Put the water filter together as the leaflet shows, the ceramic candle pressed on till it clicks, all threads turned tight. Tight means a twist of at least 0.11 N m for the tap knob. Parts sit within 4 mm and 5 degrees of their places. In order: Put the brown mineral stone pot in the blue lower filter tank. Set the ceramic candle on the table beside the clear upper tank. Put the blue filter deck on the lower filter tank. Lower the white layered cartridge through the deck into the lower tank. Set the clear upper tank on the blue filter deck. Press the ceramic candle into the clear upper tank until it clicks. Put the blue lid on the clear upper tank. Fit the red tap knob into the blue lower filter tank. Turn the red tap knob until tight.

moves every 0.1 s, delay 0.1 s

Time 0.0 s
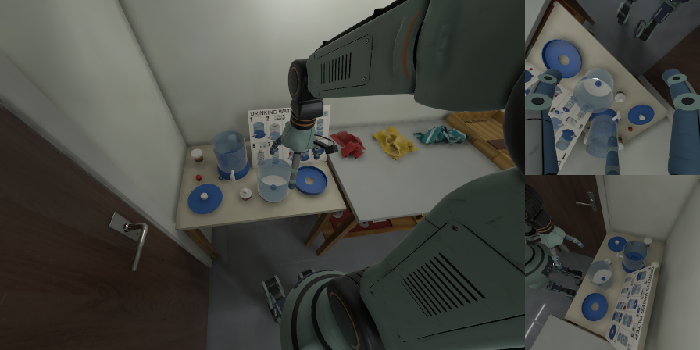C554 R528606343499600500406499465142t500418647i571541647m429541647e549507266

hold
B504502500
B513506500
B526513500
B537519500
B546523500
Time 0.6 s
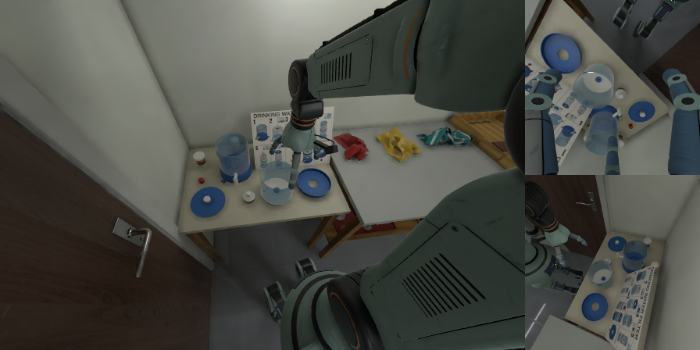C554 R528606343499600501406499465142t500418647i571541647m429541647e550507265

B552525500
B554526501
B552526501
B547523500
B539519500
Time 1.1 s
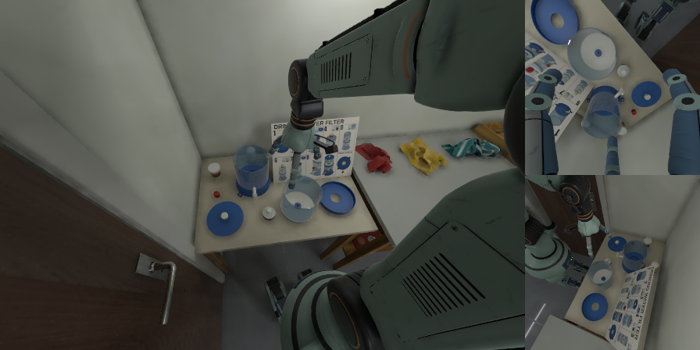C554 R529606342499600500406499465142t500418647i571541647m429541647e551507263

B528514500
B516508500
hold
hold
R500507495500503500500t500503500i497498500m503498500 B500500500
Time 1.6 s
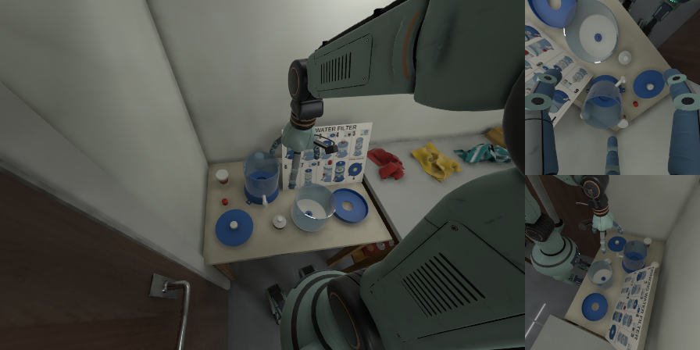C554 R529606342499600500406499465142t500418647i571541647m429541647e549507266

R496516493500507500500t500512500i490494500m510494500
R491527491499511499500i490494500m510494500
R491535486499514499500t500510499i491495499m509495499
R490541482500516500500t500507499i491495499m509495499
R489542482500517500500t500506500i490495500m510495500
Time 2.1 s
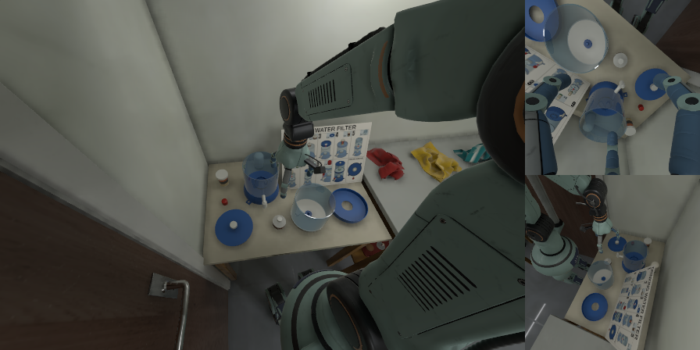C554 R525619337500600499401500484120t500431646i559534647m441534647e548508269

R488544483499517499500t500505500i489494500m511494500
R489545485499517499500t500506500i489494500m511494500
R491545487500517500500t500507500i490494500m510494500
R493544490500517500500t500508500i490494500m510494500
R496539494499515499500t500509500i490494500m510494500
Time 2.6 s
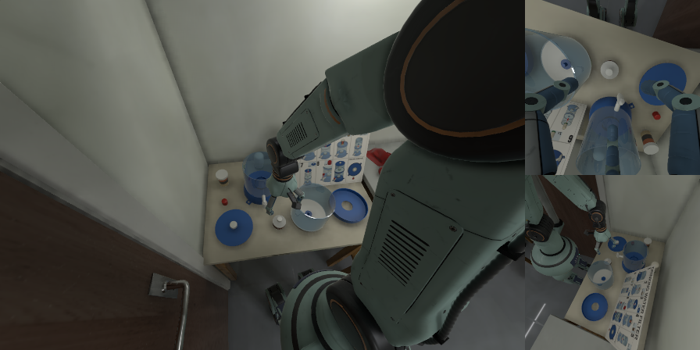C554 R519644329501600498401502517090t500441646i543525647m457525647e542511281

R499533498500512499500t500509500i490494500m510494500
R503532500500511500500t500509500i490494500m510494500
R507533502500512500500t500511500i495497500m505497500
R510535504500513499500t500512500i496497500m504497500
R509535503500513499500t500512500i497498500m503498500
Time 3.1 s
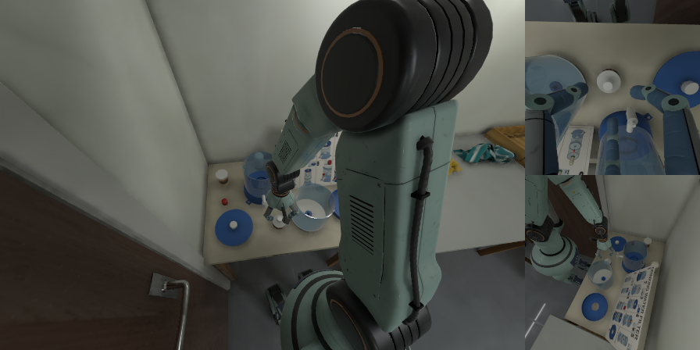C554 R521664328502600496408504540061t500456646i531518647m469518647e534520298

R506528502500508500500t500503500i495497499m505497499
R503517501500503500500t500515496i478488492m522488492
R501508500t500505499i494497498m506497498
Rt500519494i481489491m519489491
R500500500t500497502i511506504m489506504
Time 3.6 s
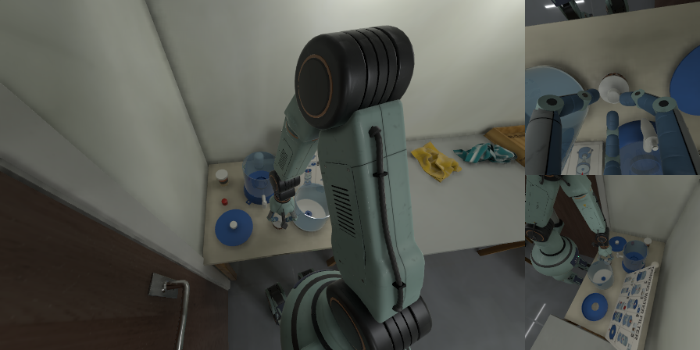C554 R523675329503600495413505549030t500471645i517510643m483510643e531529309

hold
hold
hold
hold
R500501500t500499500
R500508501
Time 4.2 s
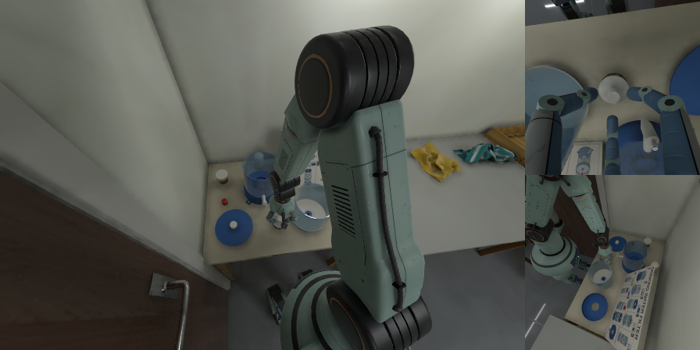C554 R523675329503600496413504549047t500469646i527516647m473516647e531529309

R499515502
R499516501
R500514500
R500507500
R500502500
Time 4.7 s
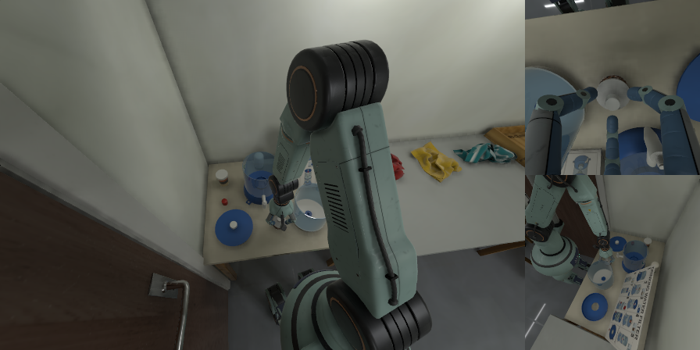C554 R523681330503600495413505549047t500468646i527516647m473516647e529534314

hold
hold
Rt500504500i496498500m504498500
hold
Rt500504500i496498500m504498500
Rt500504500i496497500m504498500
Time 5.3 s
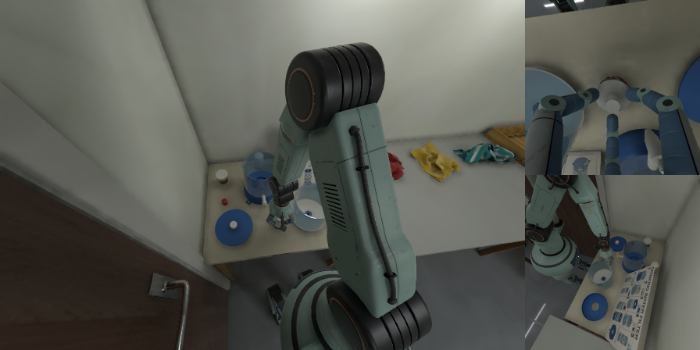C554 R523682330503600496413505549041t500471646i525514647m475514647e529534315

Rt500504500i496497500m504497500
Rt500504500i496497500m504497500
Rt500504500i496498500m504497500
Rt500504500i495498500m504498500
Rt500504500i495498500m505498500
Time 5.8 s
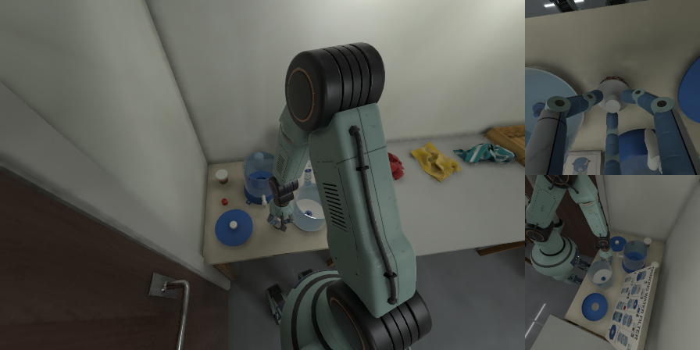C554 R523682330503600496413505549028t500477646i519511647m481511647e529534315

Rt500504500i496498500m505498500
Rt500504500i496497500m505498500
Rt500504500i495497500m505497500
Rt500504500i500500499m500500499
Rt500507497i490495495m510494495
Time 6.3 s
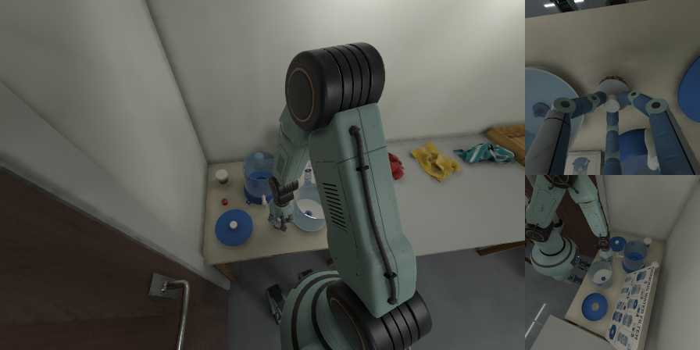C554 R523682330503600496413504549019t500482647i515508648m485509648e529534315

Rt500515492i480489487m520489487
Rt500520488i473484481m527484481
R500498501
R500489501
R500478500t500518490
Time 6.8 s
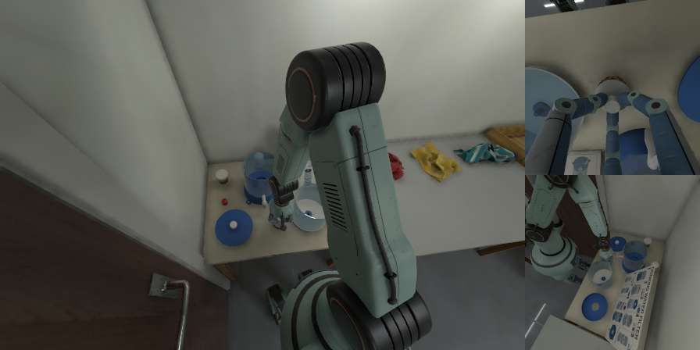C554 R523681330503600496413505549015t500484646i514508646m486508646e529534315

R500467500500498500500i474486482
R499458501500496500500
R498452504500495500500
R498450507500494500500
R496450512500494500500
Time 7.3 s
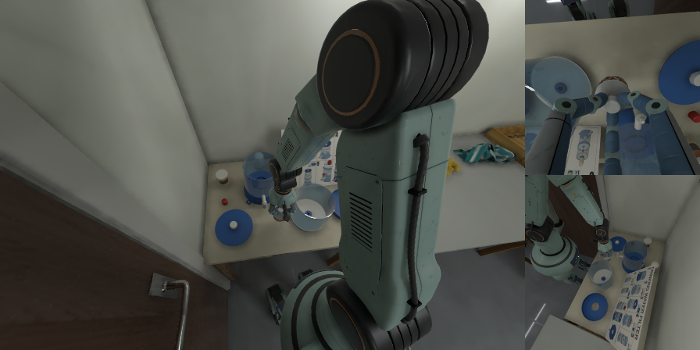C554 R522659331503600496410504544015t500484646i514508646m486508646e535521299

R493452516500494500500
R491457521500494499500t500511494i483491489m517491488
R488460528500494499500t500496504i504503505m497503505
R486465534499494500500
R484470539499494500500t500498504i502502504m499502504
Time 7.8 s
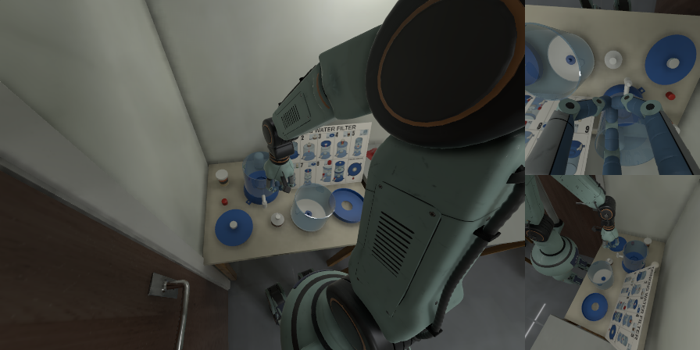C554 R518634343503600497406504533001t500490644i507503644m493503644e540513285

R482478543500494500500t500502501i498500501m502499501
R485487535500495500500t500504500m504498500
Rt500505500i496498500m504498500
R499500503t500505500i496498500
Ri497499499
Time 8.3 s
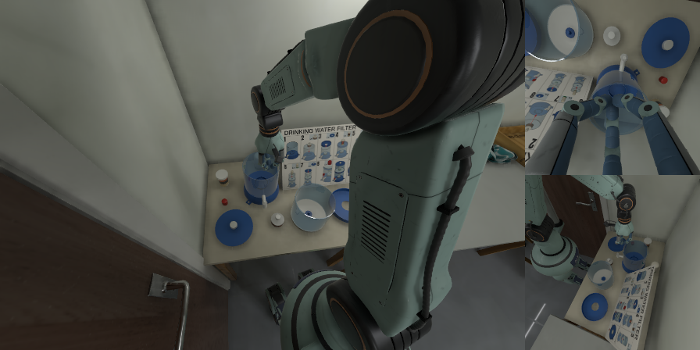C554 R511626357504600496403504525000t500491647i507504647m493504648e538517292

Rt500504497i494497496m507496496
R503506493500502500500t500499498i499499497m502498497
R506515483500505500500t500487500i510506500m490505499
R510525474500509500500t500478500i519511500m480511499
R512532468500511500500t500479500i519512500m480512500
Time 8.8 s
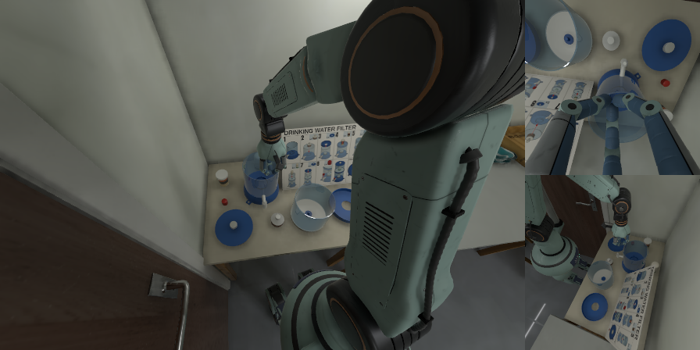C554 R513631353503600496405504530009t500486647i511506646m490505646e538516291

R513537466500512500500i514508500
R513541467500513500500
R512544472500513500500
R509546477500512500500
R506547484500512500500
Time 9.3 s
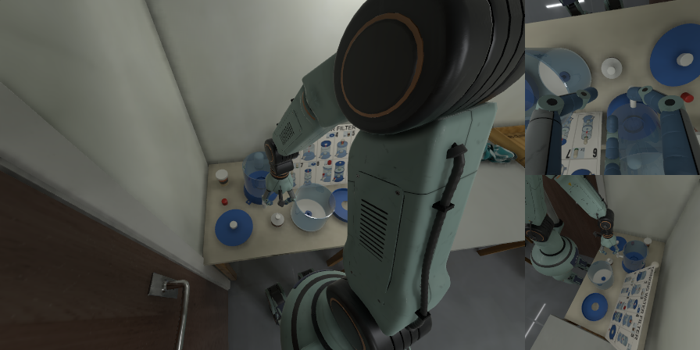C554 R520653336502600496415504552047t500468646i528516647m473516647e537517294

R504547490500511500500
R502537496500508500500
R501526499
R500513500500501501500
hold
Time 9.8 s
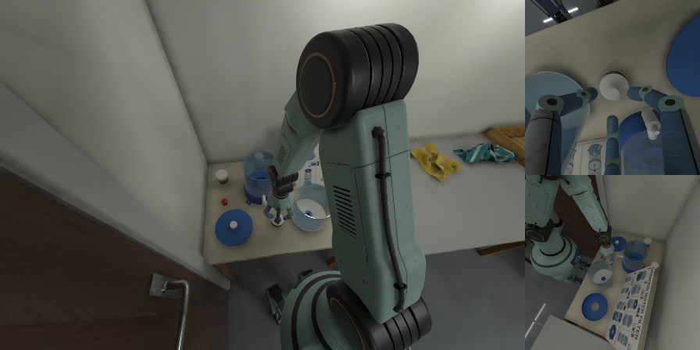C554 R521673332502600495423505564047t500468646i528516647m473516647e531528308

R500500500
R500500500
R500501500
R500508500
R499516500
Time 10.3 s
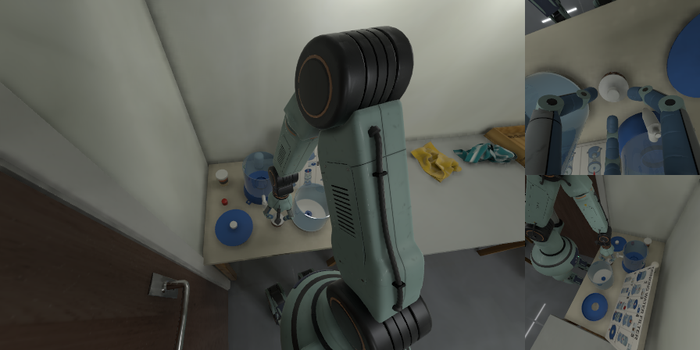C554 R521674332501600495423504564047t500468646i528516647m473516647e531529310

R499519500501500499500
R500517500
R500511500500500500500
hold
hold
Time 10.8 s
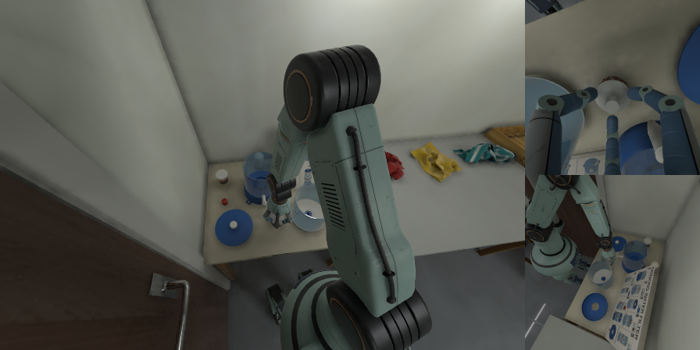C554 R521682332502600495423504564047t500468646i528516647m473516647e528535316

Rt500503500i497498500m503498500
Rt500505500i496497500m504498500
Ri496497500m504498500
Rt500504500i495498500m504498500
Rt500504500i495498500m504497500
Rt500504500i495498500m504497500
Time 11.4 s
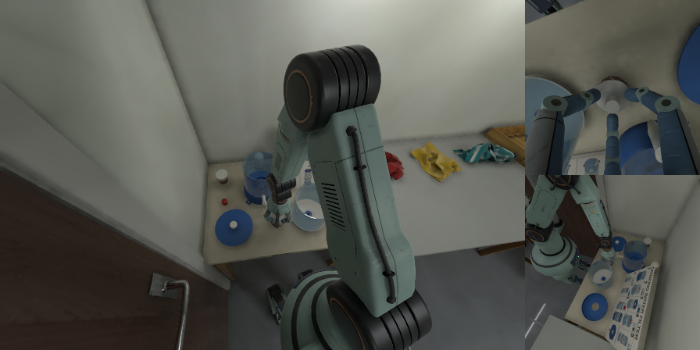C554 R521682332502600496423504564038t500473646i523513647m477514647e528535316

Rt500504500i496497500m504497500
Rt500504500i496497500m505498500
Rt500504500i496497500m505498500
Rt500504500i495497500m505498500
Rt500504500i495497500m504497500
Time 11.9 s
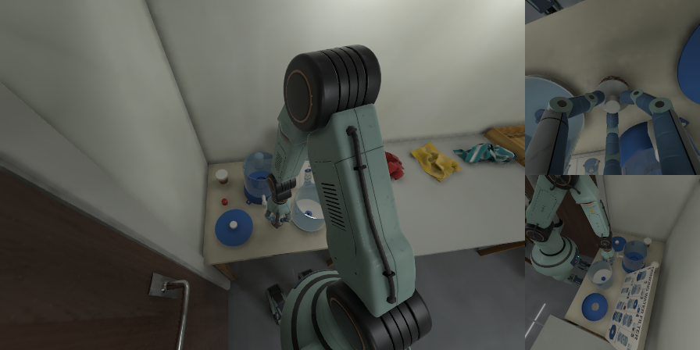C554 R521682332502600496423504564024t500480646i517510647m483510647e528535316

Rt500504500i499500500m505497500
Rt500502499i496498498m504498498
Rt500510495i486492492m514493492
Rt500515492i479488487m519489487
Ri480489488
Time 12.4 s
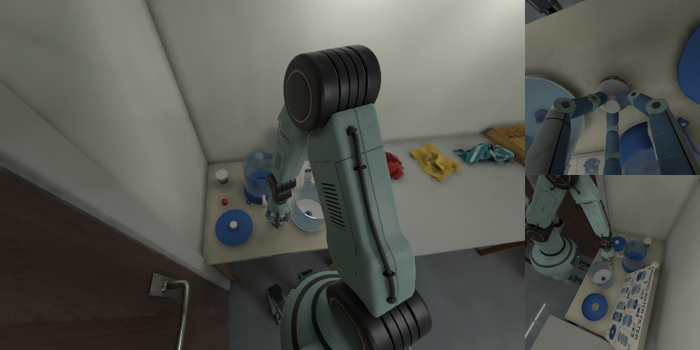C554 R521682332502600496423504564017t500483646i514508647m486508647e528535316

Rm518490489
R500492500
R500481500
R500468500500498500500
R500459501500494500500t500514493i480489487m519489488
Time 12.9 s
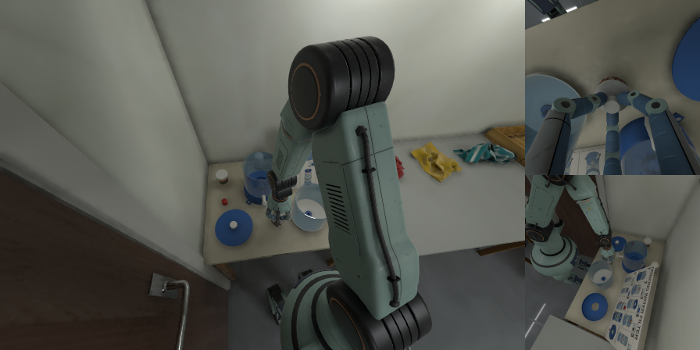C554 R521676332502600496423504563016t500483646i514507646m487508646e530532313

R499454503500492500500t500516491i477488485m521488486
R498450505500491500500t500518490i475486483m524487484
R497450509500491500500t500519489i474486482m525486482
R495451513500491500500t500519490
R493453518499490499500
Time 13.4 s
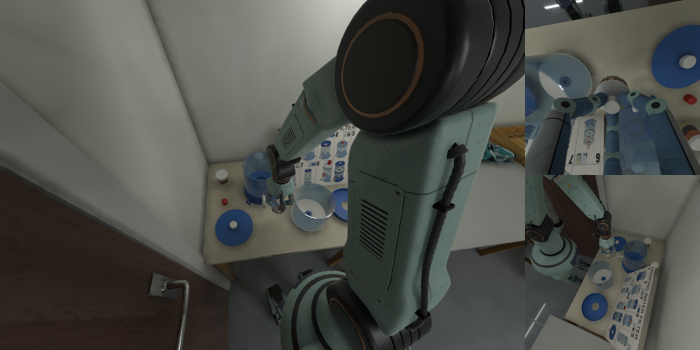C554 R520653335502600497415504552015t500484645i514507646m487508646e537517293

R491456523499490499500
R488463530500491500500
R486468535500491500500
R484475540500491500500
R482482544500491500500
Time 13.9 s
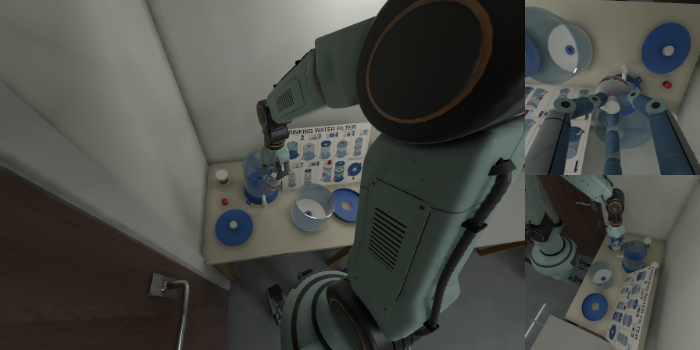C554 R514628351503600497406504534015t500484645i514508646m487508646e540514288

R481489546500490500500
R480495546500491500500
R483501538501493500500
R488506528501494500500
R494514516
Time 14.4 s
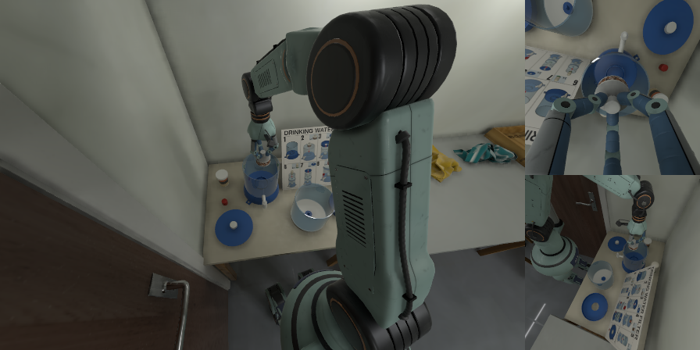C554 R505625373504600497402505518015t500484645i514508646m487508646e533523302

R498523506
R500532501
R500538499
R500541499
R500542500
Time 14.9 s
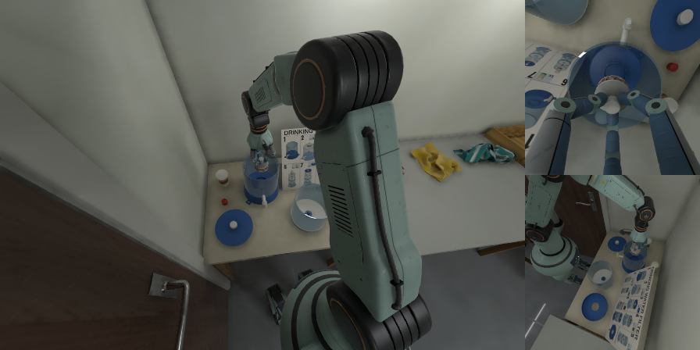C554 R503641376504600497402505517015t500484645i514508646m487508646e530530310

R500541500
R500539499
R500532499
R500522500
R500511500
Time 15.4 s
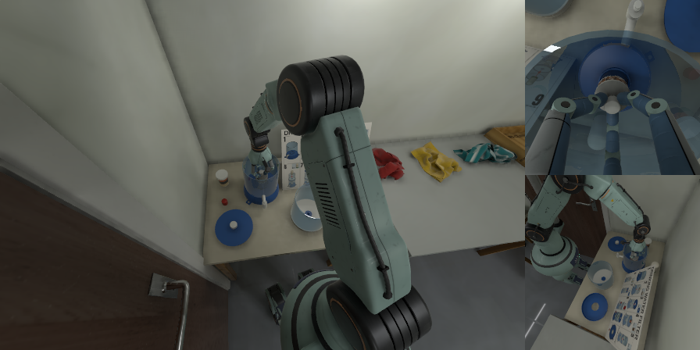C554 R503662376504600497402505517015t500484645i514508646m487508646e526539319

R500503500
hold
hold
R499506499500500501500
R499512498499500502500
R500514499
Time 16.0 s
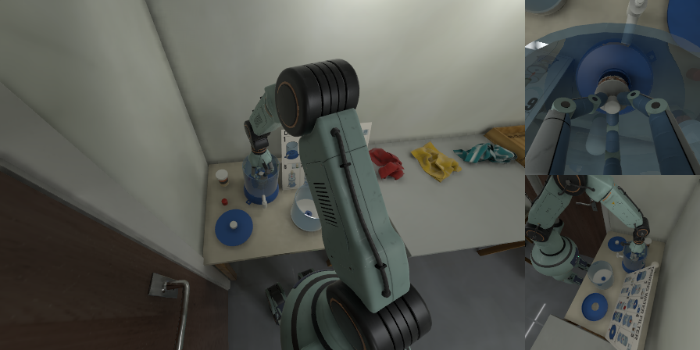C554 R503664376504600497402504517015t500484645i514508646m487508646e525541320

R500511500
R500506500
hold
R500500500
hold
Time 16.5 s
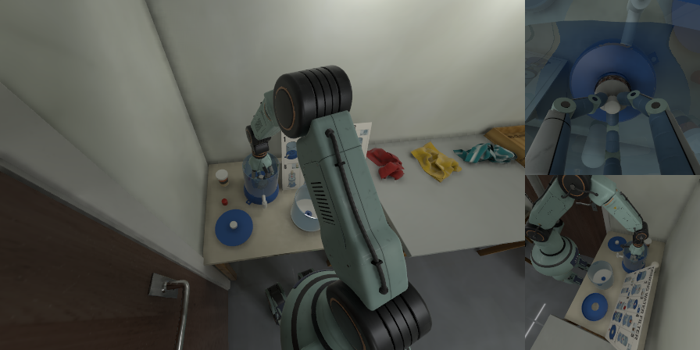C554 R503669376503600496401503517015t500484645i514508646m487508646e525544322

Rt500514493i480489488m520489488
Rt500505498i493496497m507496497
Rt500499500i501500500m499501500
Rt500497500i502502500m497502500
Rt500495500i504503500m496502500
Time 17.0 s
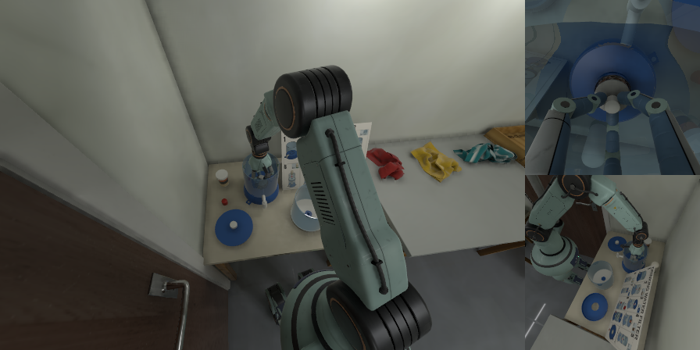C554 R503669376502600496401503517018t500482646i515508647m486508647e525544323

Rt500489500i510506500m490506500
Rt500492500i509505500m491505500
Ri506504500m494503500
Ri502501500
Rt500500501
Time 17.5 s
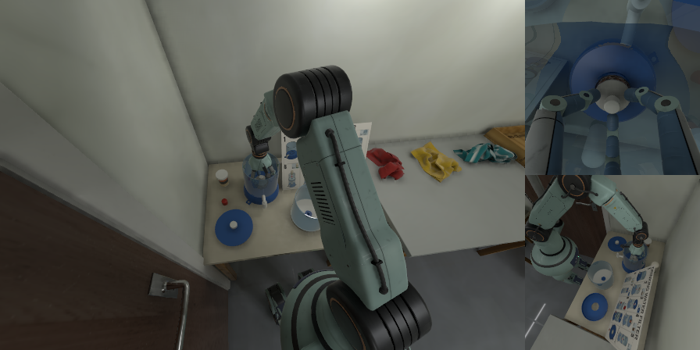C554 R503669376502600496401503517039t500472646i524514647m476514646e525544323

R500499500
R500491500
R500481500
R500471500
R500464500
R500461500
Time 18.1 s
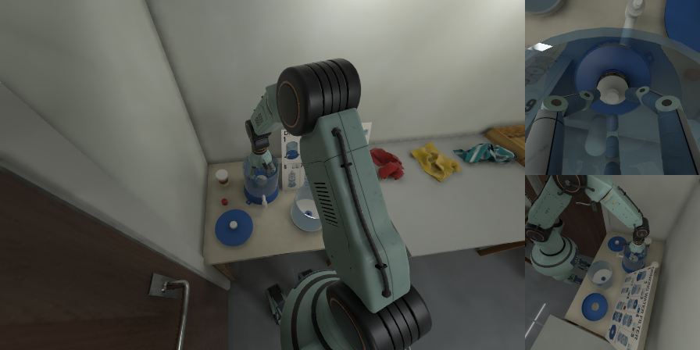C554 R503661376502600497401503517039t500472647i525514647m476514646e526540319

R500460500
R500462500
R500466500
R500474500
R500483500
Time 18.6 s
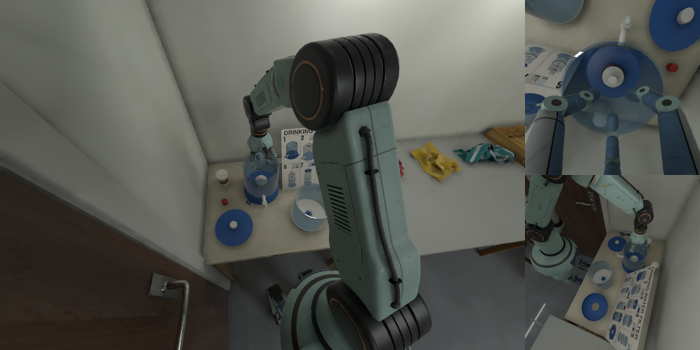C554 R503640376502600497401503517039t500472647i525514647m476514646e530530311

R500491501
R500497501
hold
hold
R501492501500504500500t500494500i504503500m495503500
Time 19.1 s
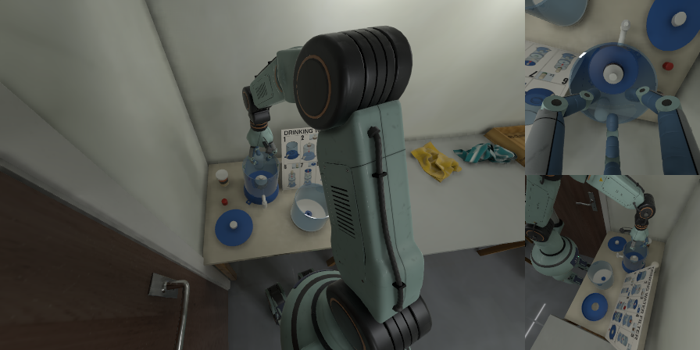C554 R503636376502600496401503517039t500472647i525514647m476514646e531529309

R503483504500508500500
R508479510501512500500
R512479517500514500500i502501500
R514486526500516500500
R515496532500517500500
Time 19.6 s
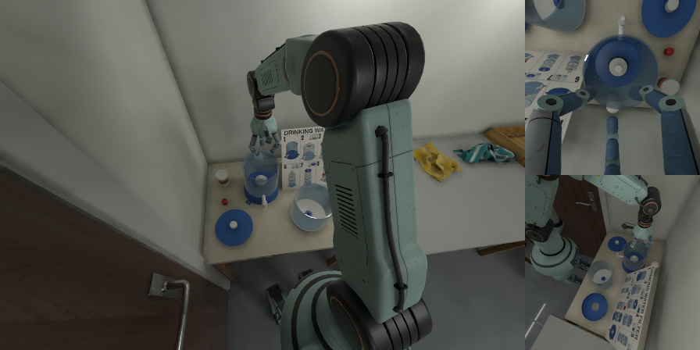C554 R507626382501600496407503536050t500466647i529517647m471517646e533528309

R511506534500517500500
R506514534501517500500
R500521531501517500500
R495525528501518500500
R491528525501518500500
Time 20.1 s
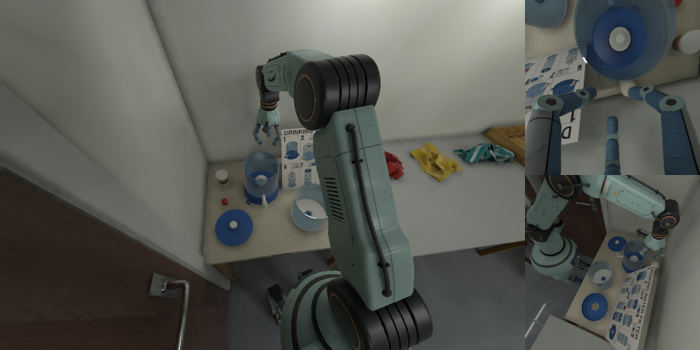C554 R510633399500600496424503565051t500466647i529517647m471517646e533540322

R489529522501517501500
R487530518500517501500
R486529515500516500500
R487527512501514500500
R488525509501513501500
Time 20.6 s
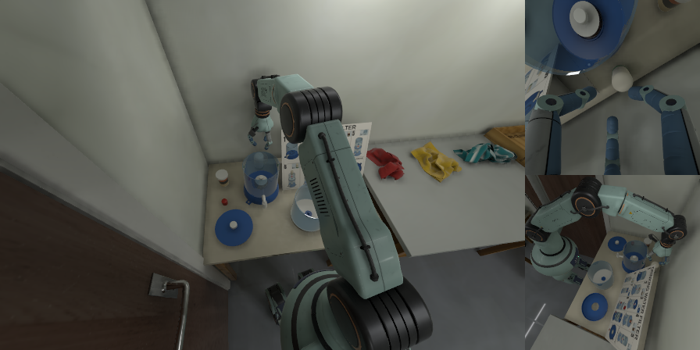C554 R504649410499600496448503585051t500466647i529517647m471517646e529558333

R490523506500511501500
R493521504500510500500
R496519503501507500500
R498516501501504500500
R500509500
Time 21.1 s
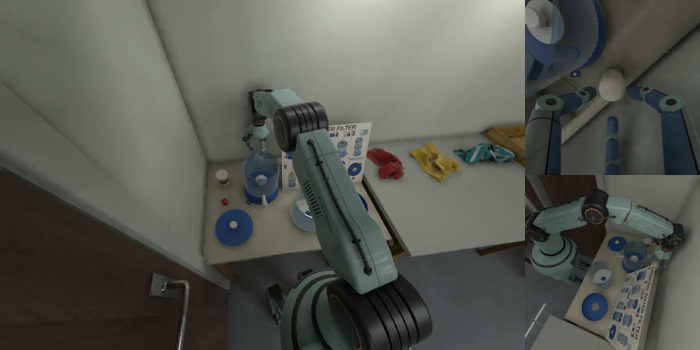C554 R500661413497600496464503593051t500466647i529517647m471517646e527568337

hold
hold
hold
Rt500489500i510506500m490506500
hold
hold
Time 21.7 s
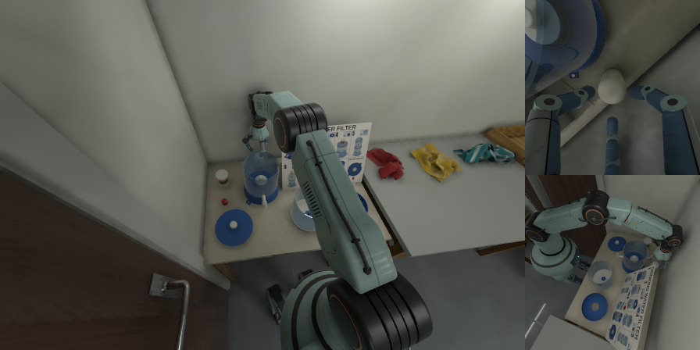C554 R500662413497600497465502594060t500461647i533519647m467519647e526569337

hold
hold
hold
R500505499
R501514499499500501500
R501521499
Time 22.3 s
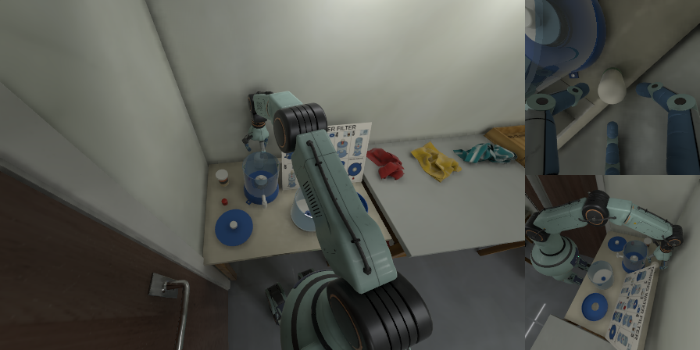C554 R500663413497600497465502594073t500456647i539522647m461522646e526570337

R500524500
R500524499
R500520499
R500513500
Rt500499500
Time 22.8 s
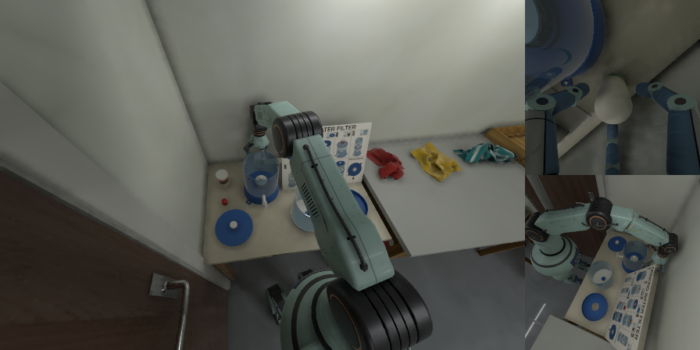C554 R500675412497600495465503594073t500456647i539522647m461522646e526576339

R500501500
hold
hold
Rt500505500i496497500m504497500
hold
Rt500505500i495497500m504498500
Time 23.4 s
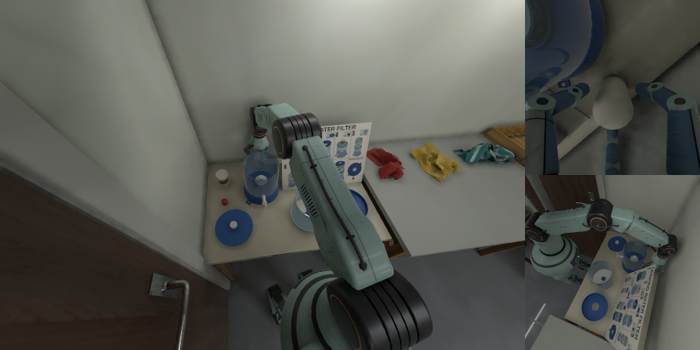C554 R500676412496600496465503594069t500457647i537521647m463521646e526577340

Rt500506500i495498500m504498500
Rt500506500i495498500m504498500
Rt500506500i495497500m504498500
Rt500506500i495497500m504498500
Rt500506500i495497500m504498500
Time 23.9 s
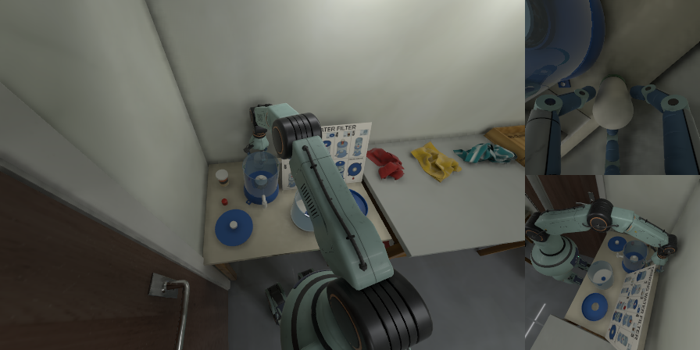C554 R500676412496600496465503594054t500466647i530518647m468518647e526577340

Rt500506500i495497500m504498500
Rt500501500i499500500m504498500
Rt500507498i492495497m507496498
Rt500519492i477486489m522487490
Rt500530485i464479478m534480480
Rt500533483i461478474m538478476
R500494500m537478476
R500484500t500531484i463477475
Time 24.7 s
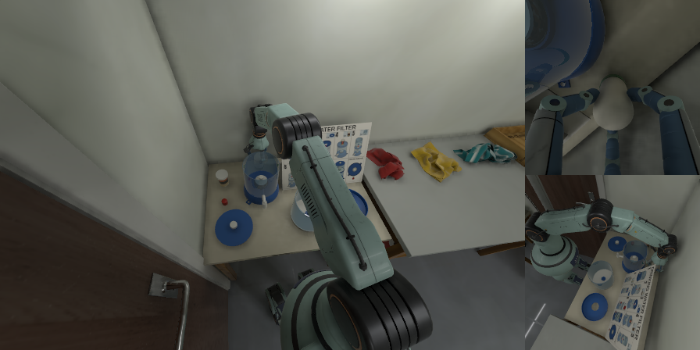C554 R500676412496600496465503594044t500472646i526516646m472516646e526577340

R500475500
R501471500m538478476
R502470500
R503470500500499500500
R502470500
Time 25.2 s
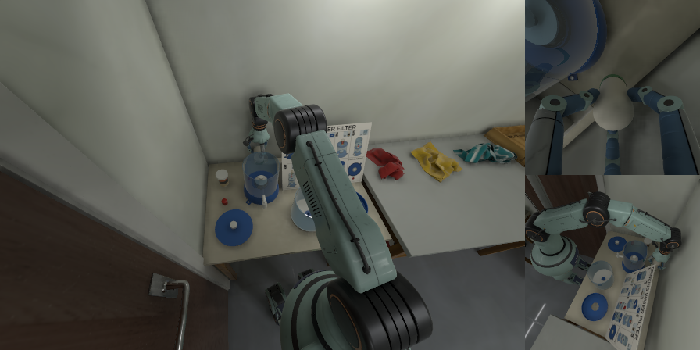C554 R500664412496600496465503594044t500472646i526516646m472516646e527570337

R501470500
R501469499500499500500
R501468498
R502465495500499500500
R503461494500499500500
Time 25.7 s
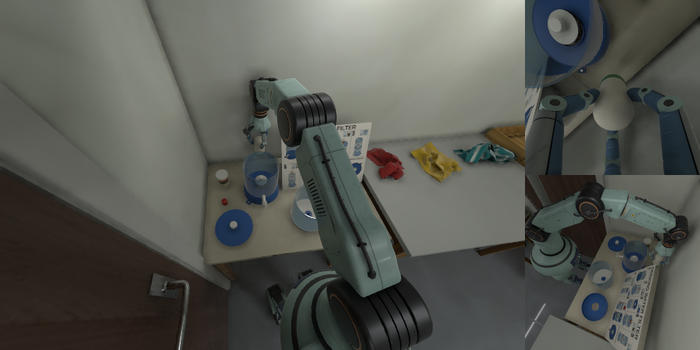C554 R501647412496600496463502593044t500472646i526516646m472516646e528561334

R505458489500498500500
R507455483
R509455476499499500500
R512460469499498500500
R513469462
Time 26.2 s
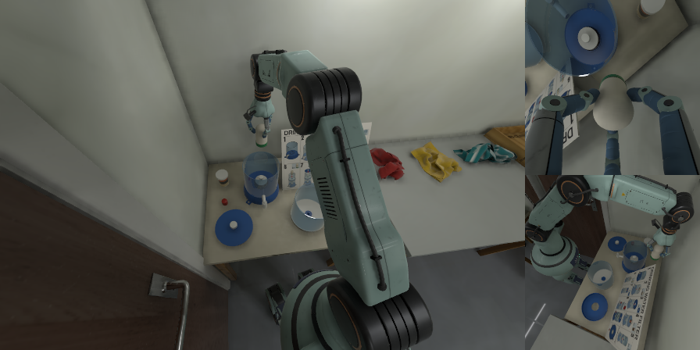C554 R505624404496600496461502592044t500472646i526516646m472516646e531544325

R514478455500498499500
R514487451
R514494449499498500500
R513502450
R512507450499498500500
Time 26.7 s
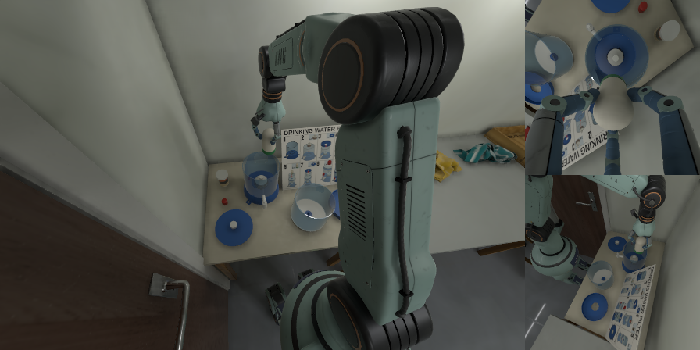C554 R512614379497600497458502591044t500472646i526516646m472516646e538523303

R510511451
R509516451499498500500
R509521452
R508524454499499500500
R506528458499498500500
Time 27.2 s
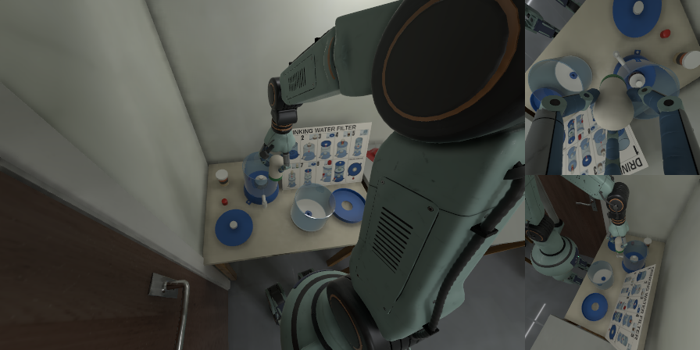C554 R518622352496600496455502589044t500472646i526516646m472516646e542513285

R505533462
R504539468500498500500
R503544477500498500500
R501548487
R500551495499499500500
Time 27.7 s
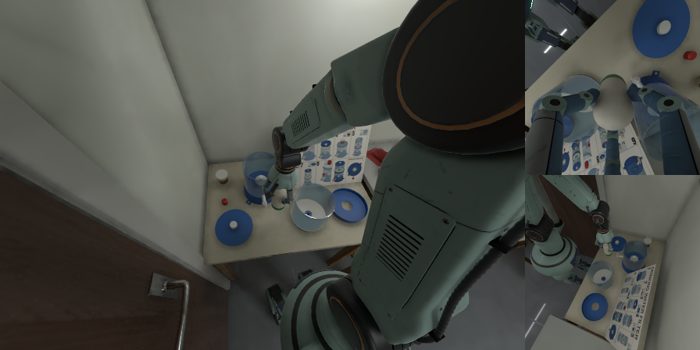C554 R520639334497600496452502588044t500472646i526516646m472516646e542512284

R500550499500498500500
R500548500500498500500
R500539501
R500528501
R500516500
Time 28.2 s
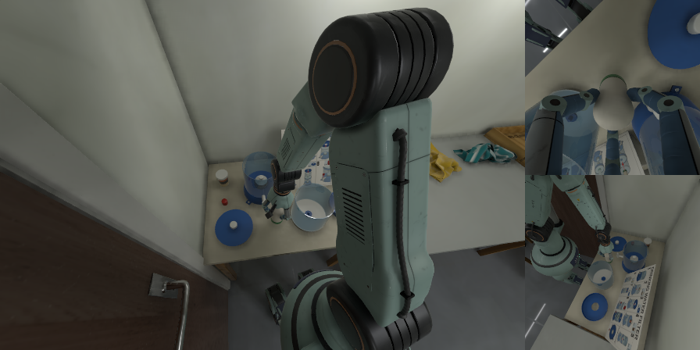C554 R520667332497600495450503587044t500472646i526516646m472516646e533525306

hold
hold
hold
hold
R500504499
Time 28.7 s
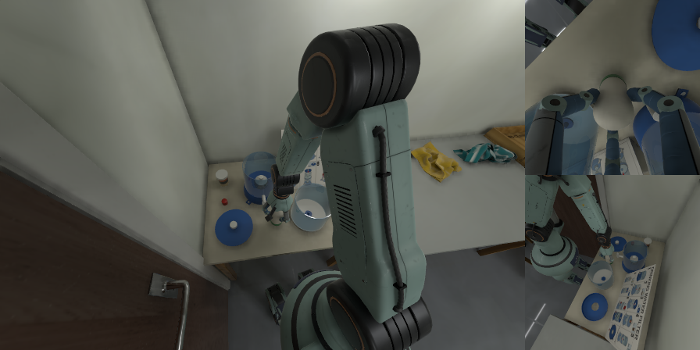C554 R520673332497600495450503587044t500472646i526516646m472516646e532528309

R500507499501500500500
R500508499
R500506500
hold
R500501500
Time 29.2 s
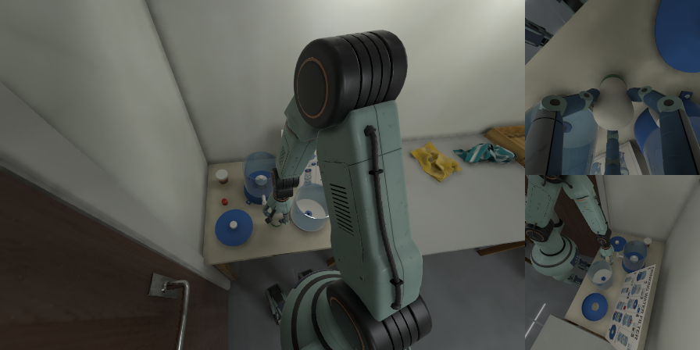C554 R520676332497600496450502587044t500472646i526516646m472516646e531530311

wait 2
Rt500523489i470482483m530483483
Rt500508497i489493496m511494496
Rt500499500i501500500m499500500
Rt500497500i503501500m498501500
Rt500496500i504502500m496502500
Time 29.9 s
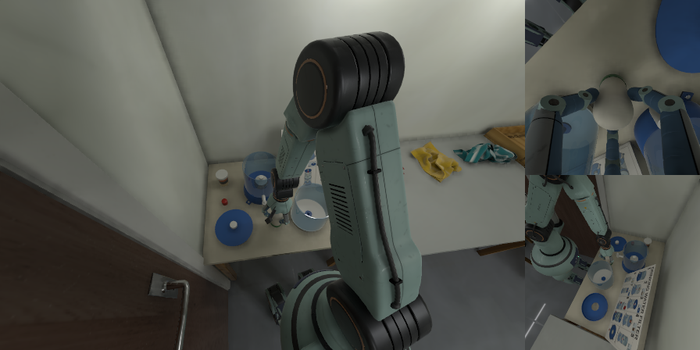C554 R520677332497600496450502587048t500470646i528516647m471517646e531531312

Rt500490500i507504500m492505500
Rt500491500m494504500
Rt500494500m498501500
hold
hold
R500489500t500494500i506503500m495503500
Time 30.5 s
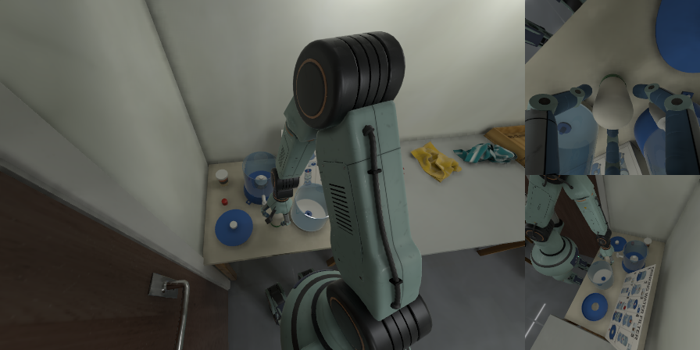C554 R520677332497600496450502587064t500460646i535520647m465520646e531531312

R500476500t500482500i516509500m484509500
R501463500500498499500t500471500i525514500m474515500
R502456500500496499500t500464500i531518500m469518500
R506455501500494500500t500475499
R513459503500491500500t500487499
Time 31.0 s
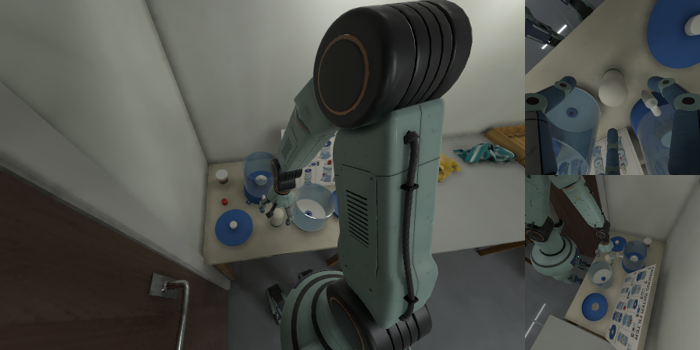C554 R521662332498600497447502585120t500431647i559534648m441534648e536521299

R527467507500489500500t500496499
R540474510500488500500t500499500
R549480511500488500500
R551487511501488499500
R553491512501487499500
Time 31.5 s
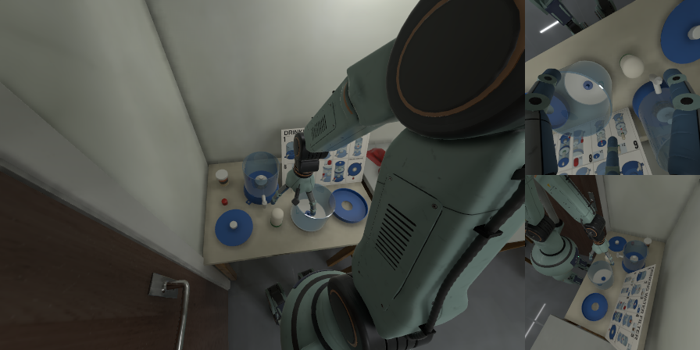C554 R537644335497600497431500573142t500418646i571541647m429541646e546512285

R553493512501487499500
R554496511500488499500
R553499512500488499500
R553503512501488499500
R553507512501488499500
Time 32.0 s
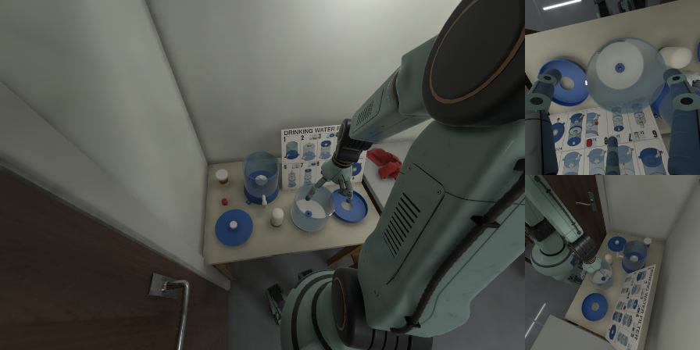C554 R567641342498600498416499554142t500418646i571541647m429541646e553513287

R552512512501487499500
R550518512501487499500
R546527511501488498500
R541536509501488498500
R529544507501488499500
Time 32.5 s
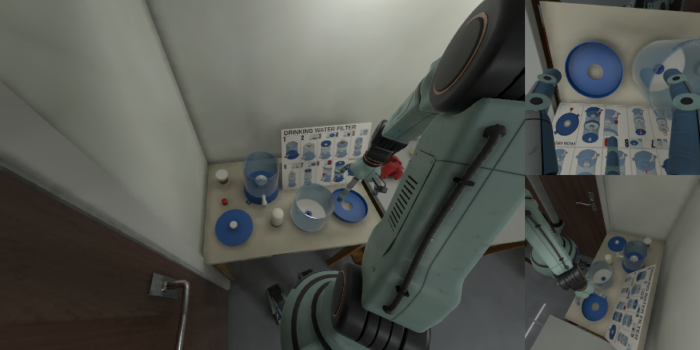C554 R595649348499600499405499532142t500418646i571541647m429541646e566520300

R519550504501488499500
R510550502500492499500
R503545501
R500534500
R500520500
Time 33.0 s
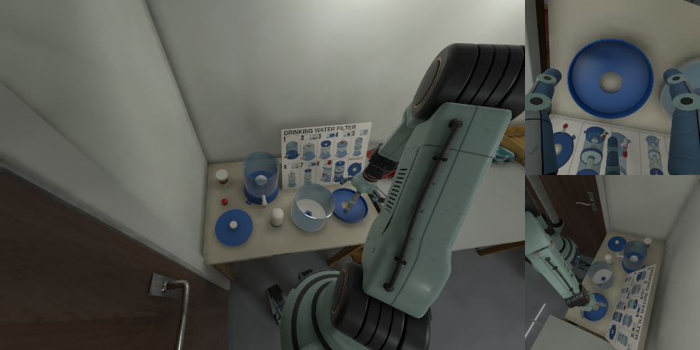C554 R604673350500600499401500517142t500418646i571541647m429541647e578535316

R499510500
hold
hold
hold
Rt500499499i501501499m498501499
Rt500491496i508504496m492505496
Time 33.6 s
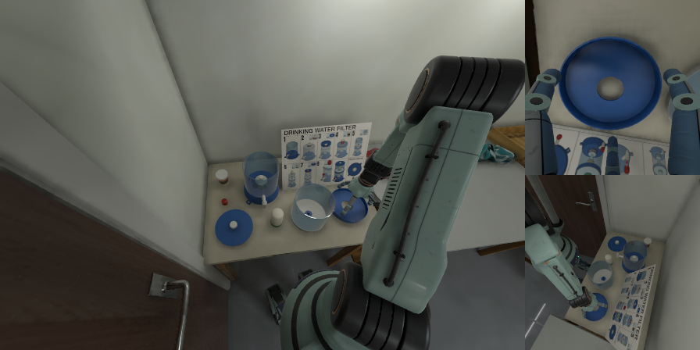C554 R604679350500600500401500517142t500418646i571541647m429541647e580539319

Rt500482488i516509489m483510489
Rt500477483i521512484m479512484
Rt500482485i518510485m482510486
hold
Ri505503495
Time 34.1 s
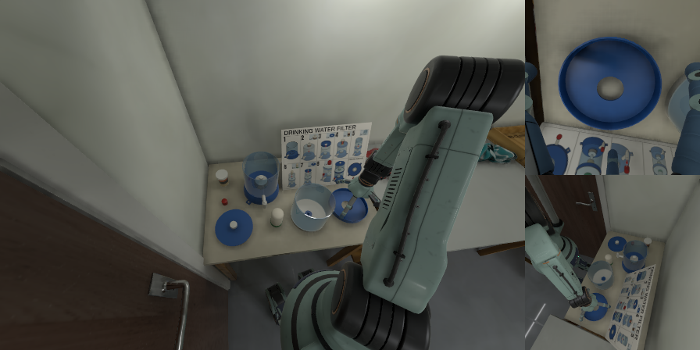C554 R604679350500600500401500517142t500395630i591552633m409553633e580539319

hold
hold
R502507501501500500500
R504515501
R503520501
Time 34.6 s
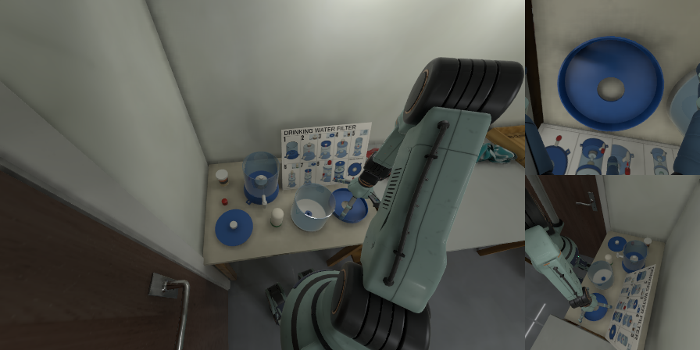C554 R605681350500600500401500517142t500391627i594554630m404555629e580540320

R501520501
R500518500
R500513500
R500507500
hold
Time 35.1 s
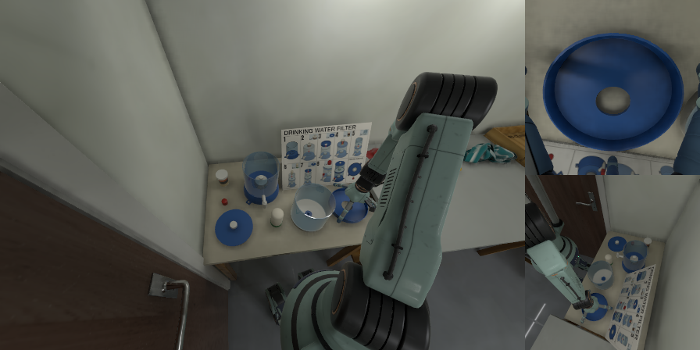C554 R605690350500600500401500517142t500391627i594554630m404555629e583547324

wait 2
Rt500505505i495497504m505497504
hold
Rt500505504i495497503
Rt500507505i496498502m502499500
Rt500507505i496498502m502499500
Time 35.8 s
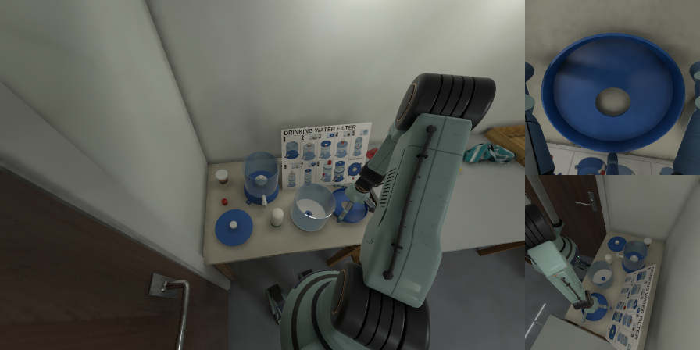C554 R605690350500600500401500517142t500396632i590552633m409553633e583548325

Ri495498504m503498501
Rt500504503i495497504m504497503
Rt500503503i496498504m505497504
Rt500503503i496497504m505497504
Rt500504503i496497504m505497504
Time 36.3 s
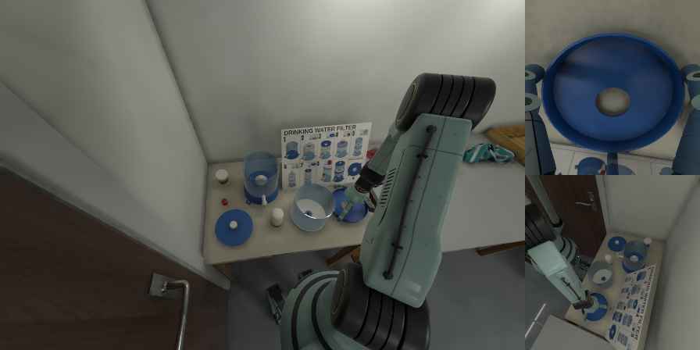C554 R605690350500600500401500517142t500404638i583548637m414550635e583548325

Rt500505504i499499501m505498504
Rt500501500m504498503
Rt500507503i487493507m509495505
Rt500516506i475485511m519488509
Rt500523508i465480511m529483510
Ri467481511
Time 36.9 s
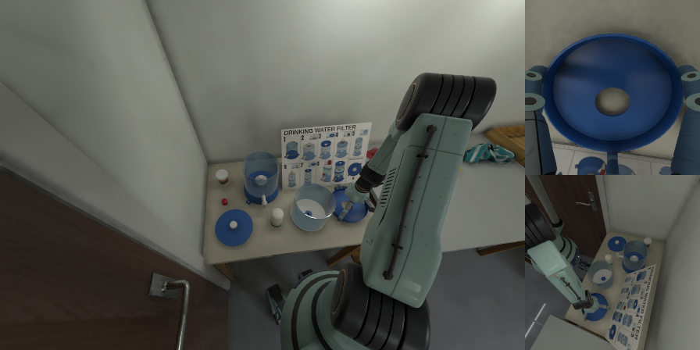C554 R605690350500600500401500517142t500408640i580546640m419546639e583547325

R500495500t500522508
R500484500
R500470500
R500458500
R500450501
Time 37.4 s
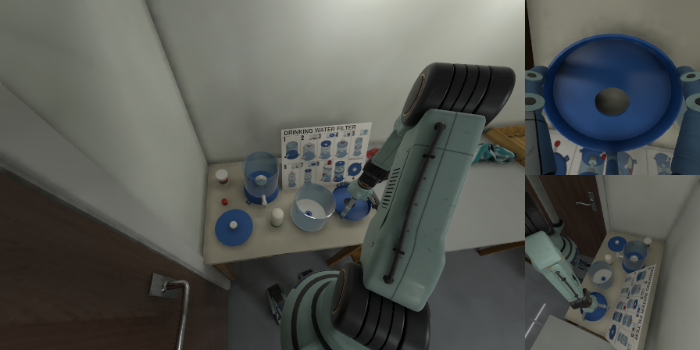C554 R605681350500600501401500517142t500408640i579546640m419546639e581542321

R501447501
R496448501
R488450503
R477455506
R465463509
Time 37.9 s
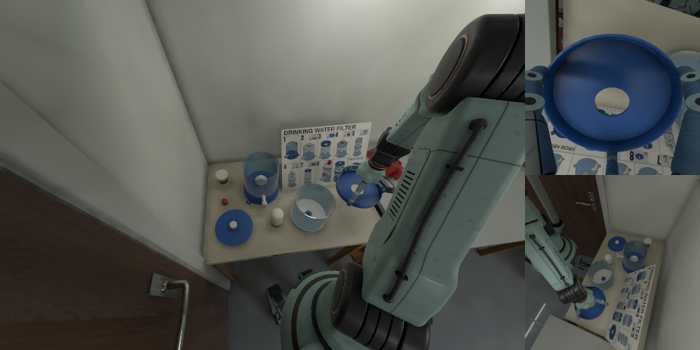C554 R601653351500600501401500517142t500408640i579546640m419546639e572525306

R457473511
R452479512
R450484512
R449487513i470481510
R449490513
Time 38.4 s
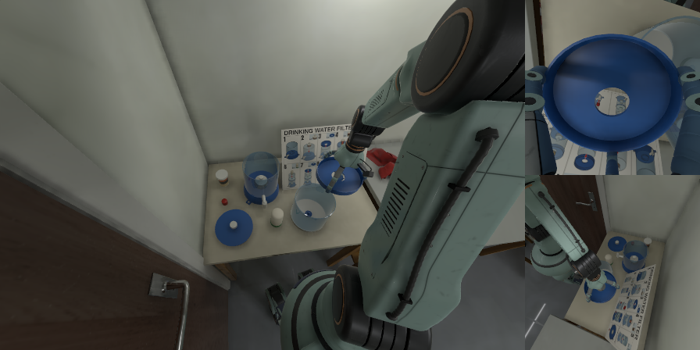C554 R576640358501600500401501517142t500408640i579546640m419546639e558518297

R449492513
R448494513
R448495513
R447496513
R447497513
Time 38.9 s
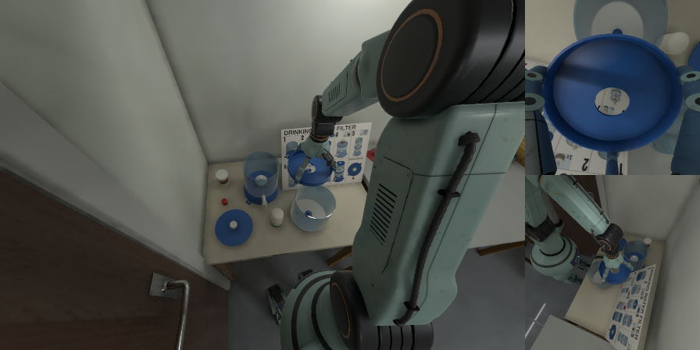C554 R548636365501600500401501517142t500408640i579546640m419546639e549518297

R447498513
R447498513
R448500513
R447501513
R453502511
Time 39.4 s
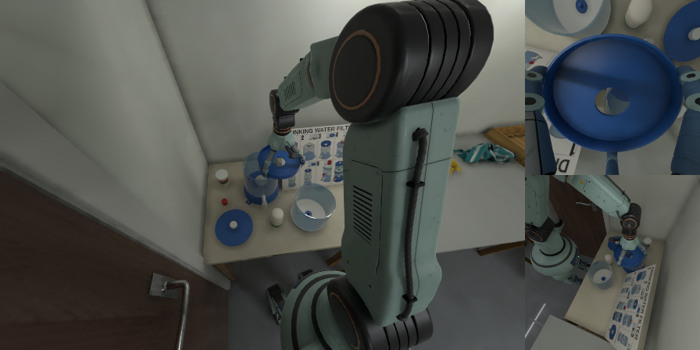C554 R519635372500600500401500517142t500408640i579546640m419546639e539522303

R461503510501501500500
R475506507
R487510504
R496510501
hold
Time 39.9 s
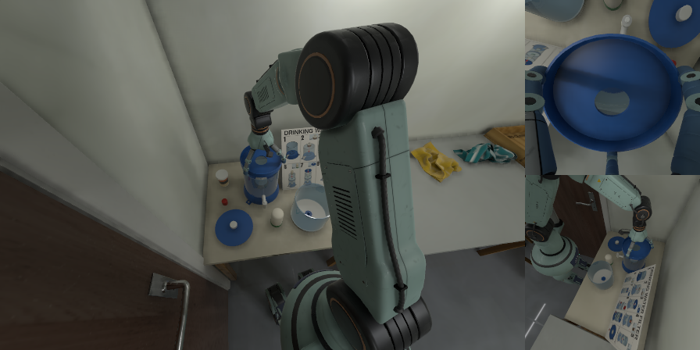C554 R503638376501600501402501518142t500408640i579546640m419546639e531528308

hold
hold
R500505500499499501500
R500510499
R500511500
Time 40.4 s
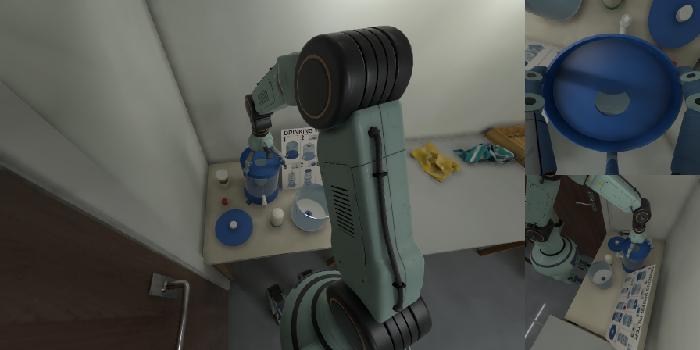C554 R503641375500600500401500517142t500408640i579546640m419546639e531529309

R500509500
R500506499
Rt499523508i470481510m528486510
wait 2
Rt500511505i485490507m513493507
Rt500499500i500500501m500499500
Rt500497498i501501499m498501498
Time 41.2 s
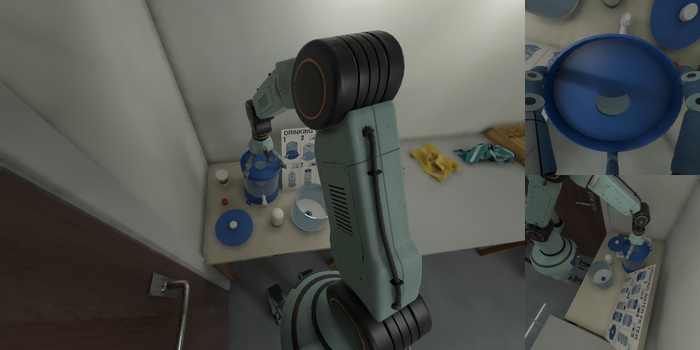C554 R503644375500600500401500517142t500408640i580546640m419547639e530530311

Rt500496496i503502497m497502497
Rt500490492i508505493m491505494
Rt500490492i510506492m489506493
Rt500493495i507504495m495503497
Rm499501499
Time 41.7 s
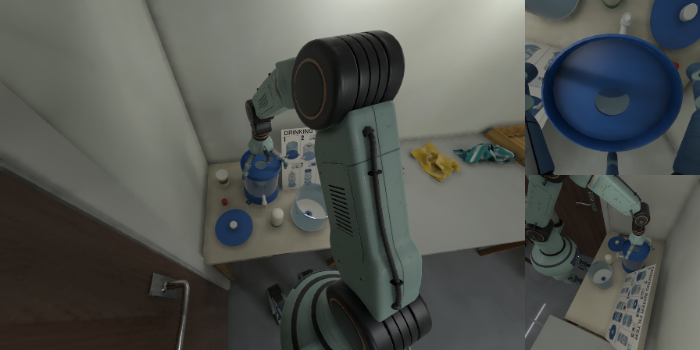C554 R503644375500600500401500517142t500397632i589552633m409552632e530530311

R500496500
R500489500
R500482500
R500477500
R500477501
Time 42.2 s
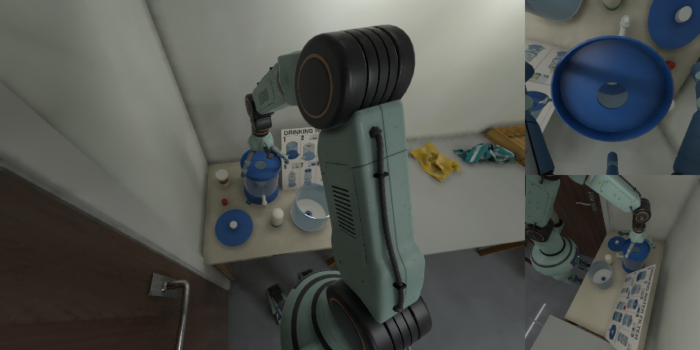C554 R503638375500600500401500517142t500396631i591552632m410552632e531528309

R500483500
R500490500
R500496500
hold
hold
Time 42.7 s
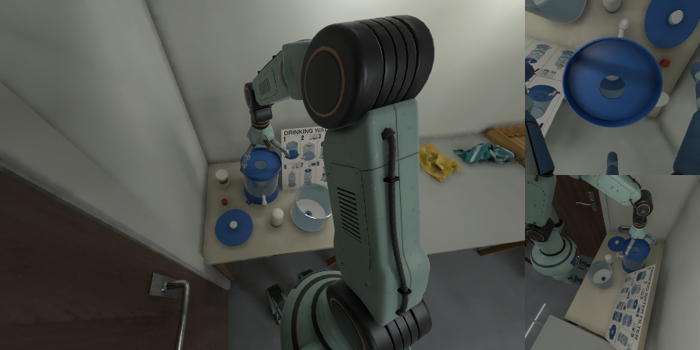C554 R503632375500600500401500517142t500396631i591552632m409552632e532526306

R490498502t500513510i489494508m511494508
R479497504
R467497505t500513509i490494507m510495507
R458496506500501500500t500512507i489493508m511494508
R453495508t500510506i490494507m510494507
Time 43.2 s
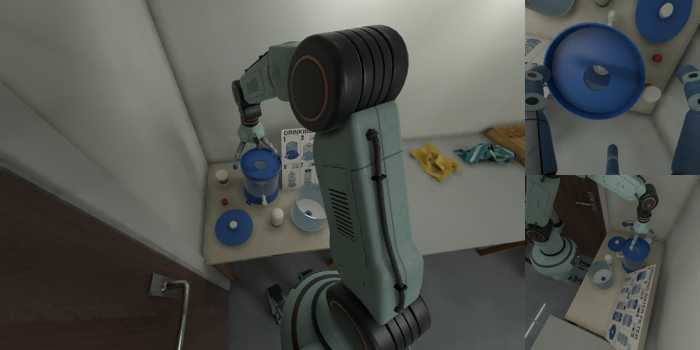C554 R492630377500600500401500517142t500409641i580546640m420547640e528528307

R451495509t500508504i491495506m510494506
R452497509t500506502i491495503m510494503
R453501509t500506500i491495501m509495501
R456509509t500505500i489494500m511494500
R460517508t500505500i490494500m510494500
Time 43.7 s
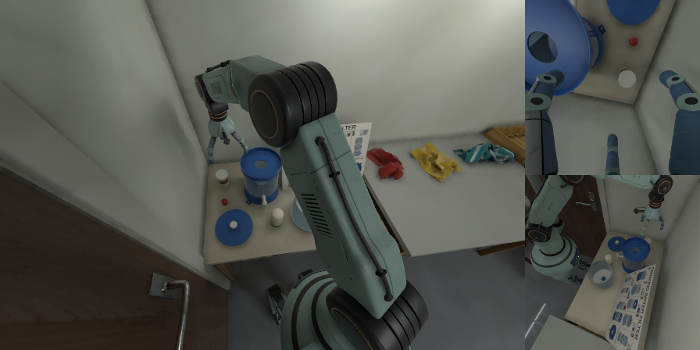C554 R466629382500600499402500517136t500422647i565538647m435537647e515540314

R471529506t500510500i490494500m510494500
R482540504t500510500i489494500m510494500
R492546502t500509500i489494500m510494500
R499547501t500507500i489494500m510494500
R502545500t500507500i496497500m504497500
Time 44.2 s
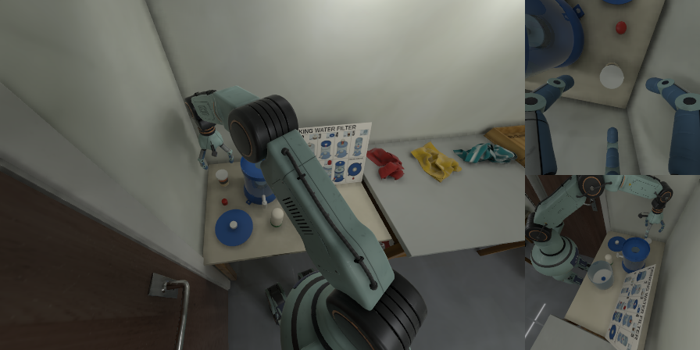C554 R455649384500600499402500517103t500435647i549528647m451529647e505556320

R502541500t500508500i496497500m504497500
R501531500t500509500
R501521500t500503500i499500500m501500500
R501509500t500504500i490495499m509495499
Ri499500500m501500500
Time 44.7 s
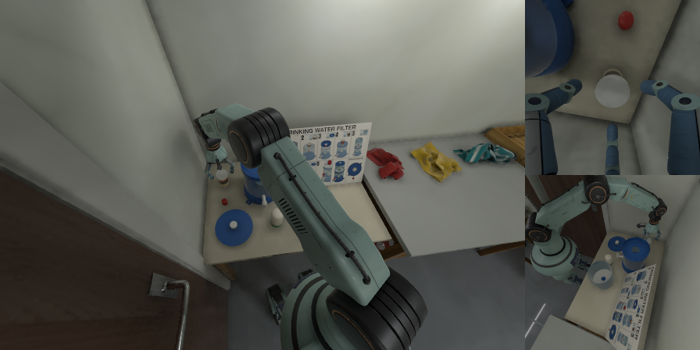C554 R455666384500600499402500518088t500445647i544525647m456525647e503564323

R500500500t500504500
Rt500503500
R500501500
R499506499
R499513499500499499500
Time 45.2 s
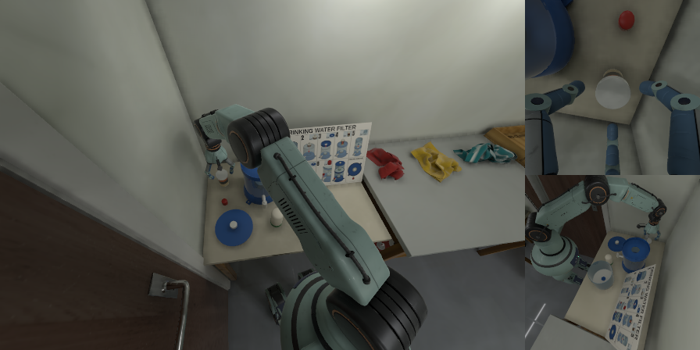C554 R455667384500600500402500518084t500449647i543525647m457525647e503565323

R499514499
R500512499
R500507500
hold
hold
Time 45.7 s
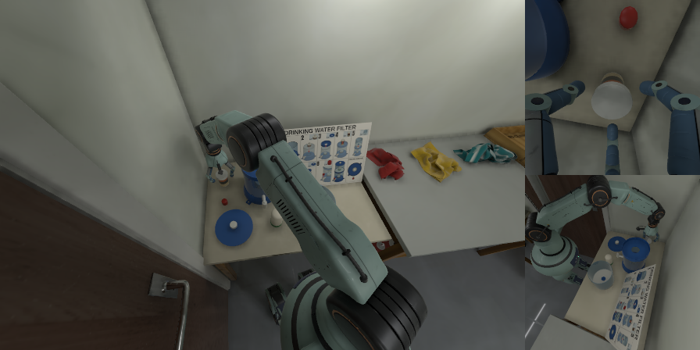C554 R455673384501600500401501517084t500449647i543525647m457525647e502568324

hold
Rt500505500i496497500m504497500
hold
Rt500505500i496497500m504497500
Rt500505500i496498500m504498500
Rt500505500i496498500m505498500
Rt500505500i496498500m505498500
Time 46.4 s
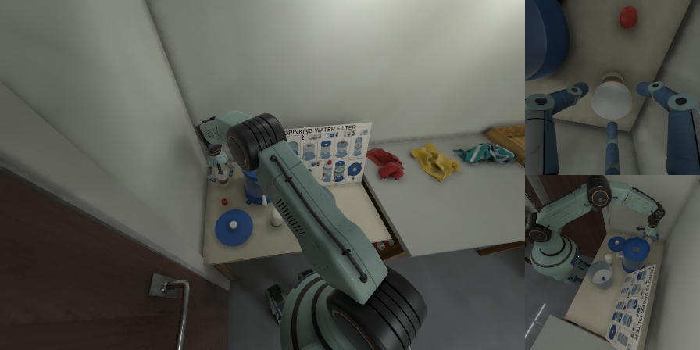C554 R455673384501600500401501517073t500455647i539522647m461522647e502568324

Rt500505500i496498500m505498500
Rt500505500i496498500m504497500
Rt500505500i496498500m504497500
Rt500506500i496498500m504497500
Rt500506500i496498500m505497500
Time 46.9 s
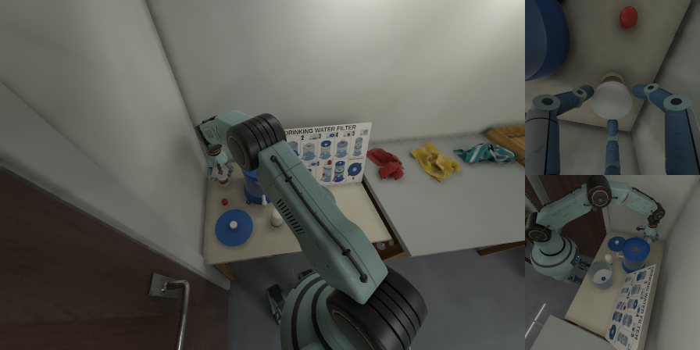C554 R455673384501600499401501517059t500463647i533519647m467519647e502568324

Rt500499500i496497500m505497500
Rt500502500i499499500m502499500
Rt500510497i489494497m511493496
Rt500520493i479489491m521488491
Rt500525490i472485487m528484486
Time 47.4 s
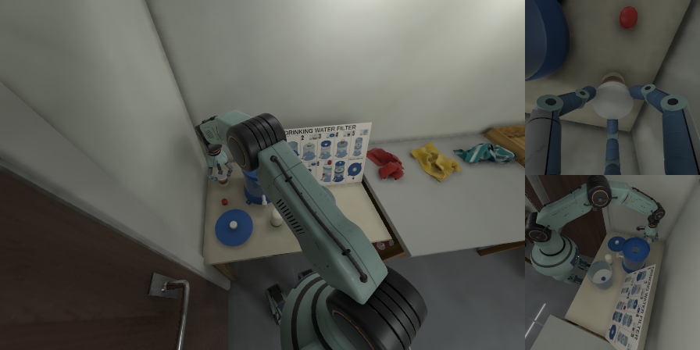C554 R455673384501600499401501517052t500466647i531517647m470517647e502568324

R500494500t500523491
R500483500m527483486
R501470500
R501458500
R502450500
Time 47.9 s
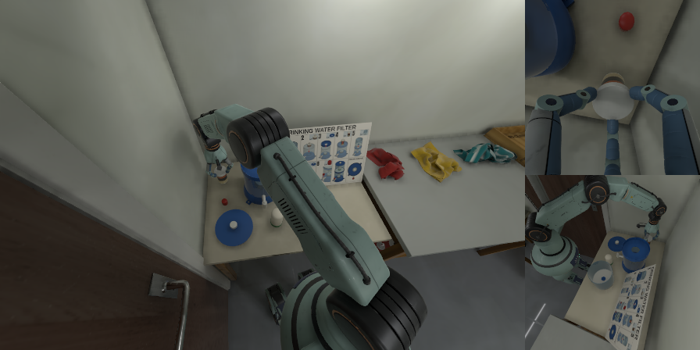C554 R455664384500600500401501517051t500468646i530517646m471517646e503564323

R503448499
R506448499
R510448499
R515448498
R520450497
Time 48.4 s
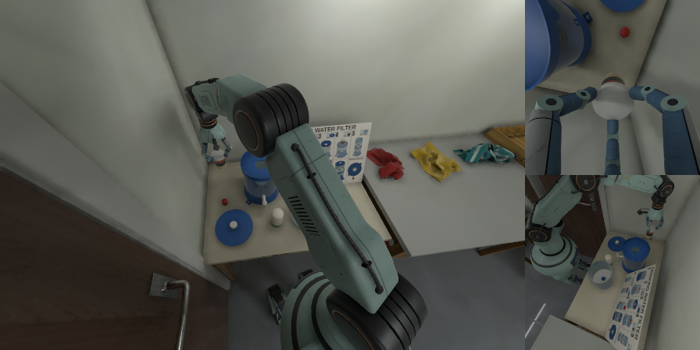C554 R458638383500600500401500517051t500468646i530517646m471517646e508549317

R527454496
R534461495
R541470494
R547480492
R551491491
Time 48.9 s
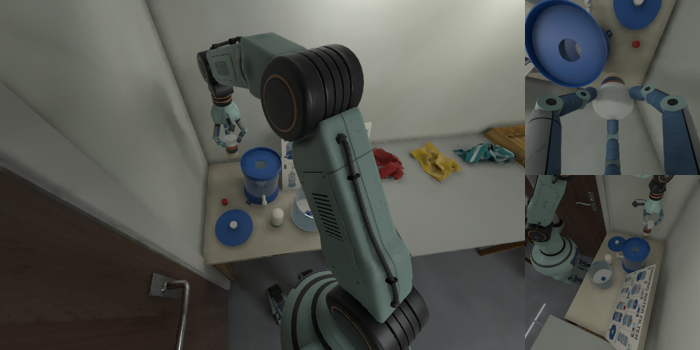C554 R477614380500600500401500516051t500468646i530517646m471517646e520533309

R551502491
R546509491
R537512492
R525514495
R511514498
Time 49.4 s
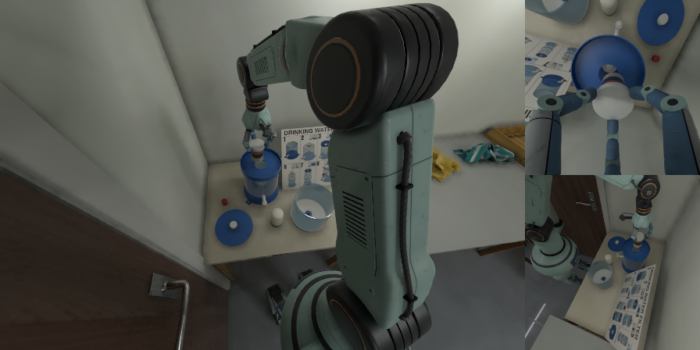C554 R501617376500600500401500517051t500468646i530517646m471517646e533523302

R503511500
R500505500
hold
hold
R500507500
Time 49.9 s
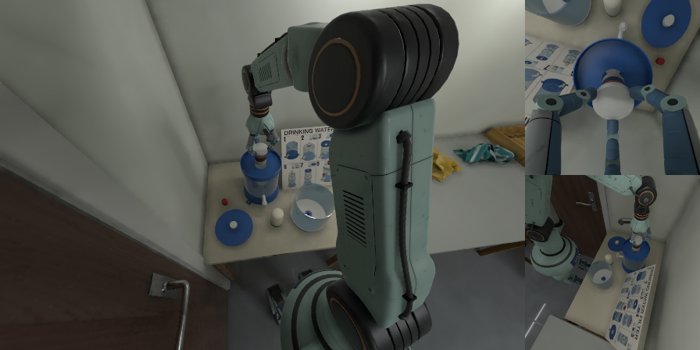C554 R503621375500600500401501517051t500468646i530517646m471517646e533523302

R501514500
R501519500
R500521500
R500522499
R500522499
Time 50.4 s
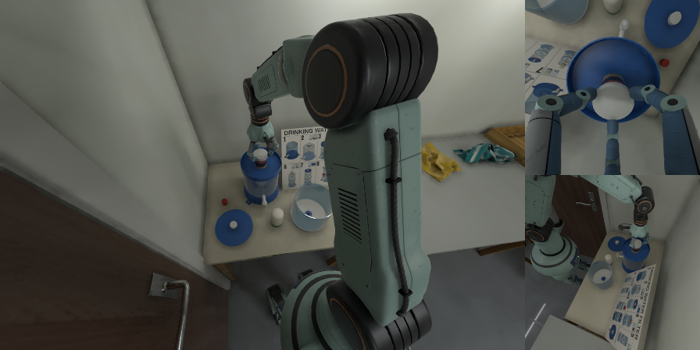C554 R503630376501600500401501517051t500468646i530517646m471517646e532525305

R500522500
R500521500
R500516500
R500512500m526482487
R500506499
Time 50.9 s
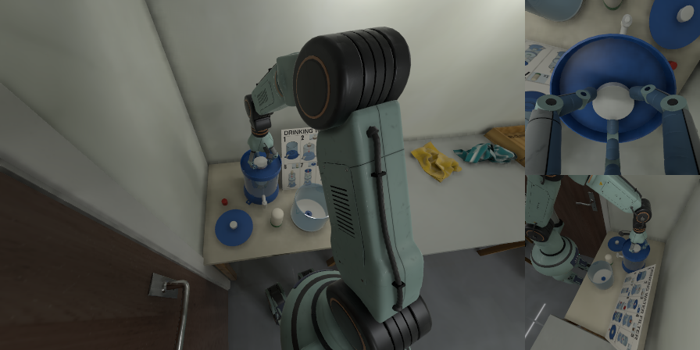C554 R503641375501600500401501517051t500468646i530517646m471517646e530529309

hold
hold
hold
R500500501t500517495i479488492m521486491
Rt500506499i493496498m507495498
Rt500499500i501500500m499500500
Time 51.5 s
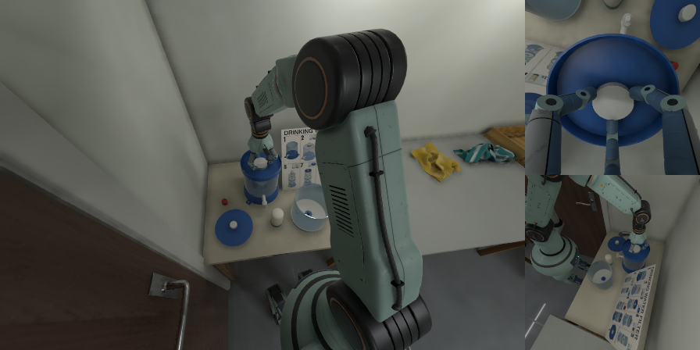C554 R503642375501600500401501517051t500468646i529517646m471517646e530530310

Rt500497500i503502500m497502500
Rt500495500i504503500m496502500
Rt500488500i511506500m490506500
Ri508504500m492505500
Rt500493500
Rm499501500
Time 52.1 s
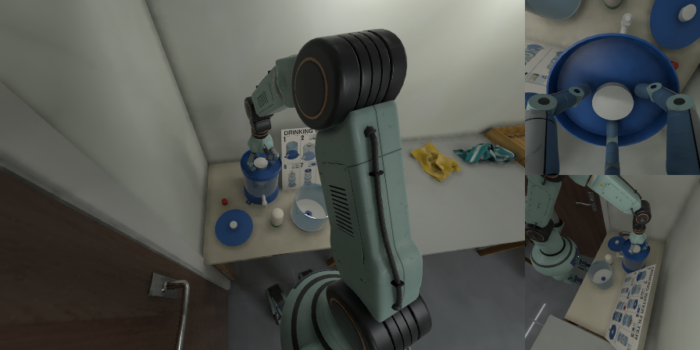C554 R503642375501600500401501517072t500456647i538522646m462522647e530530310

hold
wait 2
R500489500t500488500i510506500m490506500
R501478499t500477500i520512500m479512500
R505475497t500466499i529517500m470517499
R511478493t500465493i533519493m467519492
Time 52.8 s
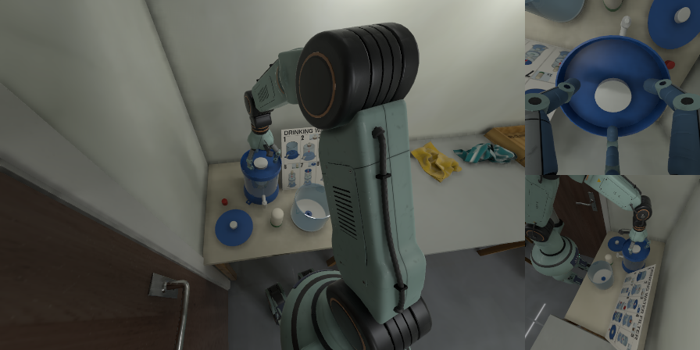C554 R504636375500600500401500517107t500438647i553531647m447530648e531528308

R523484485t500465485i534519484m467519484
R534489478t500476485i523513485
R541495473
R544500471t500497497
R543505471t500496496
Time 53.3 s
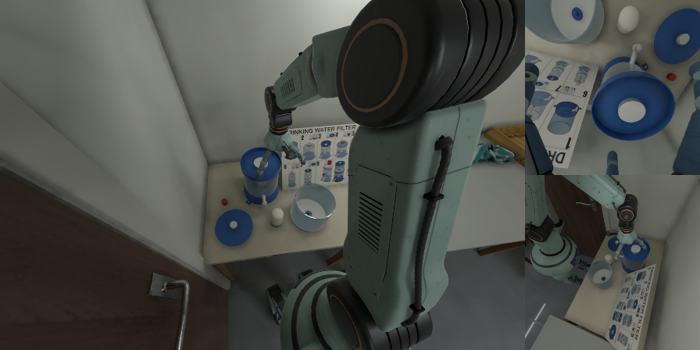C554 R520630364500600500401500517142t500397633i590552632m410552633e539519297

R543508471t500499498m499501499
R542512471
R541516471500500500500
R539520472
R537524473
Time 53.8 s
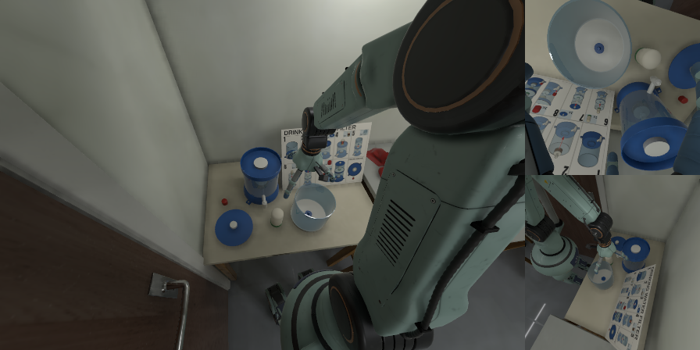C554 R543637348499600501401499517142t500395630i591552632m409552632e547513287

R532530477
R525532482
R514528489
R504520496
R500511499
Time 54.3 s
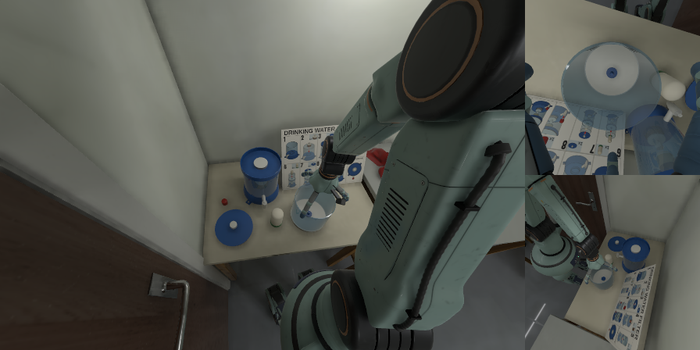C554 R556651339500600501401500517142t500395630i591552632m409552632e551515292

hold
hold
hold
R501507502
R502513503499500501500
R501513502
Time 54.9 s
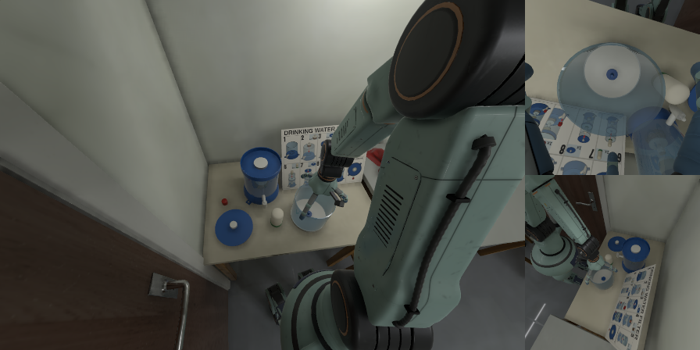C554 R557655339500600501401500517142t500395630i591552632m409552632e551517296

R500510500
R500506500
hold
hold
hold
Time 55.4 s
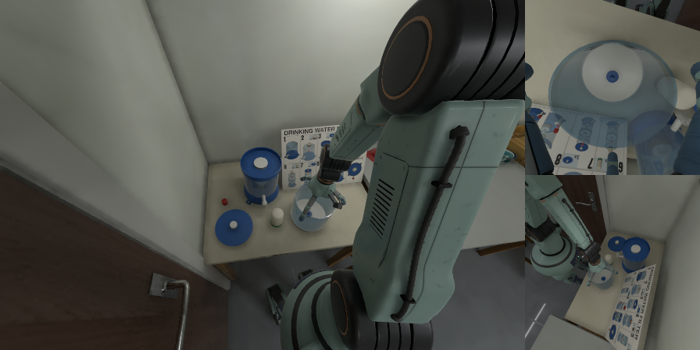C554 R557659339499600500401500517142t500395630i591552632m409552632e551519301

Rt500504504i495497503m505497503
hold
Rt500504504i495497503m505497503
Rt500505504i495497504m505497504
Rt500506504i496498504
Rt500506504m503498503
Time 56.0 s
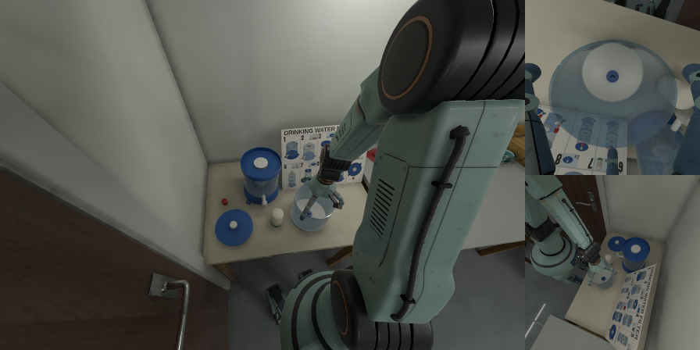C554 R557659339499600500401500517142t500400635i585549636m415549636e551519301

Rt500505503i496498503m503498503
Rt500503503i495497504m503498503
Rt500503502m504498503
Rt500503502i496498503m504498503
Rt500504503i496497503m504498503
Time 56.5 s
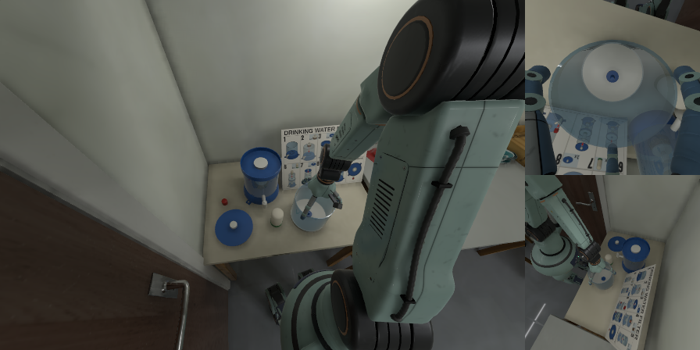C554 R557659339499600500401500517142t500408641i579546641m420546641e551519301

Ri495497503m504498503
Rt500504502i499500500m504497503
R500500500t500504502i500500499m502499501
Rt500500499i499499501
Rt500507502i487492506m513493505
Rt500516505i474485509m525486508
Rt500523507i466480509m534481509
R500494500
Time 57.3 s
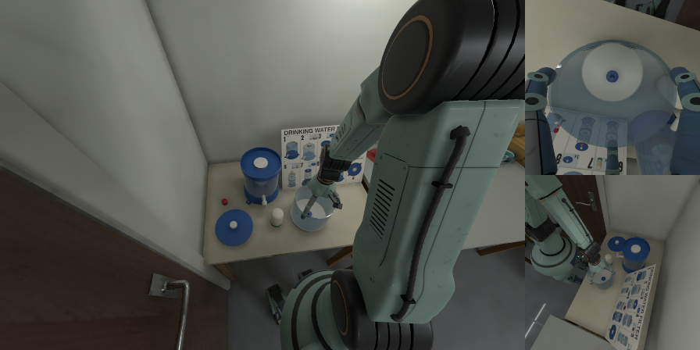C554 R557659339499600500401499517142t500414643i576543643m426543644e551519300

R500483500t500523507
R500469500i467483508m531483507
R500456500
R498449502
R496447504
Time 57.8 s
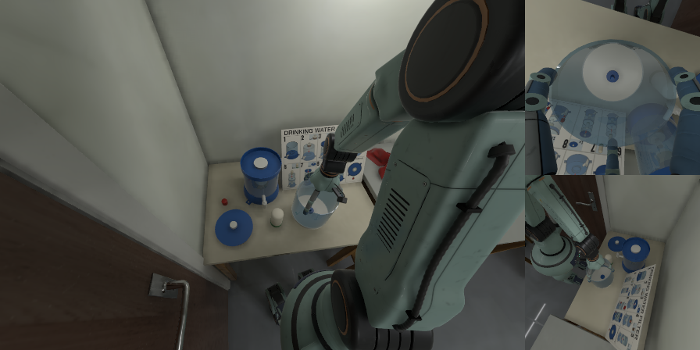C554 R557647339499600500401499517142t500414644i575542643m427542644e551514289

R493447505
R490446508
R485448511
R480452514500500500500
R474456518
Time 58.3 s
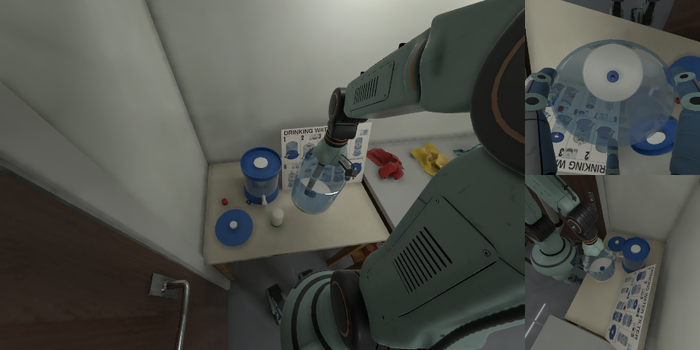C554 R552617343499600500401499517142t500414644i575542643m427542644e549508270

R469462521500500500500
R463469525
R459477528
R457485530
R456493530
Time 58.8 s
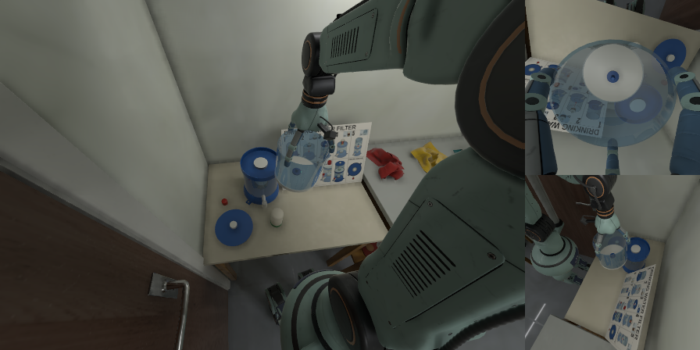C554 R534598355500600500401500517142t500415644i575542643m427542644e547509274

R454498530t501522506i466484508m530482508
R454503530
R458507528
R465509523
R477511516
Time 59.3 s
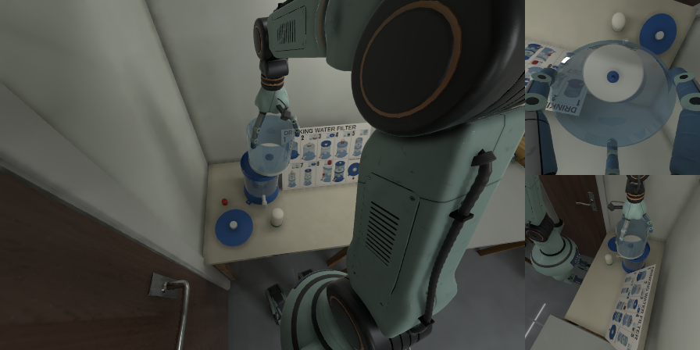C554 R510598371500600499401500517142t500415644i574543644m426542644e539516292

R490513507
R498511502
R500505500501501500500
Rt501522506m532483508
hold
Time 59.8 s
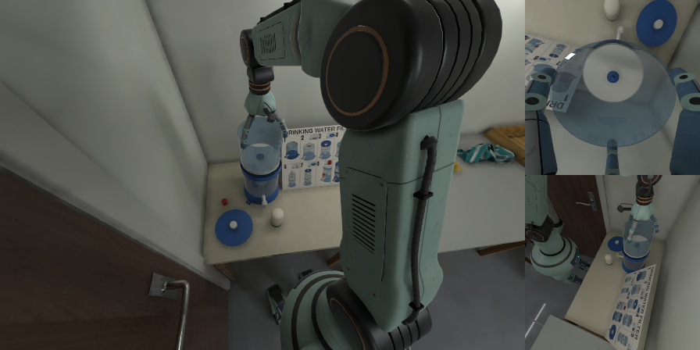C554 R503603375500600500402500517142t500415644i574543644m426542644e535520298

hold
R502503499
R504508498
R503510499500499501500
R501511499
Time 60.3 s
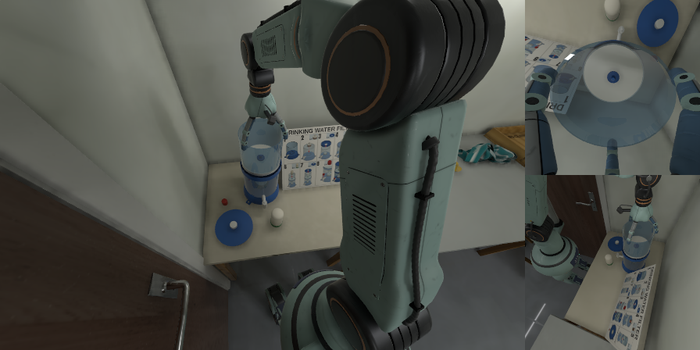C554 R504605375500600500402500517142t500415644i574543644m426542644e536520298

R500510500
R500508500
hold
R500501499
hold
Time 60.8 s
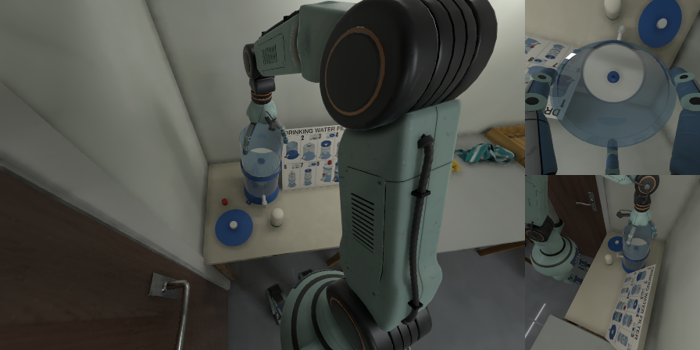C554 R504610375499600500401499517142t500415644i574543644m426543644e535520299

R500501500
R500502500t501516505i475487508m524488508
Rt500505502i492496504m508496504
Rt500499499i501500499m499500499
Rt500497498i502501498m498501498
Rt500495497i504502497m497502497
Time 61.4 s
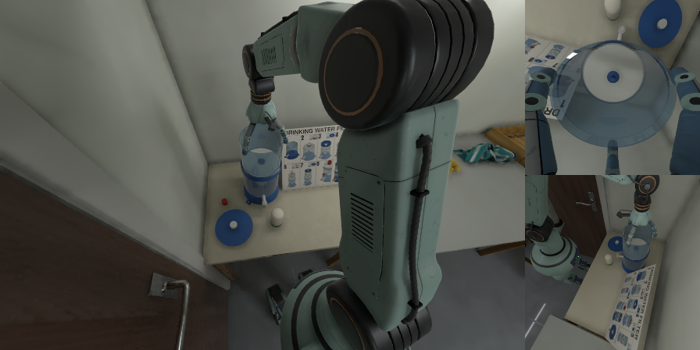C554 R504610375500600500401500517142t500413644i576543643m424544643e535520299

Rt500486490i512507491m489506491
Rt500488492i512507491m489506491
Rt500493495i506504495m493504495
Rt500499500i500501499m498501499
Rt500501501
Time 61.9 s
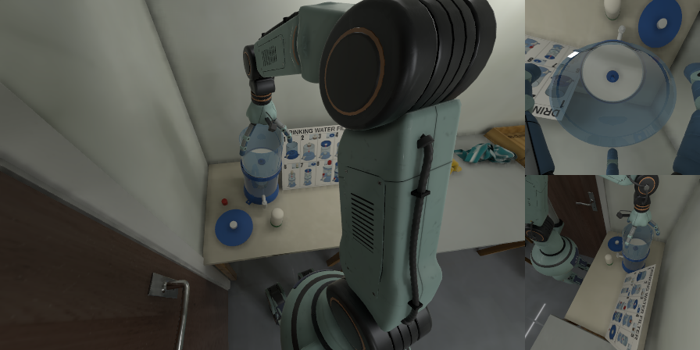C554 R504610375499600500401499517142t500400635i587550634m414550635e535520299

R500499500
R500493500
R500486500
R500481500
R500479500
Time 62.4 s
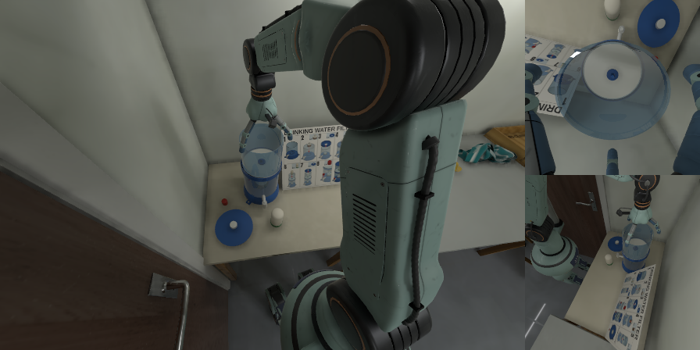C554 R504606375499600500401499517142t500401635i585550635m414550635e536520298

R500482500
R500487500
R500493500
hold
hold
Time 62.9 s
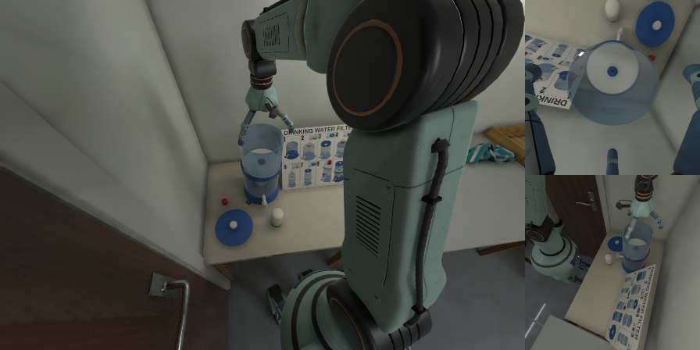C554 R504599375499600500401499517142t500401635i585550635m414550635e536519296

R504498491499501500500t500506505i496497504m506497505
R508496479t500512508i491494508m511494508
R513495467500501500500t500513508m511494508
R516494459500502499500t500512507i491495507m510494507
R518494454500503499500t500509504i490494506m509494505
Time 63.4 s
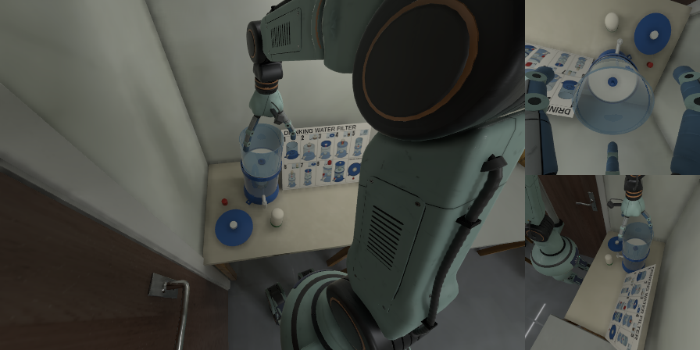C554 R508597364499600500402499518142t500413643i578545642m424544643e539515289

R519496453t500507502i490494504m509495503
R519499452499502500500t500506500i490494502m508495501
R518504455499503500500t500504500i488493500m511493500
R516516459499503499500t500504500i490494500m511494500
R513528466499502499500t500509500i490494500m511494500
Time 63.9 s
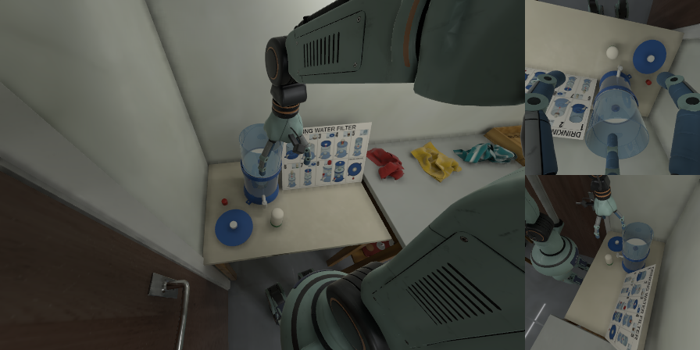C554 R518598339499600500403499523129t500423646i562535647m438535646e549507265

R508539478499502500500t500510500i489494500m511494500
R504546488499503500500t500509500i489494500m511494500
R501550496500503500500t500508500i489494500m511494500
R500551501500502500500t500508500i489494500m511494500
R499551502500502500500t500509500i495497500m505497500
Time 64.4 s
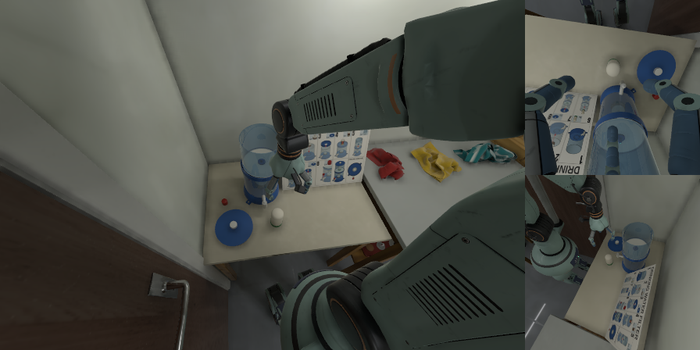C554 R521622330500600499404500528096t500437647i546527647m455526646e549507264

R498550502500503500500t500509500i496497500m504497500
R498550502500503500500t500510500i497498500m503498500
R499549503501502500500t500510500
R499546502501502500500t500499500i497498500m503498500
R499543502500502500500t500507499i487493498m512493498
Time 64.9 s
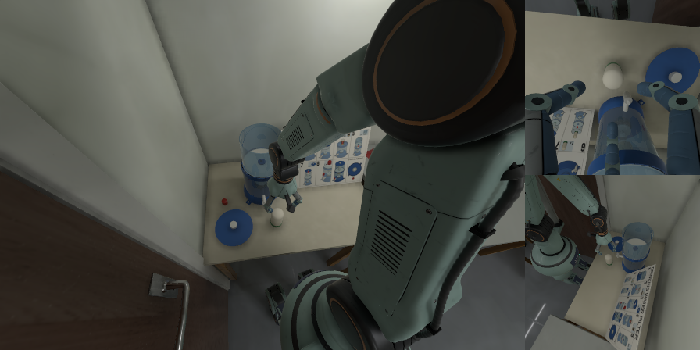C554 R520650332500600499405501533077t500452647i540523647m461523646e540513286

R499533501t500504500i496498500m504498500
R499521501t500515498i487493497m513493497
R500510500t500501500i506504501m494504501
Rm493504501
hold
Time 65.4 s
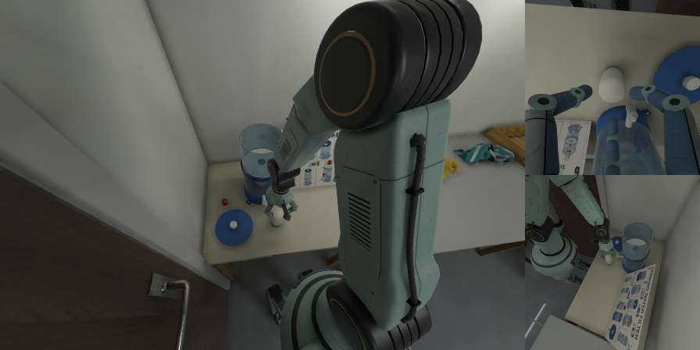C554 R520663332500600499406501534061t500459646i532519646m468519646e534521300

hold
R500509499501500500500
R500519498
R500524499
R500524500500500501500
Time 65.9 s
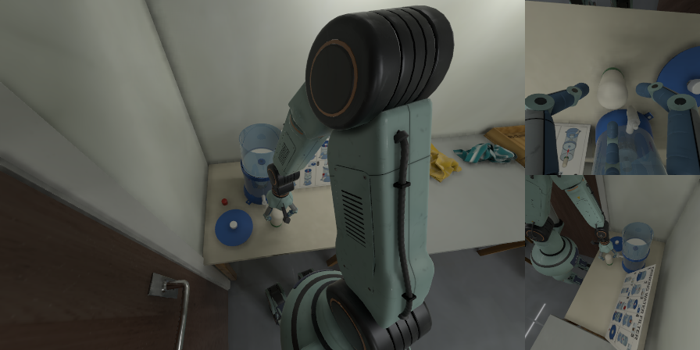C554 R520668332500600500406501534073t500456646i538523647m462522647e533523303

R500521499
R500517499
R500509500
R500503500
hold
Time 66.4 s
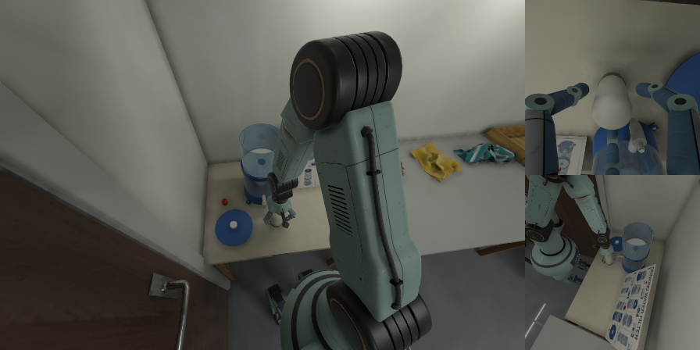C554 R520677332500600500406500534073t500456646i538523647m461522647e530530311

hold
Rt500505500i496497500m504497500
hold
Ri496497500m504497500
Rt500504500i495497500m505498500
Rt500504500m505498500
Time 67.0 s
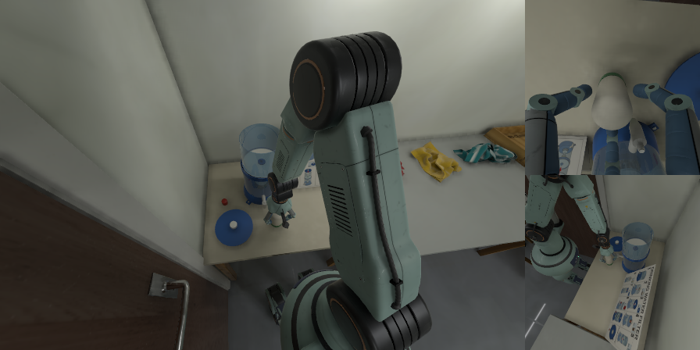C554 R520677332500600500406500534064t500460646i535520647m465520647e530530311

Rt500504500i495497500m505498500
Rt500504500i495497500m504497500
Rt500504500i495497500m504497500
Rt500504500i495497500m504497500
Rt500504500i495497500m505497500
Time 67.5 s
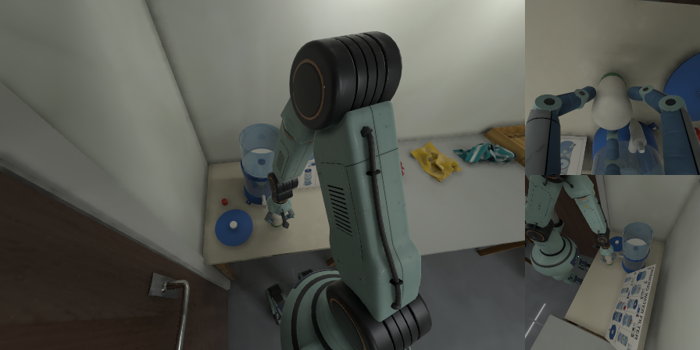C554 R520677332500600500406500534050t500466646i528516647m471516647e530530311

Rt500499500i499500499m501500499
Rt500511497i484491494m516491494
Rt500523491i470483484m530483484
Rt500532485i462478474m539478475
R500498500
R500488500m537479475
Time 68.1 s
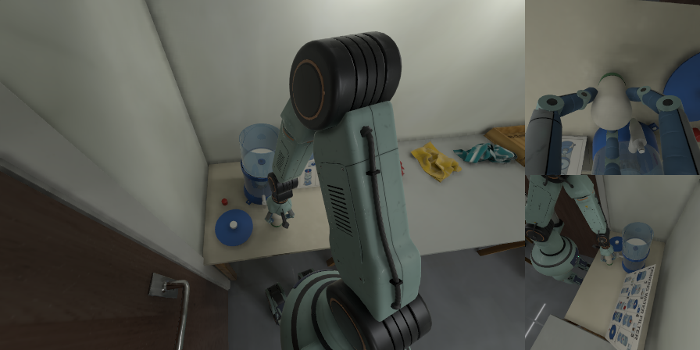C554 R520677332500600500406500534044t500469646i526514646m473515646e530530311

R500476500i463480475
R500464501m537478475
R500453501500499500500
R500447501500498500500
R500445501500498499500
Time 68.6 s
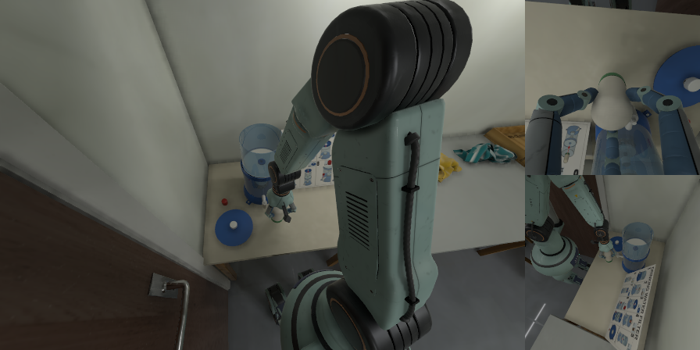C554 R520662332499600500406499533044t500470646i525514646m474515646e535520298

R500446502500498499500
R500446502500497500500
R500445502500497500500
R500446502499498500500
R498446505499498500500
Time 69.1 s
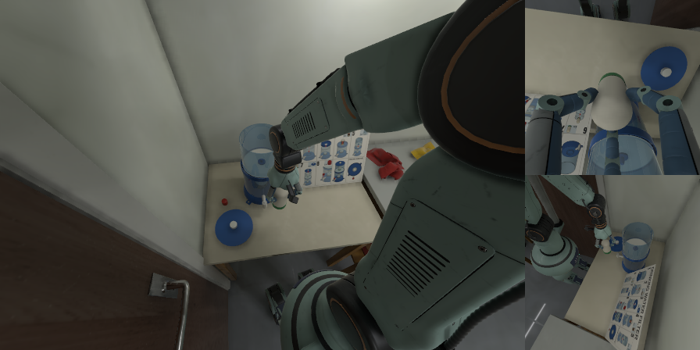C554 R520631333500600501404499529044t500470646i525514646m474515646e545509274

R497445507500497500500
R497447510
R495447514500498500500
R493451519500497499500
R490455526500497499500
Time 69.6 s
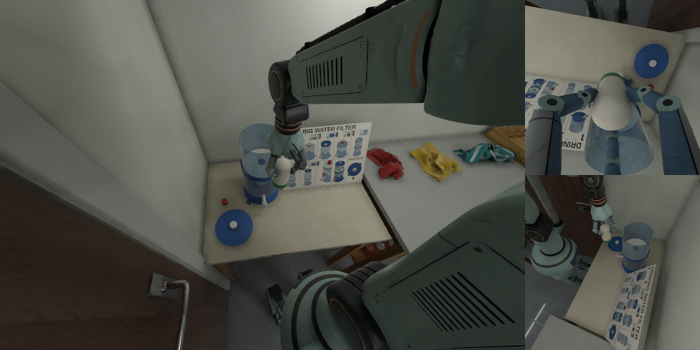C554 R518601337499600500403499524044t500470646i525514646m473515646e550507262

R487463535500498500500
R484472542500498500500
R482486547500497500500
R480498549
R480509547500498500500
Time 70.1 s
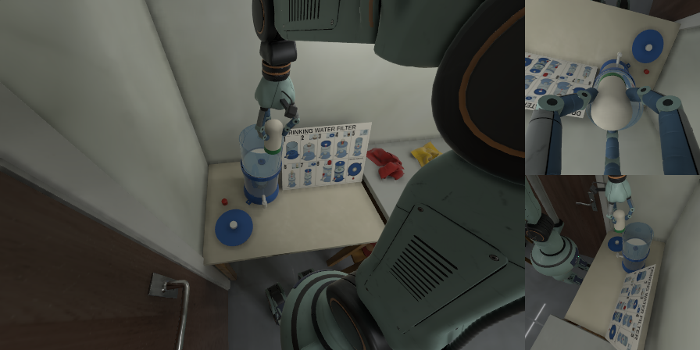C554 R511583356500600500402500519044t500470646i525514646m473515646e544510277

R483516541
R489519527501499501500
R494521514
R498528504
R499537500
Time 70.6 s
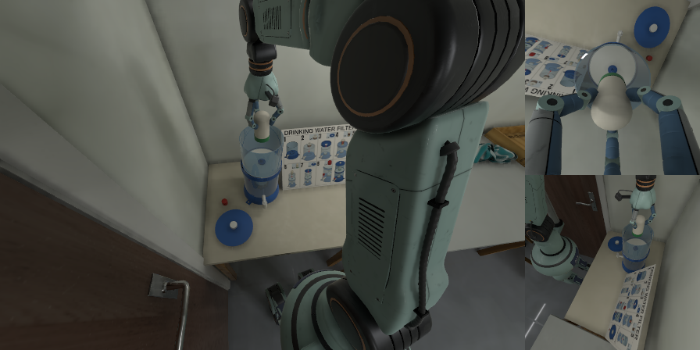C554 R504591374500600500401500517044t500470646i525514646m473515646e537518295

R500541500
R500541500
R500533499
R500522499
R500511499
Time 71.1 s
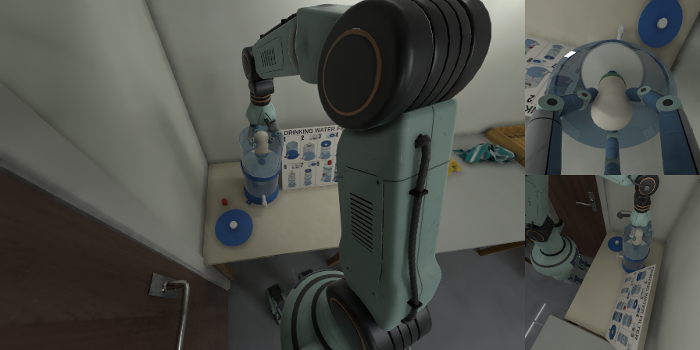C554 R504612375500600500401500517044t500470646i525514646m473515646e535521299

hold
R500499500
hold
hold
hold
R500505500500500499500t500535481i458477468m543475468
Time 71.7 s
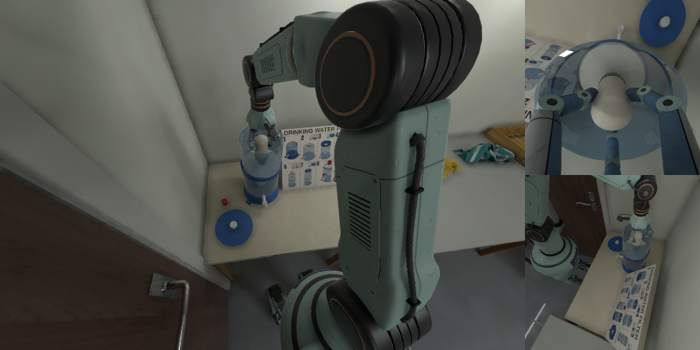C554 R503615375500600500401500517044t500470646i525514646m473515646e535521300

R500512500499500499500t500536480i456476466m544475466
R500514500t500536479i456476465m544474465
R500512500
R501510499
R500509499
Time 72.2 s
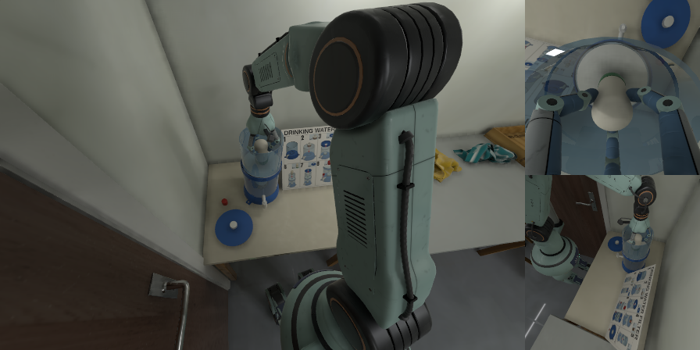C554 R503621375500600499401501517043t500471645i525515646m473516646e534523302

R500510500
R500512500
R500514500
R500516500
R500513500
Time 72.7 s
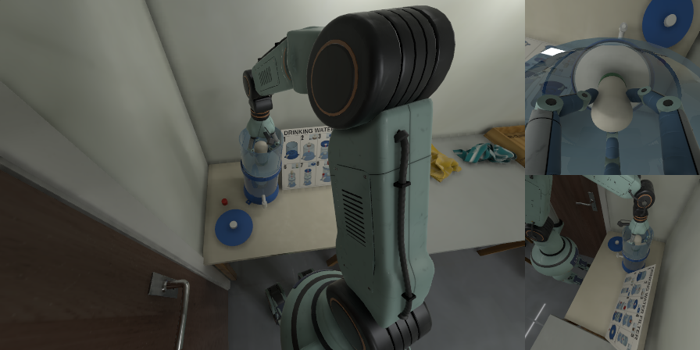C554 R503624375500600500401500517043t500470644i525515645m473515646e533523303

R500512500
R500509500
R500505500
R500502500
R500499500
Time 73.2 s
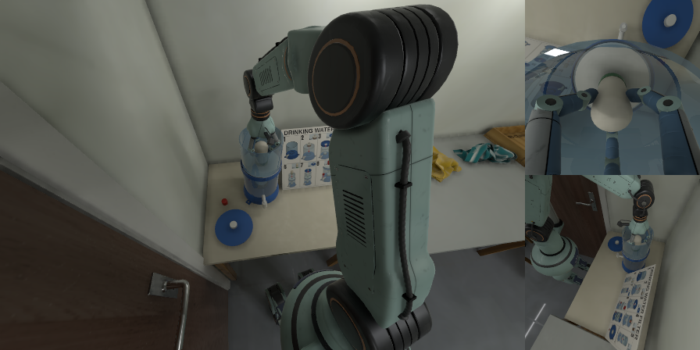C554 R504623375500600500401500517043t500470645i524515645m473515646e533523303

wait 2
Rt500528487i465480477m536480477
Rt500510497i487492495m514492495
Rt500499500i501500500m499500500
Rt500497500i502501500m498501500
Rt500496500i503502500m497502500
Rt500492500i508505500m494504500
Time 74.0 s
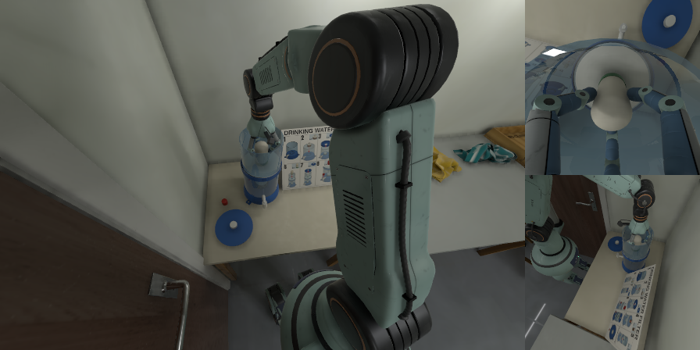C554 R504623375500600499401500517049t500467645i527516646m471516646e533523303

Rt500492501i509505500m494504500
Rt500496501i506503500m496503500
hold
hold
Rt500504501i496498501m504498501
hold
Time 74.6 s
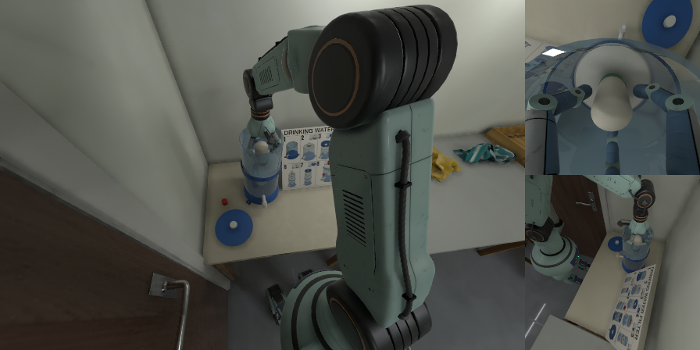C554 R504623375500600499401501517064t500460646i535520646m465520646e533523303

Rt500504500i496498500m504498500
Rt500506500i496497500m505497500
Rt500506500i495497500m505497500
Rt500505500
Rt500501500i496497500m501500500
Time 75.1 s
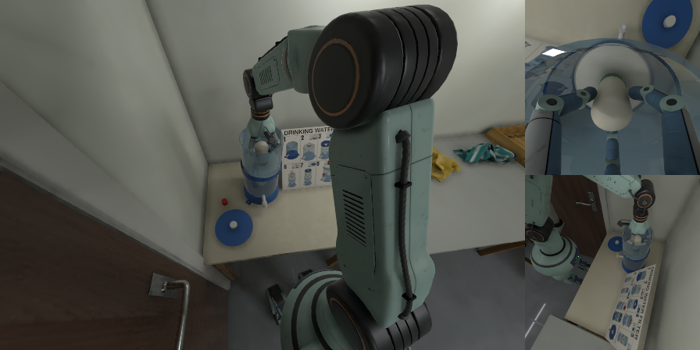C554 R504623375500600499401501517050t500468647i528516647m471517647e533523303

Ri495497500
Rt500505498i496498498m506496498
Rt500512496i489494495m514491495
Rt500518494i482490491m521487491
Rt500518494i480488491m522487490
hold
R499500501
R498500501
R497500501
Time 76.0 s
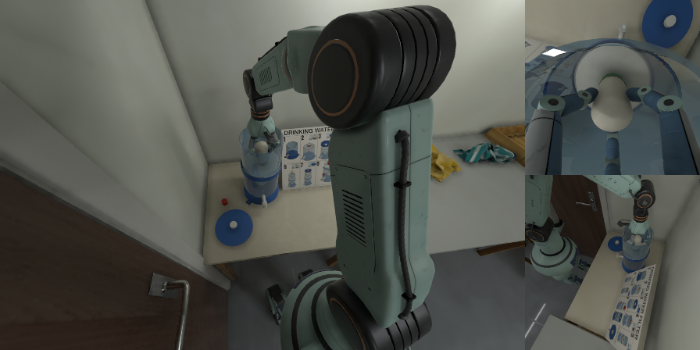C554 R503623375501600499402501517045t500470646i526515646m473516646e533523303

hold
hold
R499500500
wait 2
Rt500513496i485492494m516489494
Rt500504499i495497499m506496499
Rt500499500i501500500m499501500
Rt500497500i503502500m497502500
Rt500495500i504503500m496503500
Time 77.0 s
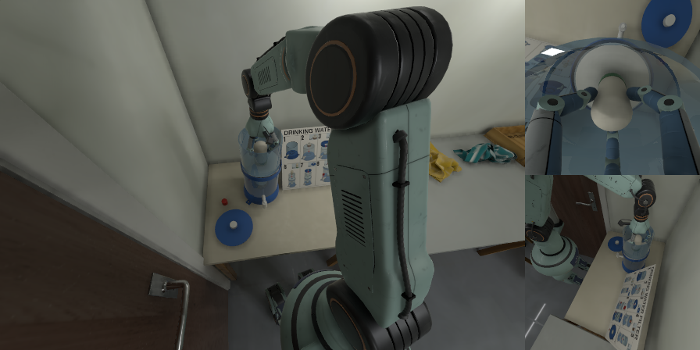C554 R503623375501600499401501517048t500468647i527515646m471517647e533524303

R500500500t500492500i508505500m493504500
Ri506504500m495502500
Rt500496500
Rt500499500m499500500
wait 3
R500489500t500503499i497499499m503498499
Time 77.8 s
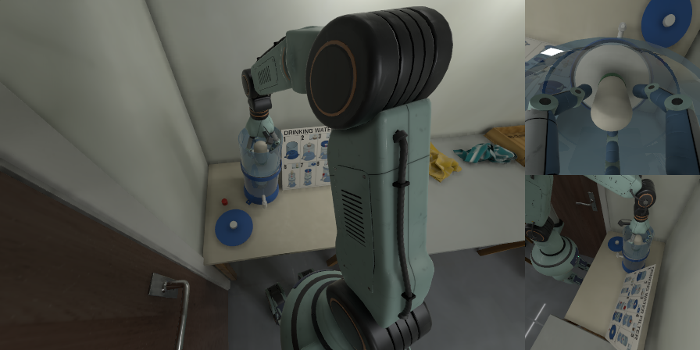C554 R503623375500600499401501517064t500460647i535520646m465520647e533524303

R500476500t500508498i490495498m510494497
R500465500t500503499i496498499m504498499
R500460500t500509499i490494498m511494498
R499462499t500498501i504502501m497502501
R497469496
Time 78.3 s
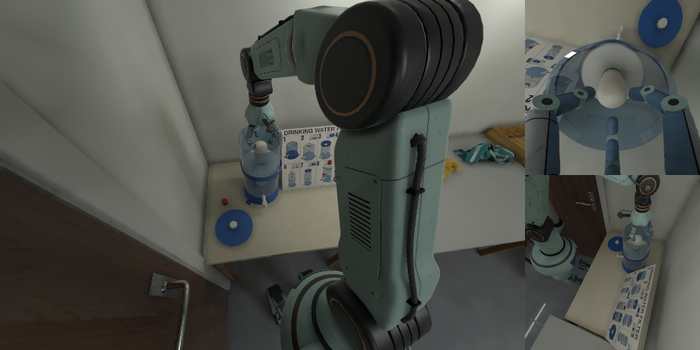C554 R503609375500600500401500517050t500466645i528516645m472516645e535521299

R492478487i506503502m494504502
R485486476
R479492465
R475496458
R473504455500500500500
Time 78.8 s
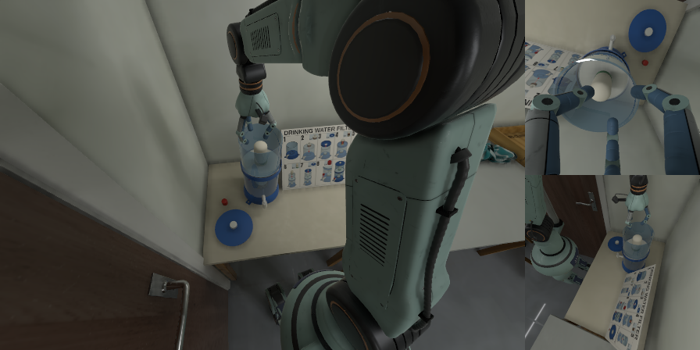C554 R498598367500600500401501517057t500463646i532519647m468518647e536516290

R474512456
R476521460
R478529463
R481537467
R484542472500499501500
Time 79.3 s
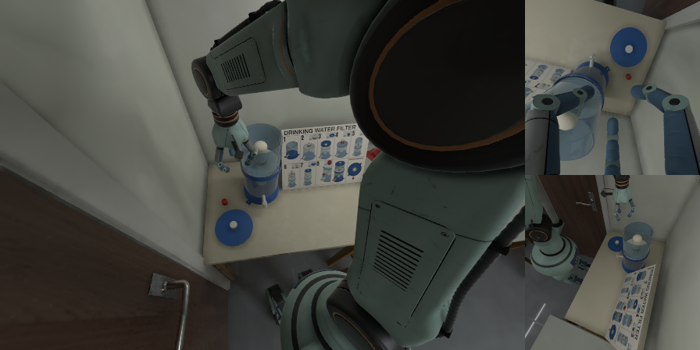C554 R484605344501600500401501517058t500463646i532519647m468519647e535513281

R487546477
R489549481
R492549485
R493551487
R495551490
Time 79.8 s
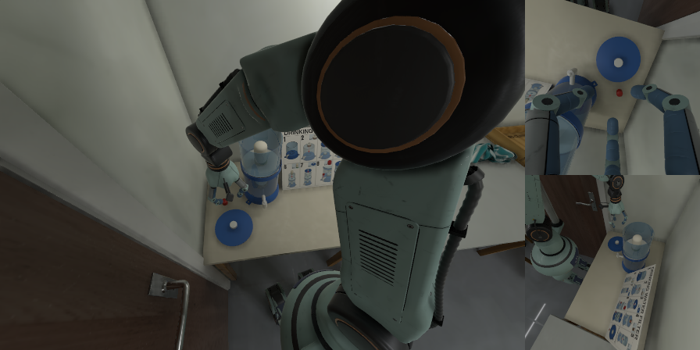C554 R476632330501600500401501517058t500463646i532519647m468519647e527516285

R496553492
R497553495
R498551496
R499551497
R499547499
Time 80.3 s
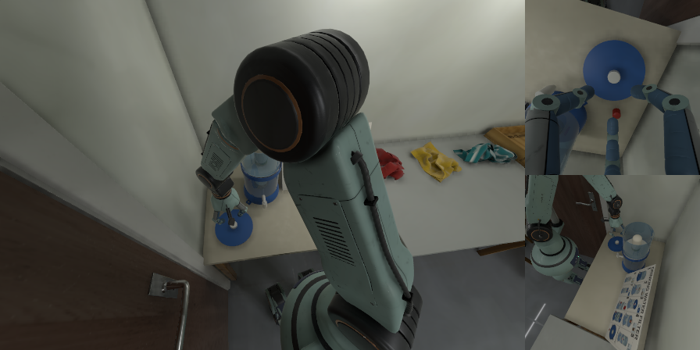C554 R474661326501600500401501517058t500463646i532519647m468519647e513528296

R500535500
R500522500
R500511499
hold
hold
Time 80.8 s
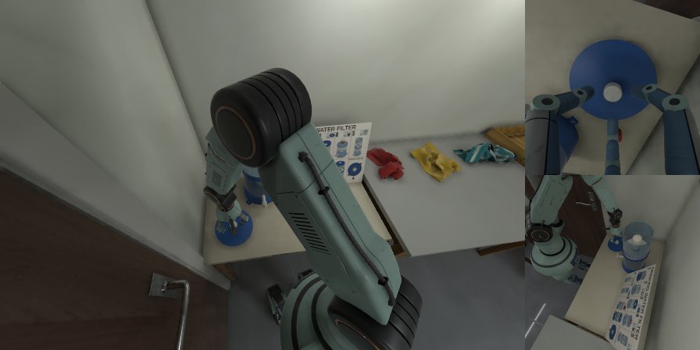C554 R473678325501600500401501517058t500463646i532519647m468519647e504538303

hold
R500508500500500501500
R500516500
R500517500
R500514500
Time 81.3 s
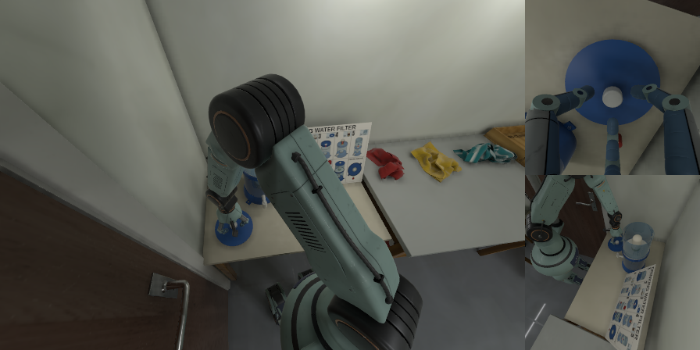C554 R473683325500600500401500517058t500463646i532519647m468519647e503540305

R500508500
hold
hold
Rt500504500i496498500m505497500
hold
Rt500504500i496498500m505497500
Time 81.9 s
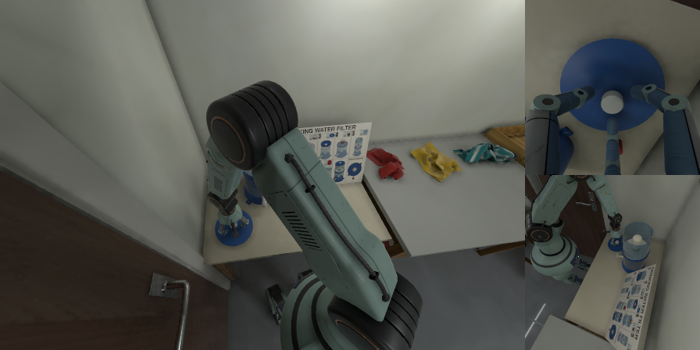C554 R473686326500600500401500517054t500465646i531518647m470518647e501543306

Rt500504500i496497500m505497500
Rt500504500i496497500m505497500
Rt500504500i496497500m505497500
Rt500504500i496498500m505497500
Rt500504500i495498500m505497500
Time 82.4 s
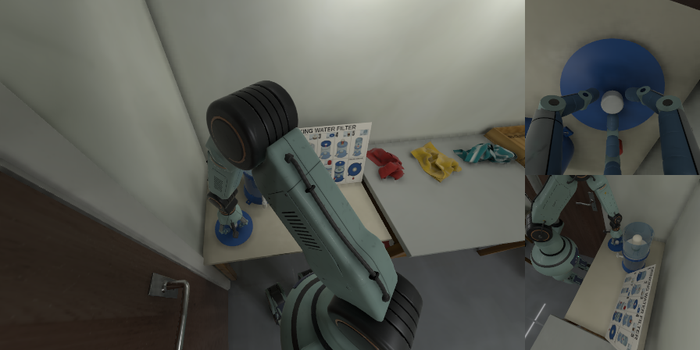C554 R473686326500600500401500517039t500471646i525514647m478513647e501543306

Rt500504500i495498500m505497500
Rt500504501i496498500m505497500
Rt500504500i496497500m505497499
Rt500505500i496497500m505497499
Rt500501499i499499499m502499499
Rt500509496i489494494m512493494
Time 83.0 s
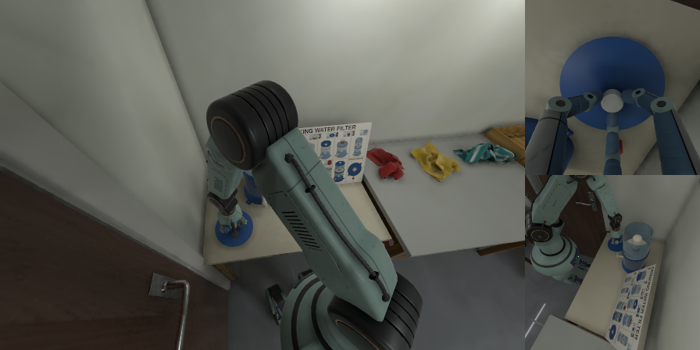C554 R473686325500600500401500517026t500477646i519511647m484510647e501543306

Rt500516492i479488488m521488487
Rt500522489i473485483m527484481
R500498500m526485482
R500489500t500518492i477487487m523487486
R500478500t500514494i482490490m518489489
R501466500
R501457501t500515493i480489489m520489488
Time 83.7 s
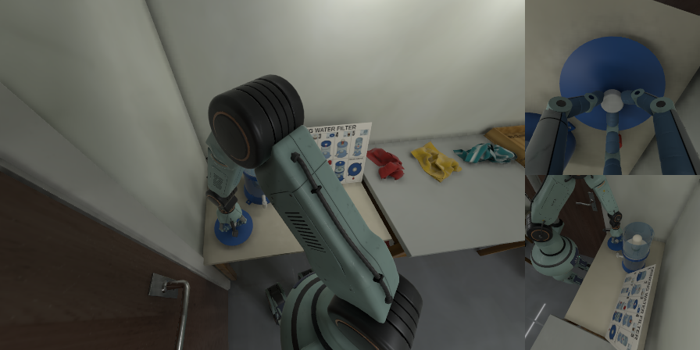C554 R473681325500600500401500517024t500479646i518511646m485509646e504539304

R501450501t500517492i478488487m522488486
R501449501t500520491i476486485m525486484
R501449501t500520490i474485484m526486483
R501448501
R501447501
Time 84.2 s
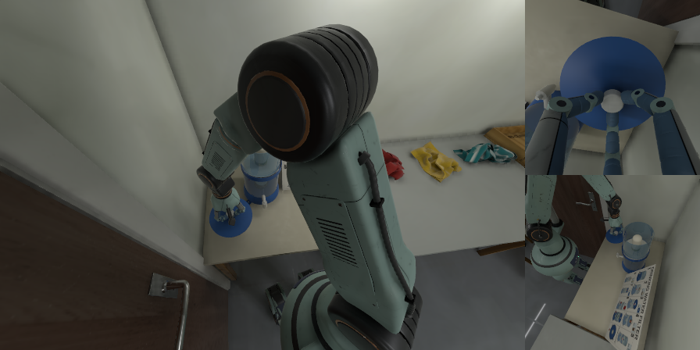C554 R474654326499600500401499517023t500479646i518510646m485509646e517524293

R501448501
R501449502
R501449503
R502448505
R504449507
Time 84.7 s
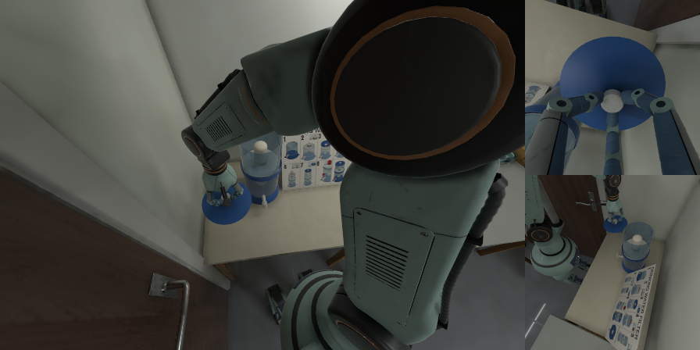C554 R474625326499600500401499516023t500479646i518510646m485509646e530514281

R507451512
R509454518
R513458525
R517465531
R521474537
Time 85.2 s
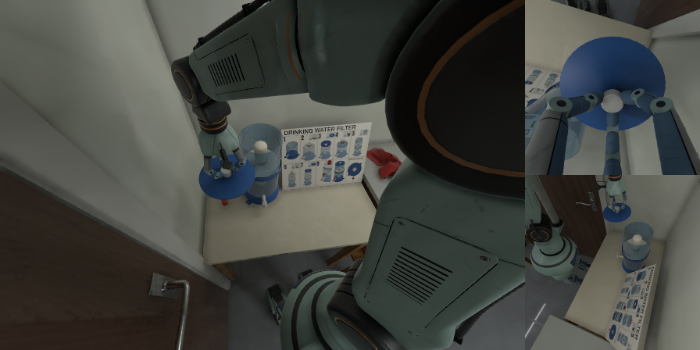C554 R479599335499600500401499516023t500479646i518510646m485509646e538510276

R524482542
R525490545
R526496545
R525503544
R525506543
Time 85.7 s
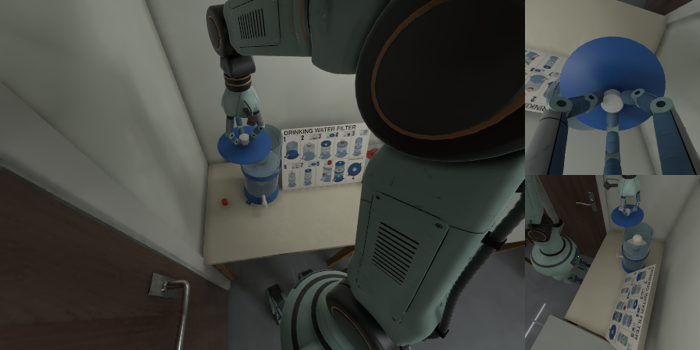C554 R492590357499600499401499516023t500479646i518510646m485509646e537513284

R522508537
R517510529
R509512517
R503512507
R501507501
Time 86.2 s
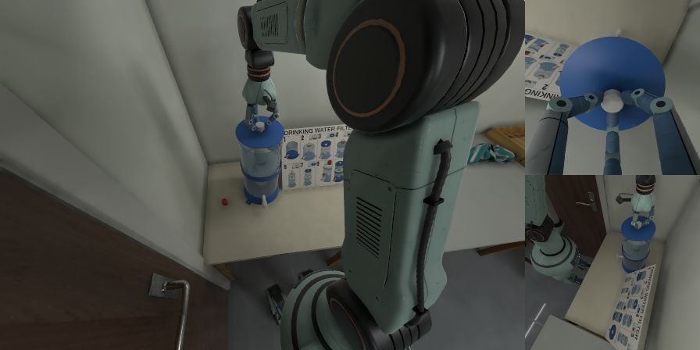C554 R503594375499600500401499516023t500479646i518510646m485509646e536519296

R500502499
hold
hold
R500504502499501499500
R499509503
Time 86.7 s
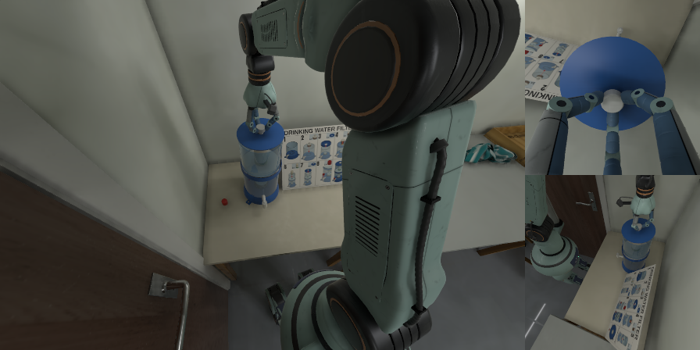C554 R503596375499600500401499516023t500479646i518510646m485509646e536519296

R499511502499500499500
R500510500
R500505500
R500501500
hold
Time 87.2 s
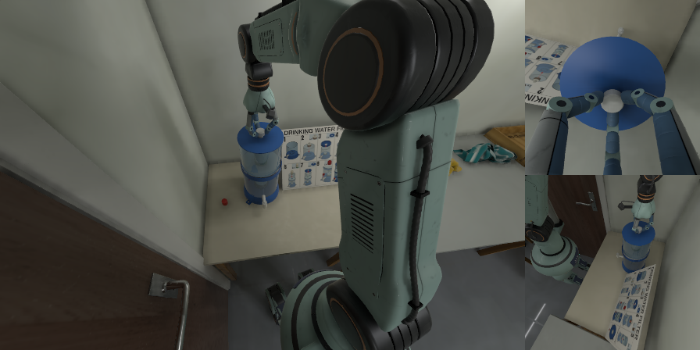C554 R503601376501600499401501517023t500479646i518510646m485509646e535520299

hold
Rt500515493i480489489m520489489
Rt500505498i493496497m507496497
Rt500499500i501500500m499500500
Rt500497500i503501500m498501500
Rt500495500i504502500m496502500
Rt500488500i510506500m487508500
Rt500491500i508505500
Rt500495500m491505500
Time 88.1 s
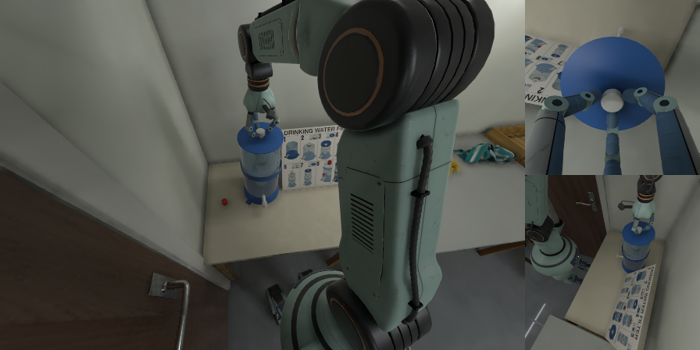C554 R503601376501600499401501517036t500472646i523513646m480512647e535520298

Rm497501500
hold
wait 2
R500490500
R499480500500499500500
R493477497501496500500
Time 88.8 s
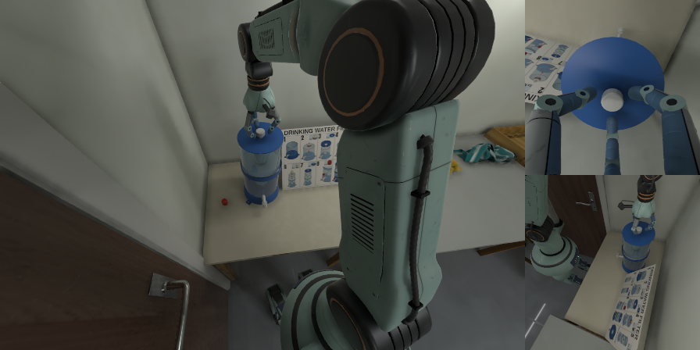C554 R503599376501600499401501517050t500467646i529517646m471516647e535520298

R485479493502493500500
R472488487502489500500
R461497482502485500500
R457506479503484500500
R457513479503484500500
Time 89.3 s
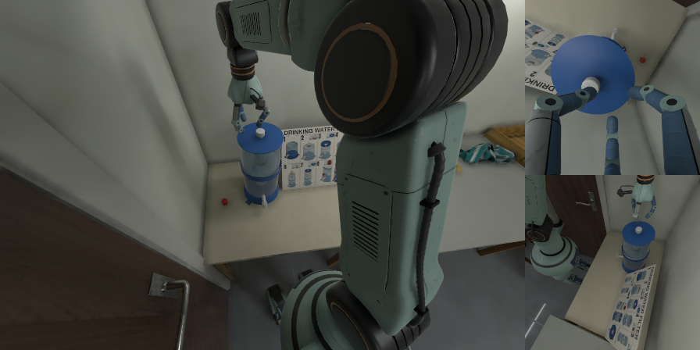C554 R491591371501600502400501500050t500467646i529517646m471516647e532519294

R457519479503484500500
R459523480503484500500
R462527482502484500500
R466533483502484499500
R474536487503485499500
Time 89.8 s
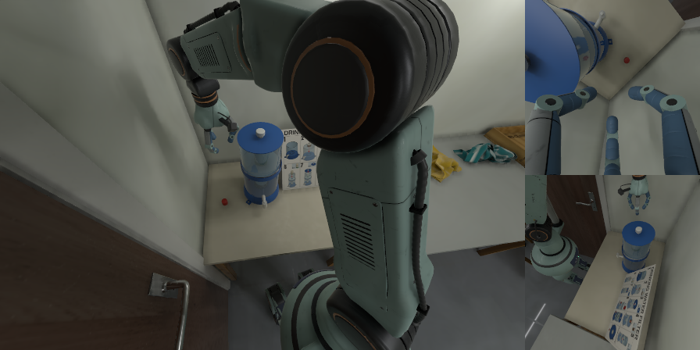C554 R468602360500600508405503470050t500467646i529517646m471516647e524520292

R482537490503486499500
R490529494502490500500
R497519498501495500500
R500510500
R500503500500499501500
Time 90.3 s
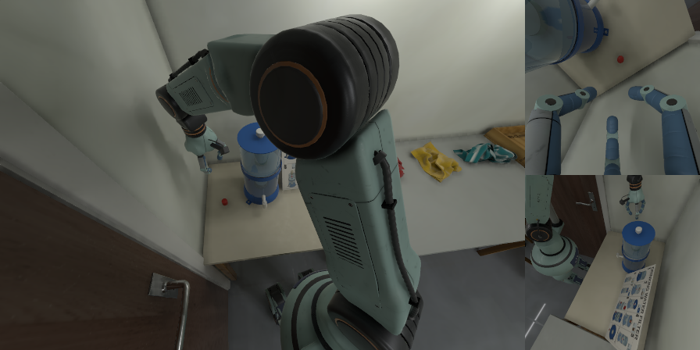C554 R459618355500599512413506451050t500467646i529517646m471516647e518523293

hold
R501500500500500500500
hold
R500503500
R500508499e500509500
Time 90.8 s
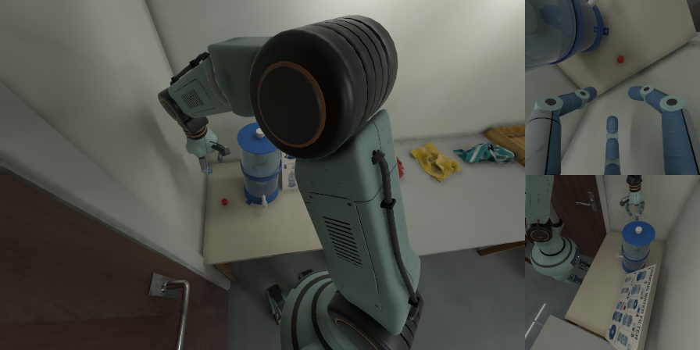C554 R459620356500599512414506450050t500467646i529517646m471516647e518523294

R500513499e501516499
R501517499e501522499
R500517500500500500500e501522499
R500524501e500524501
R499524501e500523501
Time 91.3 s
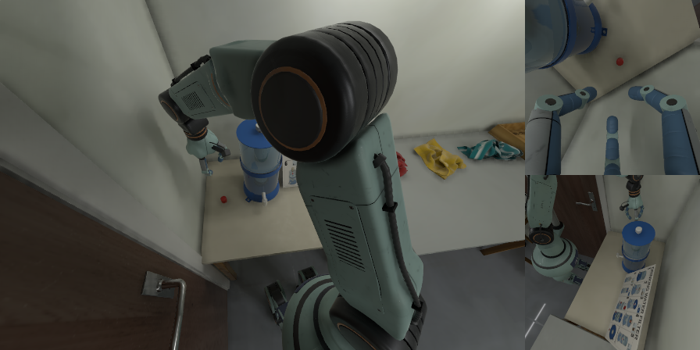C554 R460620355500599512414506450050t500467646i529517646m471516647e518524293

R500522500e500522500
R500520500e501521500
R500519500e500520500
R500521501e500520501
R500519501e500519501
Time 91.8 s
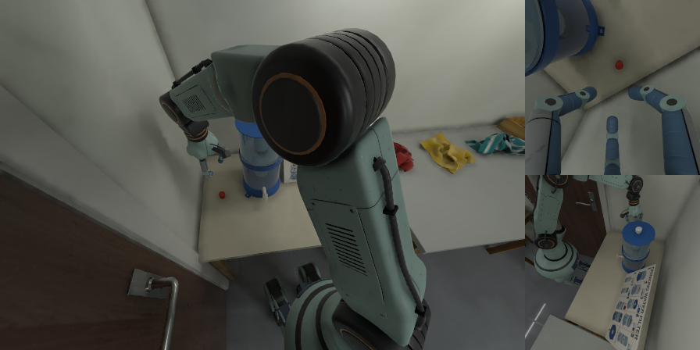C554 R460621354500599512414506450050t500467646i529517646m471516647e519525293

R500519500e500519500
R499520500e500519501
R499520500e500519501
R500519501e501519501
R500520501e501520501
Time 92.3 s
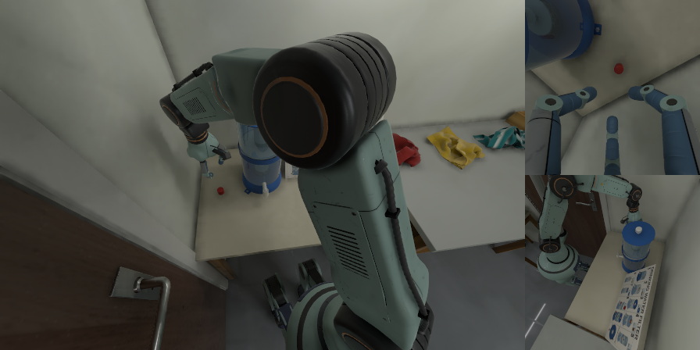C554 R460622354500599512414506450050t500467646i529517646m471516647e519526292

R500520500e501520501
R500520500e501520501
R500521500e501521502
R500523501e501521502
R500521501e501520502
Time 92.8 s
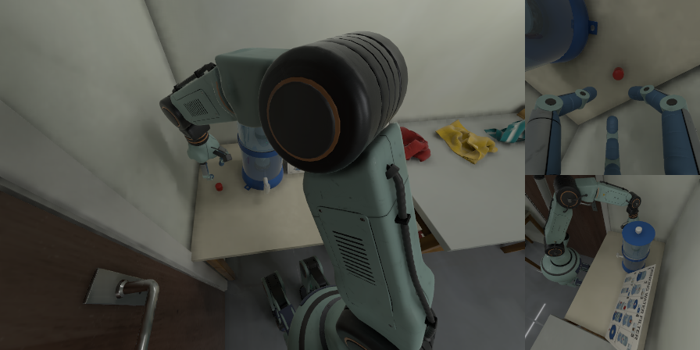C554 R461621351500599512414506450050t500467646i529517646m471516647e520525291

R500519500e502519502
R500519500e502520502
R500519500e502520502
R500519500e502519501
R500518499e502518501
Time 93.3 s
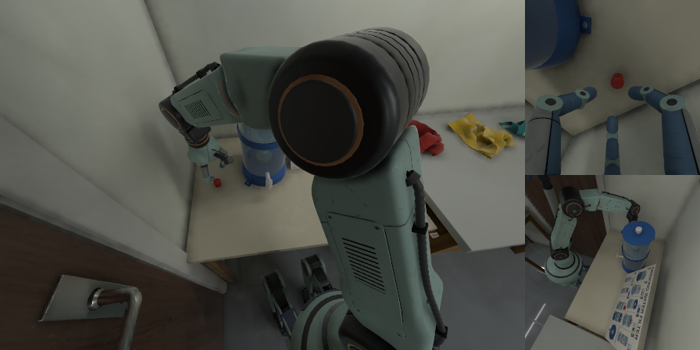C554 R462620348500599512414506450050t500467646i529517646m471516647e523523288

R500514499e503517500
R500509499e503512500
R500505500
R500502500
hold
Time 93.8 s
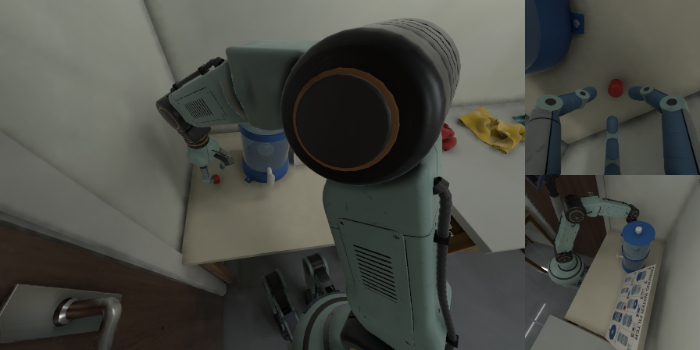C554 R463617344500599512414506450050t500467646i529517646m471516647e525522285

hold
hold
R500511499
R500520498
R500522499
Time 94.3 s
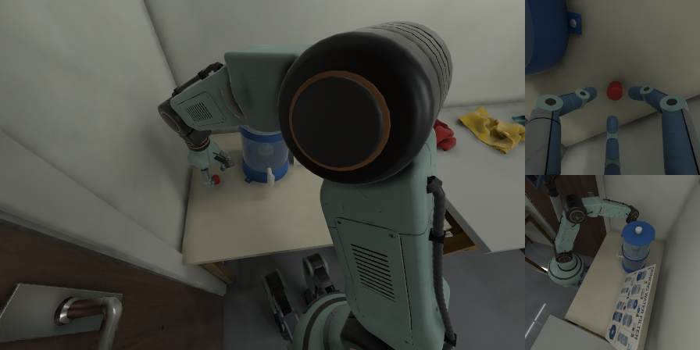C554 R463621344500599512414506450050t500467646i529517646m471516647e524522286

R500518500
R500510500
R500503500
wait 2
Rt500504500i496498500m505498500
hold
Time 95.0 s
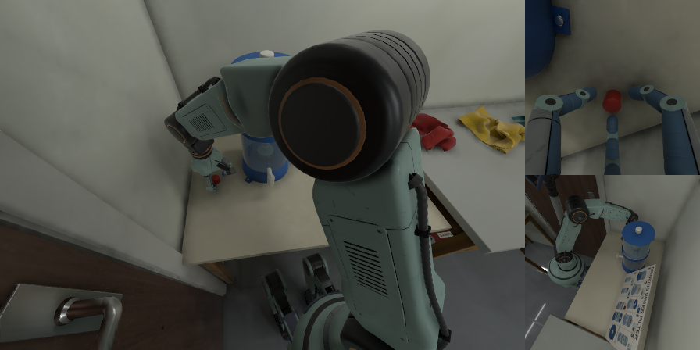C554 R464627344500599512414506450050t500467646i529517646m471516647e523524288

Rt500504500i496498500m505497500
Rt500504500i496498500m505497500
Rt500504500i496498500m505497500
Rt500504500i496498500m505497500
Rt500504500i496498500m505497500
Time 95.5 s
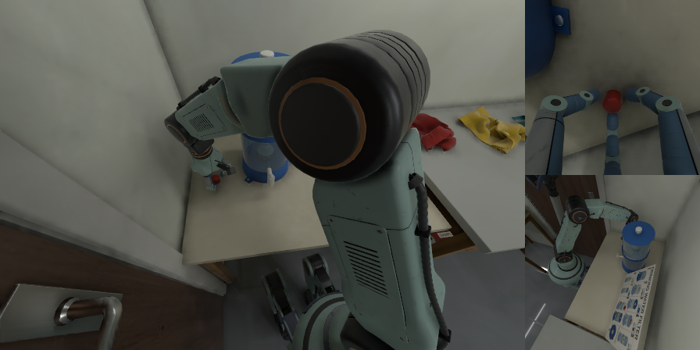C554 R464627344500599512414506450037t500473646i524514646m478513647e523524288

Rt500504500i496498500m505497500
Rt500504500i496498500m505497500
Rt500504500i496497500m505497499
Rt500502500i496497500m503498499
Rt500505498i494496497m507496496
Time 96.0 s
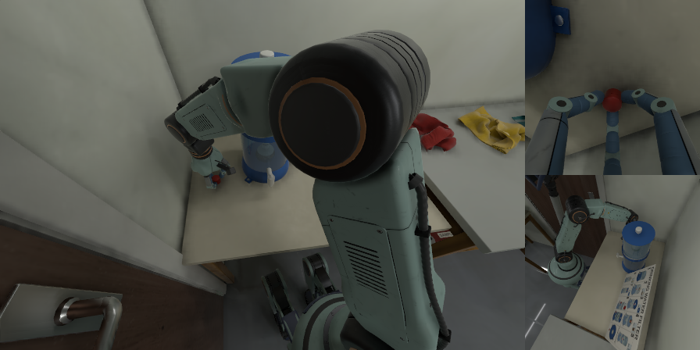C554 R464627344500599512414506450025t500478647i519511647m484509647e523524288

R500501500t500515493i482490489m519489488
Rt500519490i477487485m524486484
R500499500
R500490500i479488487m522487486
R501481500
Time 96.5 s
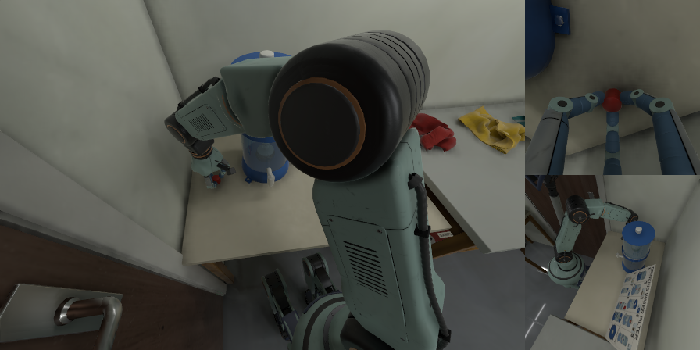C554 R464627344500599512414506450021t500480646i517510646m486508646e523524288

R505479496
R511482492
R521481485500500501500
R531478480
R538475478500499500500t500518491i477487486m523486485
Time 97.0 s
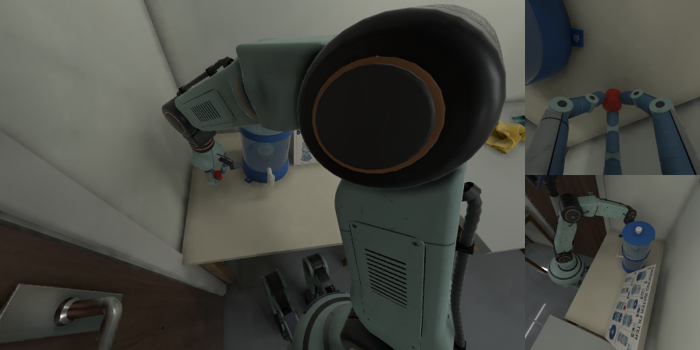C554 R469616340499599512414506450021t500480646i517510646m486508646e530518282

R541475479t500521489i475485483m526484482
R543475482t500523487i472484480m528483478
R545475486500499500500t500524486i471483479m530482477
R546475491
R545476496
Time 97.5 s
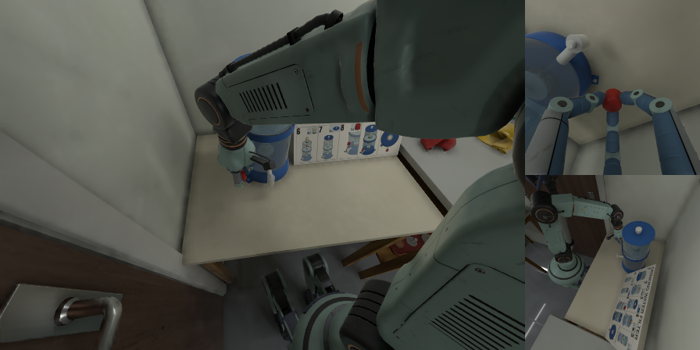C554 R491603330498599513414505448020t500481645i517510646m486508646e549508265

R540480502499499499500
R534486506
R521496507
R510505505t500521488i473484481m526483480
Rt500516492i479487487m521486486
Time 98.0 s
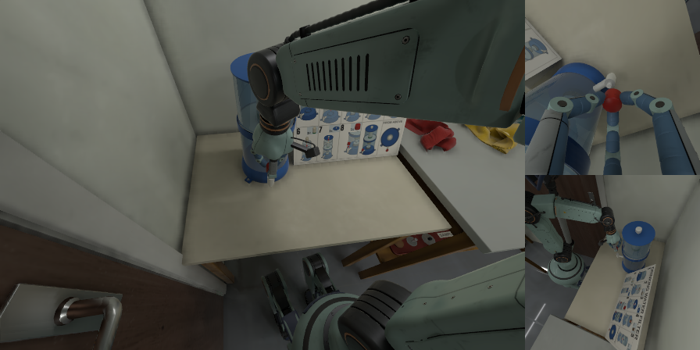C554 R510594330498599512415505447020t500481645i517510646m487508646e557506253

R501502500
Rt500517492
Ri479488487
R499501501
R498503504
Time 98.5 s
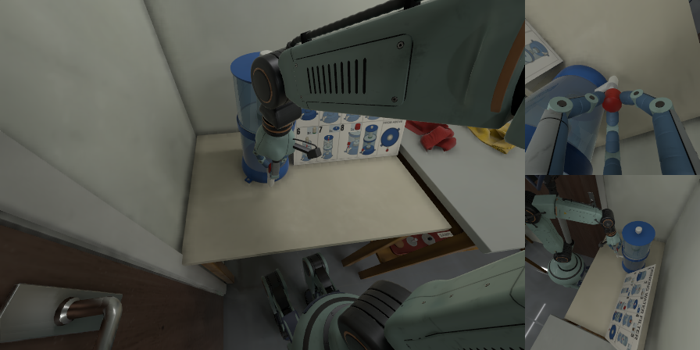C554 R511596331498599512415505447021t500480646i517510646m486508646e556506253

R497507506
R498511506
R498514503
R499513501
R500511500
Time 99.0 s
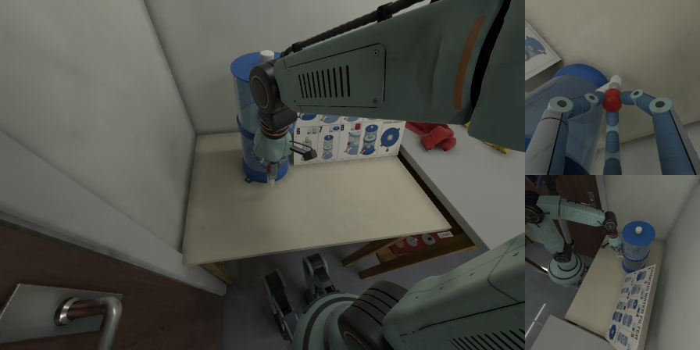C554 R510600333498599512415505447021t500480646i517510646m486508646e554507257

R500509500
R500507500
R500504500
Rm520486487
Rt500519491i477487486m522486486
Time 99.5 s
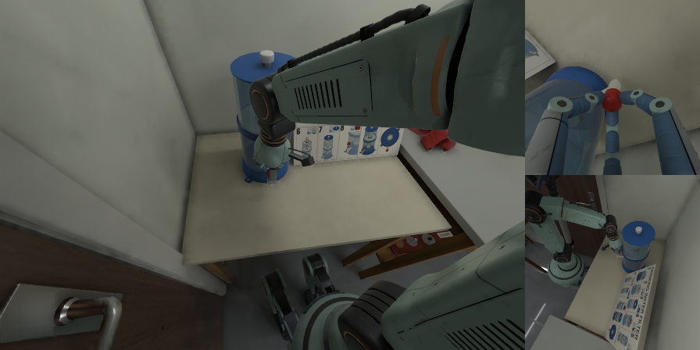C554 R510605333499599512415505447021t500480646i517510646m486508646e553507258

Rt500518491i479488487m520487487
Rt500514494i484491491m516490491
Rt500505498i494497497m505496497
Rt500499500i501501500m499500500
Rt500497500i502502500m497502500
Rt500495500i504502500m496502500
Rt500491500i507504500m489507500
Rt500493500m490506500
Rt500497500m493504500
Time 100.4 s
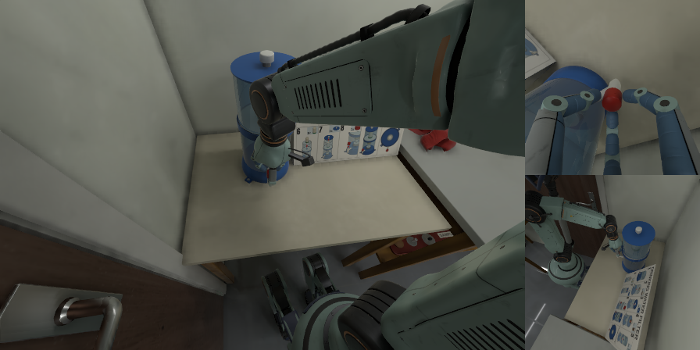C554 R510605333498599512415505447036t500472646i523513646m479512646e553507258

R500500500500500501500
R500501500500498503500
R501501500500495506500
R502501499501493510500
R502502499501492512500
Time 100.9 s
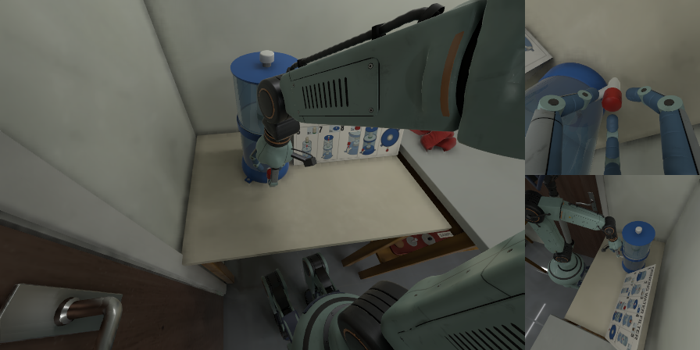C554 R510605333491599512418500443043t500470646i526515646m475515646e554507257

R503502500501491513500
R503503500501491514500
R502503500501491514500
R502502500501492512500
R501501500501494509500
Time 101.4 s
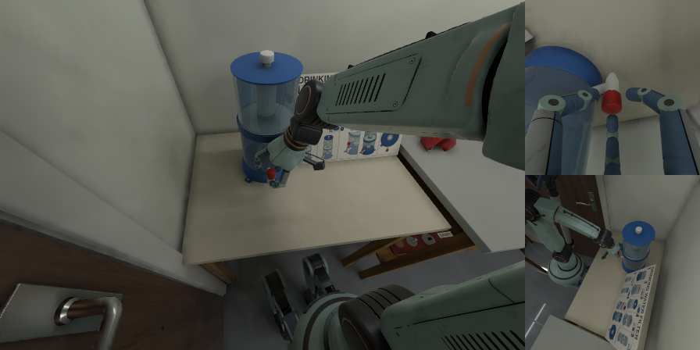C554 R511606333465593511430482431043t500470646i526515646m475515646e553506253

R501501500501495506500
R500501500501497503500
hold
hold
Rt500504500i497498500m504498500
hold
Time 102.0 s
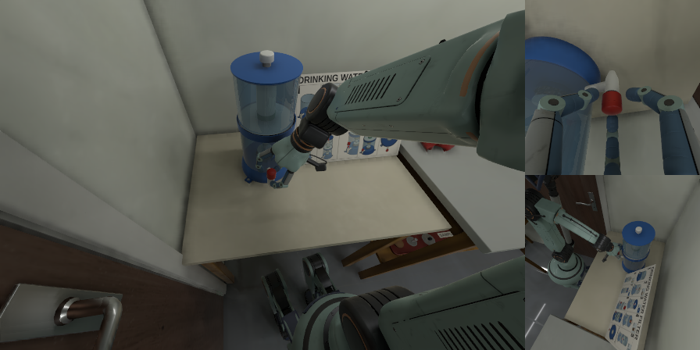C554 R511606333457590510436478426043t500470646i526515646m475515646e551506253

Rt500504500
Rt500504500i497498500m504498500
Rt500504500i497498500
Rt500504500i497498500m503498500
Rt500499500i497498500m504498500
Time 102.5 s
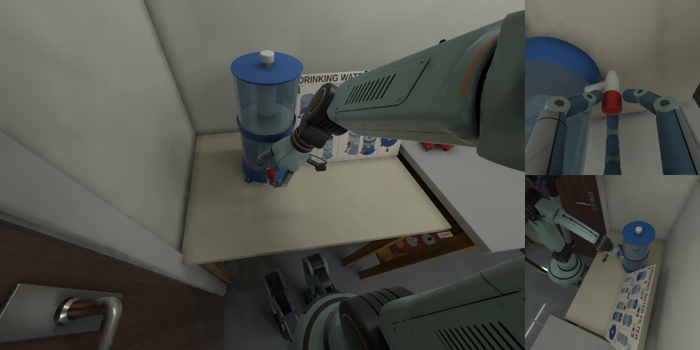C554 R511606333457590510436478426031t500477646i521512646m480512646e551506253

Ri497498500
Rt500499500i497498500m504498500
Ri496498500m504498500
Ri500501500m504498500
Rt500501499i498500499m502499499
Rt500506498i493496497m506496496
Rt500508497i490494496m509494495
R501500500500502500500t500506498i492496497m507495496
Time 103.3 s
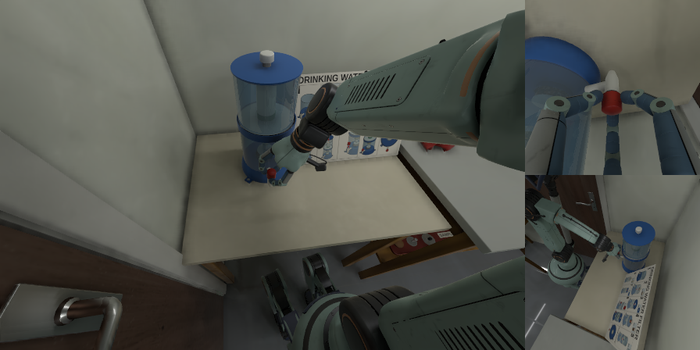C554 R511606333457590510436478426024t500477646i517510646m485509646e551506253

R501499499500509500500t500506498i492495496m508495496
R501499499500518500500t500506498i491495496m509494495
R501499499500530500500t500507497i490494495m511493494
R501499498500537499500t500508496i489493494m512492493
R501499498500536499500t500508497i488492494m513492493
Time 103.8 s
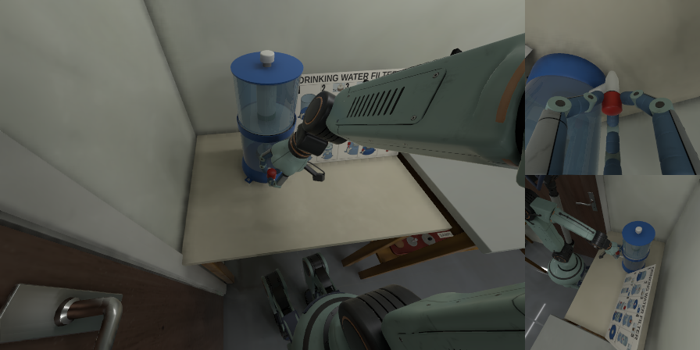C554 R511606333462590521419478446023t500478646i517510646m485509646e554506248

R501499498501532500500
R500498498501529501500
R500498499500526501500m513491492
R500499499500521500500
R500499499501512500500
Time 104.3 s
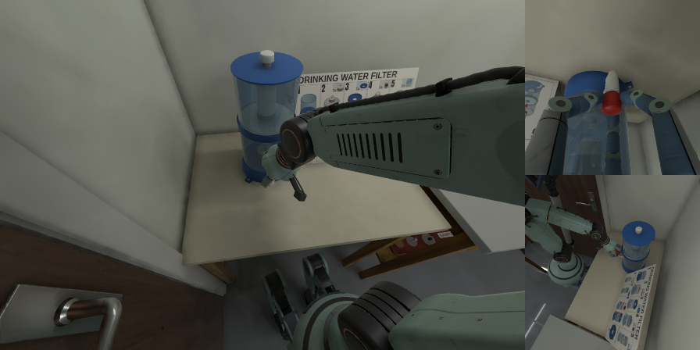C554 R511606333480590538402478500022t500479646i516510646m485510646e560506244

R501498499
R501498499500501500500
hold
hold
R500499499500510500500
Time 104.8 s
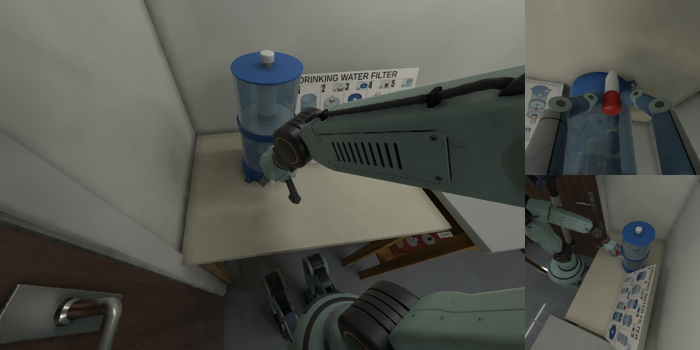C554 R511606333484590541403478511022t500479646i516510646m485510646e561506245

R500499499500521500500
R499498499500530500500i488494494m512491493
R498498500501536500500
R498498501501541500500
R497498501501545500500
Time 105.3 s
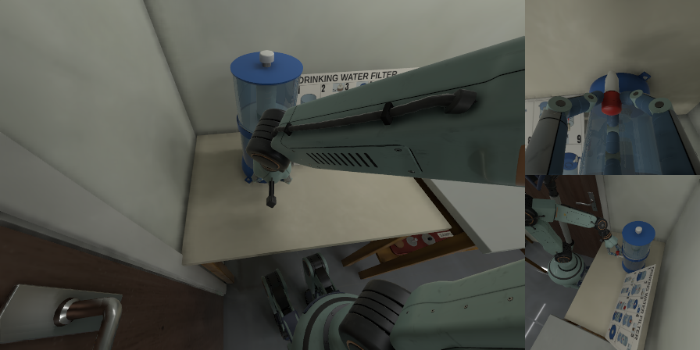C554 R511607333505590543420478556022t500478646i516510646m485509646e561506251

R497498502501547500500
R498498502501548500500
R498498502501541500500
R498498501501532500500
R498498501501519500500t500510495i488496494
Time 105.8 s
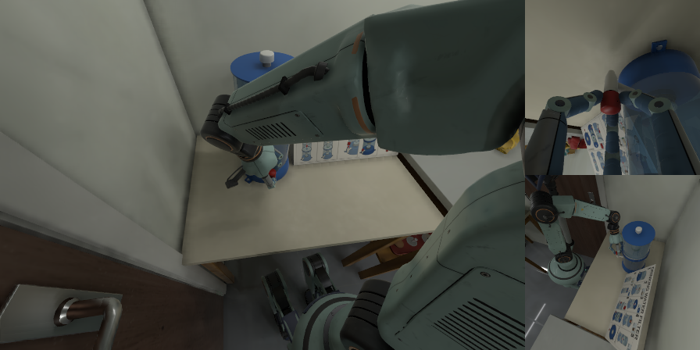C554 R511607334535590525486478597022t500477646i516509646m485508646e548509266

hold
hold
hold
R499498500500499500500t500507498i492497497m509495496
R499498500500498500500t500502499i498499499m503498499
R499498500500497500500t500499500i501501500m499501500
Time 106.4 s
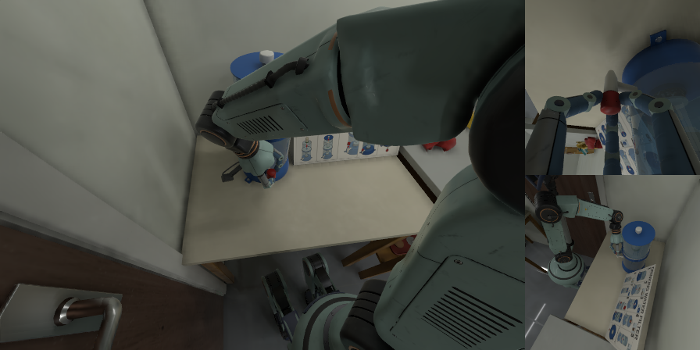C554 R511607334538590522497478597022t500477646i515509645m485508646e545510269

R499498500500495500500t500497500i503502500m497502500
R500499499500487500500t500495500i506503500m495503499
R501500499500477501500t500493500i508504500m490506499
R502500498499464501500t500496500i506503501m493505500
R503500498499454500500t500500501i504502501
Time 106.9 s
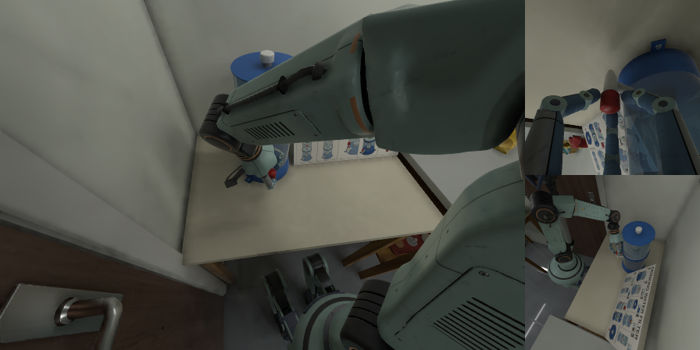C554 R511606334533590529477478595035t500471646i521512646m480511646e549509266

R503500498500450500500
R503500498500451500500
R503500498500456500500t500501500
R502500499499463500500
R501500500499467500500
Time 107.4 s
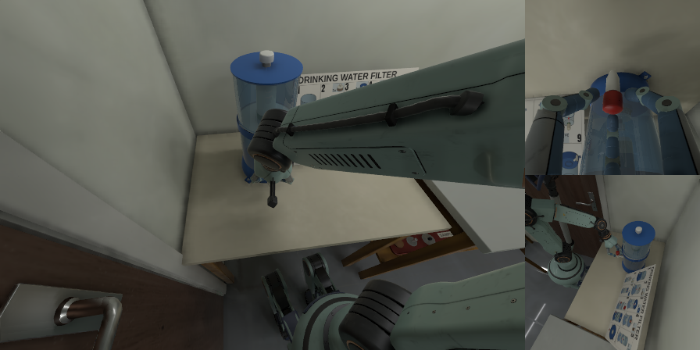C554 R511606333498590544412478542041t500471647i524514647m475515646e562506249

R501500500500469500500
R502501500500470499500
R502501501500470499500
R501500501499469500500
R500500500499467500500
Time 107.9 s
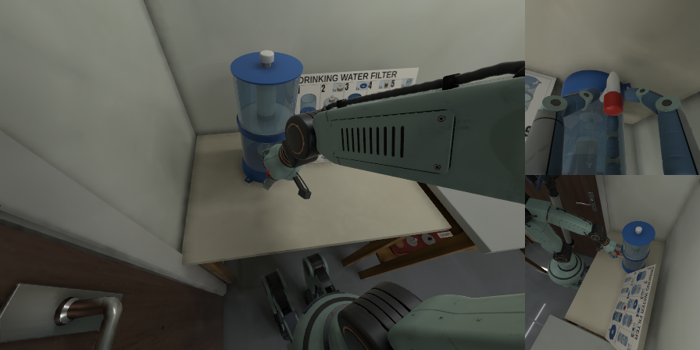C554 R512606333475590535403479486041t500471647i524514647m475515646e559506243

R500500501500465501500
R500500502500466501500
R500500501500469500500
R500500500500477500500
R500500500500489500500
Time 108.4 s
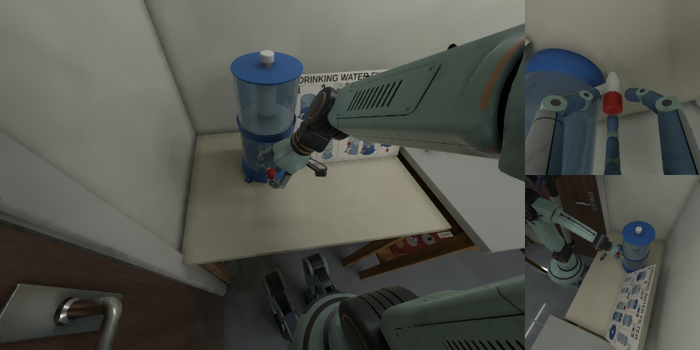C554 R511606333459590514429478433041t500471647i524514647m475515646e552506251

hold
hold
Rt500506500i496498500m504498500
hold
Rt500506500i496498500m504497500
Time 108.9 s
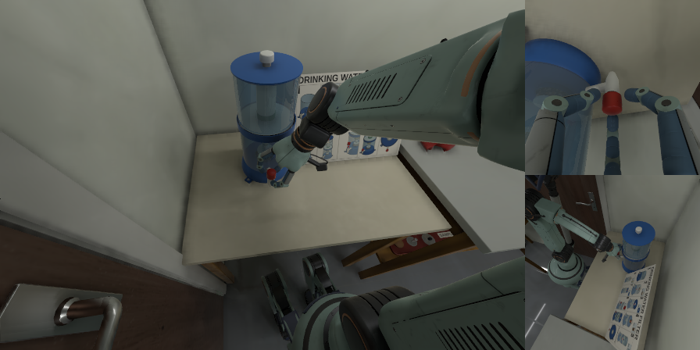C554 R511606333458590510436478427037t500474647i523513647m477514646e551506253

Rt500506500i496497500m504497500
Rt500506500i496497500m504497500
Rt500501499i496497500m504498500
Rt500500499i495498500m504498500
Rt500505498i497499499m502499499
R500500500t500510497i493496496m507496497
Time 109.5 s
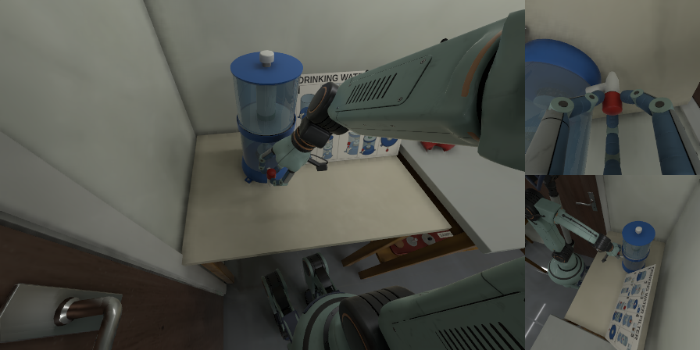C554 R511606333458590510436478427026t500478647i518510647m482510647e551506253

Rt500514495i488493493m512493494
R500500500500501500500t500514495i486492493m513492493
R500500499500509500500
R499500499500518500500t500512495i487491493
R499499498500527500500
R499500498501534500500
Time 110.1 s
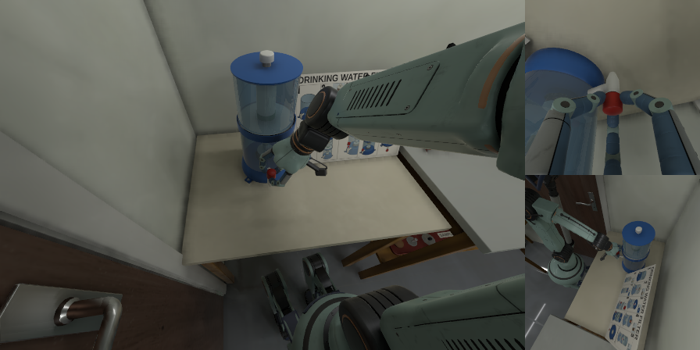C554 R512606333461590518423478440023t500481647i517510646m483511646e552506250

R499500499501535500500
R499500499500532500500
R498500499500530501500
R498500500500529501500
R498499500500529500500
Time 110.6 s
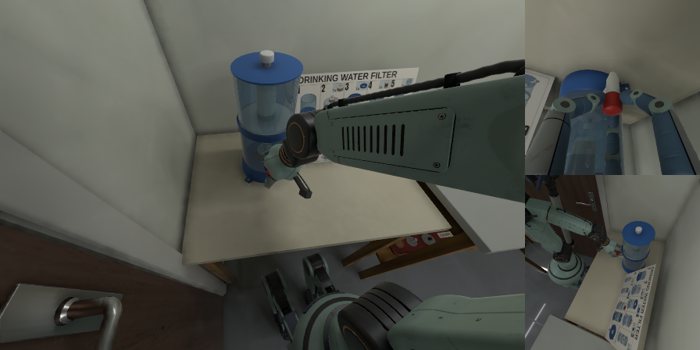C554 R511606333478590537403478495023t500481647i517510646m483511646e559506243

R498499500501529500500
R498500501501532500500m511490493
R498499501501538501500
R498499502501542501500
R498499503501544500500
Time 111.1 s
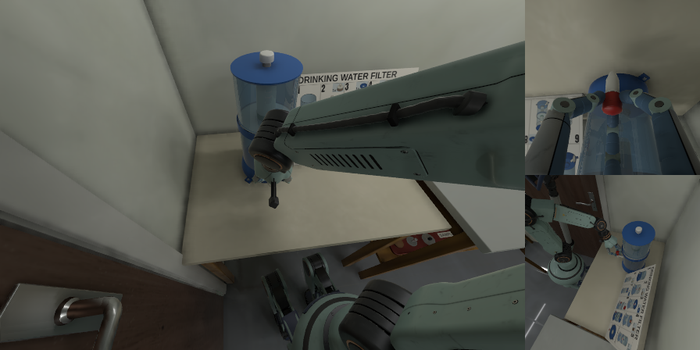C554 R511606333504590543418478553023t500480647i518509646m484510646e561506250

R498499503501546500500
R499499503501545500500i486494493m510491494
R499499503500543500500
R500499503500534500500
R500499502501524500500
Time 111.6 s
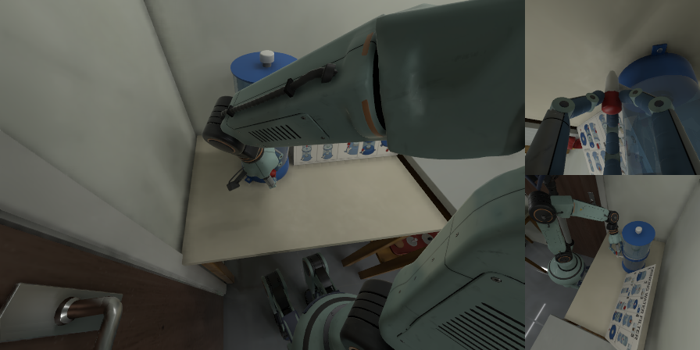C554 R511607333534590527482479596023t500479648i518508646m484509646e549509265

R500499502501512500500
R501499502500504500500
R501499501i486496494m509491494
hold
Rt500509496i491497496m506494496
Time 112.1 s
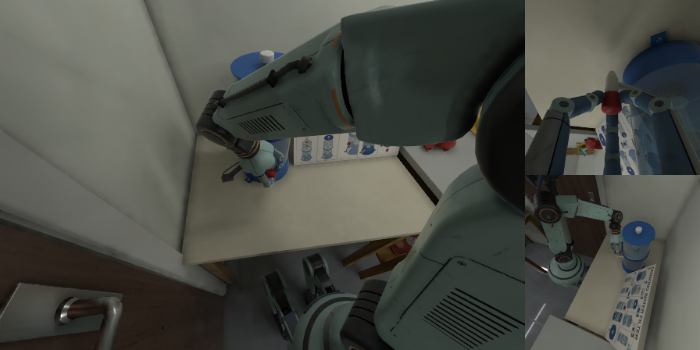C554 R511607333538590521497478598023t500479647i517508646m484509646e545510269

R501499501500499499500t500502499i498499499m502499499
R501499501500498499500t500498500i502500500m499501500
R501499501500498500500t500497500i503502500m497502500
R501500500500495500500t500494500i505504500m494504500
R501500499500485500500t500492499i507506500m493505500
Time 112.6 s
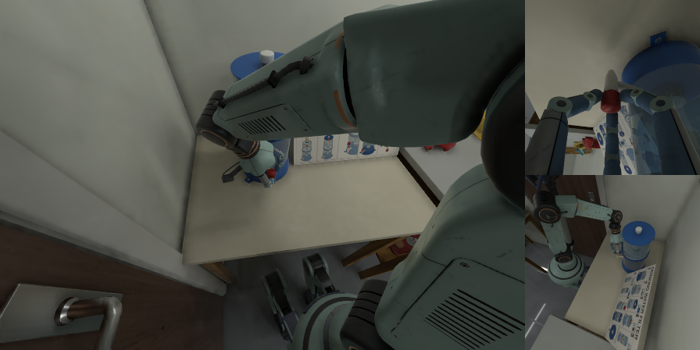C554 R511606334537590523493478597029t500475648i520509646m482510646e545510268

R501500498500474500500t500495499i505504501
R502500498499462500500t500498499i502503500
R503500498499453500500t500501499
R503500498499450500500t500501500i500501500
R502500498500452500500t500501500
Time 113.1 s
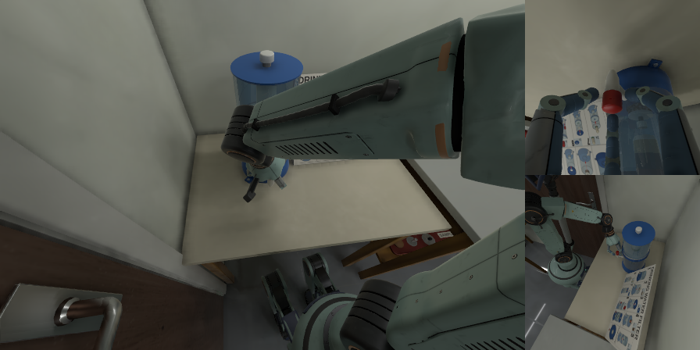C554 R511606333516590541435478573041t500470646i525514646m476515646e556507259

R502500499500458500500
R502500499499464500500
R501501500499468500500
R501500501500469500500
R502500501500470500500
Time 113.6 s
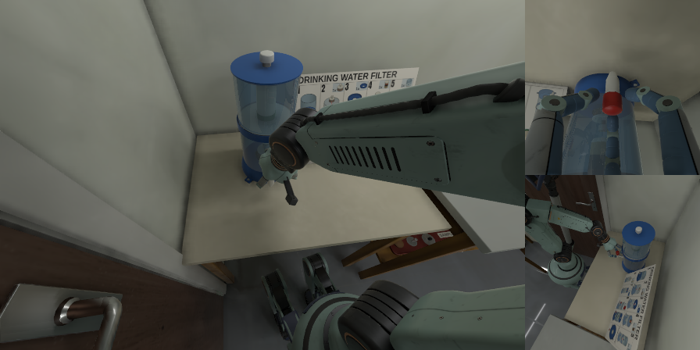C554 R511607333484590541403478511041t500471647i525514647m475515646e562506245

R502500500499471500500
R501500501499470500500
R500500501500467500500
R500500501500465500500
R500500501500465500500
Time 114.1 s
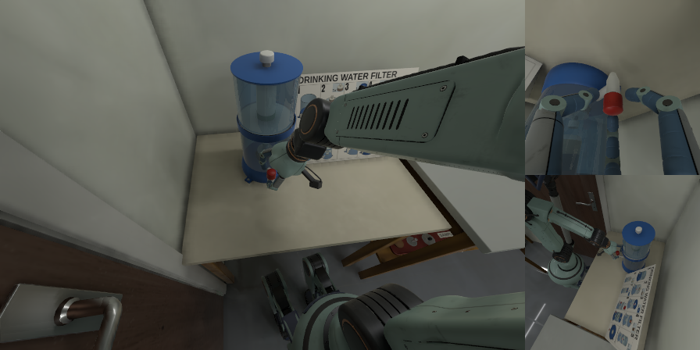C554 R512606333465590525413478456041t500471647i525514647m475515646e556506245

R500500501500470501500
R500500501500479501500
R500500500500490500500
hold
hold
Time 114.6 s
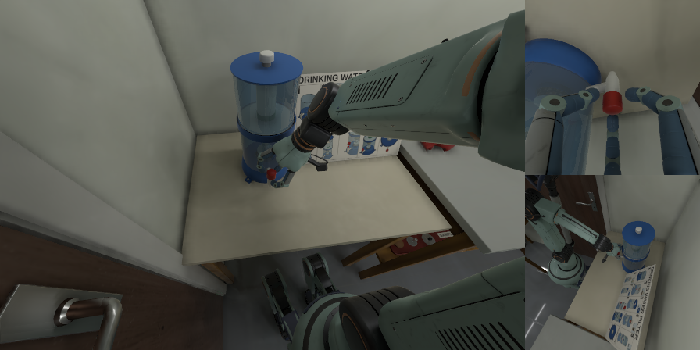C554 R511606333457590510436478427041t500471647i525514647m475515646e551506253

R500501500
hold
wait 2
R500501500
hold
hold
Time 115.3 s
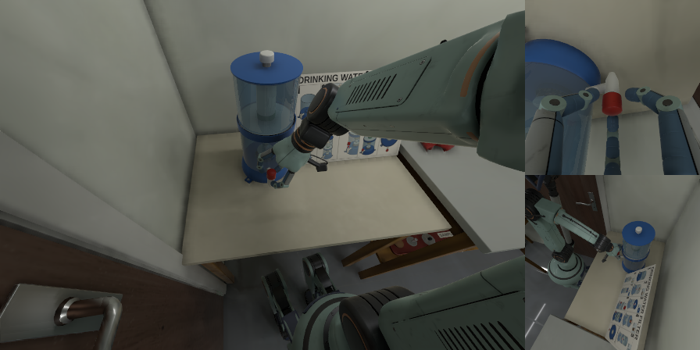C554 R511607333457590510436478427041t500471647i525514647m475515646e551506253

hold
Rt500505500i496498500m503498500
hold
Rt500505500i496498500m503498500
Rt500505500i496498500m503498500
Rt500505500i496498500m503498500
Rt500505500i496498500m503498500
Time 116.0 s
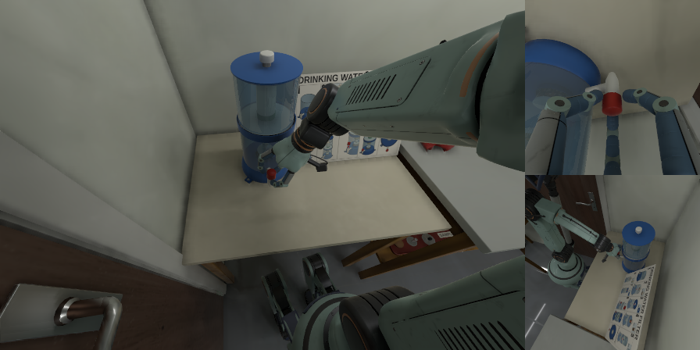C554 R511607333457590510436478427032t500477647i521512647m479513646e551506253

Rt500500499i496497500m503498500
Rt500499500i496497500m503498501
Rt500501499i499499499m499500500
Rt500507498i495497497m504498498
Rt500511496i490495495m509495495
hold
R500499500500505500500t500508497i491494496
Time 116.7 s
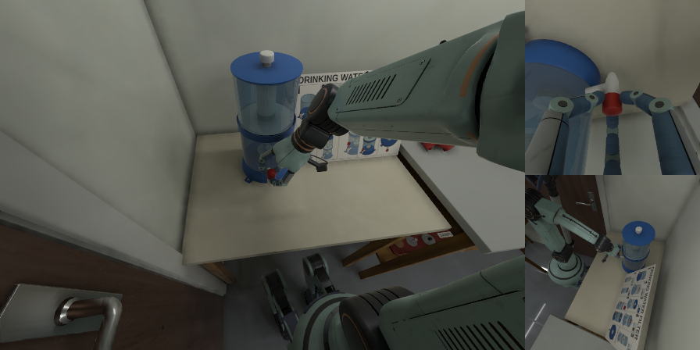C554 R512607333457590510436478427024t500480646i517510646m482510646e551506253

R500499499500514500500
R499499499500524500500
R499500498501532500500
R499500498501535500500
R499500499500533500500
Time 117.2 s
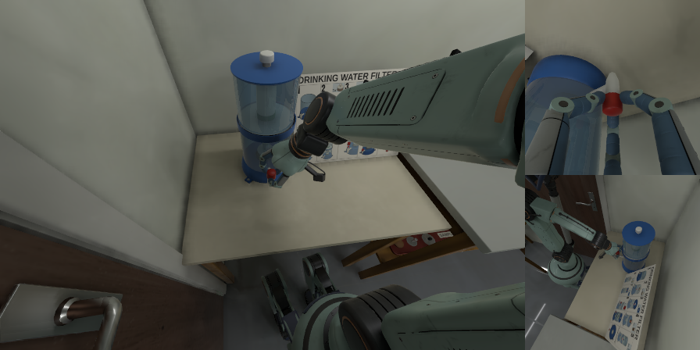C554 R511607333463590524415478452023t500480646i517510646m483511646e554506246

R499500499500530500500
R499499499500529500500
R499499500500530500500
R499499500500530500500t500509497i489494495m509493496
R499499500501530500500t500508497i490495495m507494496
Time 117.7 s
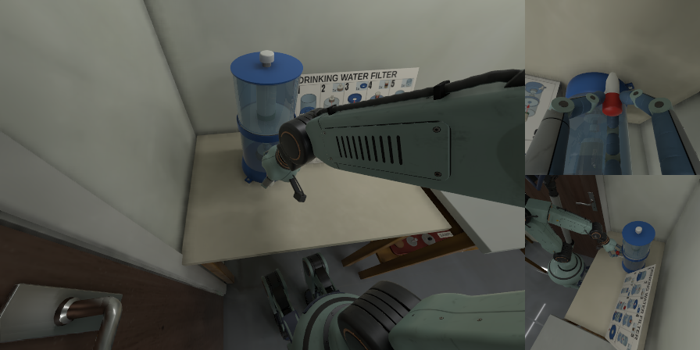C554 R511607333483590539403479507023t500480646i517510646m483511646e561506244

R498499501501535500500
R498499501501540501500
R498499502501543501500i490494495m507493496
R498499502501545500500t500510495i488494494m508493495
R499499502501546500500t500511495i486494494m509492495
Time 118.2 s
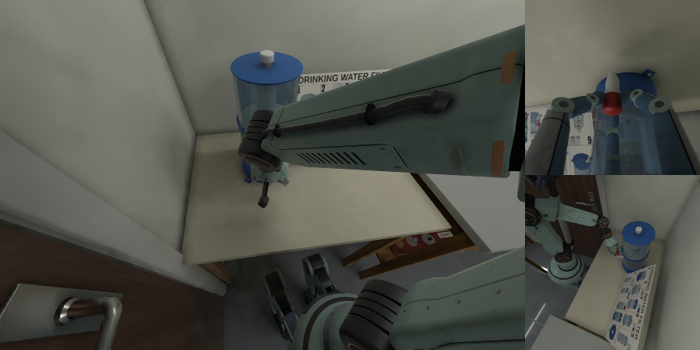C554 R511607333512590542429478567023t500480647i517509646m483510646e558507255

R499499502501545500500i486494493m510492494
R499499502500538500500t500512495
R500499502500528500500
R501499501501517500500
R501499501
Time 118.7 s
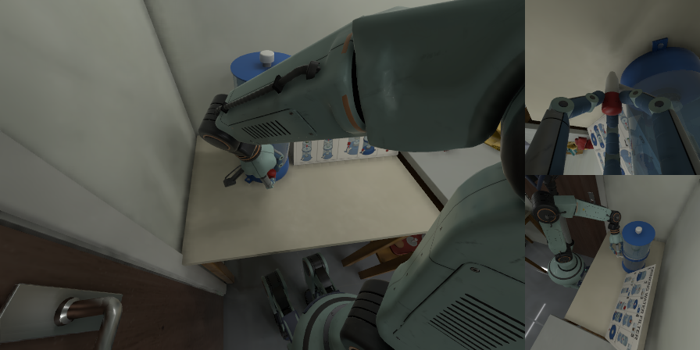C554 R511607333537590523491478597023t500480647i517509646m483510646e546510268

hold
hold
Rt500507497i491497497m506495497
R501499501500498500500t500501500i498499500m501499500
R501499500500497500500t500498500i501501500m498501500
R501499500500496500500t500497500i503502500m497502500
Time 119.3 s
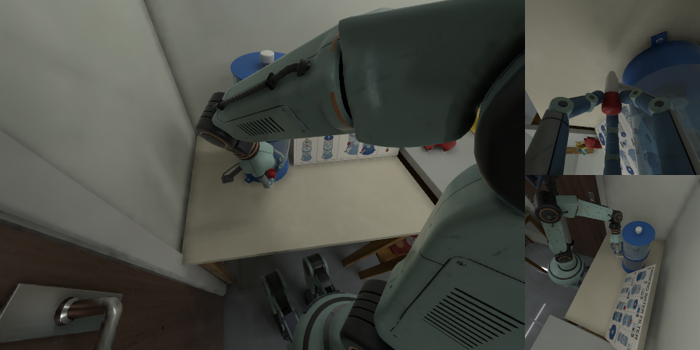C554 R511607333538590522495478597024t500479647i518509646m483510646e545510269

R501500500499488500500t500493499i507504499m493504499
R501500499499477500500t500492499i507505499m494504500
R502500498500464501500t500495499i505504500
R502500497500454501500t500499500
R503500497499450500500i500501501m499501501
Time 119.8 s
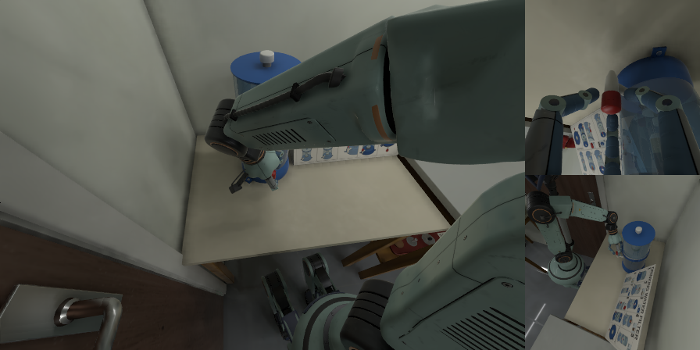C554 R511607333527590534461478590041t500470646i525513646m476514646e552508263

R503501499499449500500
R502500500500457500500
R502500499500464500500
R502500500499467500500
R502500501499469500500
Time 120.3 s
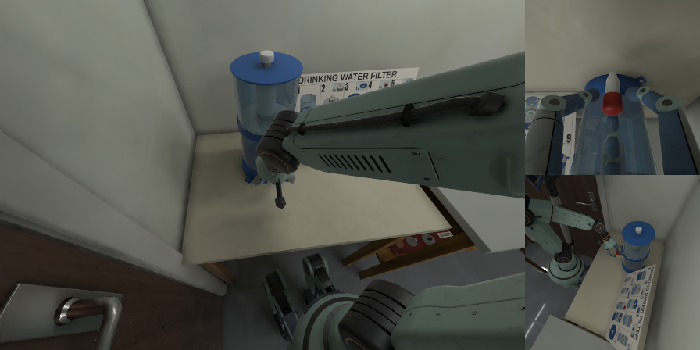C554 R511607333495590543410478536041t500471646i525514647m475515647e562506247

R501500501500471499500
R501500500500471499500
R501500500500470500500
R501501501500467500500
R500500502500465500500
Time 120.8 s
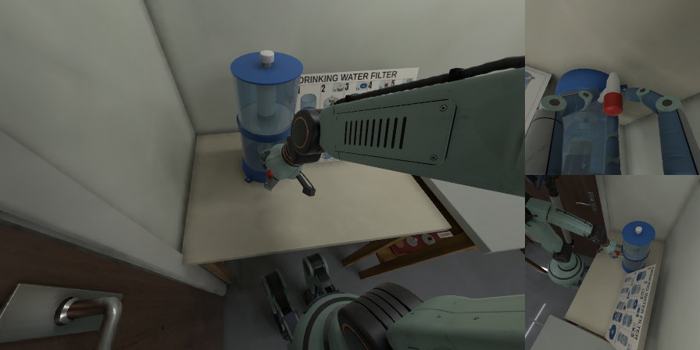C554 R512607333471590532405478477041t500471646i525514647m475515647e558506243

R500500502500465501500
R500500501500469501500
R500500501500476500500
R500500500500488500500
hold
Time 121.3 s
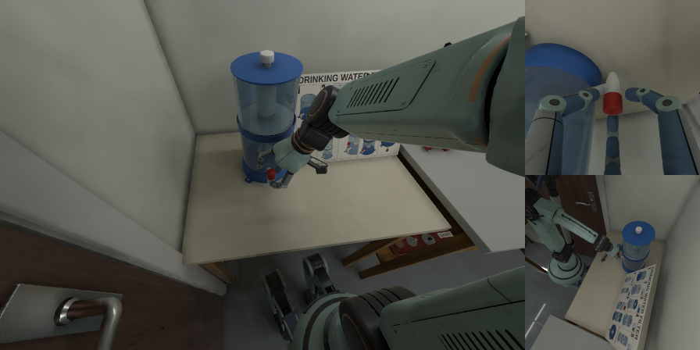C554 R512607333458590512434478429041t500471646i525514647m475515647e551506252

hold
hold
Rt500505500i495497500m504497500
hold
Rt500505500i495497500m504497500
Rt500505500i495497500m505497500
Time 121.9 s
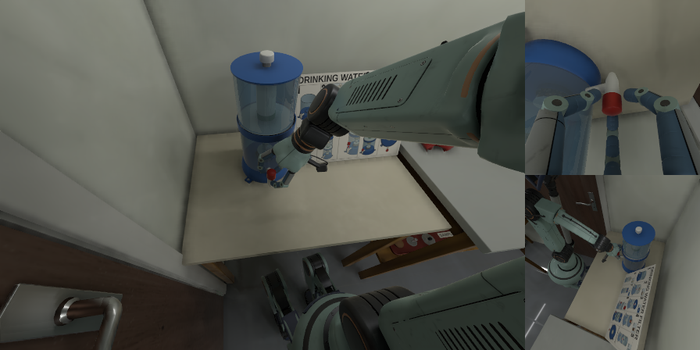C554 R512607333457590511435478427035t500475647i522513647m478513647e551506253

Rt500505500i495497500m505497500
Rt500505500i495497500m505497500
Rt500499500i497499500m501500500
Rt500504498i494497497m506497497
Rt500508496i489494494m511494494
Rt500512495i486492492m515491492
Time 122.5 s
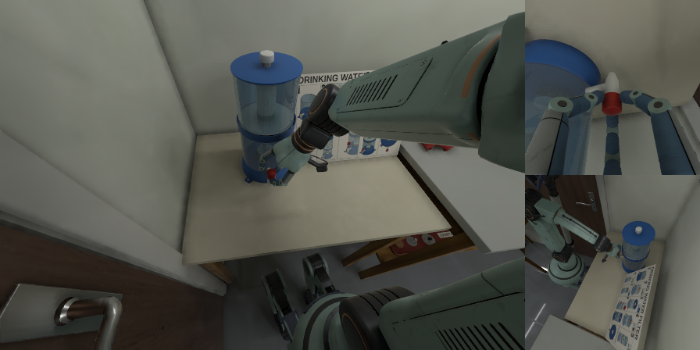C554 R512607333457590511435478427024t500479646i517510647m482510647e551506253

R500500500500503500500m514492493
R500500500500512500500
R500500499500522500500t500510496i487492493
R500500499500530500500
R499500499500535499500
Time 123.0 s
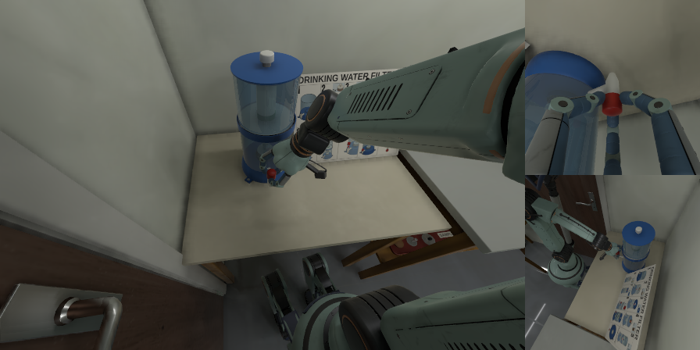C554 R512607333461590520420478445022t500481646i516510646m483510646e553506249

R499500499500533499500
R499500499501531500500
R499500499501529501500
R499500499500529501500m512490493
R499500500500530500500
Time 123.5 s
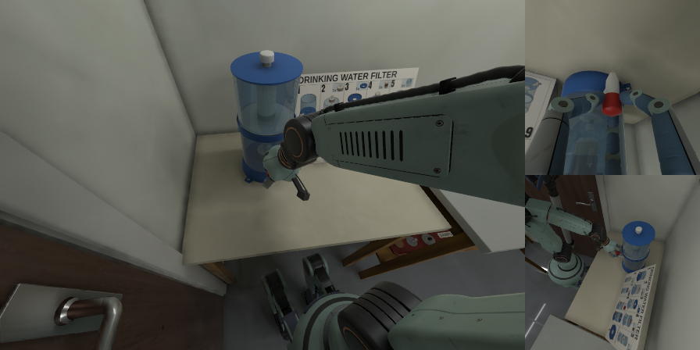C554 R511607333479590539402478499022t500481646i516510646m483510646e560506243

R499499500500530500500
R499499500500534500500
R499499501501539500500
R499499502501543500500
R499499502501545500500
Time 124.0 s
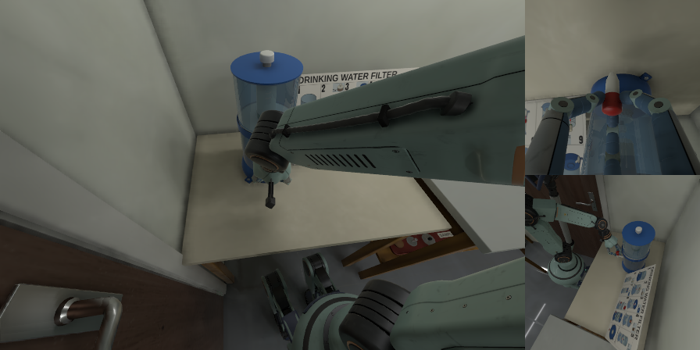C554 R511607333507590543421479558022t500480646i517509646m483510646e561506252

R499499502501546500500
R499499502501546500500
R499499502501540500500
R500499501501530500500
R500499501501519500500
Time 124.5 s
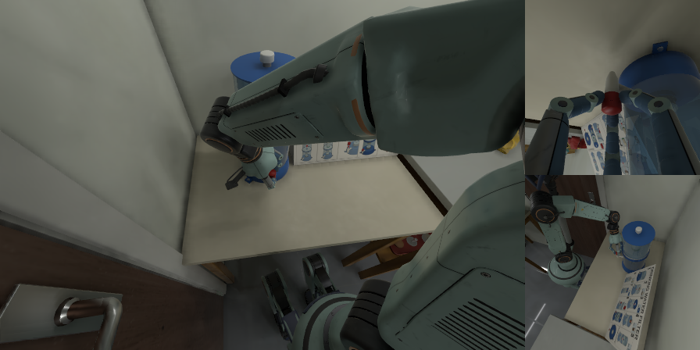C554 R511607333536590526486478597023t500479647i517508646m484509646e548509266

R501499500500508500500
hold
hold
R501499500500499500500t500508497i490496496m507494496
R501499500500498500500t500502499i497499499m502498499
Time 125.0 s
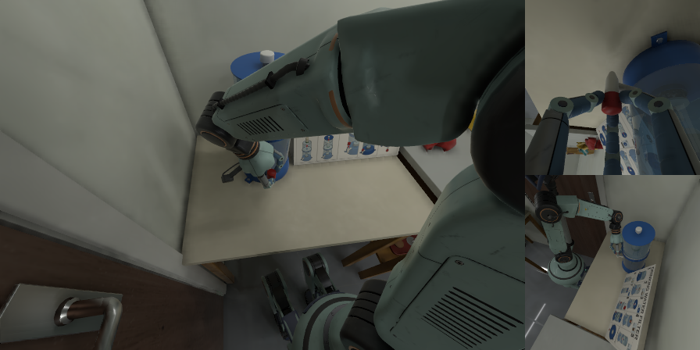C554 R511607333538590521497478598023t500479647i517508646m484509646e545510269

R501499500500497500500t500499500i501501500m499501500
R501499500500495500500t500497500i503502500m497502500
R501500499500487500500t500495500i505503500m495503500
R501500498500477500500t500492500i507505500m492504500
R501500498500464500500t500494500i505504500
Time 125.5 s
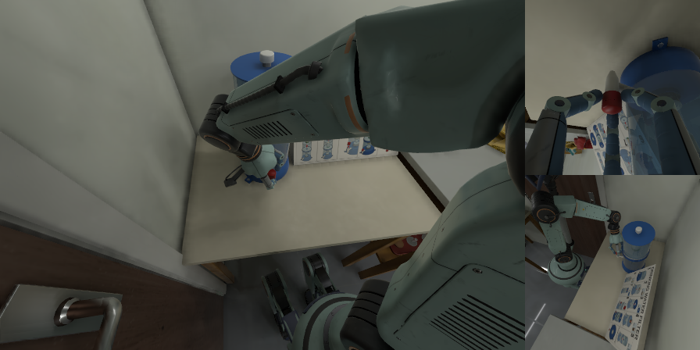C554 R511607333534590527481478596032t500475647i521511647m480512646e547509267

R502500499500454500500t500498500
R503500498499450500500
R503500498499451500500
R502500499500457500500
R502501500500464500500
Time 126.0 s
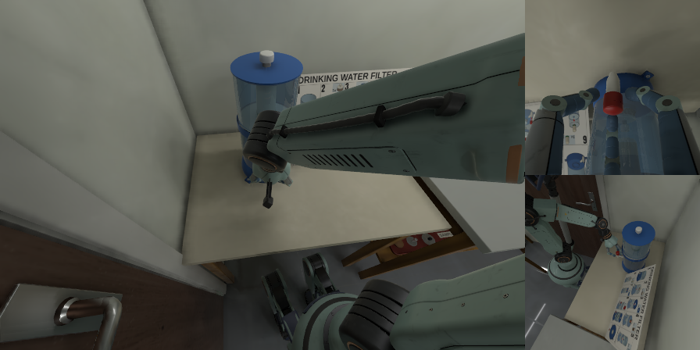C554 R512607333501590544415478548042t500471647i525514647m475514647e560506252

R501501500499468500500
R501500500499469500500
R502499501500470500500
R502500501500471500500
R501501501499470500500
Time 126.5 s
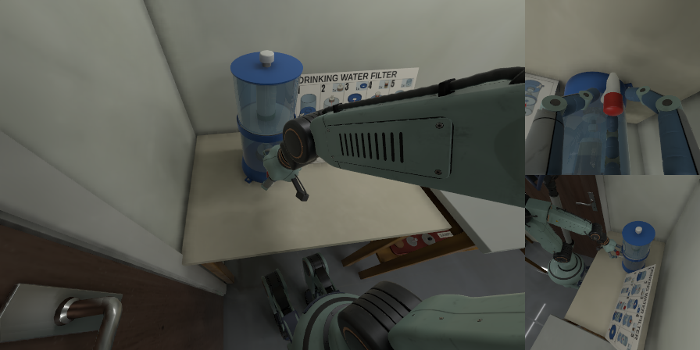C554 R512607333477590537403478492042t500471647i525514647m475514647e560506243

R500500501499467500500
R500500501500465500500
R500500501501466500500
R500500501500469501500
R500500501500477500500
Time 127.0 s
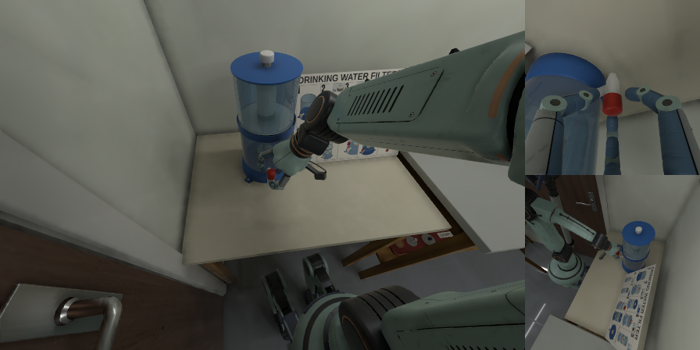C554 R512607333460590517425478438042t500471647i525514647m475514647e553506248

R500500501500488500500
hold
hold
Rt500504500i496498500m503499500
Rt500506500i495498500m504498500
Ri495498500m504498500
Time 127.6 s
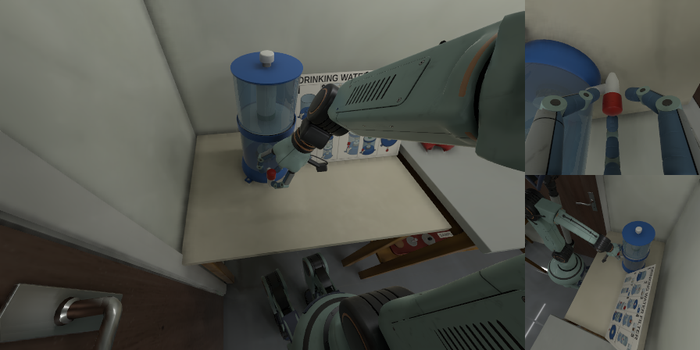C554 R512607333457590510436478427040t500472647i525514647m475514646e551506253

Rt500506500i495498500m504498500
Rt500505500i495497500m504498500
Rt500505500i495497500m504498500
Rt500500499i495497500m504497500
Rt500500499i499499499m502499500
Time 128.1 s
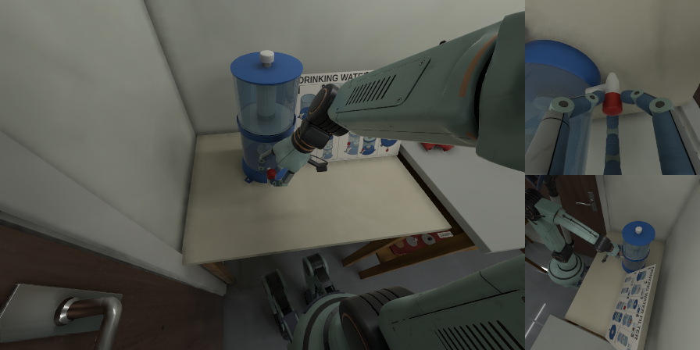C554 R512607333457590510435478427026t500480647i518510647m481511647e551506253

Rt500506498i494496497m505497498
Rt500511496i489494494m510495495
Rt500514495i485491492m514492493
R500500500500507500500
R499500499500517500500t500512495
R499500498500526500500
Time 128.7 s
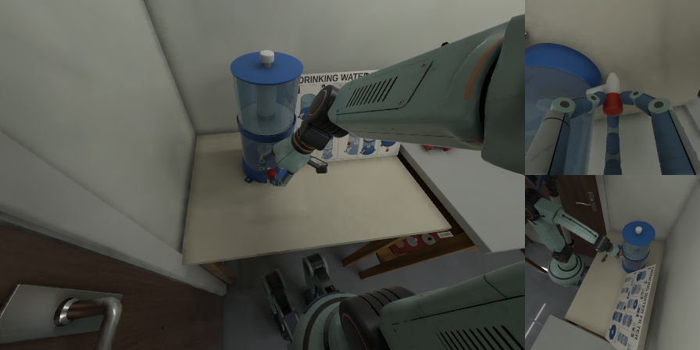C554 R512607333458590514430478432022t500481647i517510647m483511646e551506252

R499500498500534500500m512492493
R499500498501535499500
R499500499501533500500
R499500499500530501500
R499500499500529500500
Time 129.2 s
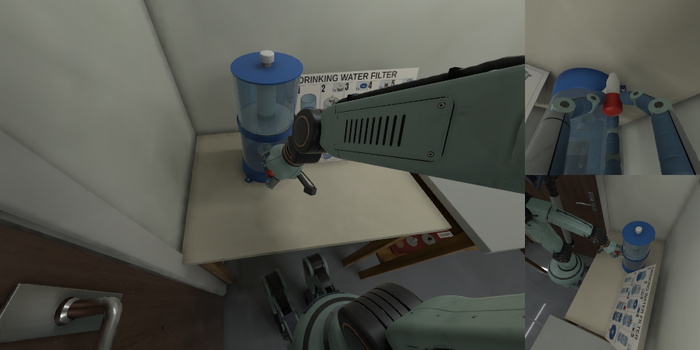C554 R512607333472590533405479478022t500481647i516510647m483511646e558506244

R499500500500529500500
R498499500500530500500
R498499500501531500500
R498499501501537501500
R498499501501541501500
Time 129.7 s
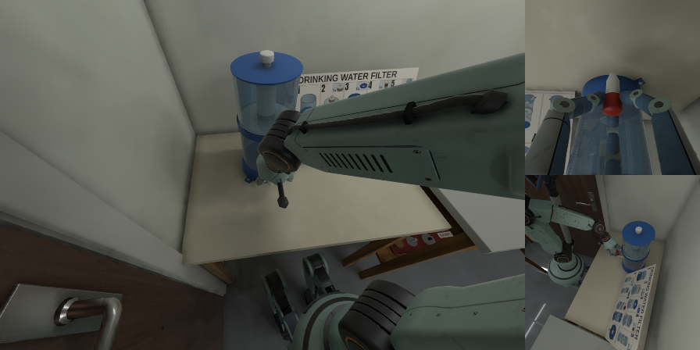C554 R511607333497590543410479538022t500481647i517510647m483511646e562506248

R498499502501544500500
R498499502501546500500
R499499502501546500500
R499499502501543500500m511491494
R499499502501535500500
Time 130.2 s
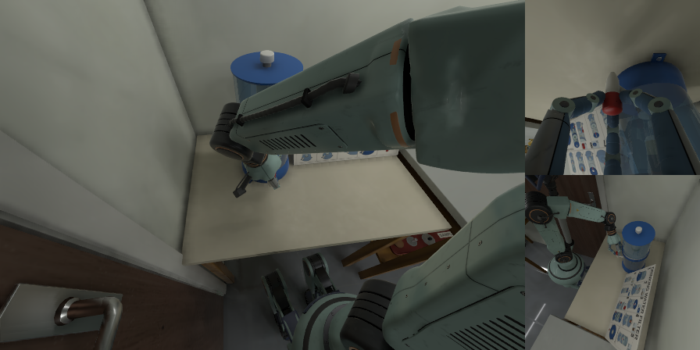C554 R511607333530590532467478592023t500481647i517509647m484510646e552508263

R500499502500525500500
R501499501500513500500
hold
hold
R501499500500499500500t500509496i489495495m507494496
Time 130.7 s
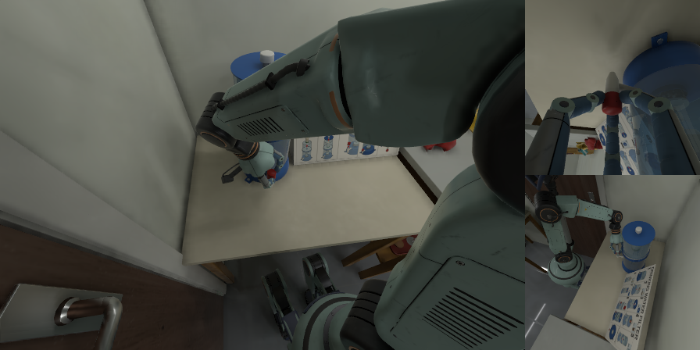C554 R511607333538590522497478598023t500480647i517508647m484510646e545510269

R501499500500498500500t500503499i497499499m502498499
R501499500500498500500t500499500i501501500m499501500
R501499500500496500500t500497500i503502500m497502500
R501500500500487500500t500495500i504502500m495503500
R501500499500477500500t500491499i507505500m492505500
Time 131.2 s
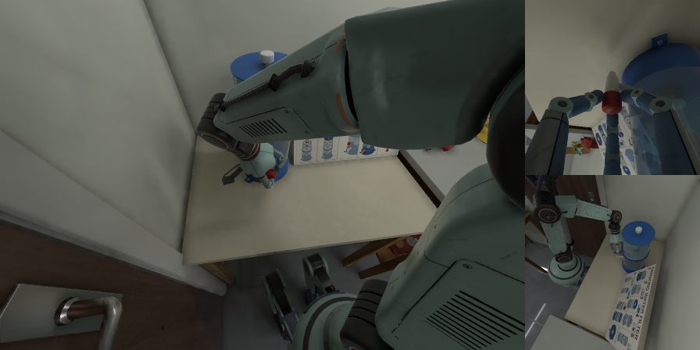C554 R511607333537590524490478597028t500477647i520510647m481511646e546510268

R502500498499464500500t500493499m494503500
R503500498499454500500t500497500i503503500
R503500498499449500500
R503500498499450500500t500501500
R502500499500458501500
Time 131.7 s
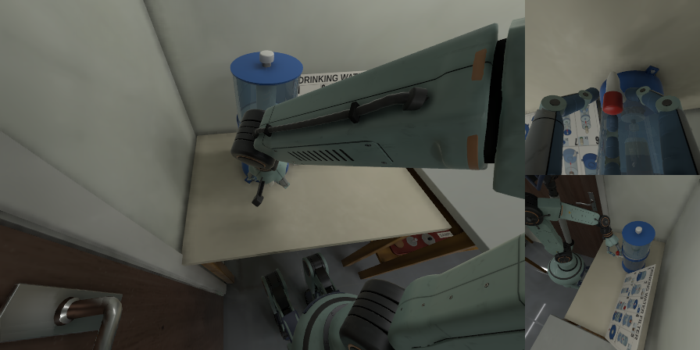C554 R511607333509590542424479562042t500471647i525514647m475514647e558507256

R502501500500465501500
R502501500499468500500
R501500500499470499500
R501500501500470499500
R501500501500471500500
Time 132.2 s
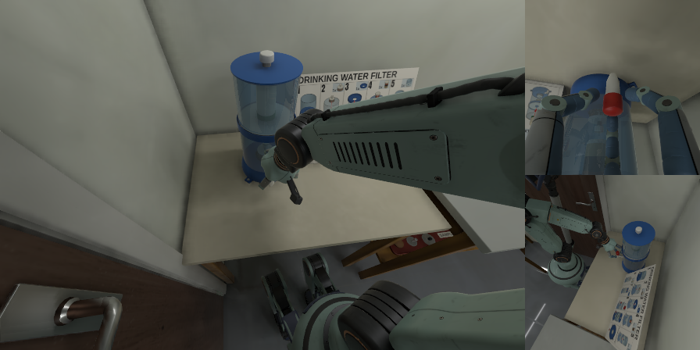C554 R512607333481590539402478504042t500471647i525514647m475514647e561506244

R501500501500471500500
R501500501500468500500
R500500501500465500500
R500500502500465501500
R500500502499469501500
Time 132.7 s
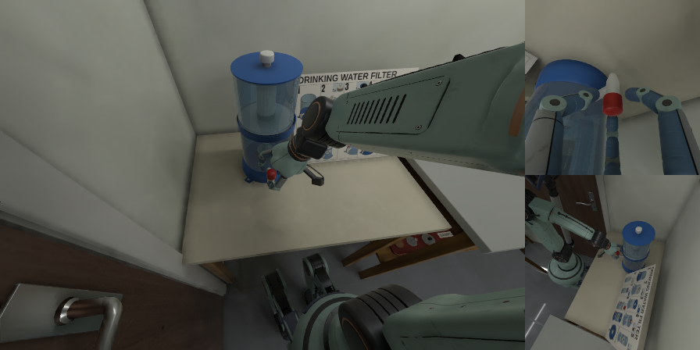C554 R512607333463590522417478448042t500471647i525514647m475514647e554506246

R500500501500476500500
R500500500500487500500
R500500500500496500500
hold
hold
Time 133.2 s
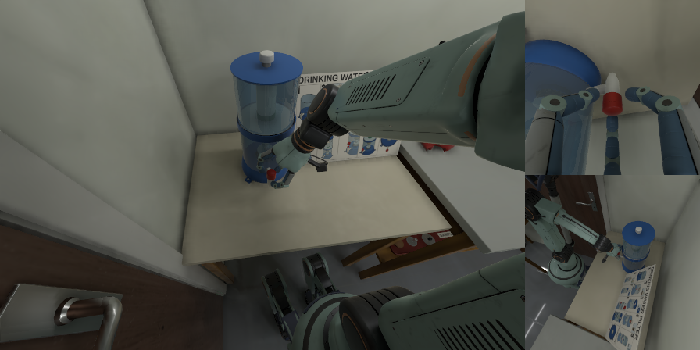C554 R512607333457590510436478427042t500471647i525514647m475514647e551506253

Rt500505500i495497500m504498500
hold
Rt500505500i495497500m504498500
Rt500505500i495497500m504498500
Rt500505500i495497500m504498500
Rt500505500i495497500m504498500
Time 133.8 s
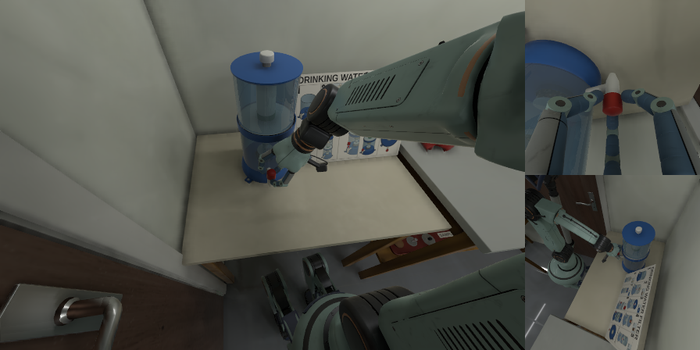C554 R512607333457590510435478427029t500478647i519511647m480512647e551506253

Rt500503500i499499499m504497500
Rt500502499i497498498m501499499
Rt500506497i492495496m506496497
Rt500509496i487493494m510494495
R500500499500502500500i488493495
R500500499500511500500t500508497m509495496
R499500499500521500500
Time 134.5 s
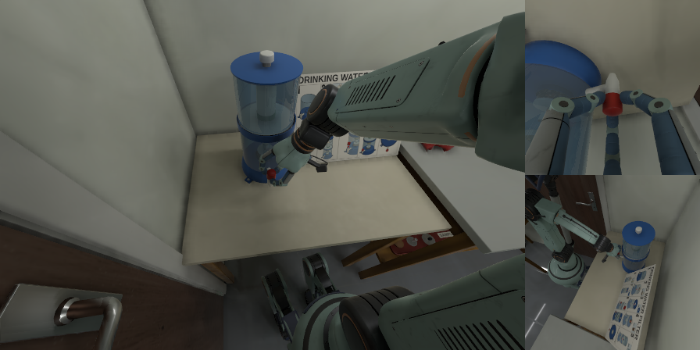C554 R512607333458590511434478428023t500481646i517510647m482510646e551506253

R499500498500530500500
R499500498500535500500
R499500499501533499500
R499500499501531500500
R499500499500530500500
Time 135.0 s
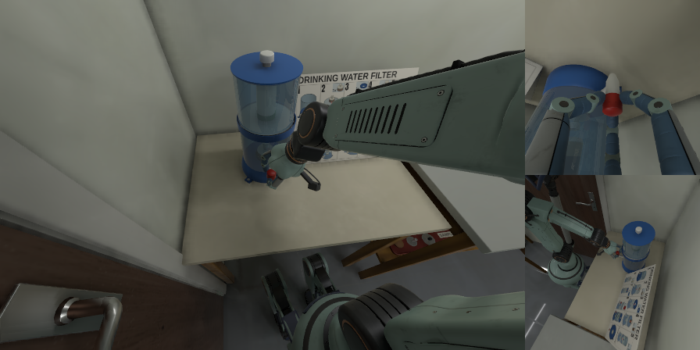C554 R512607333470590531407479471023t500481646i517510647m482510646e557506244

R499500499500529500500
R499500500500529500500
R499499500500530501500
R499499500501534500500
R498499501501539500500
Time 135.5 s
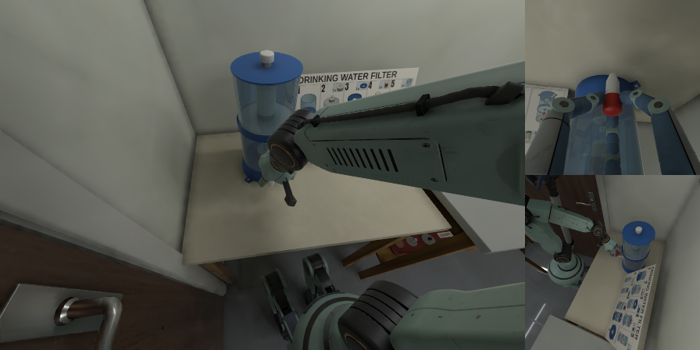C554 R511607333488590541404479519023t500481647i517510647m482510646e562506247

R498499501501542500500
R498499501501544500500t500509496i488493494m510494495
R498499502501546500500t500508497i489494495m509495496
R499499502501546500500
R499499502501540500500t500510496i487494494m509495495
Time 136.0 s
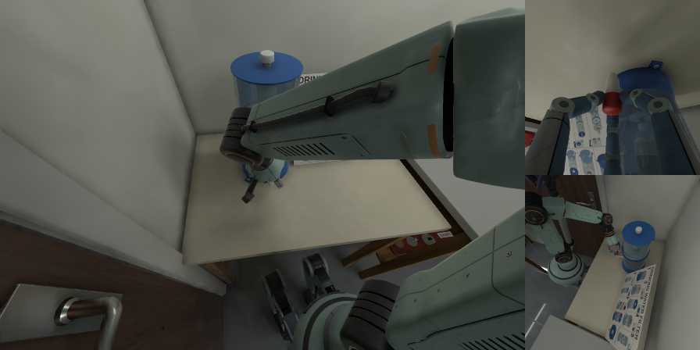C554 R511607333524590537451479585023t500480647i518509647m483510646e554507261

R500500501501531500500t500511495i485493493m510494494
R500499501500520500500t500512494i484493492m512493493
R500499501500509500500
Rt500508496i488495495m508495496
Rt500509496i487494494m509495495
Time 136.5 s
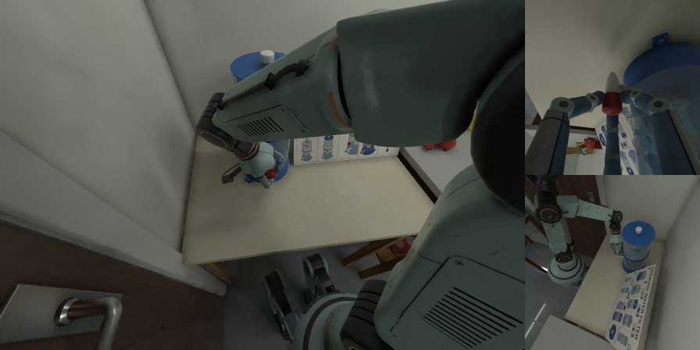C554 R511607333538590521497478598023t500480647i517509647m483510646e545510269

Ri489495495m508495496
R501499500500499500500t500505498i494497497m504498498
R501499500500498500500t500501500i499500500m501500500
R500499500500498500500t500498500i502501500m498501500
R500500500500497500500t500496500i503502500m496502500
R501500499500492500500t500492499i508505499m492505499
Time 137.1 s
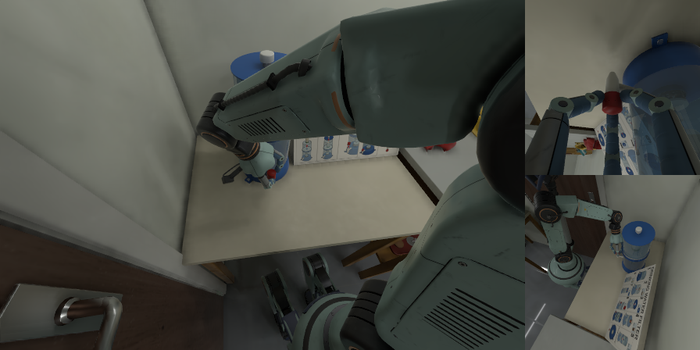C554 R511607333538590522495478597026t500478647i519509647m482510647e545510269

R501500499500483500500t500492499i507505499m494504500
R501500498500470500500t500496500i504504500
R502500498500458500500
R503500498499451500500
R503500498499450500500
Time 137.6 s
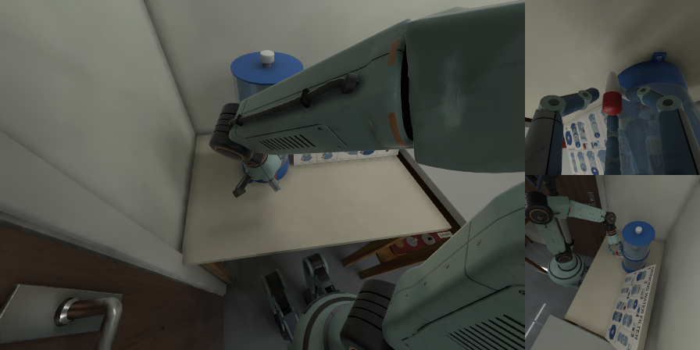C554 R511607333524590537453478585042t500471646i526515647m476514646e553507261

R502500499500454500500
R502500500500462500500
R502501500499467500500
R501500500499468500500
R501500501500470500500
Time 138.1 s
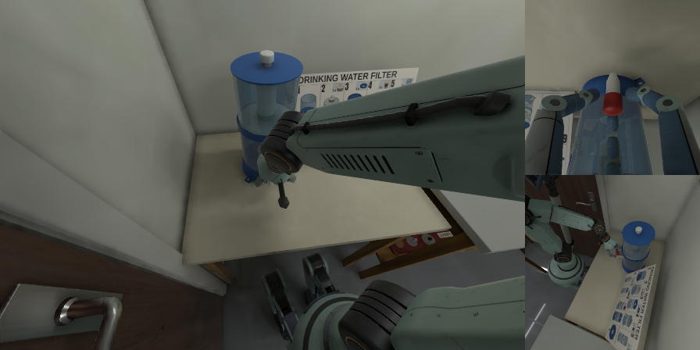C554 R512607333491590542406478526042t500471647i526515647m476514646e562506247

R501500501500471500500
R501500501500471500500
R501500501500469500500
R501500501500466500500
R500500501500464500500
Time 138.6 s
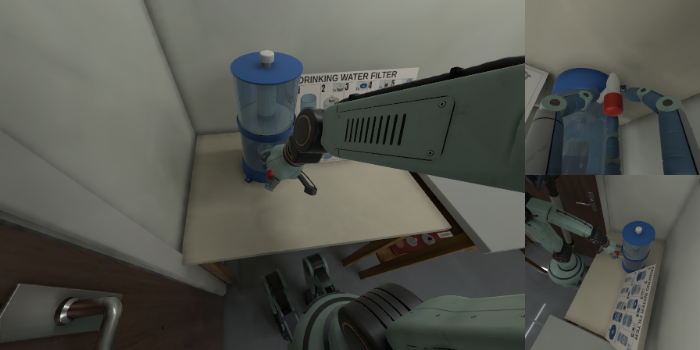C554 R512607333469590531407478472042t500471647i526515647m476514646e557506244

R499500502500467500500
R500500502500472500500
R500500500500481500500
hold
R500500500
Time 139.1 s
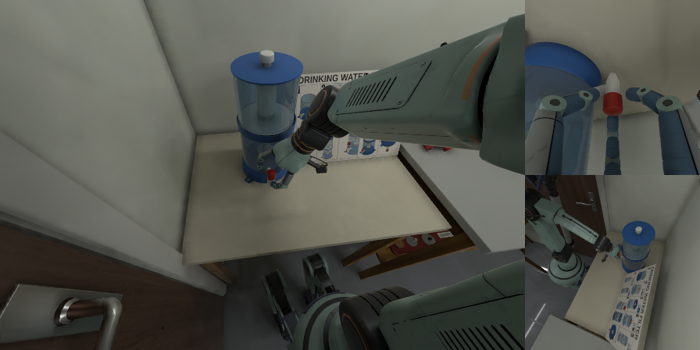C554 R512607333458590511435478427042t500471647i526515647m476514646e551506253

hold
Rt500502500i497498500m501499500
Rt500505500i495497500m503498500
Rt500505500
Rt500505500i495497500m504498500
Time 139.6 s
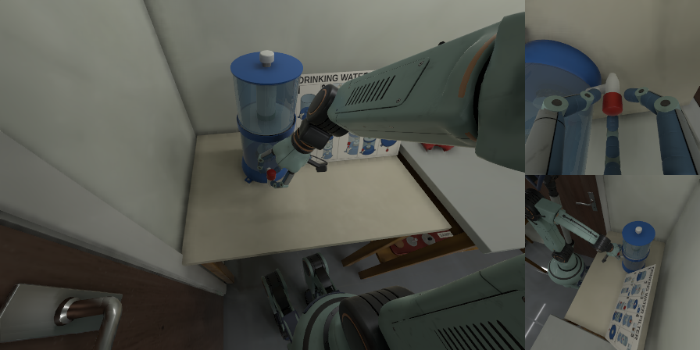C554 R512607333458590511435478427036t500474647i523513647m477513646e551506253

Rt500505500i495497500m504498500
Rt500505500i495497500m504498500
Rt500505500i495497499m504498500
Rt500500499i499499499m504498500
Rt500502499i497498499m501499500
Rt500508496i489494495m508495496
Rt500513495i484491492m513492493
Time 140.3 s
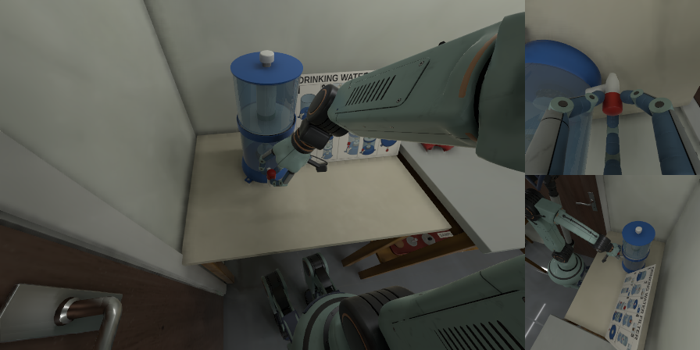C554 R512607333458590511435478427026t500479647i518510647m482511647e551506253

hold
hold
R500500499500506500500
R500500499500516500500
R499500498500526500500i486491493
R499500498500533500500
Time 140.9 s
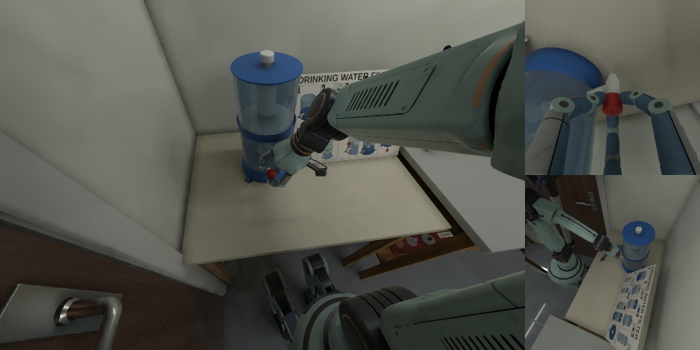C554 R512607333460590517424478439022t500481646i516510647m483510646e552506251

R499500498500535500500i485490492m513492493
R499500498500533500500t500513495i484489491m515491492
R499500499500530500500t500514493i482488489m517490490
R499500499501529500500t500515493i481487489m518490490
R499500499501529500500t500512494i485489491m514492492
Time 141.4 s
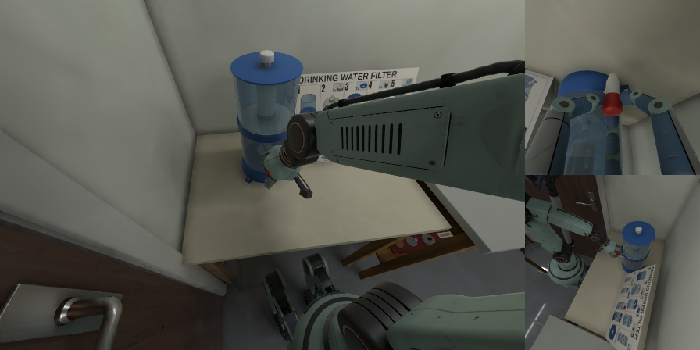C554 R512607333478590537403479493022t500481646i516510647m483510646e559506244

R499499499500529501500t500510496i487490493m512493494
R499499500500531501500t500512495i485489491m514491492
R498499500501536500500t500511495i486490492m513492493
R498499500501541500500i487490493m512493494
R498499501501544500500i486490492m513492493
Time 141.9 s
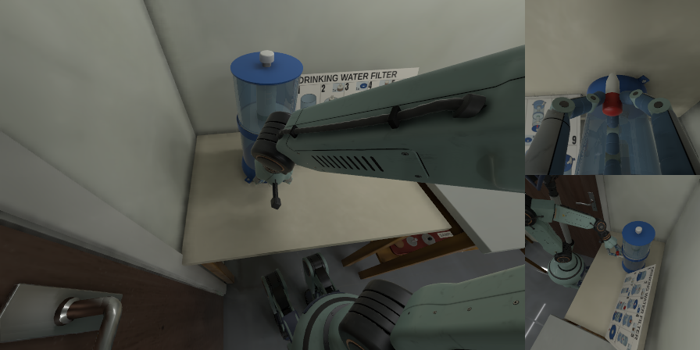C554 R511607333503590543416479550022t500481646i517509647m483510646e561506250

R498499501501545500500i486491493m511492494
R498499501501546500500t500513494i482492491m512490492
R498499501501544500500t500515494i480492490m512488492
R499499501501536500500t500516492i477492488m513487490
R499500501501527500500i476495489m511485491
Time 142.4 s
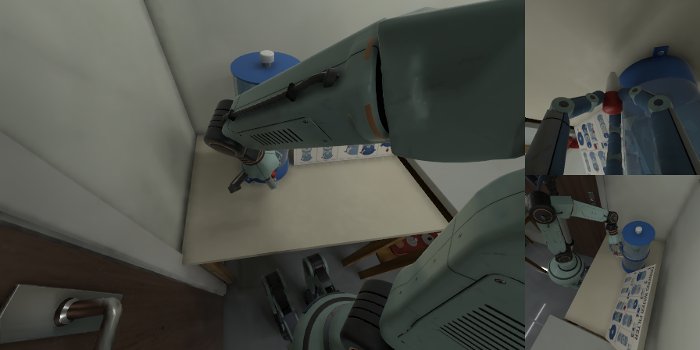C554 R511607333534590528479478595023t500480647i520505646m486513646e549509265

R500500501501514500500t500517492i476498490m511483491
R501499500i477500491m511481490
Ri476501491m510480490
Ri476502491m510478490
R501499500500501500500
R501499500500504500500t501516492i475503490m509477489
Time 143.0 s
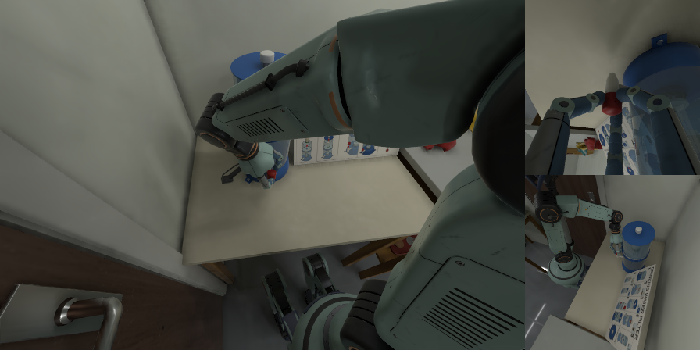C554 R511607333538590522496478598022t500481647i519503645m487514646e545510269

R501499501501508500500t501516492i475504491m509476489
R502499501501510500500
R502499500501509500500t501516492i475506491
R502499500500506500500
hold
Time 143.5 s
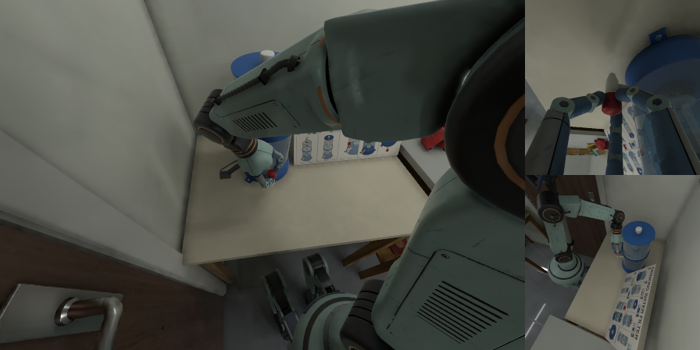C554 R511607333540590517508478597022t500481646i518502645m487515646e543511271

hold
Rt501512495i481502494m509482492
Rt500504498i494500498m503494498
Rt500499500i501501500m499500500
R502500500t500497500i502502500m496501500
Rt500495500i503504500m494502500
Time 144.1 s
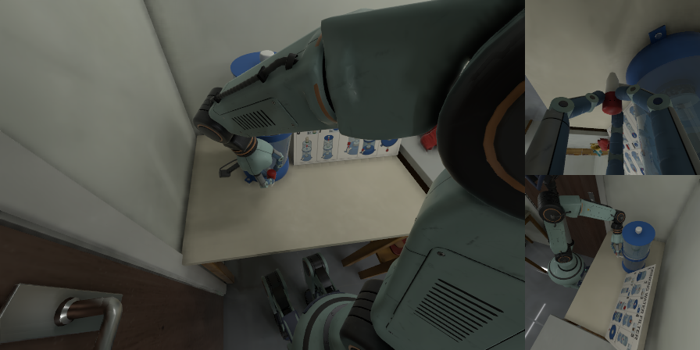C554 R511607333540590515510479597026t500479647i521501645m487516646e543511271

Rt500489500i508509501m487503501
Rt500491500i508513502m489500501
Ri505513501
Ri501507501m497498500
Ri499502500
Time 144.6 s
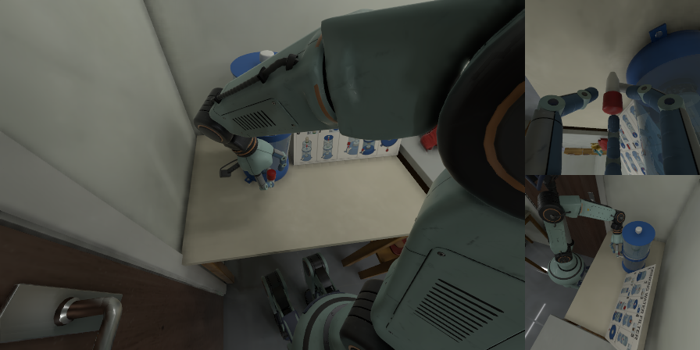C554 R511607333541590516510478597047t500469647i529515647m474517647e543511271

R499498500
R496491498i499499500
R493482496
R498477494499500503500i499500500
R506475492498500506500
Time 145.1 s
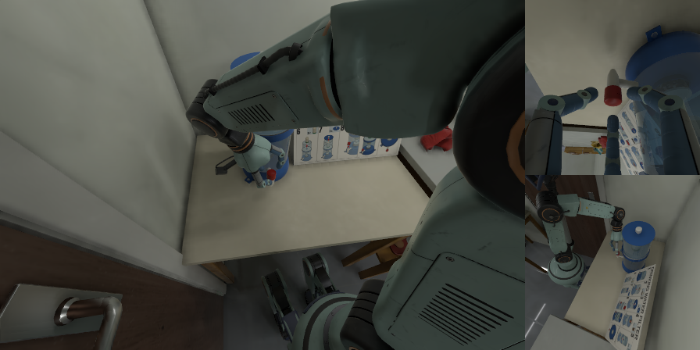C554 R509602332540590516510479597046t500469647i528515647m474516647e544510270

R519478490496500510500
R529482489494500514500
R534484489493501515500
R533485489494501514500
R530486490494500513500
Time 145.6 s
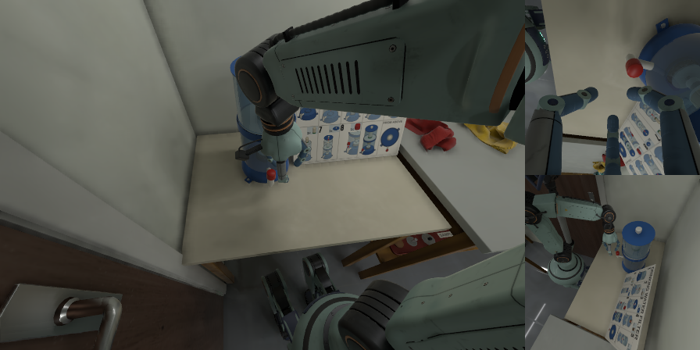C554 R522591326518598507514490598046t500469647i527516647m474516647e557506254

R527488491495500512500
R521491493496500509500
R514493495497500505500
R507496498498500502500
hold
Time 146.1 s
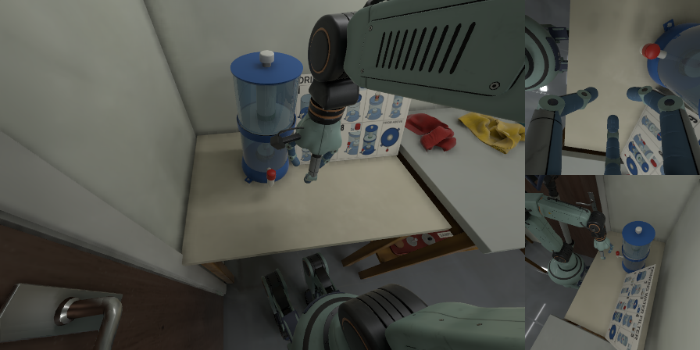C554 R533586322500600500515500599046t500469647i527516647m474516647e556506240

R500501500500500500500
hold
R500500500
hold
hold
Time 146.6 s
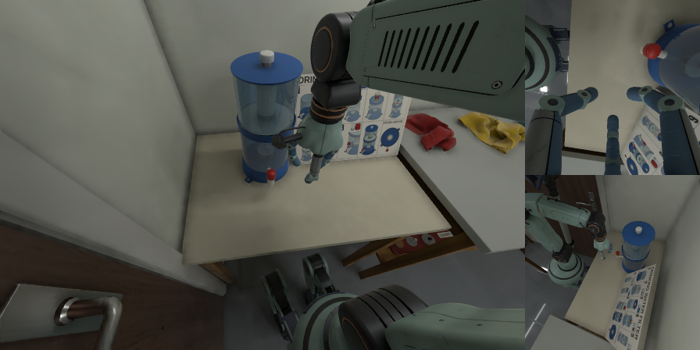C554 R533586322500600500515500599046t500469647i527516647m474516647e556506240

hold
hold
hold
hold
hold
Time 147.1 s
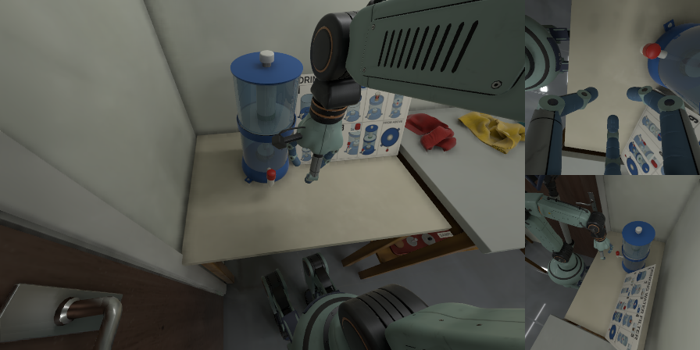C554 R533586322500600500515500599046t500469647i527516647m474516647e556506240

done
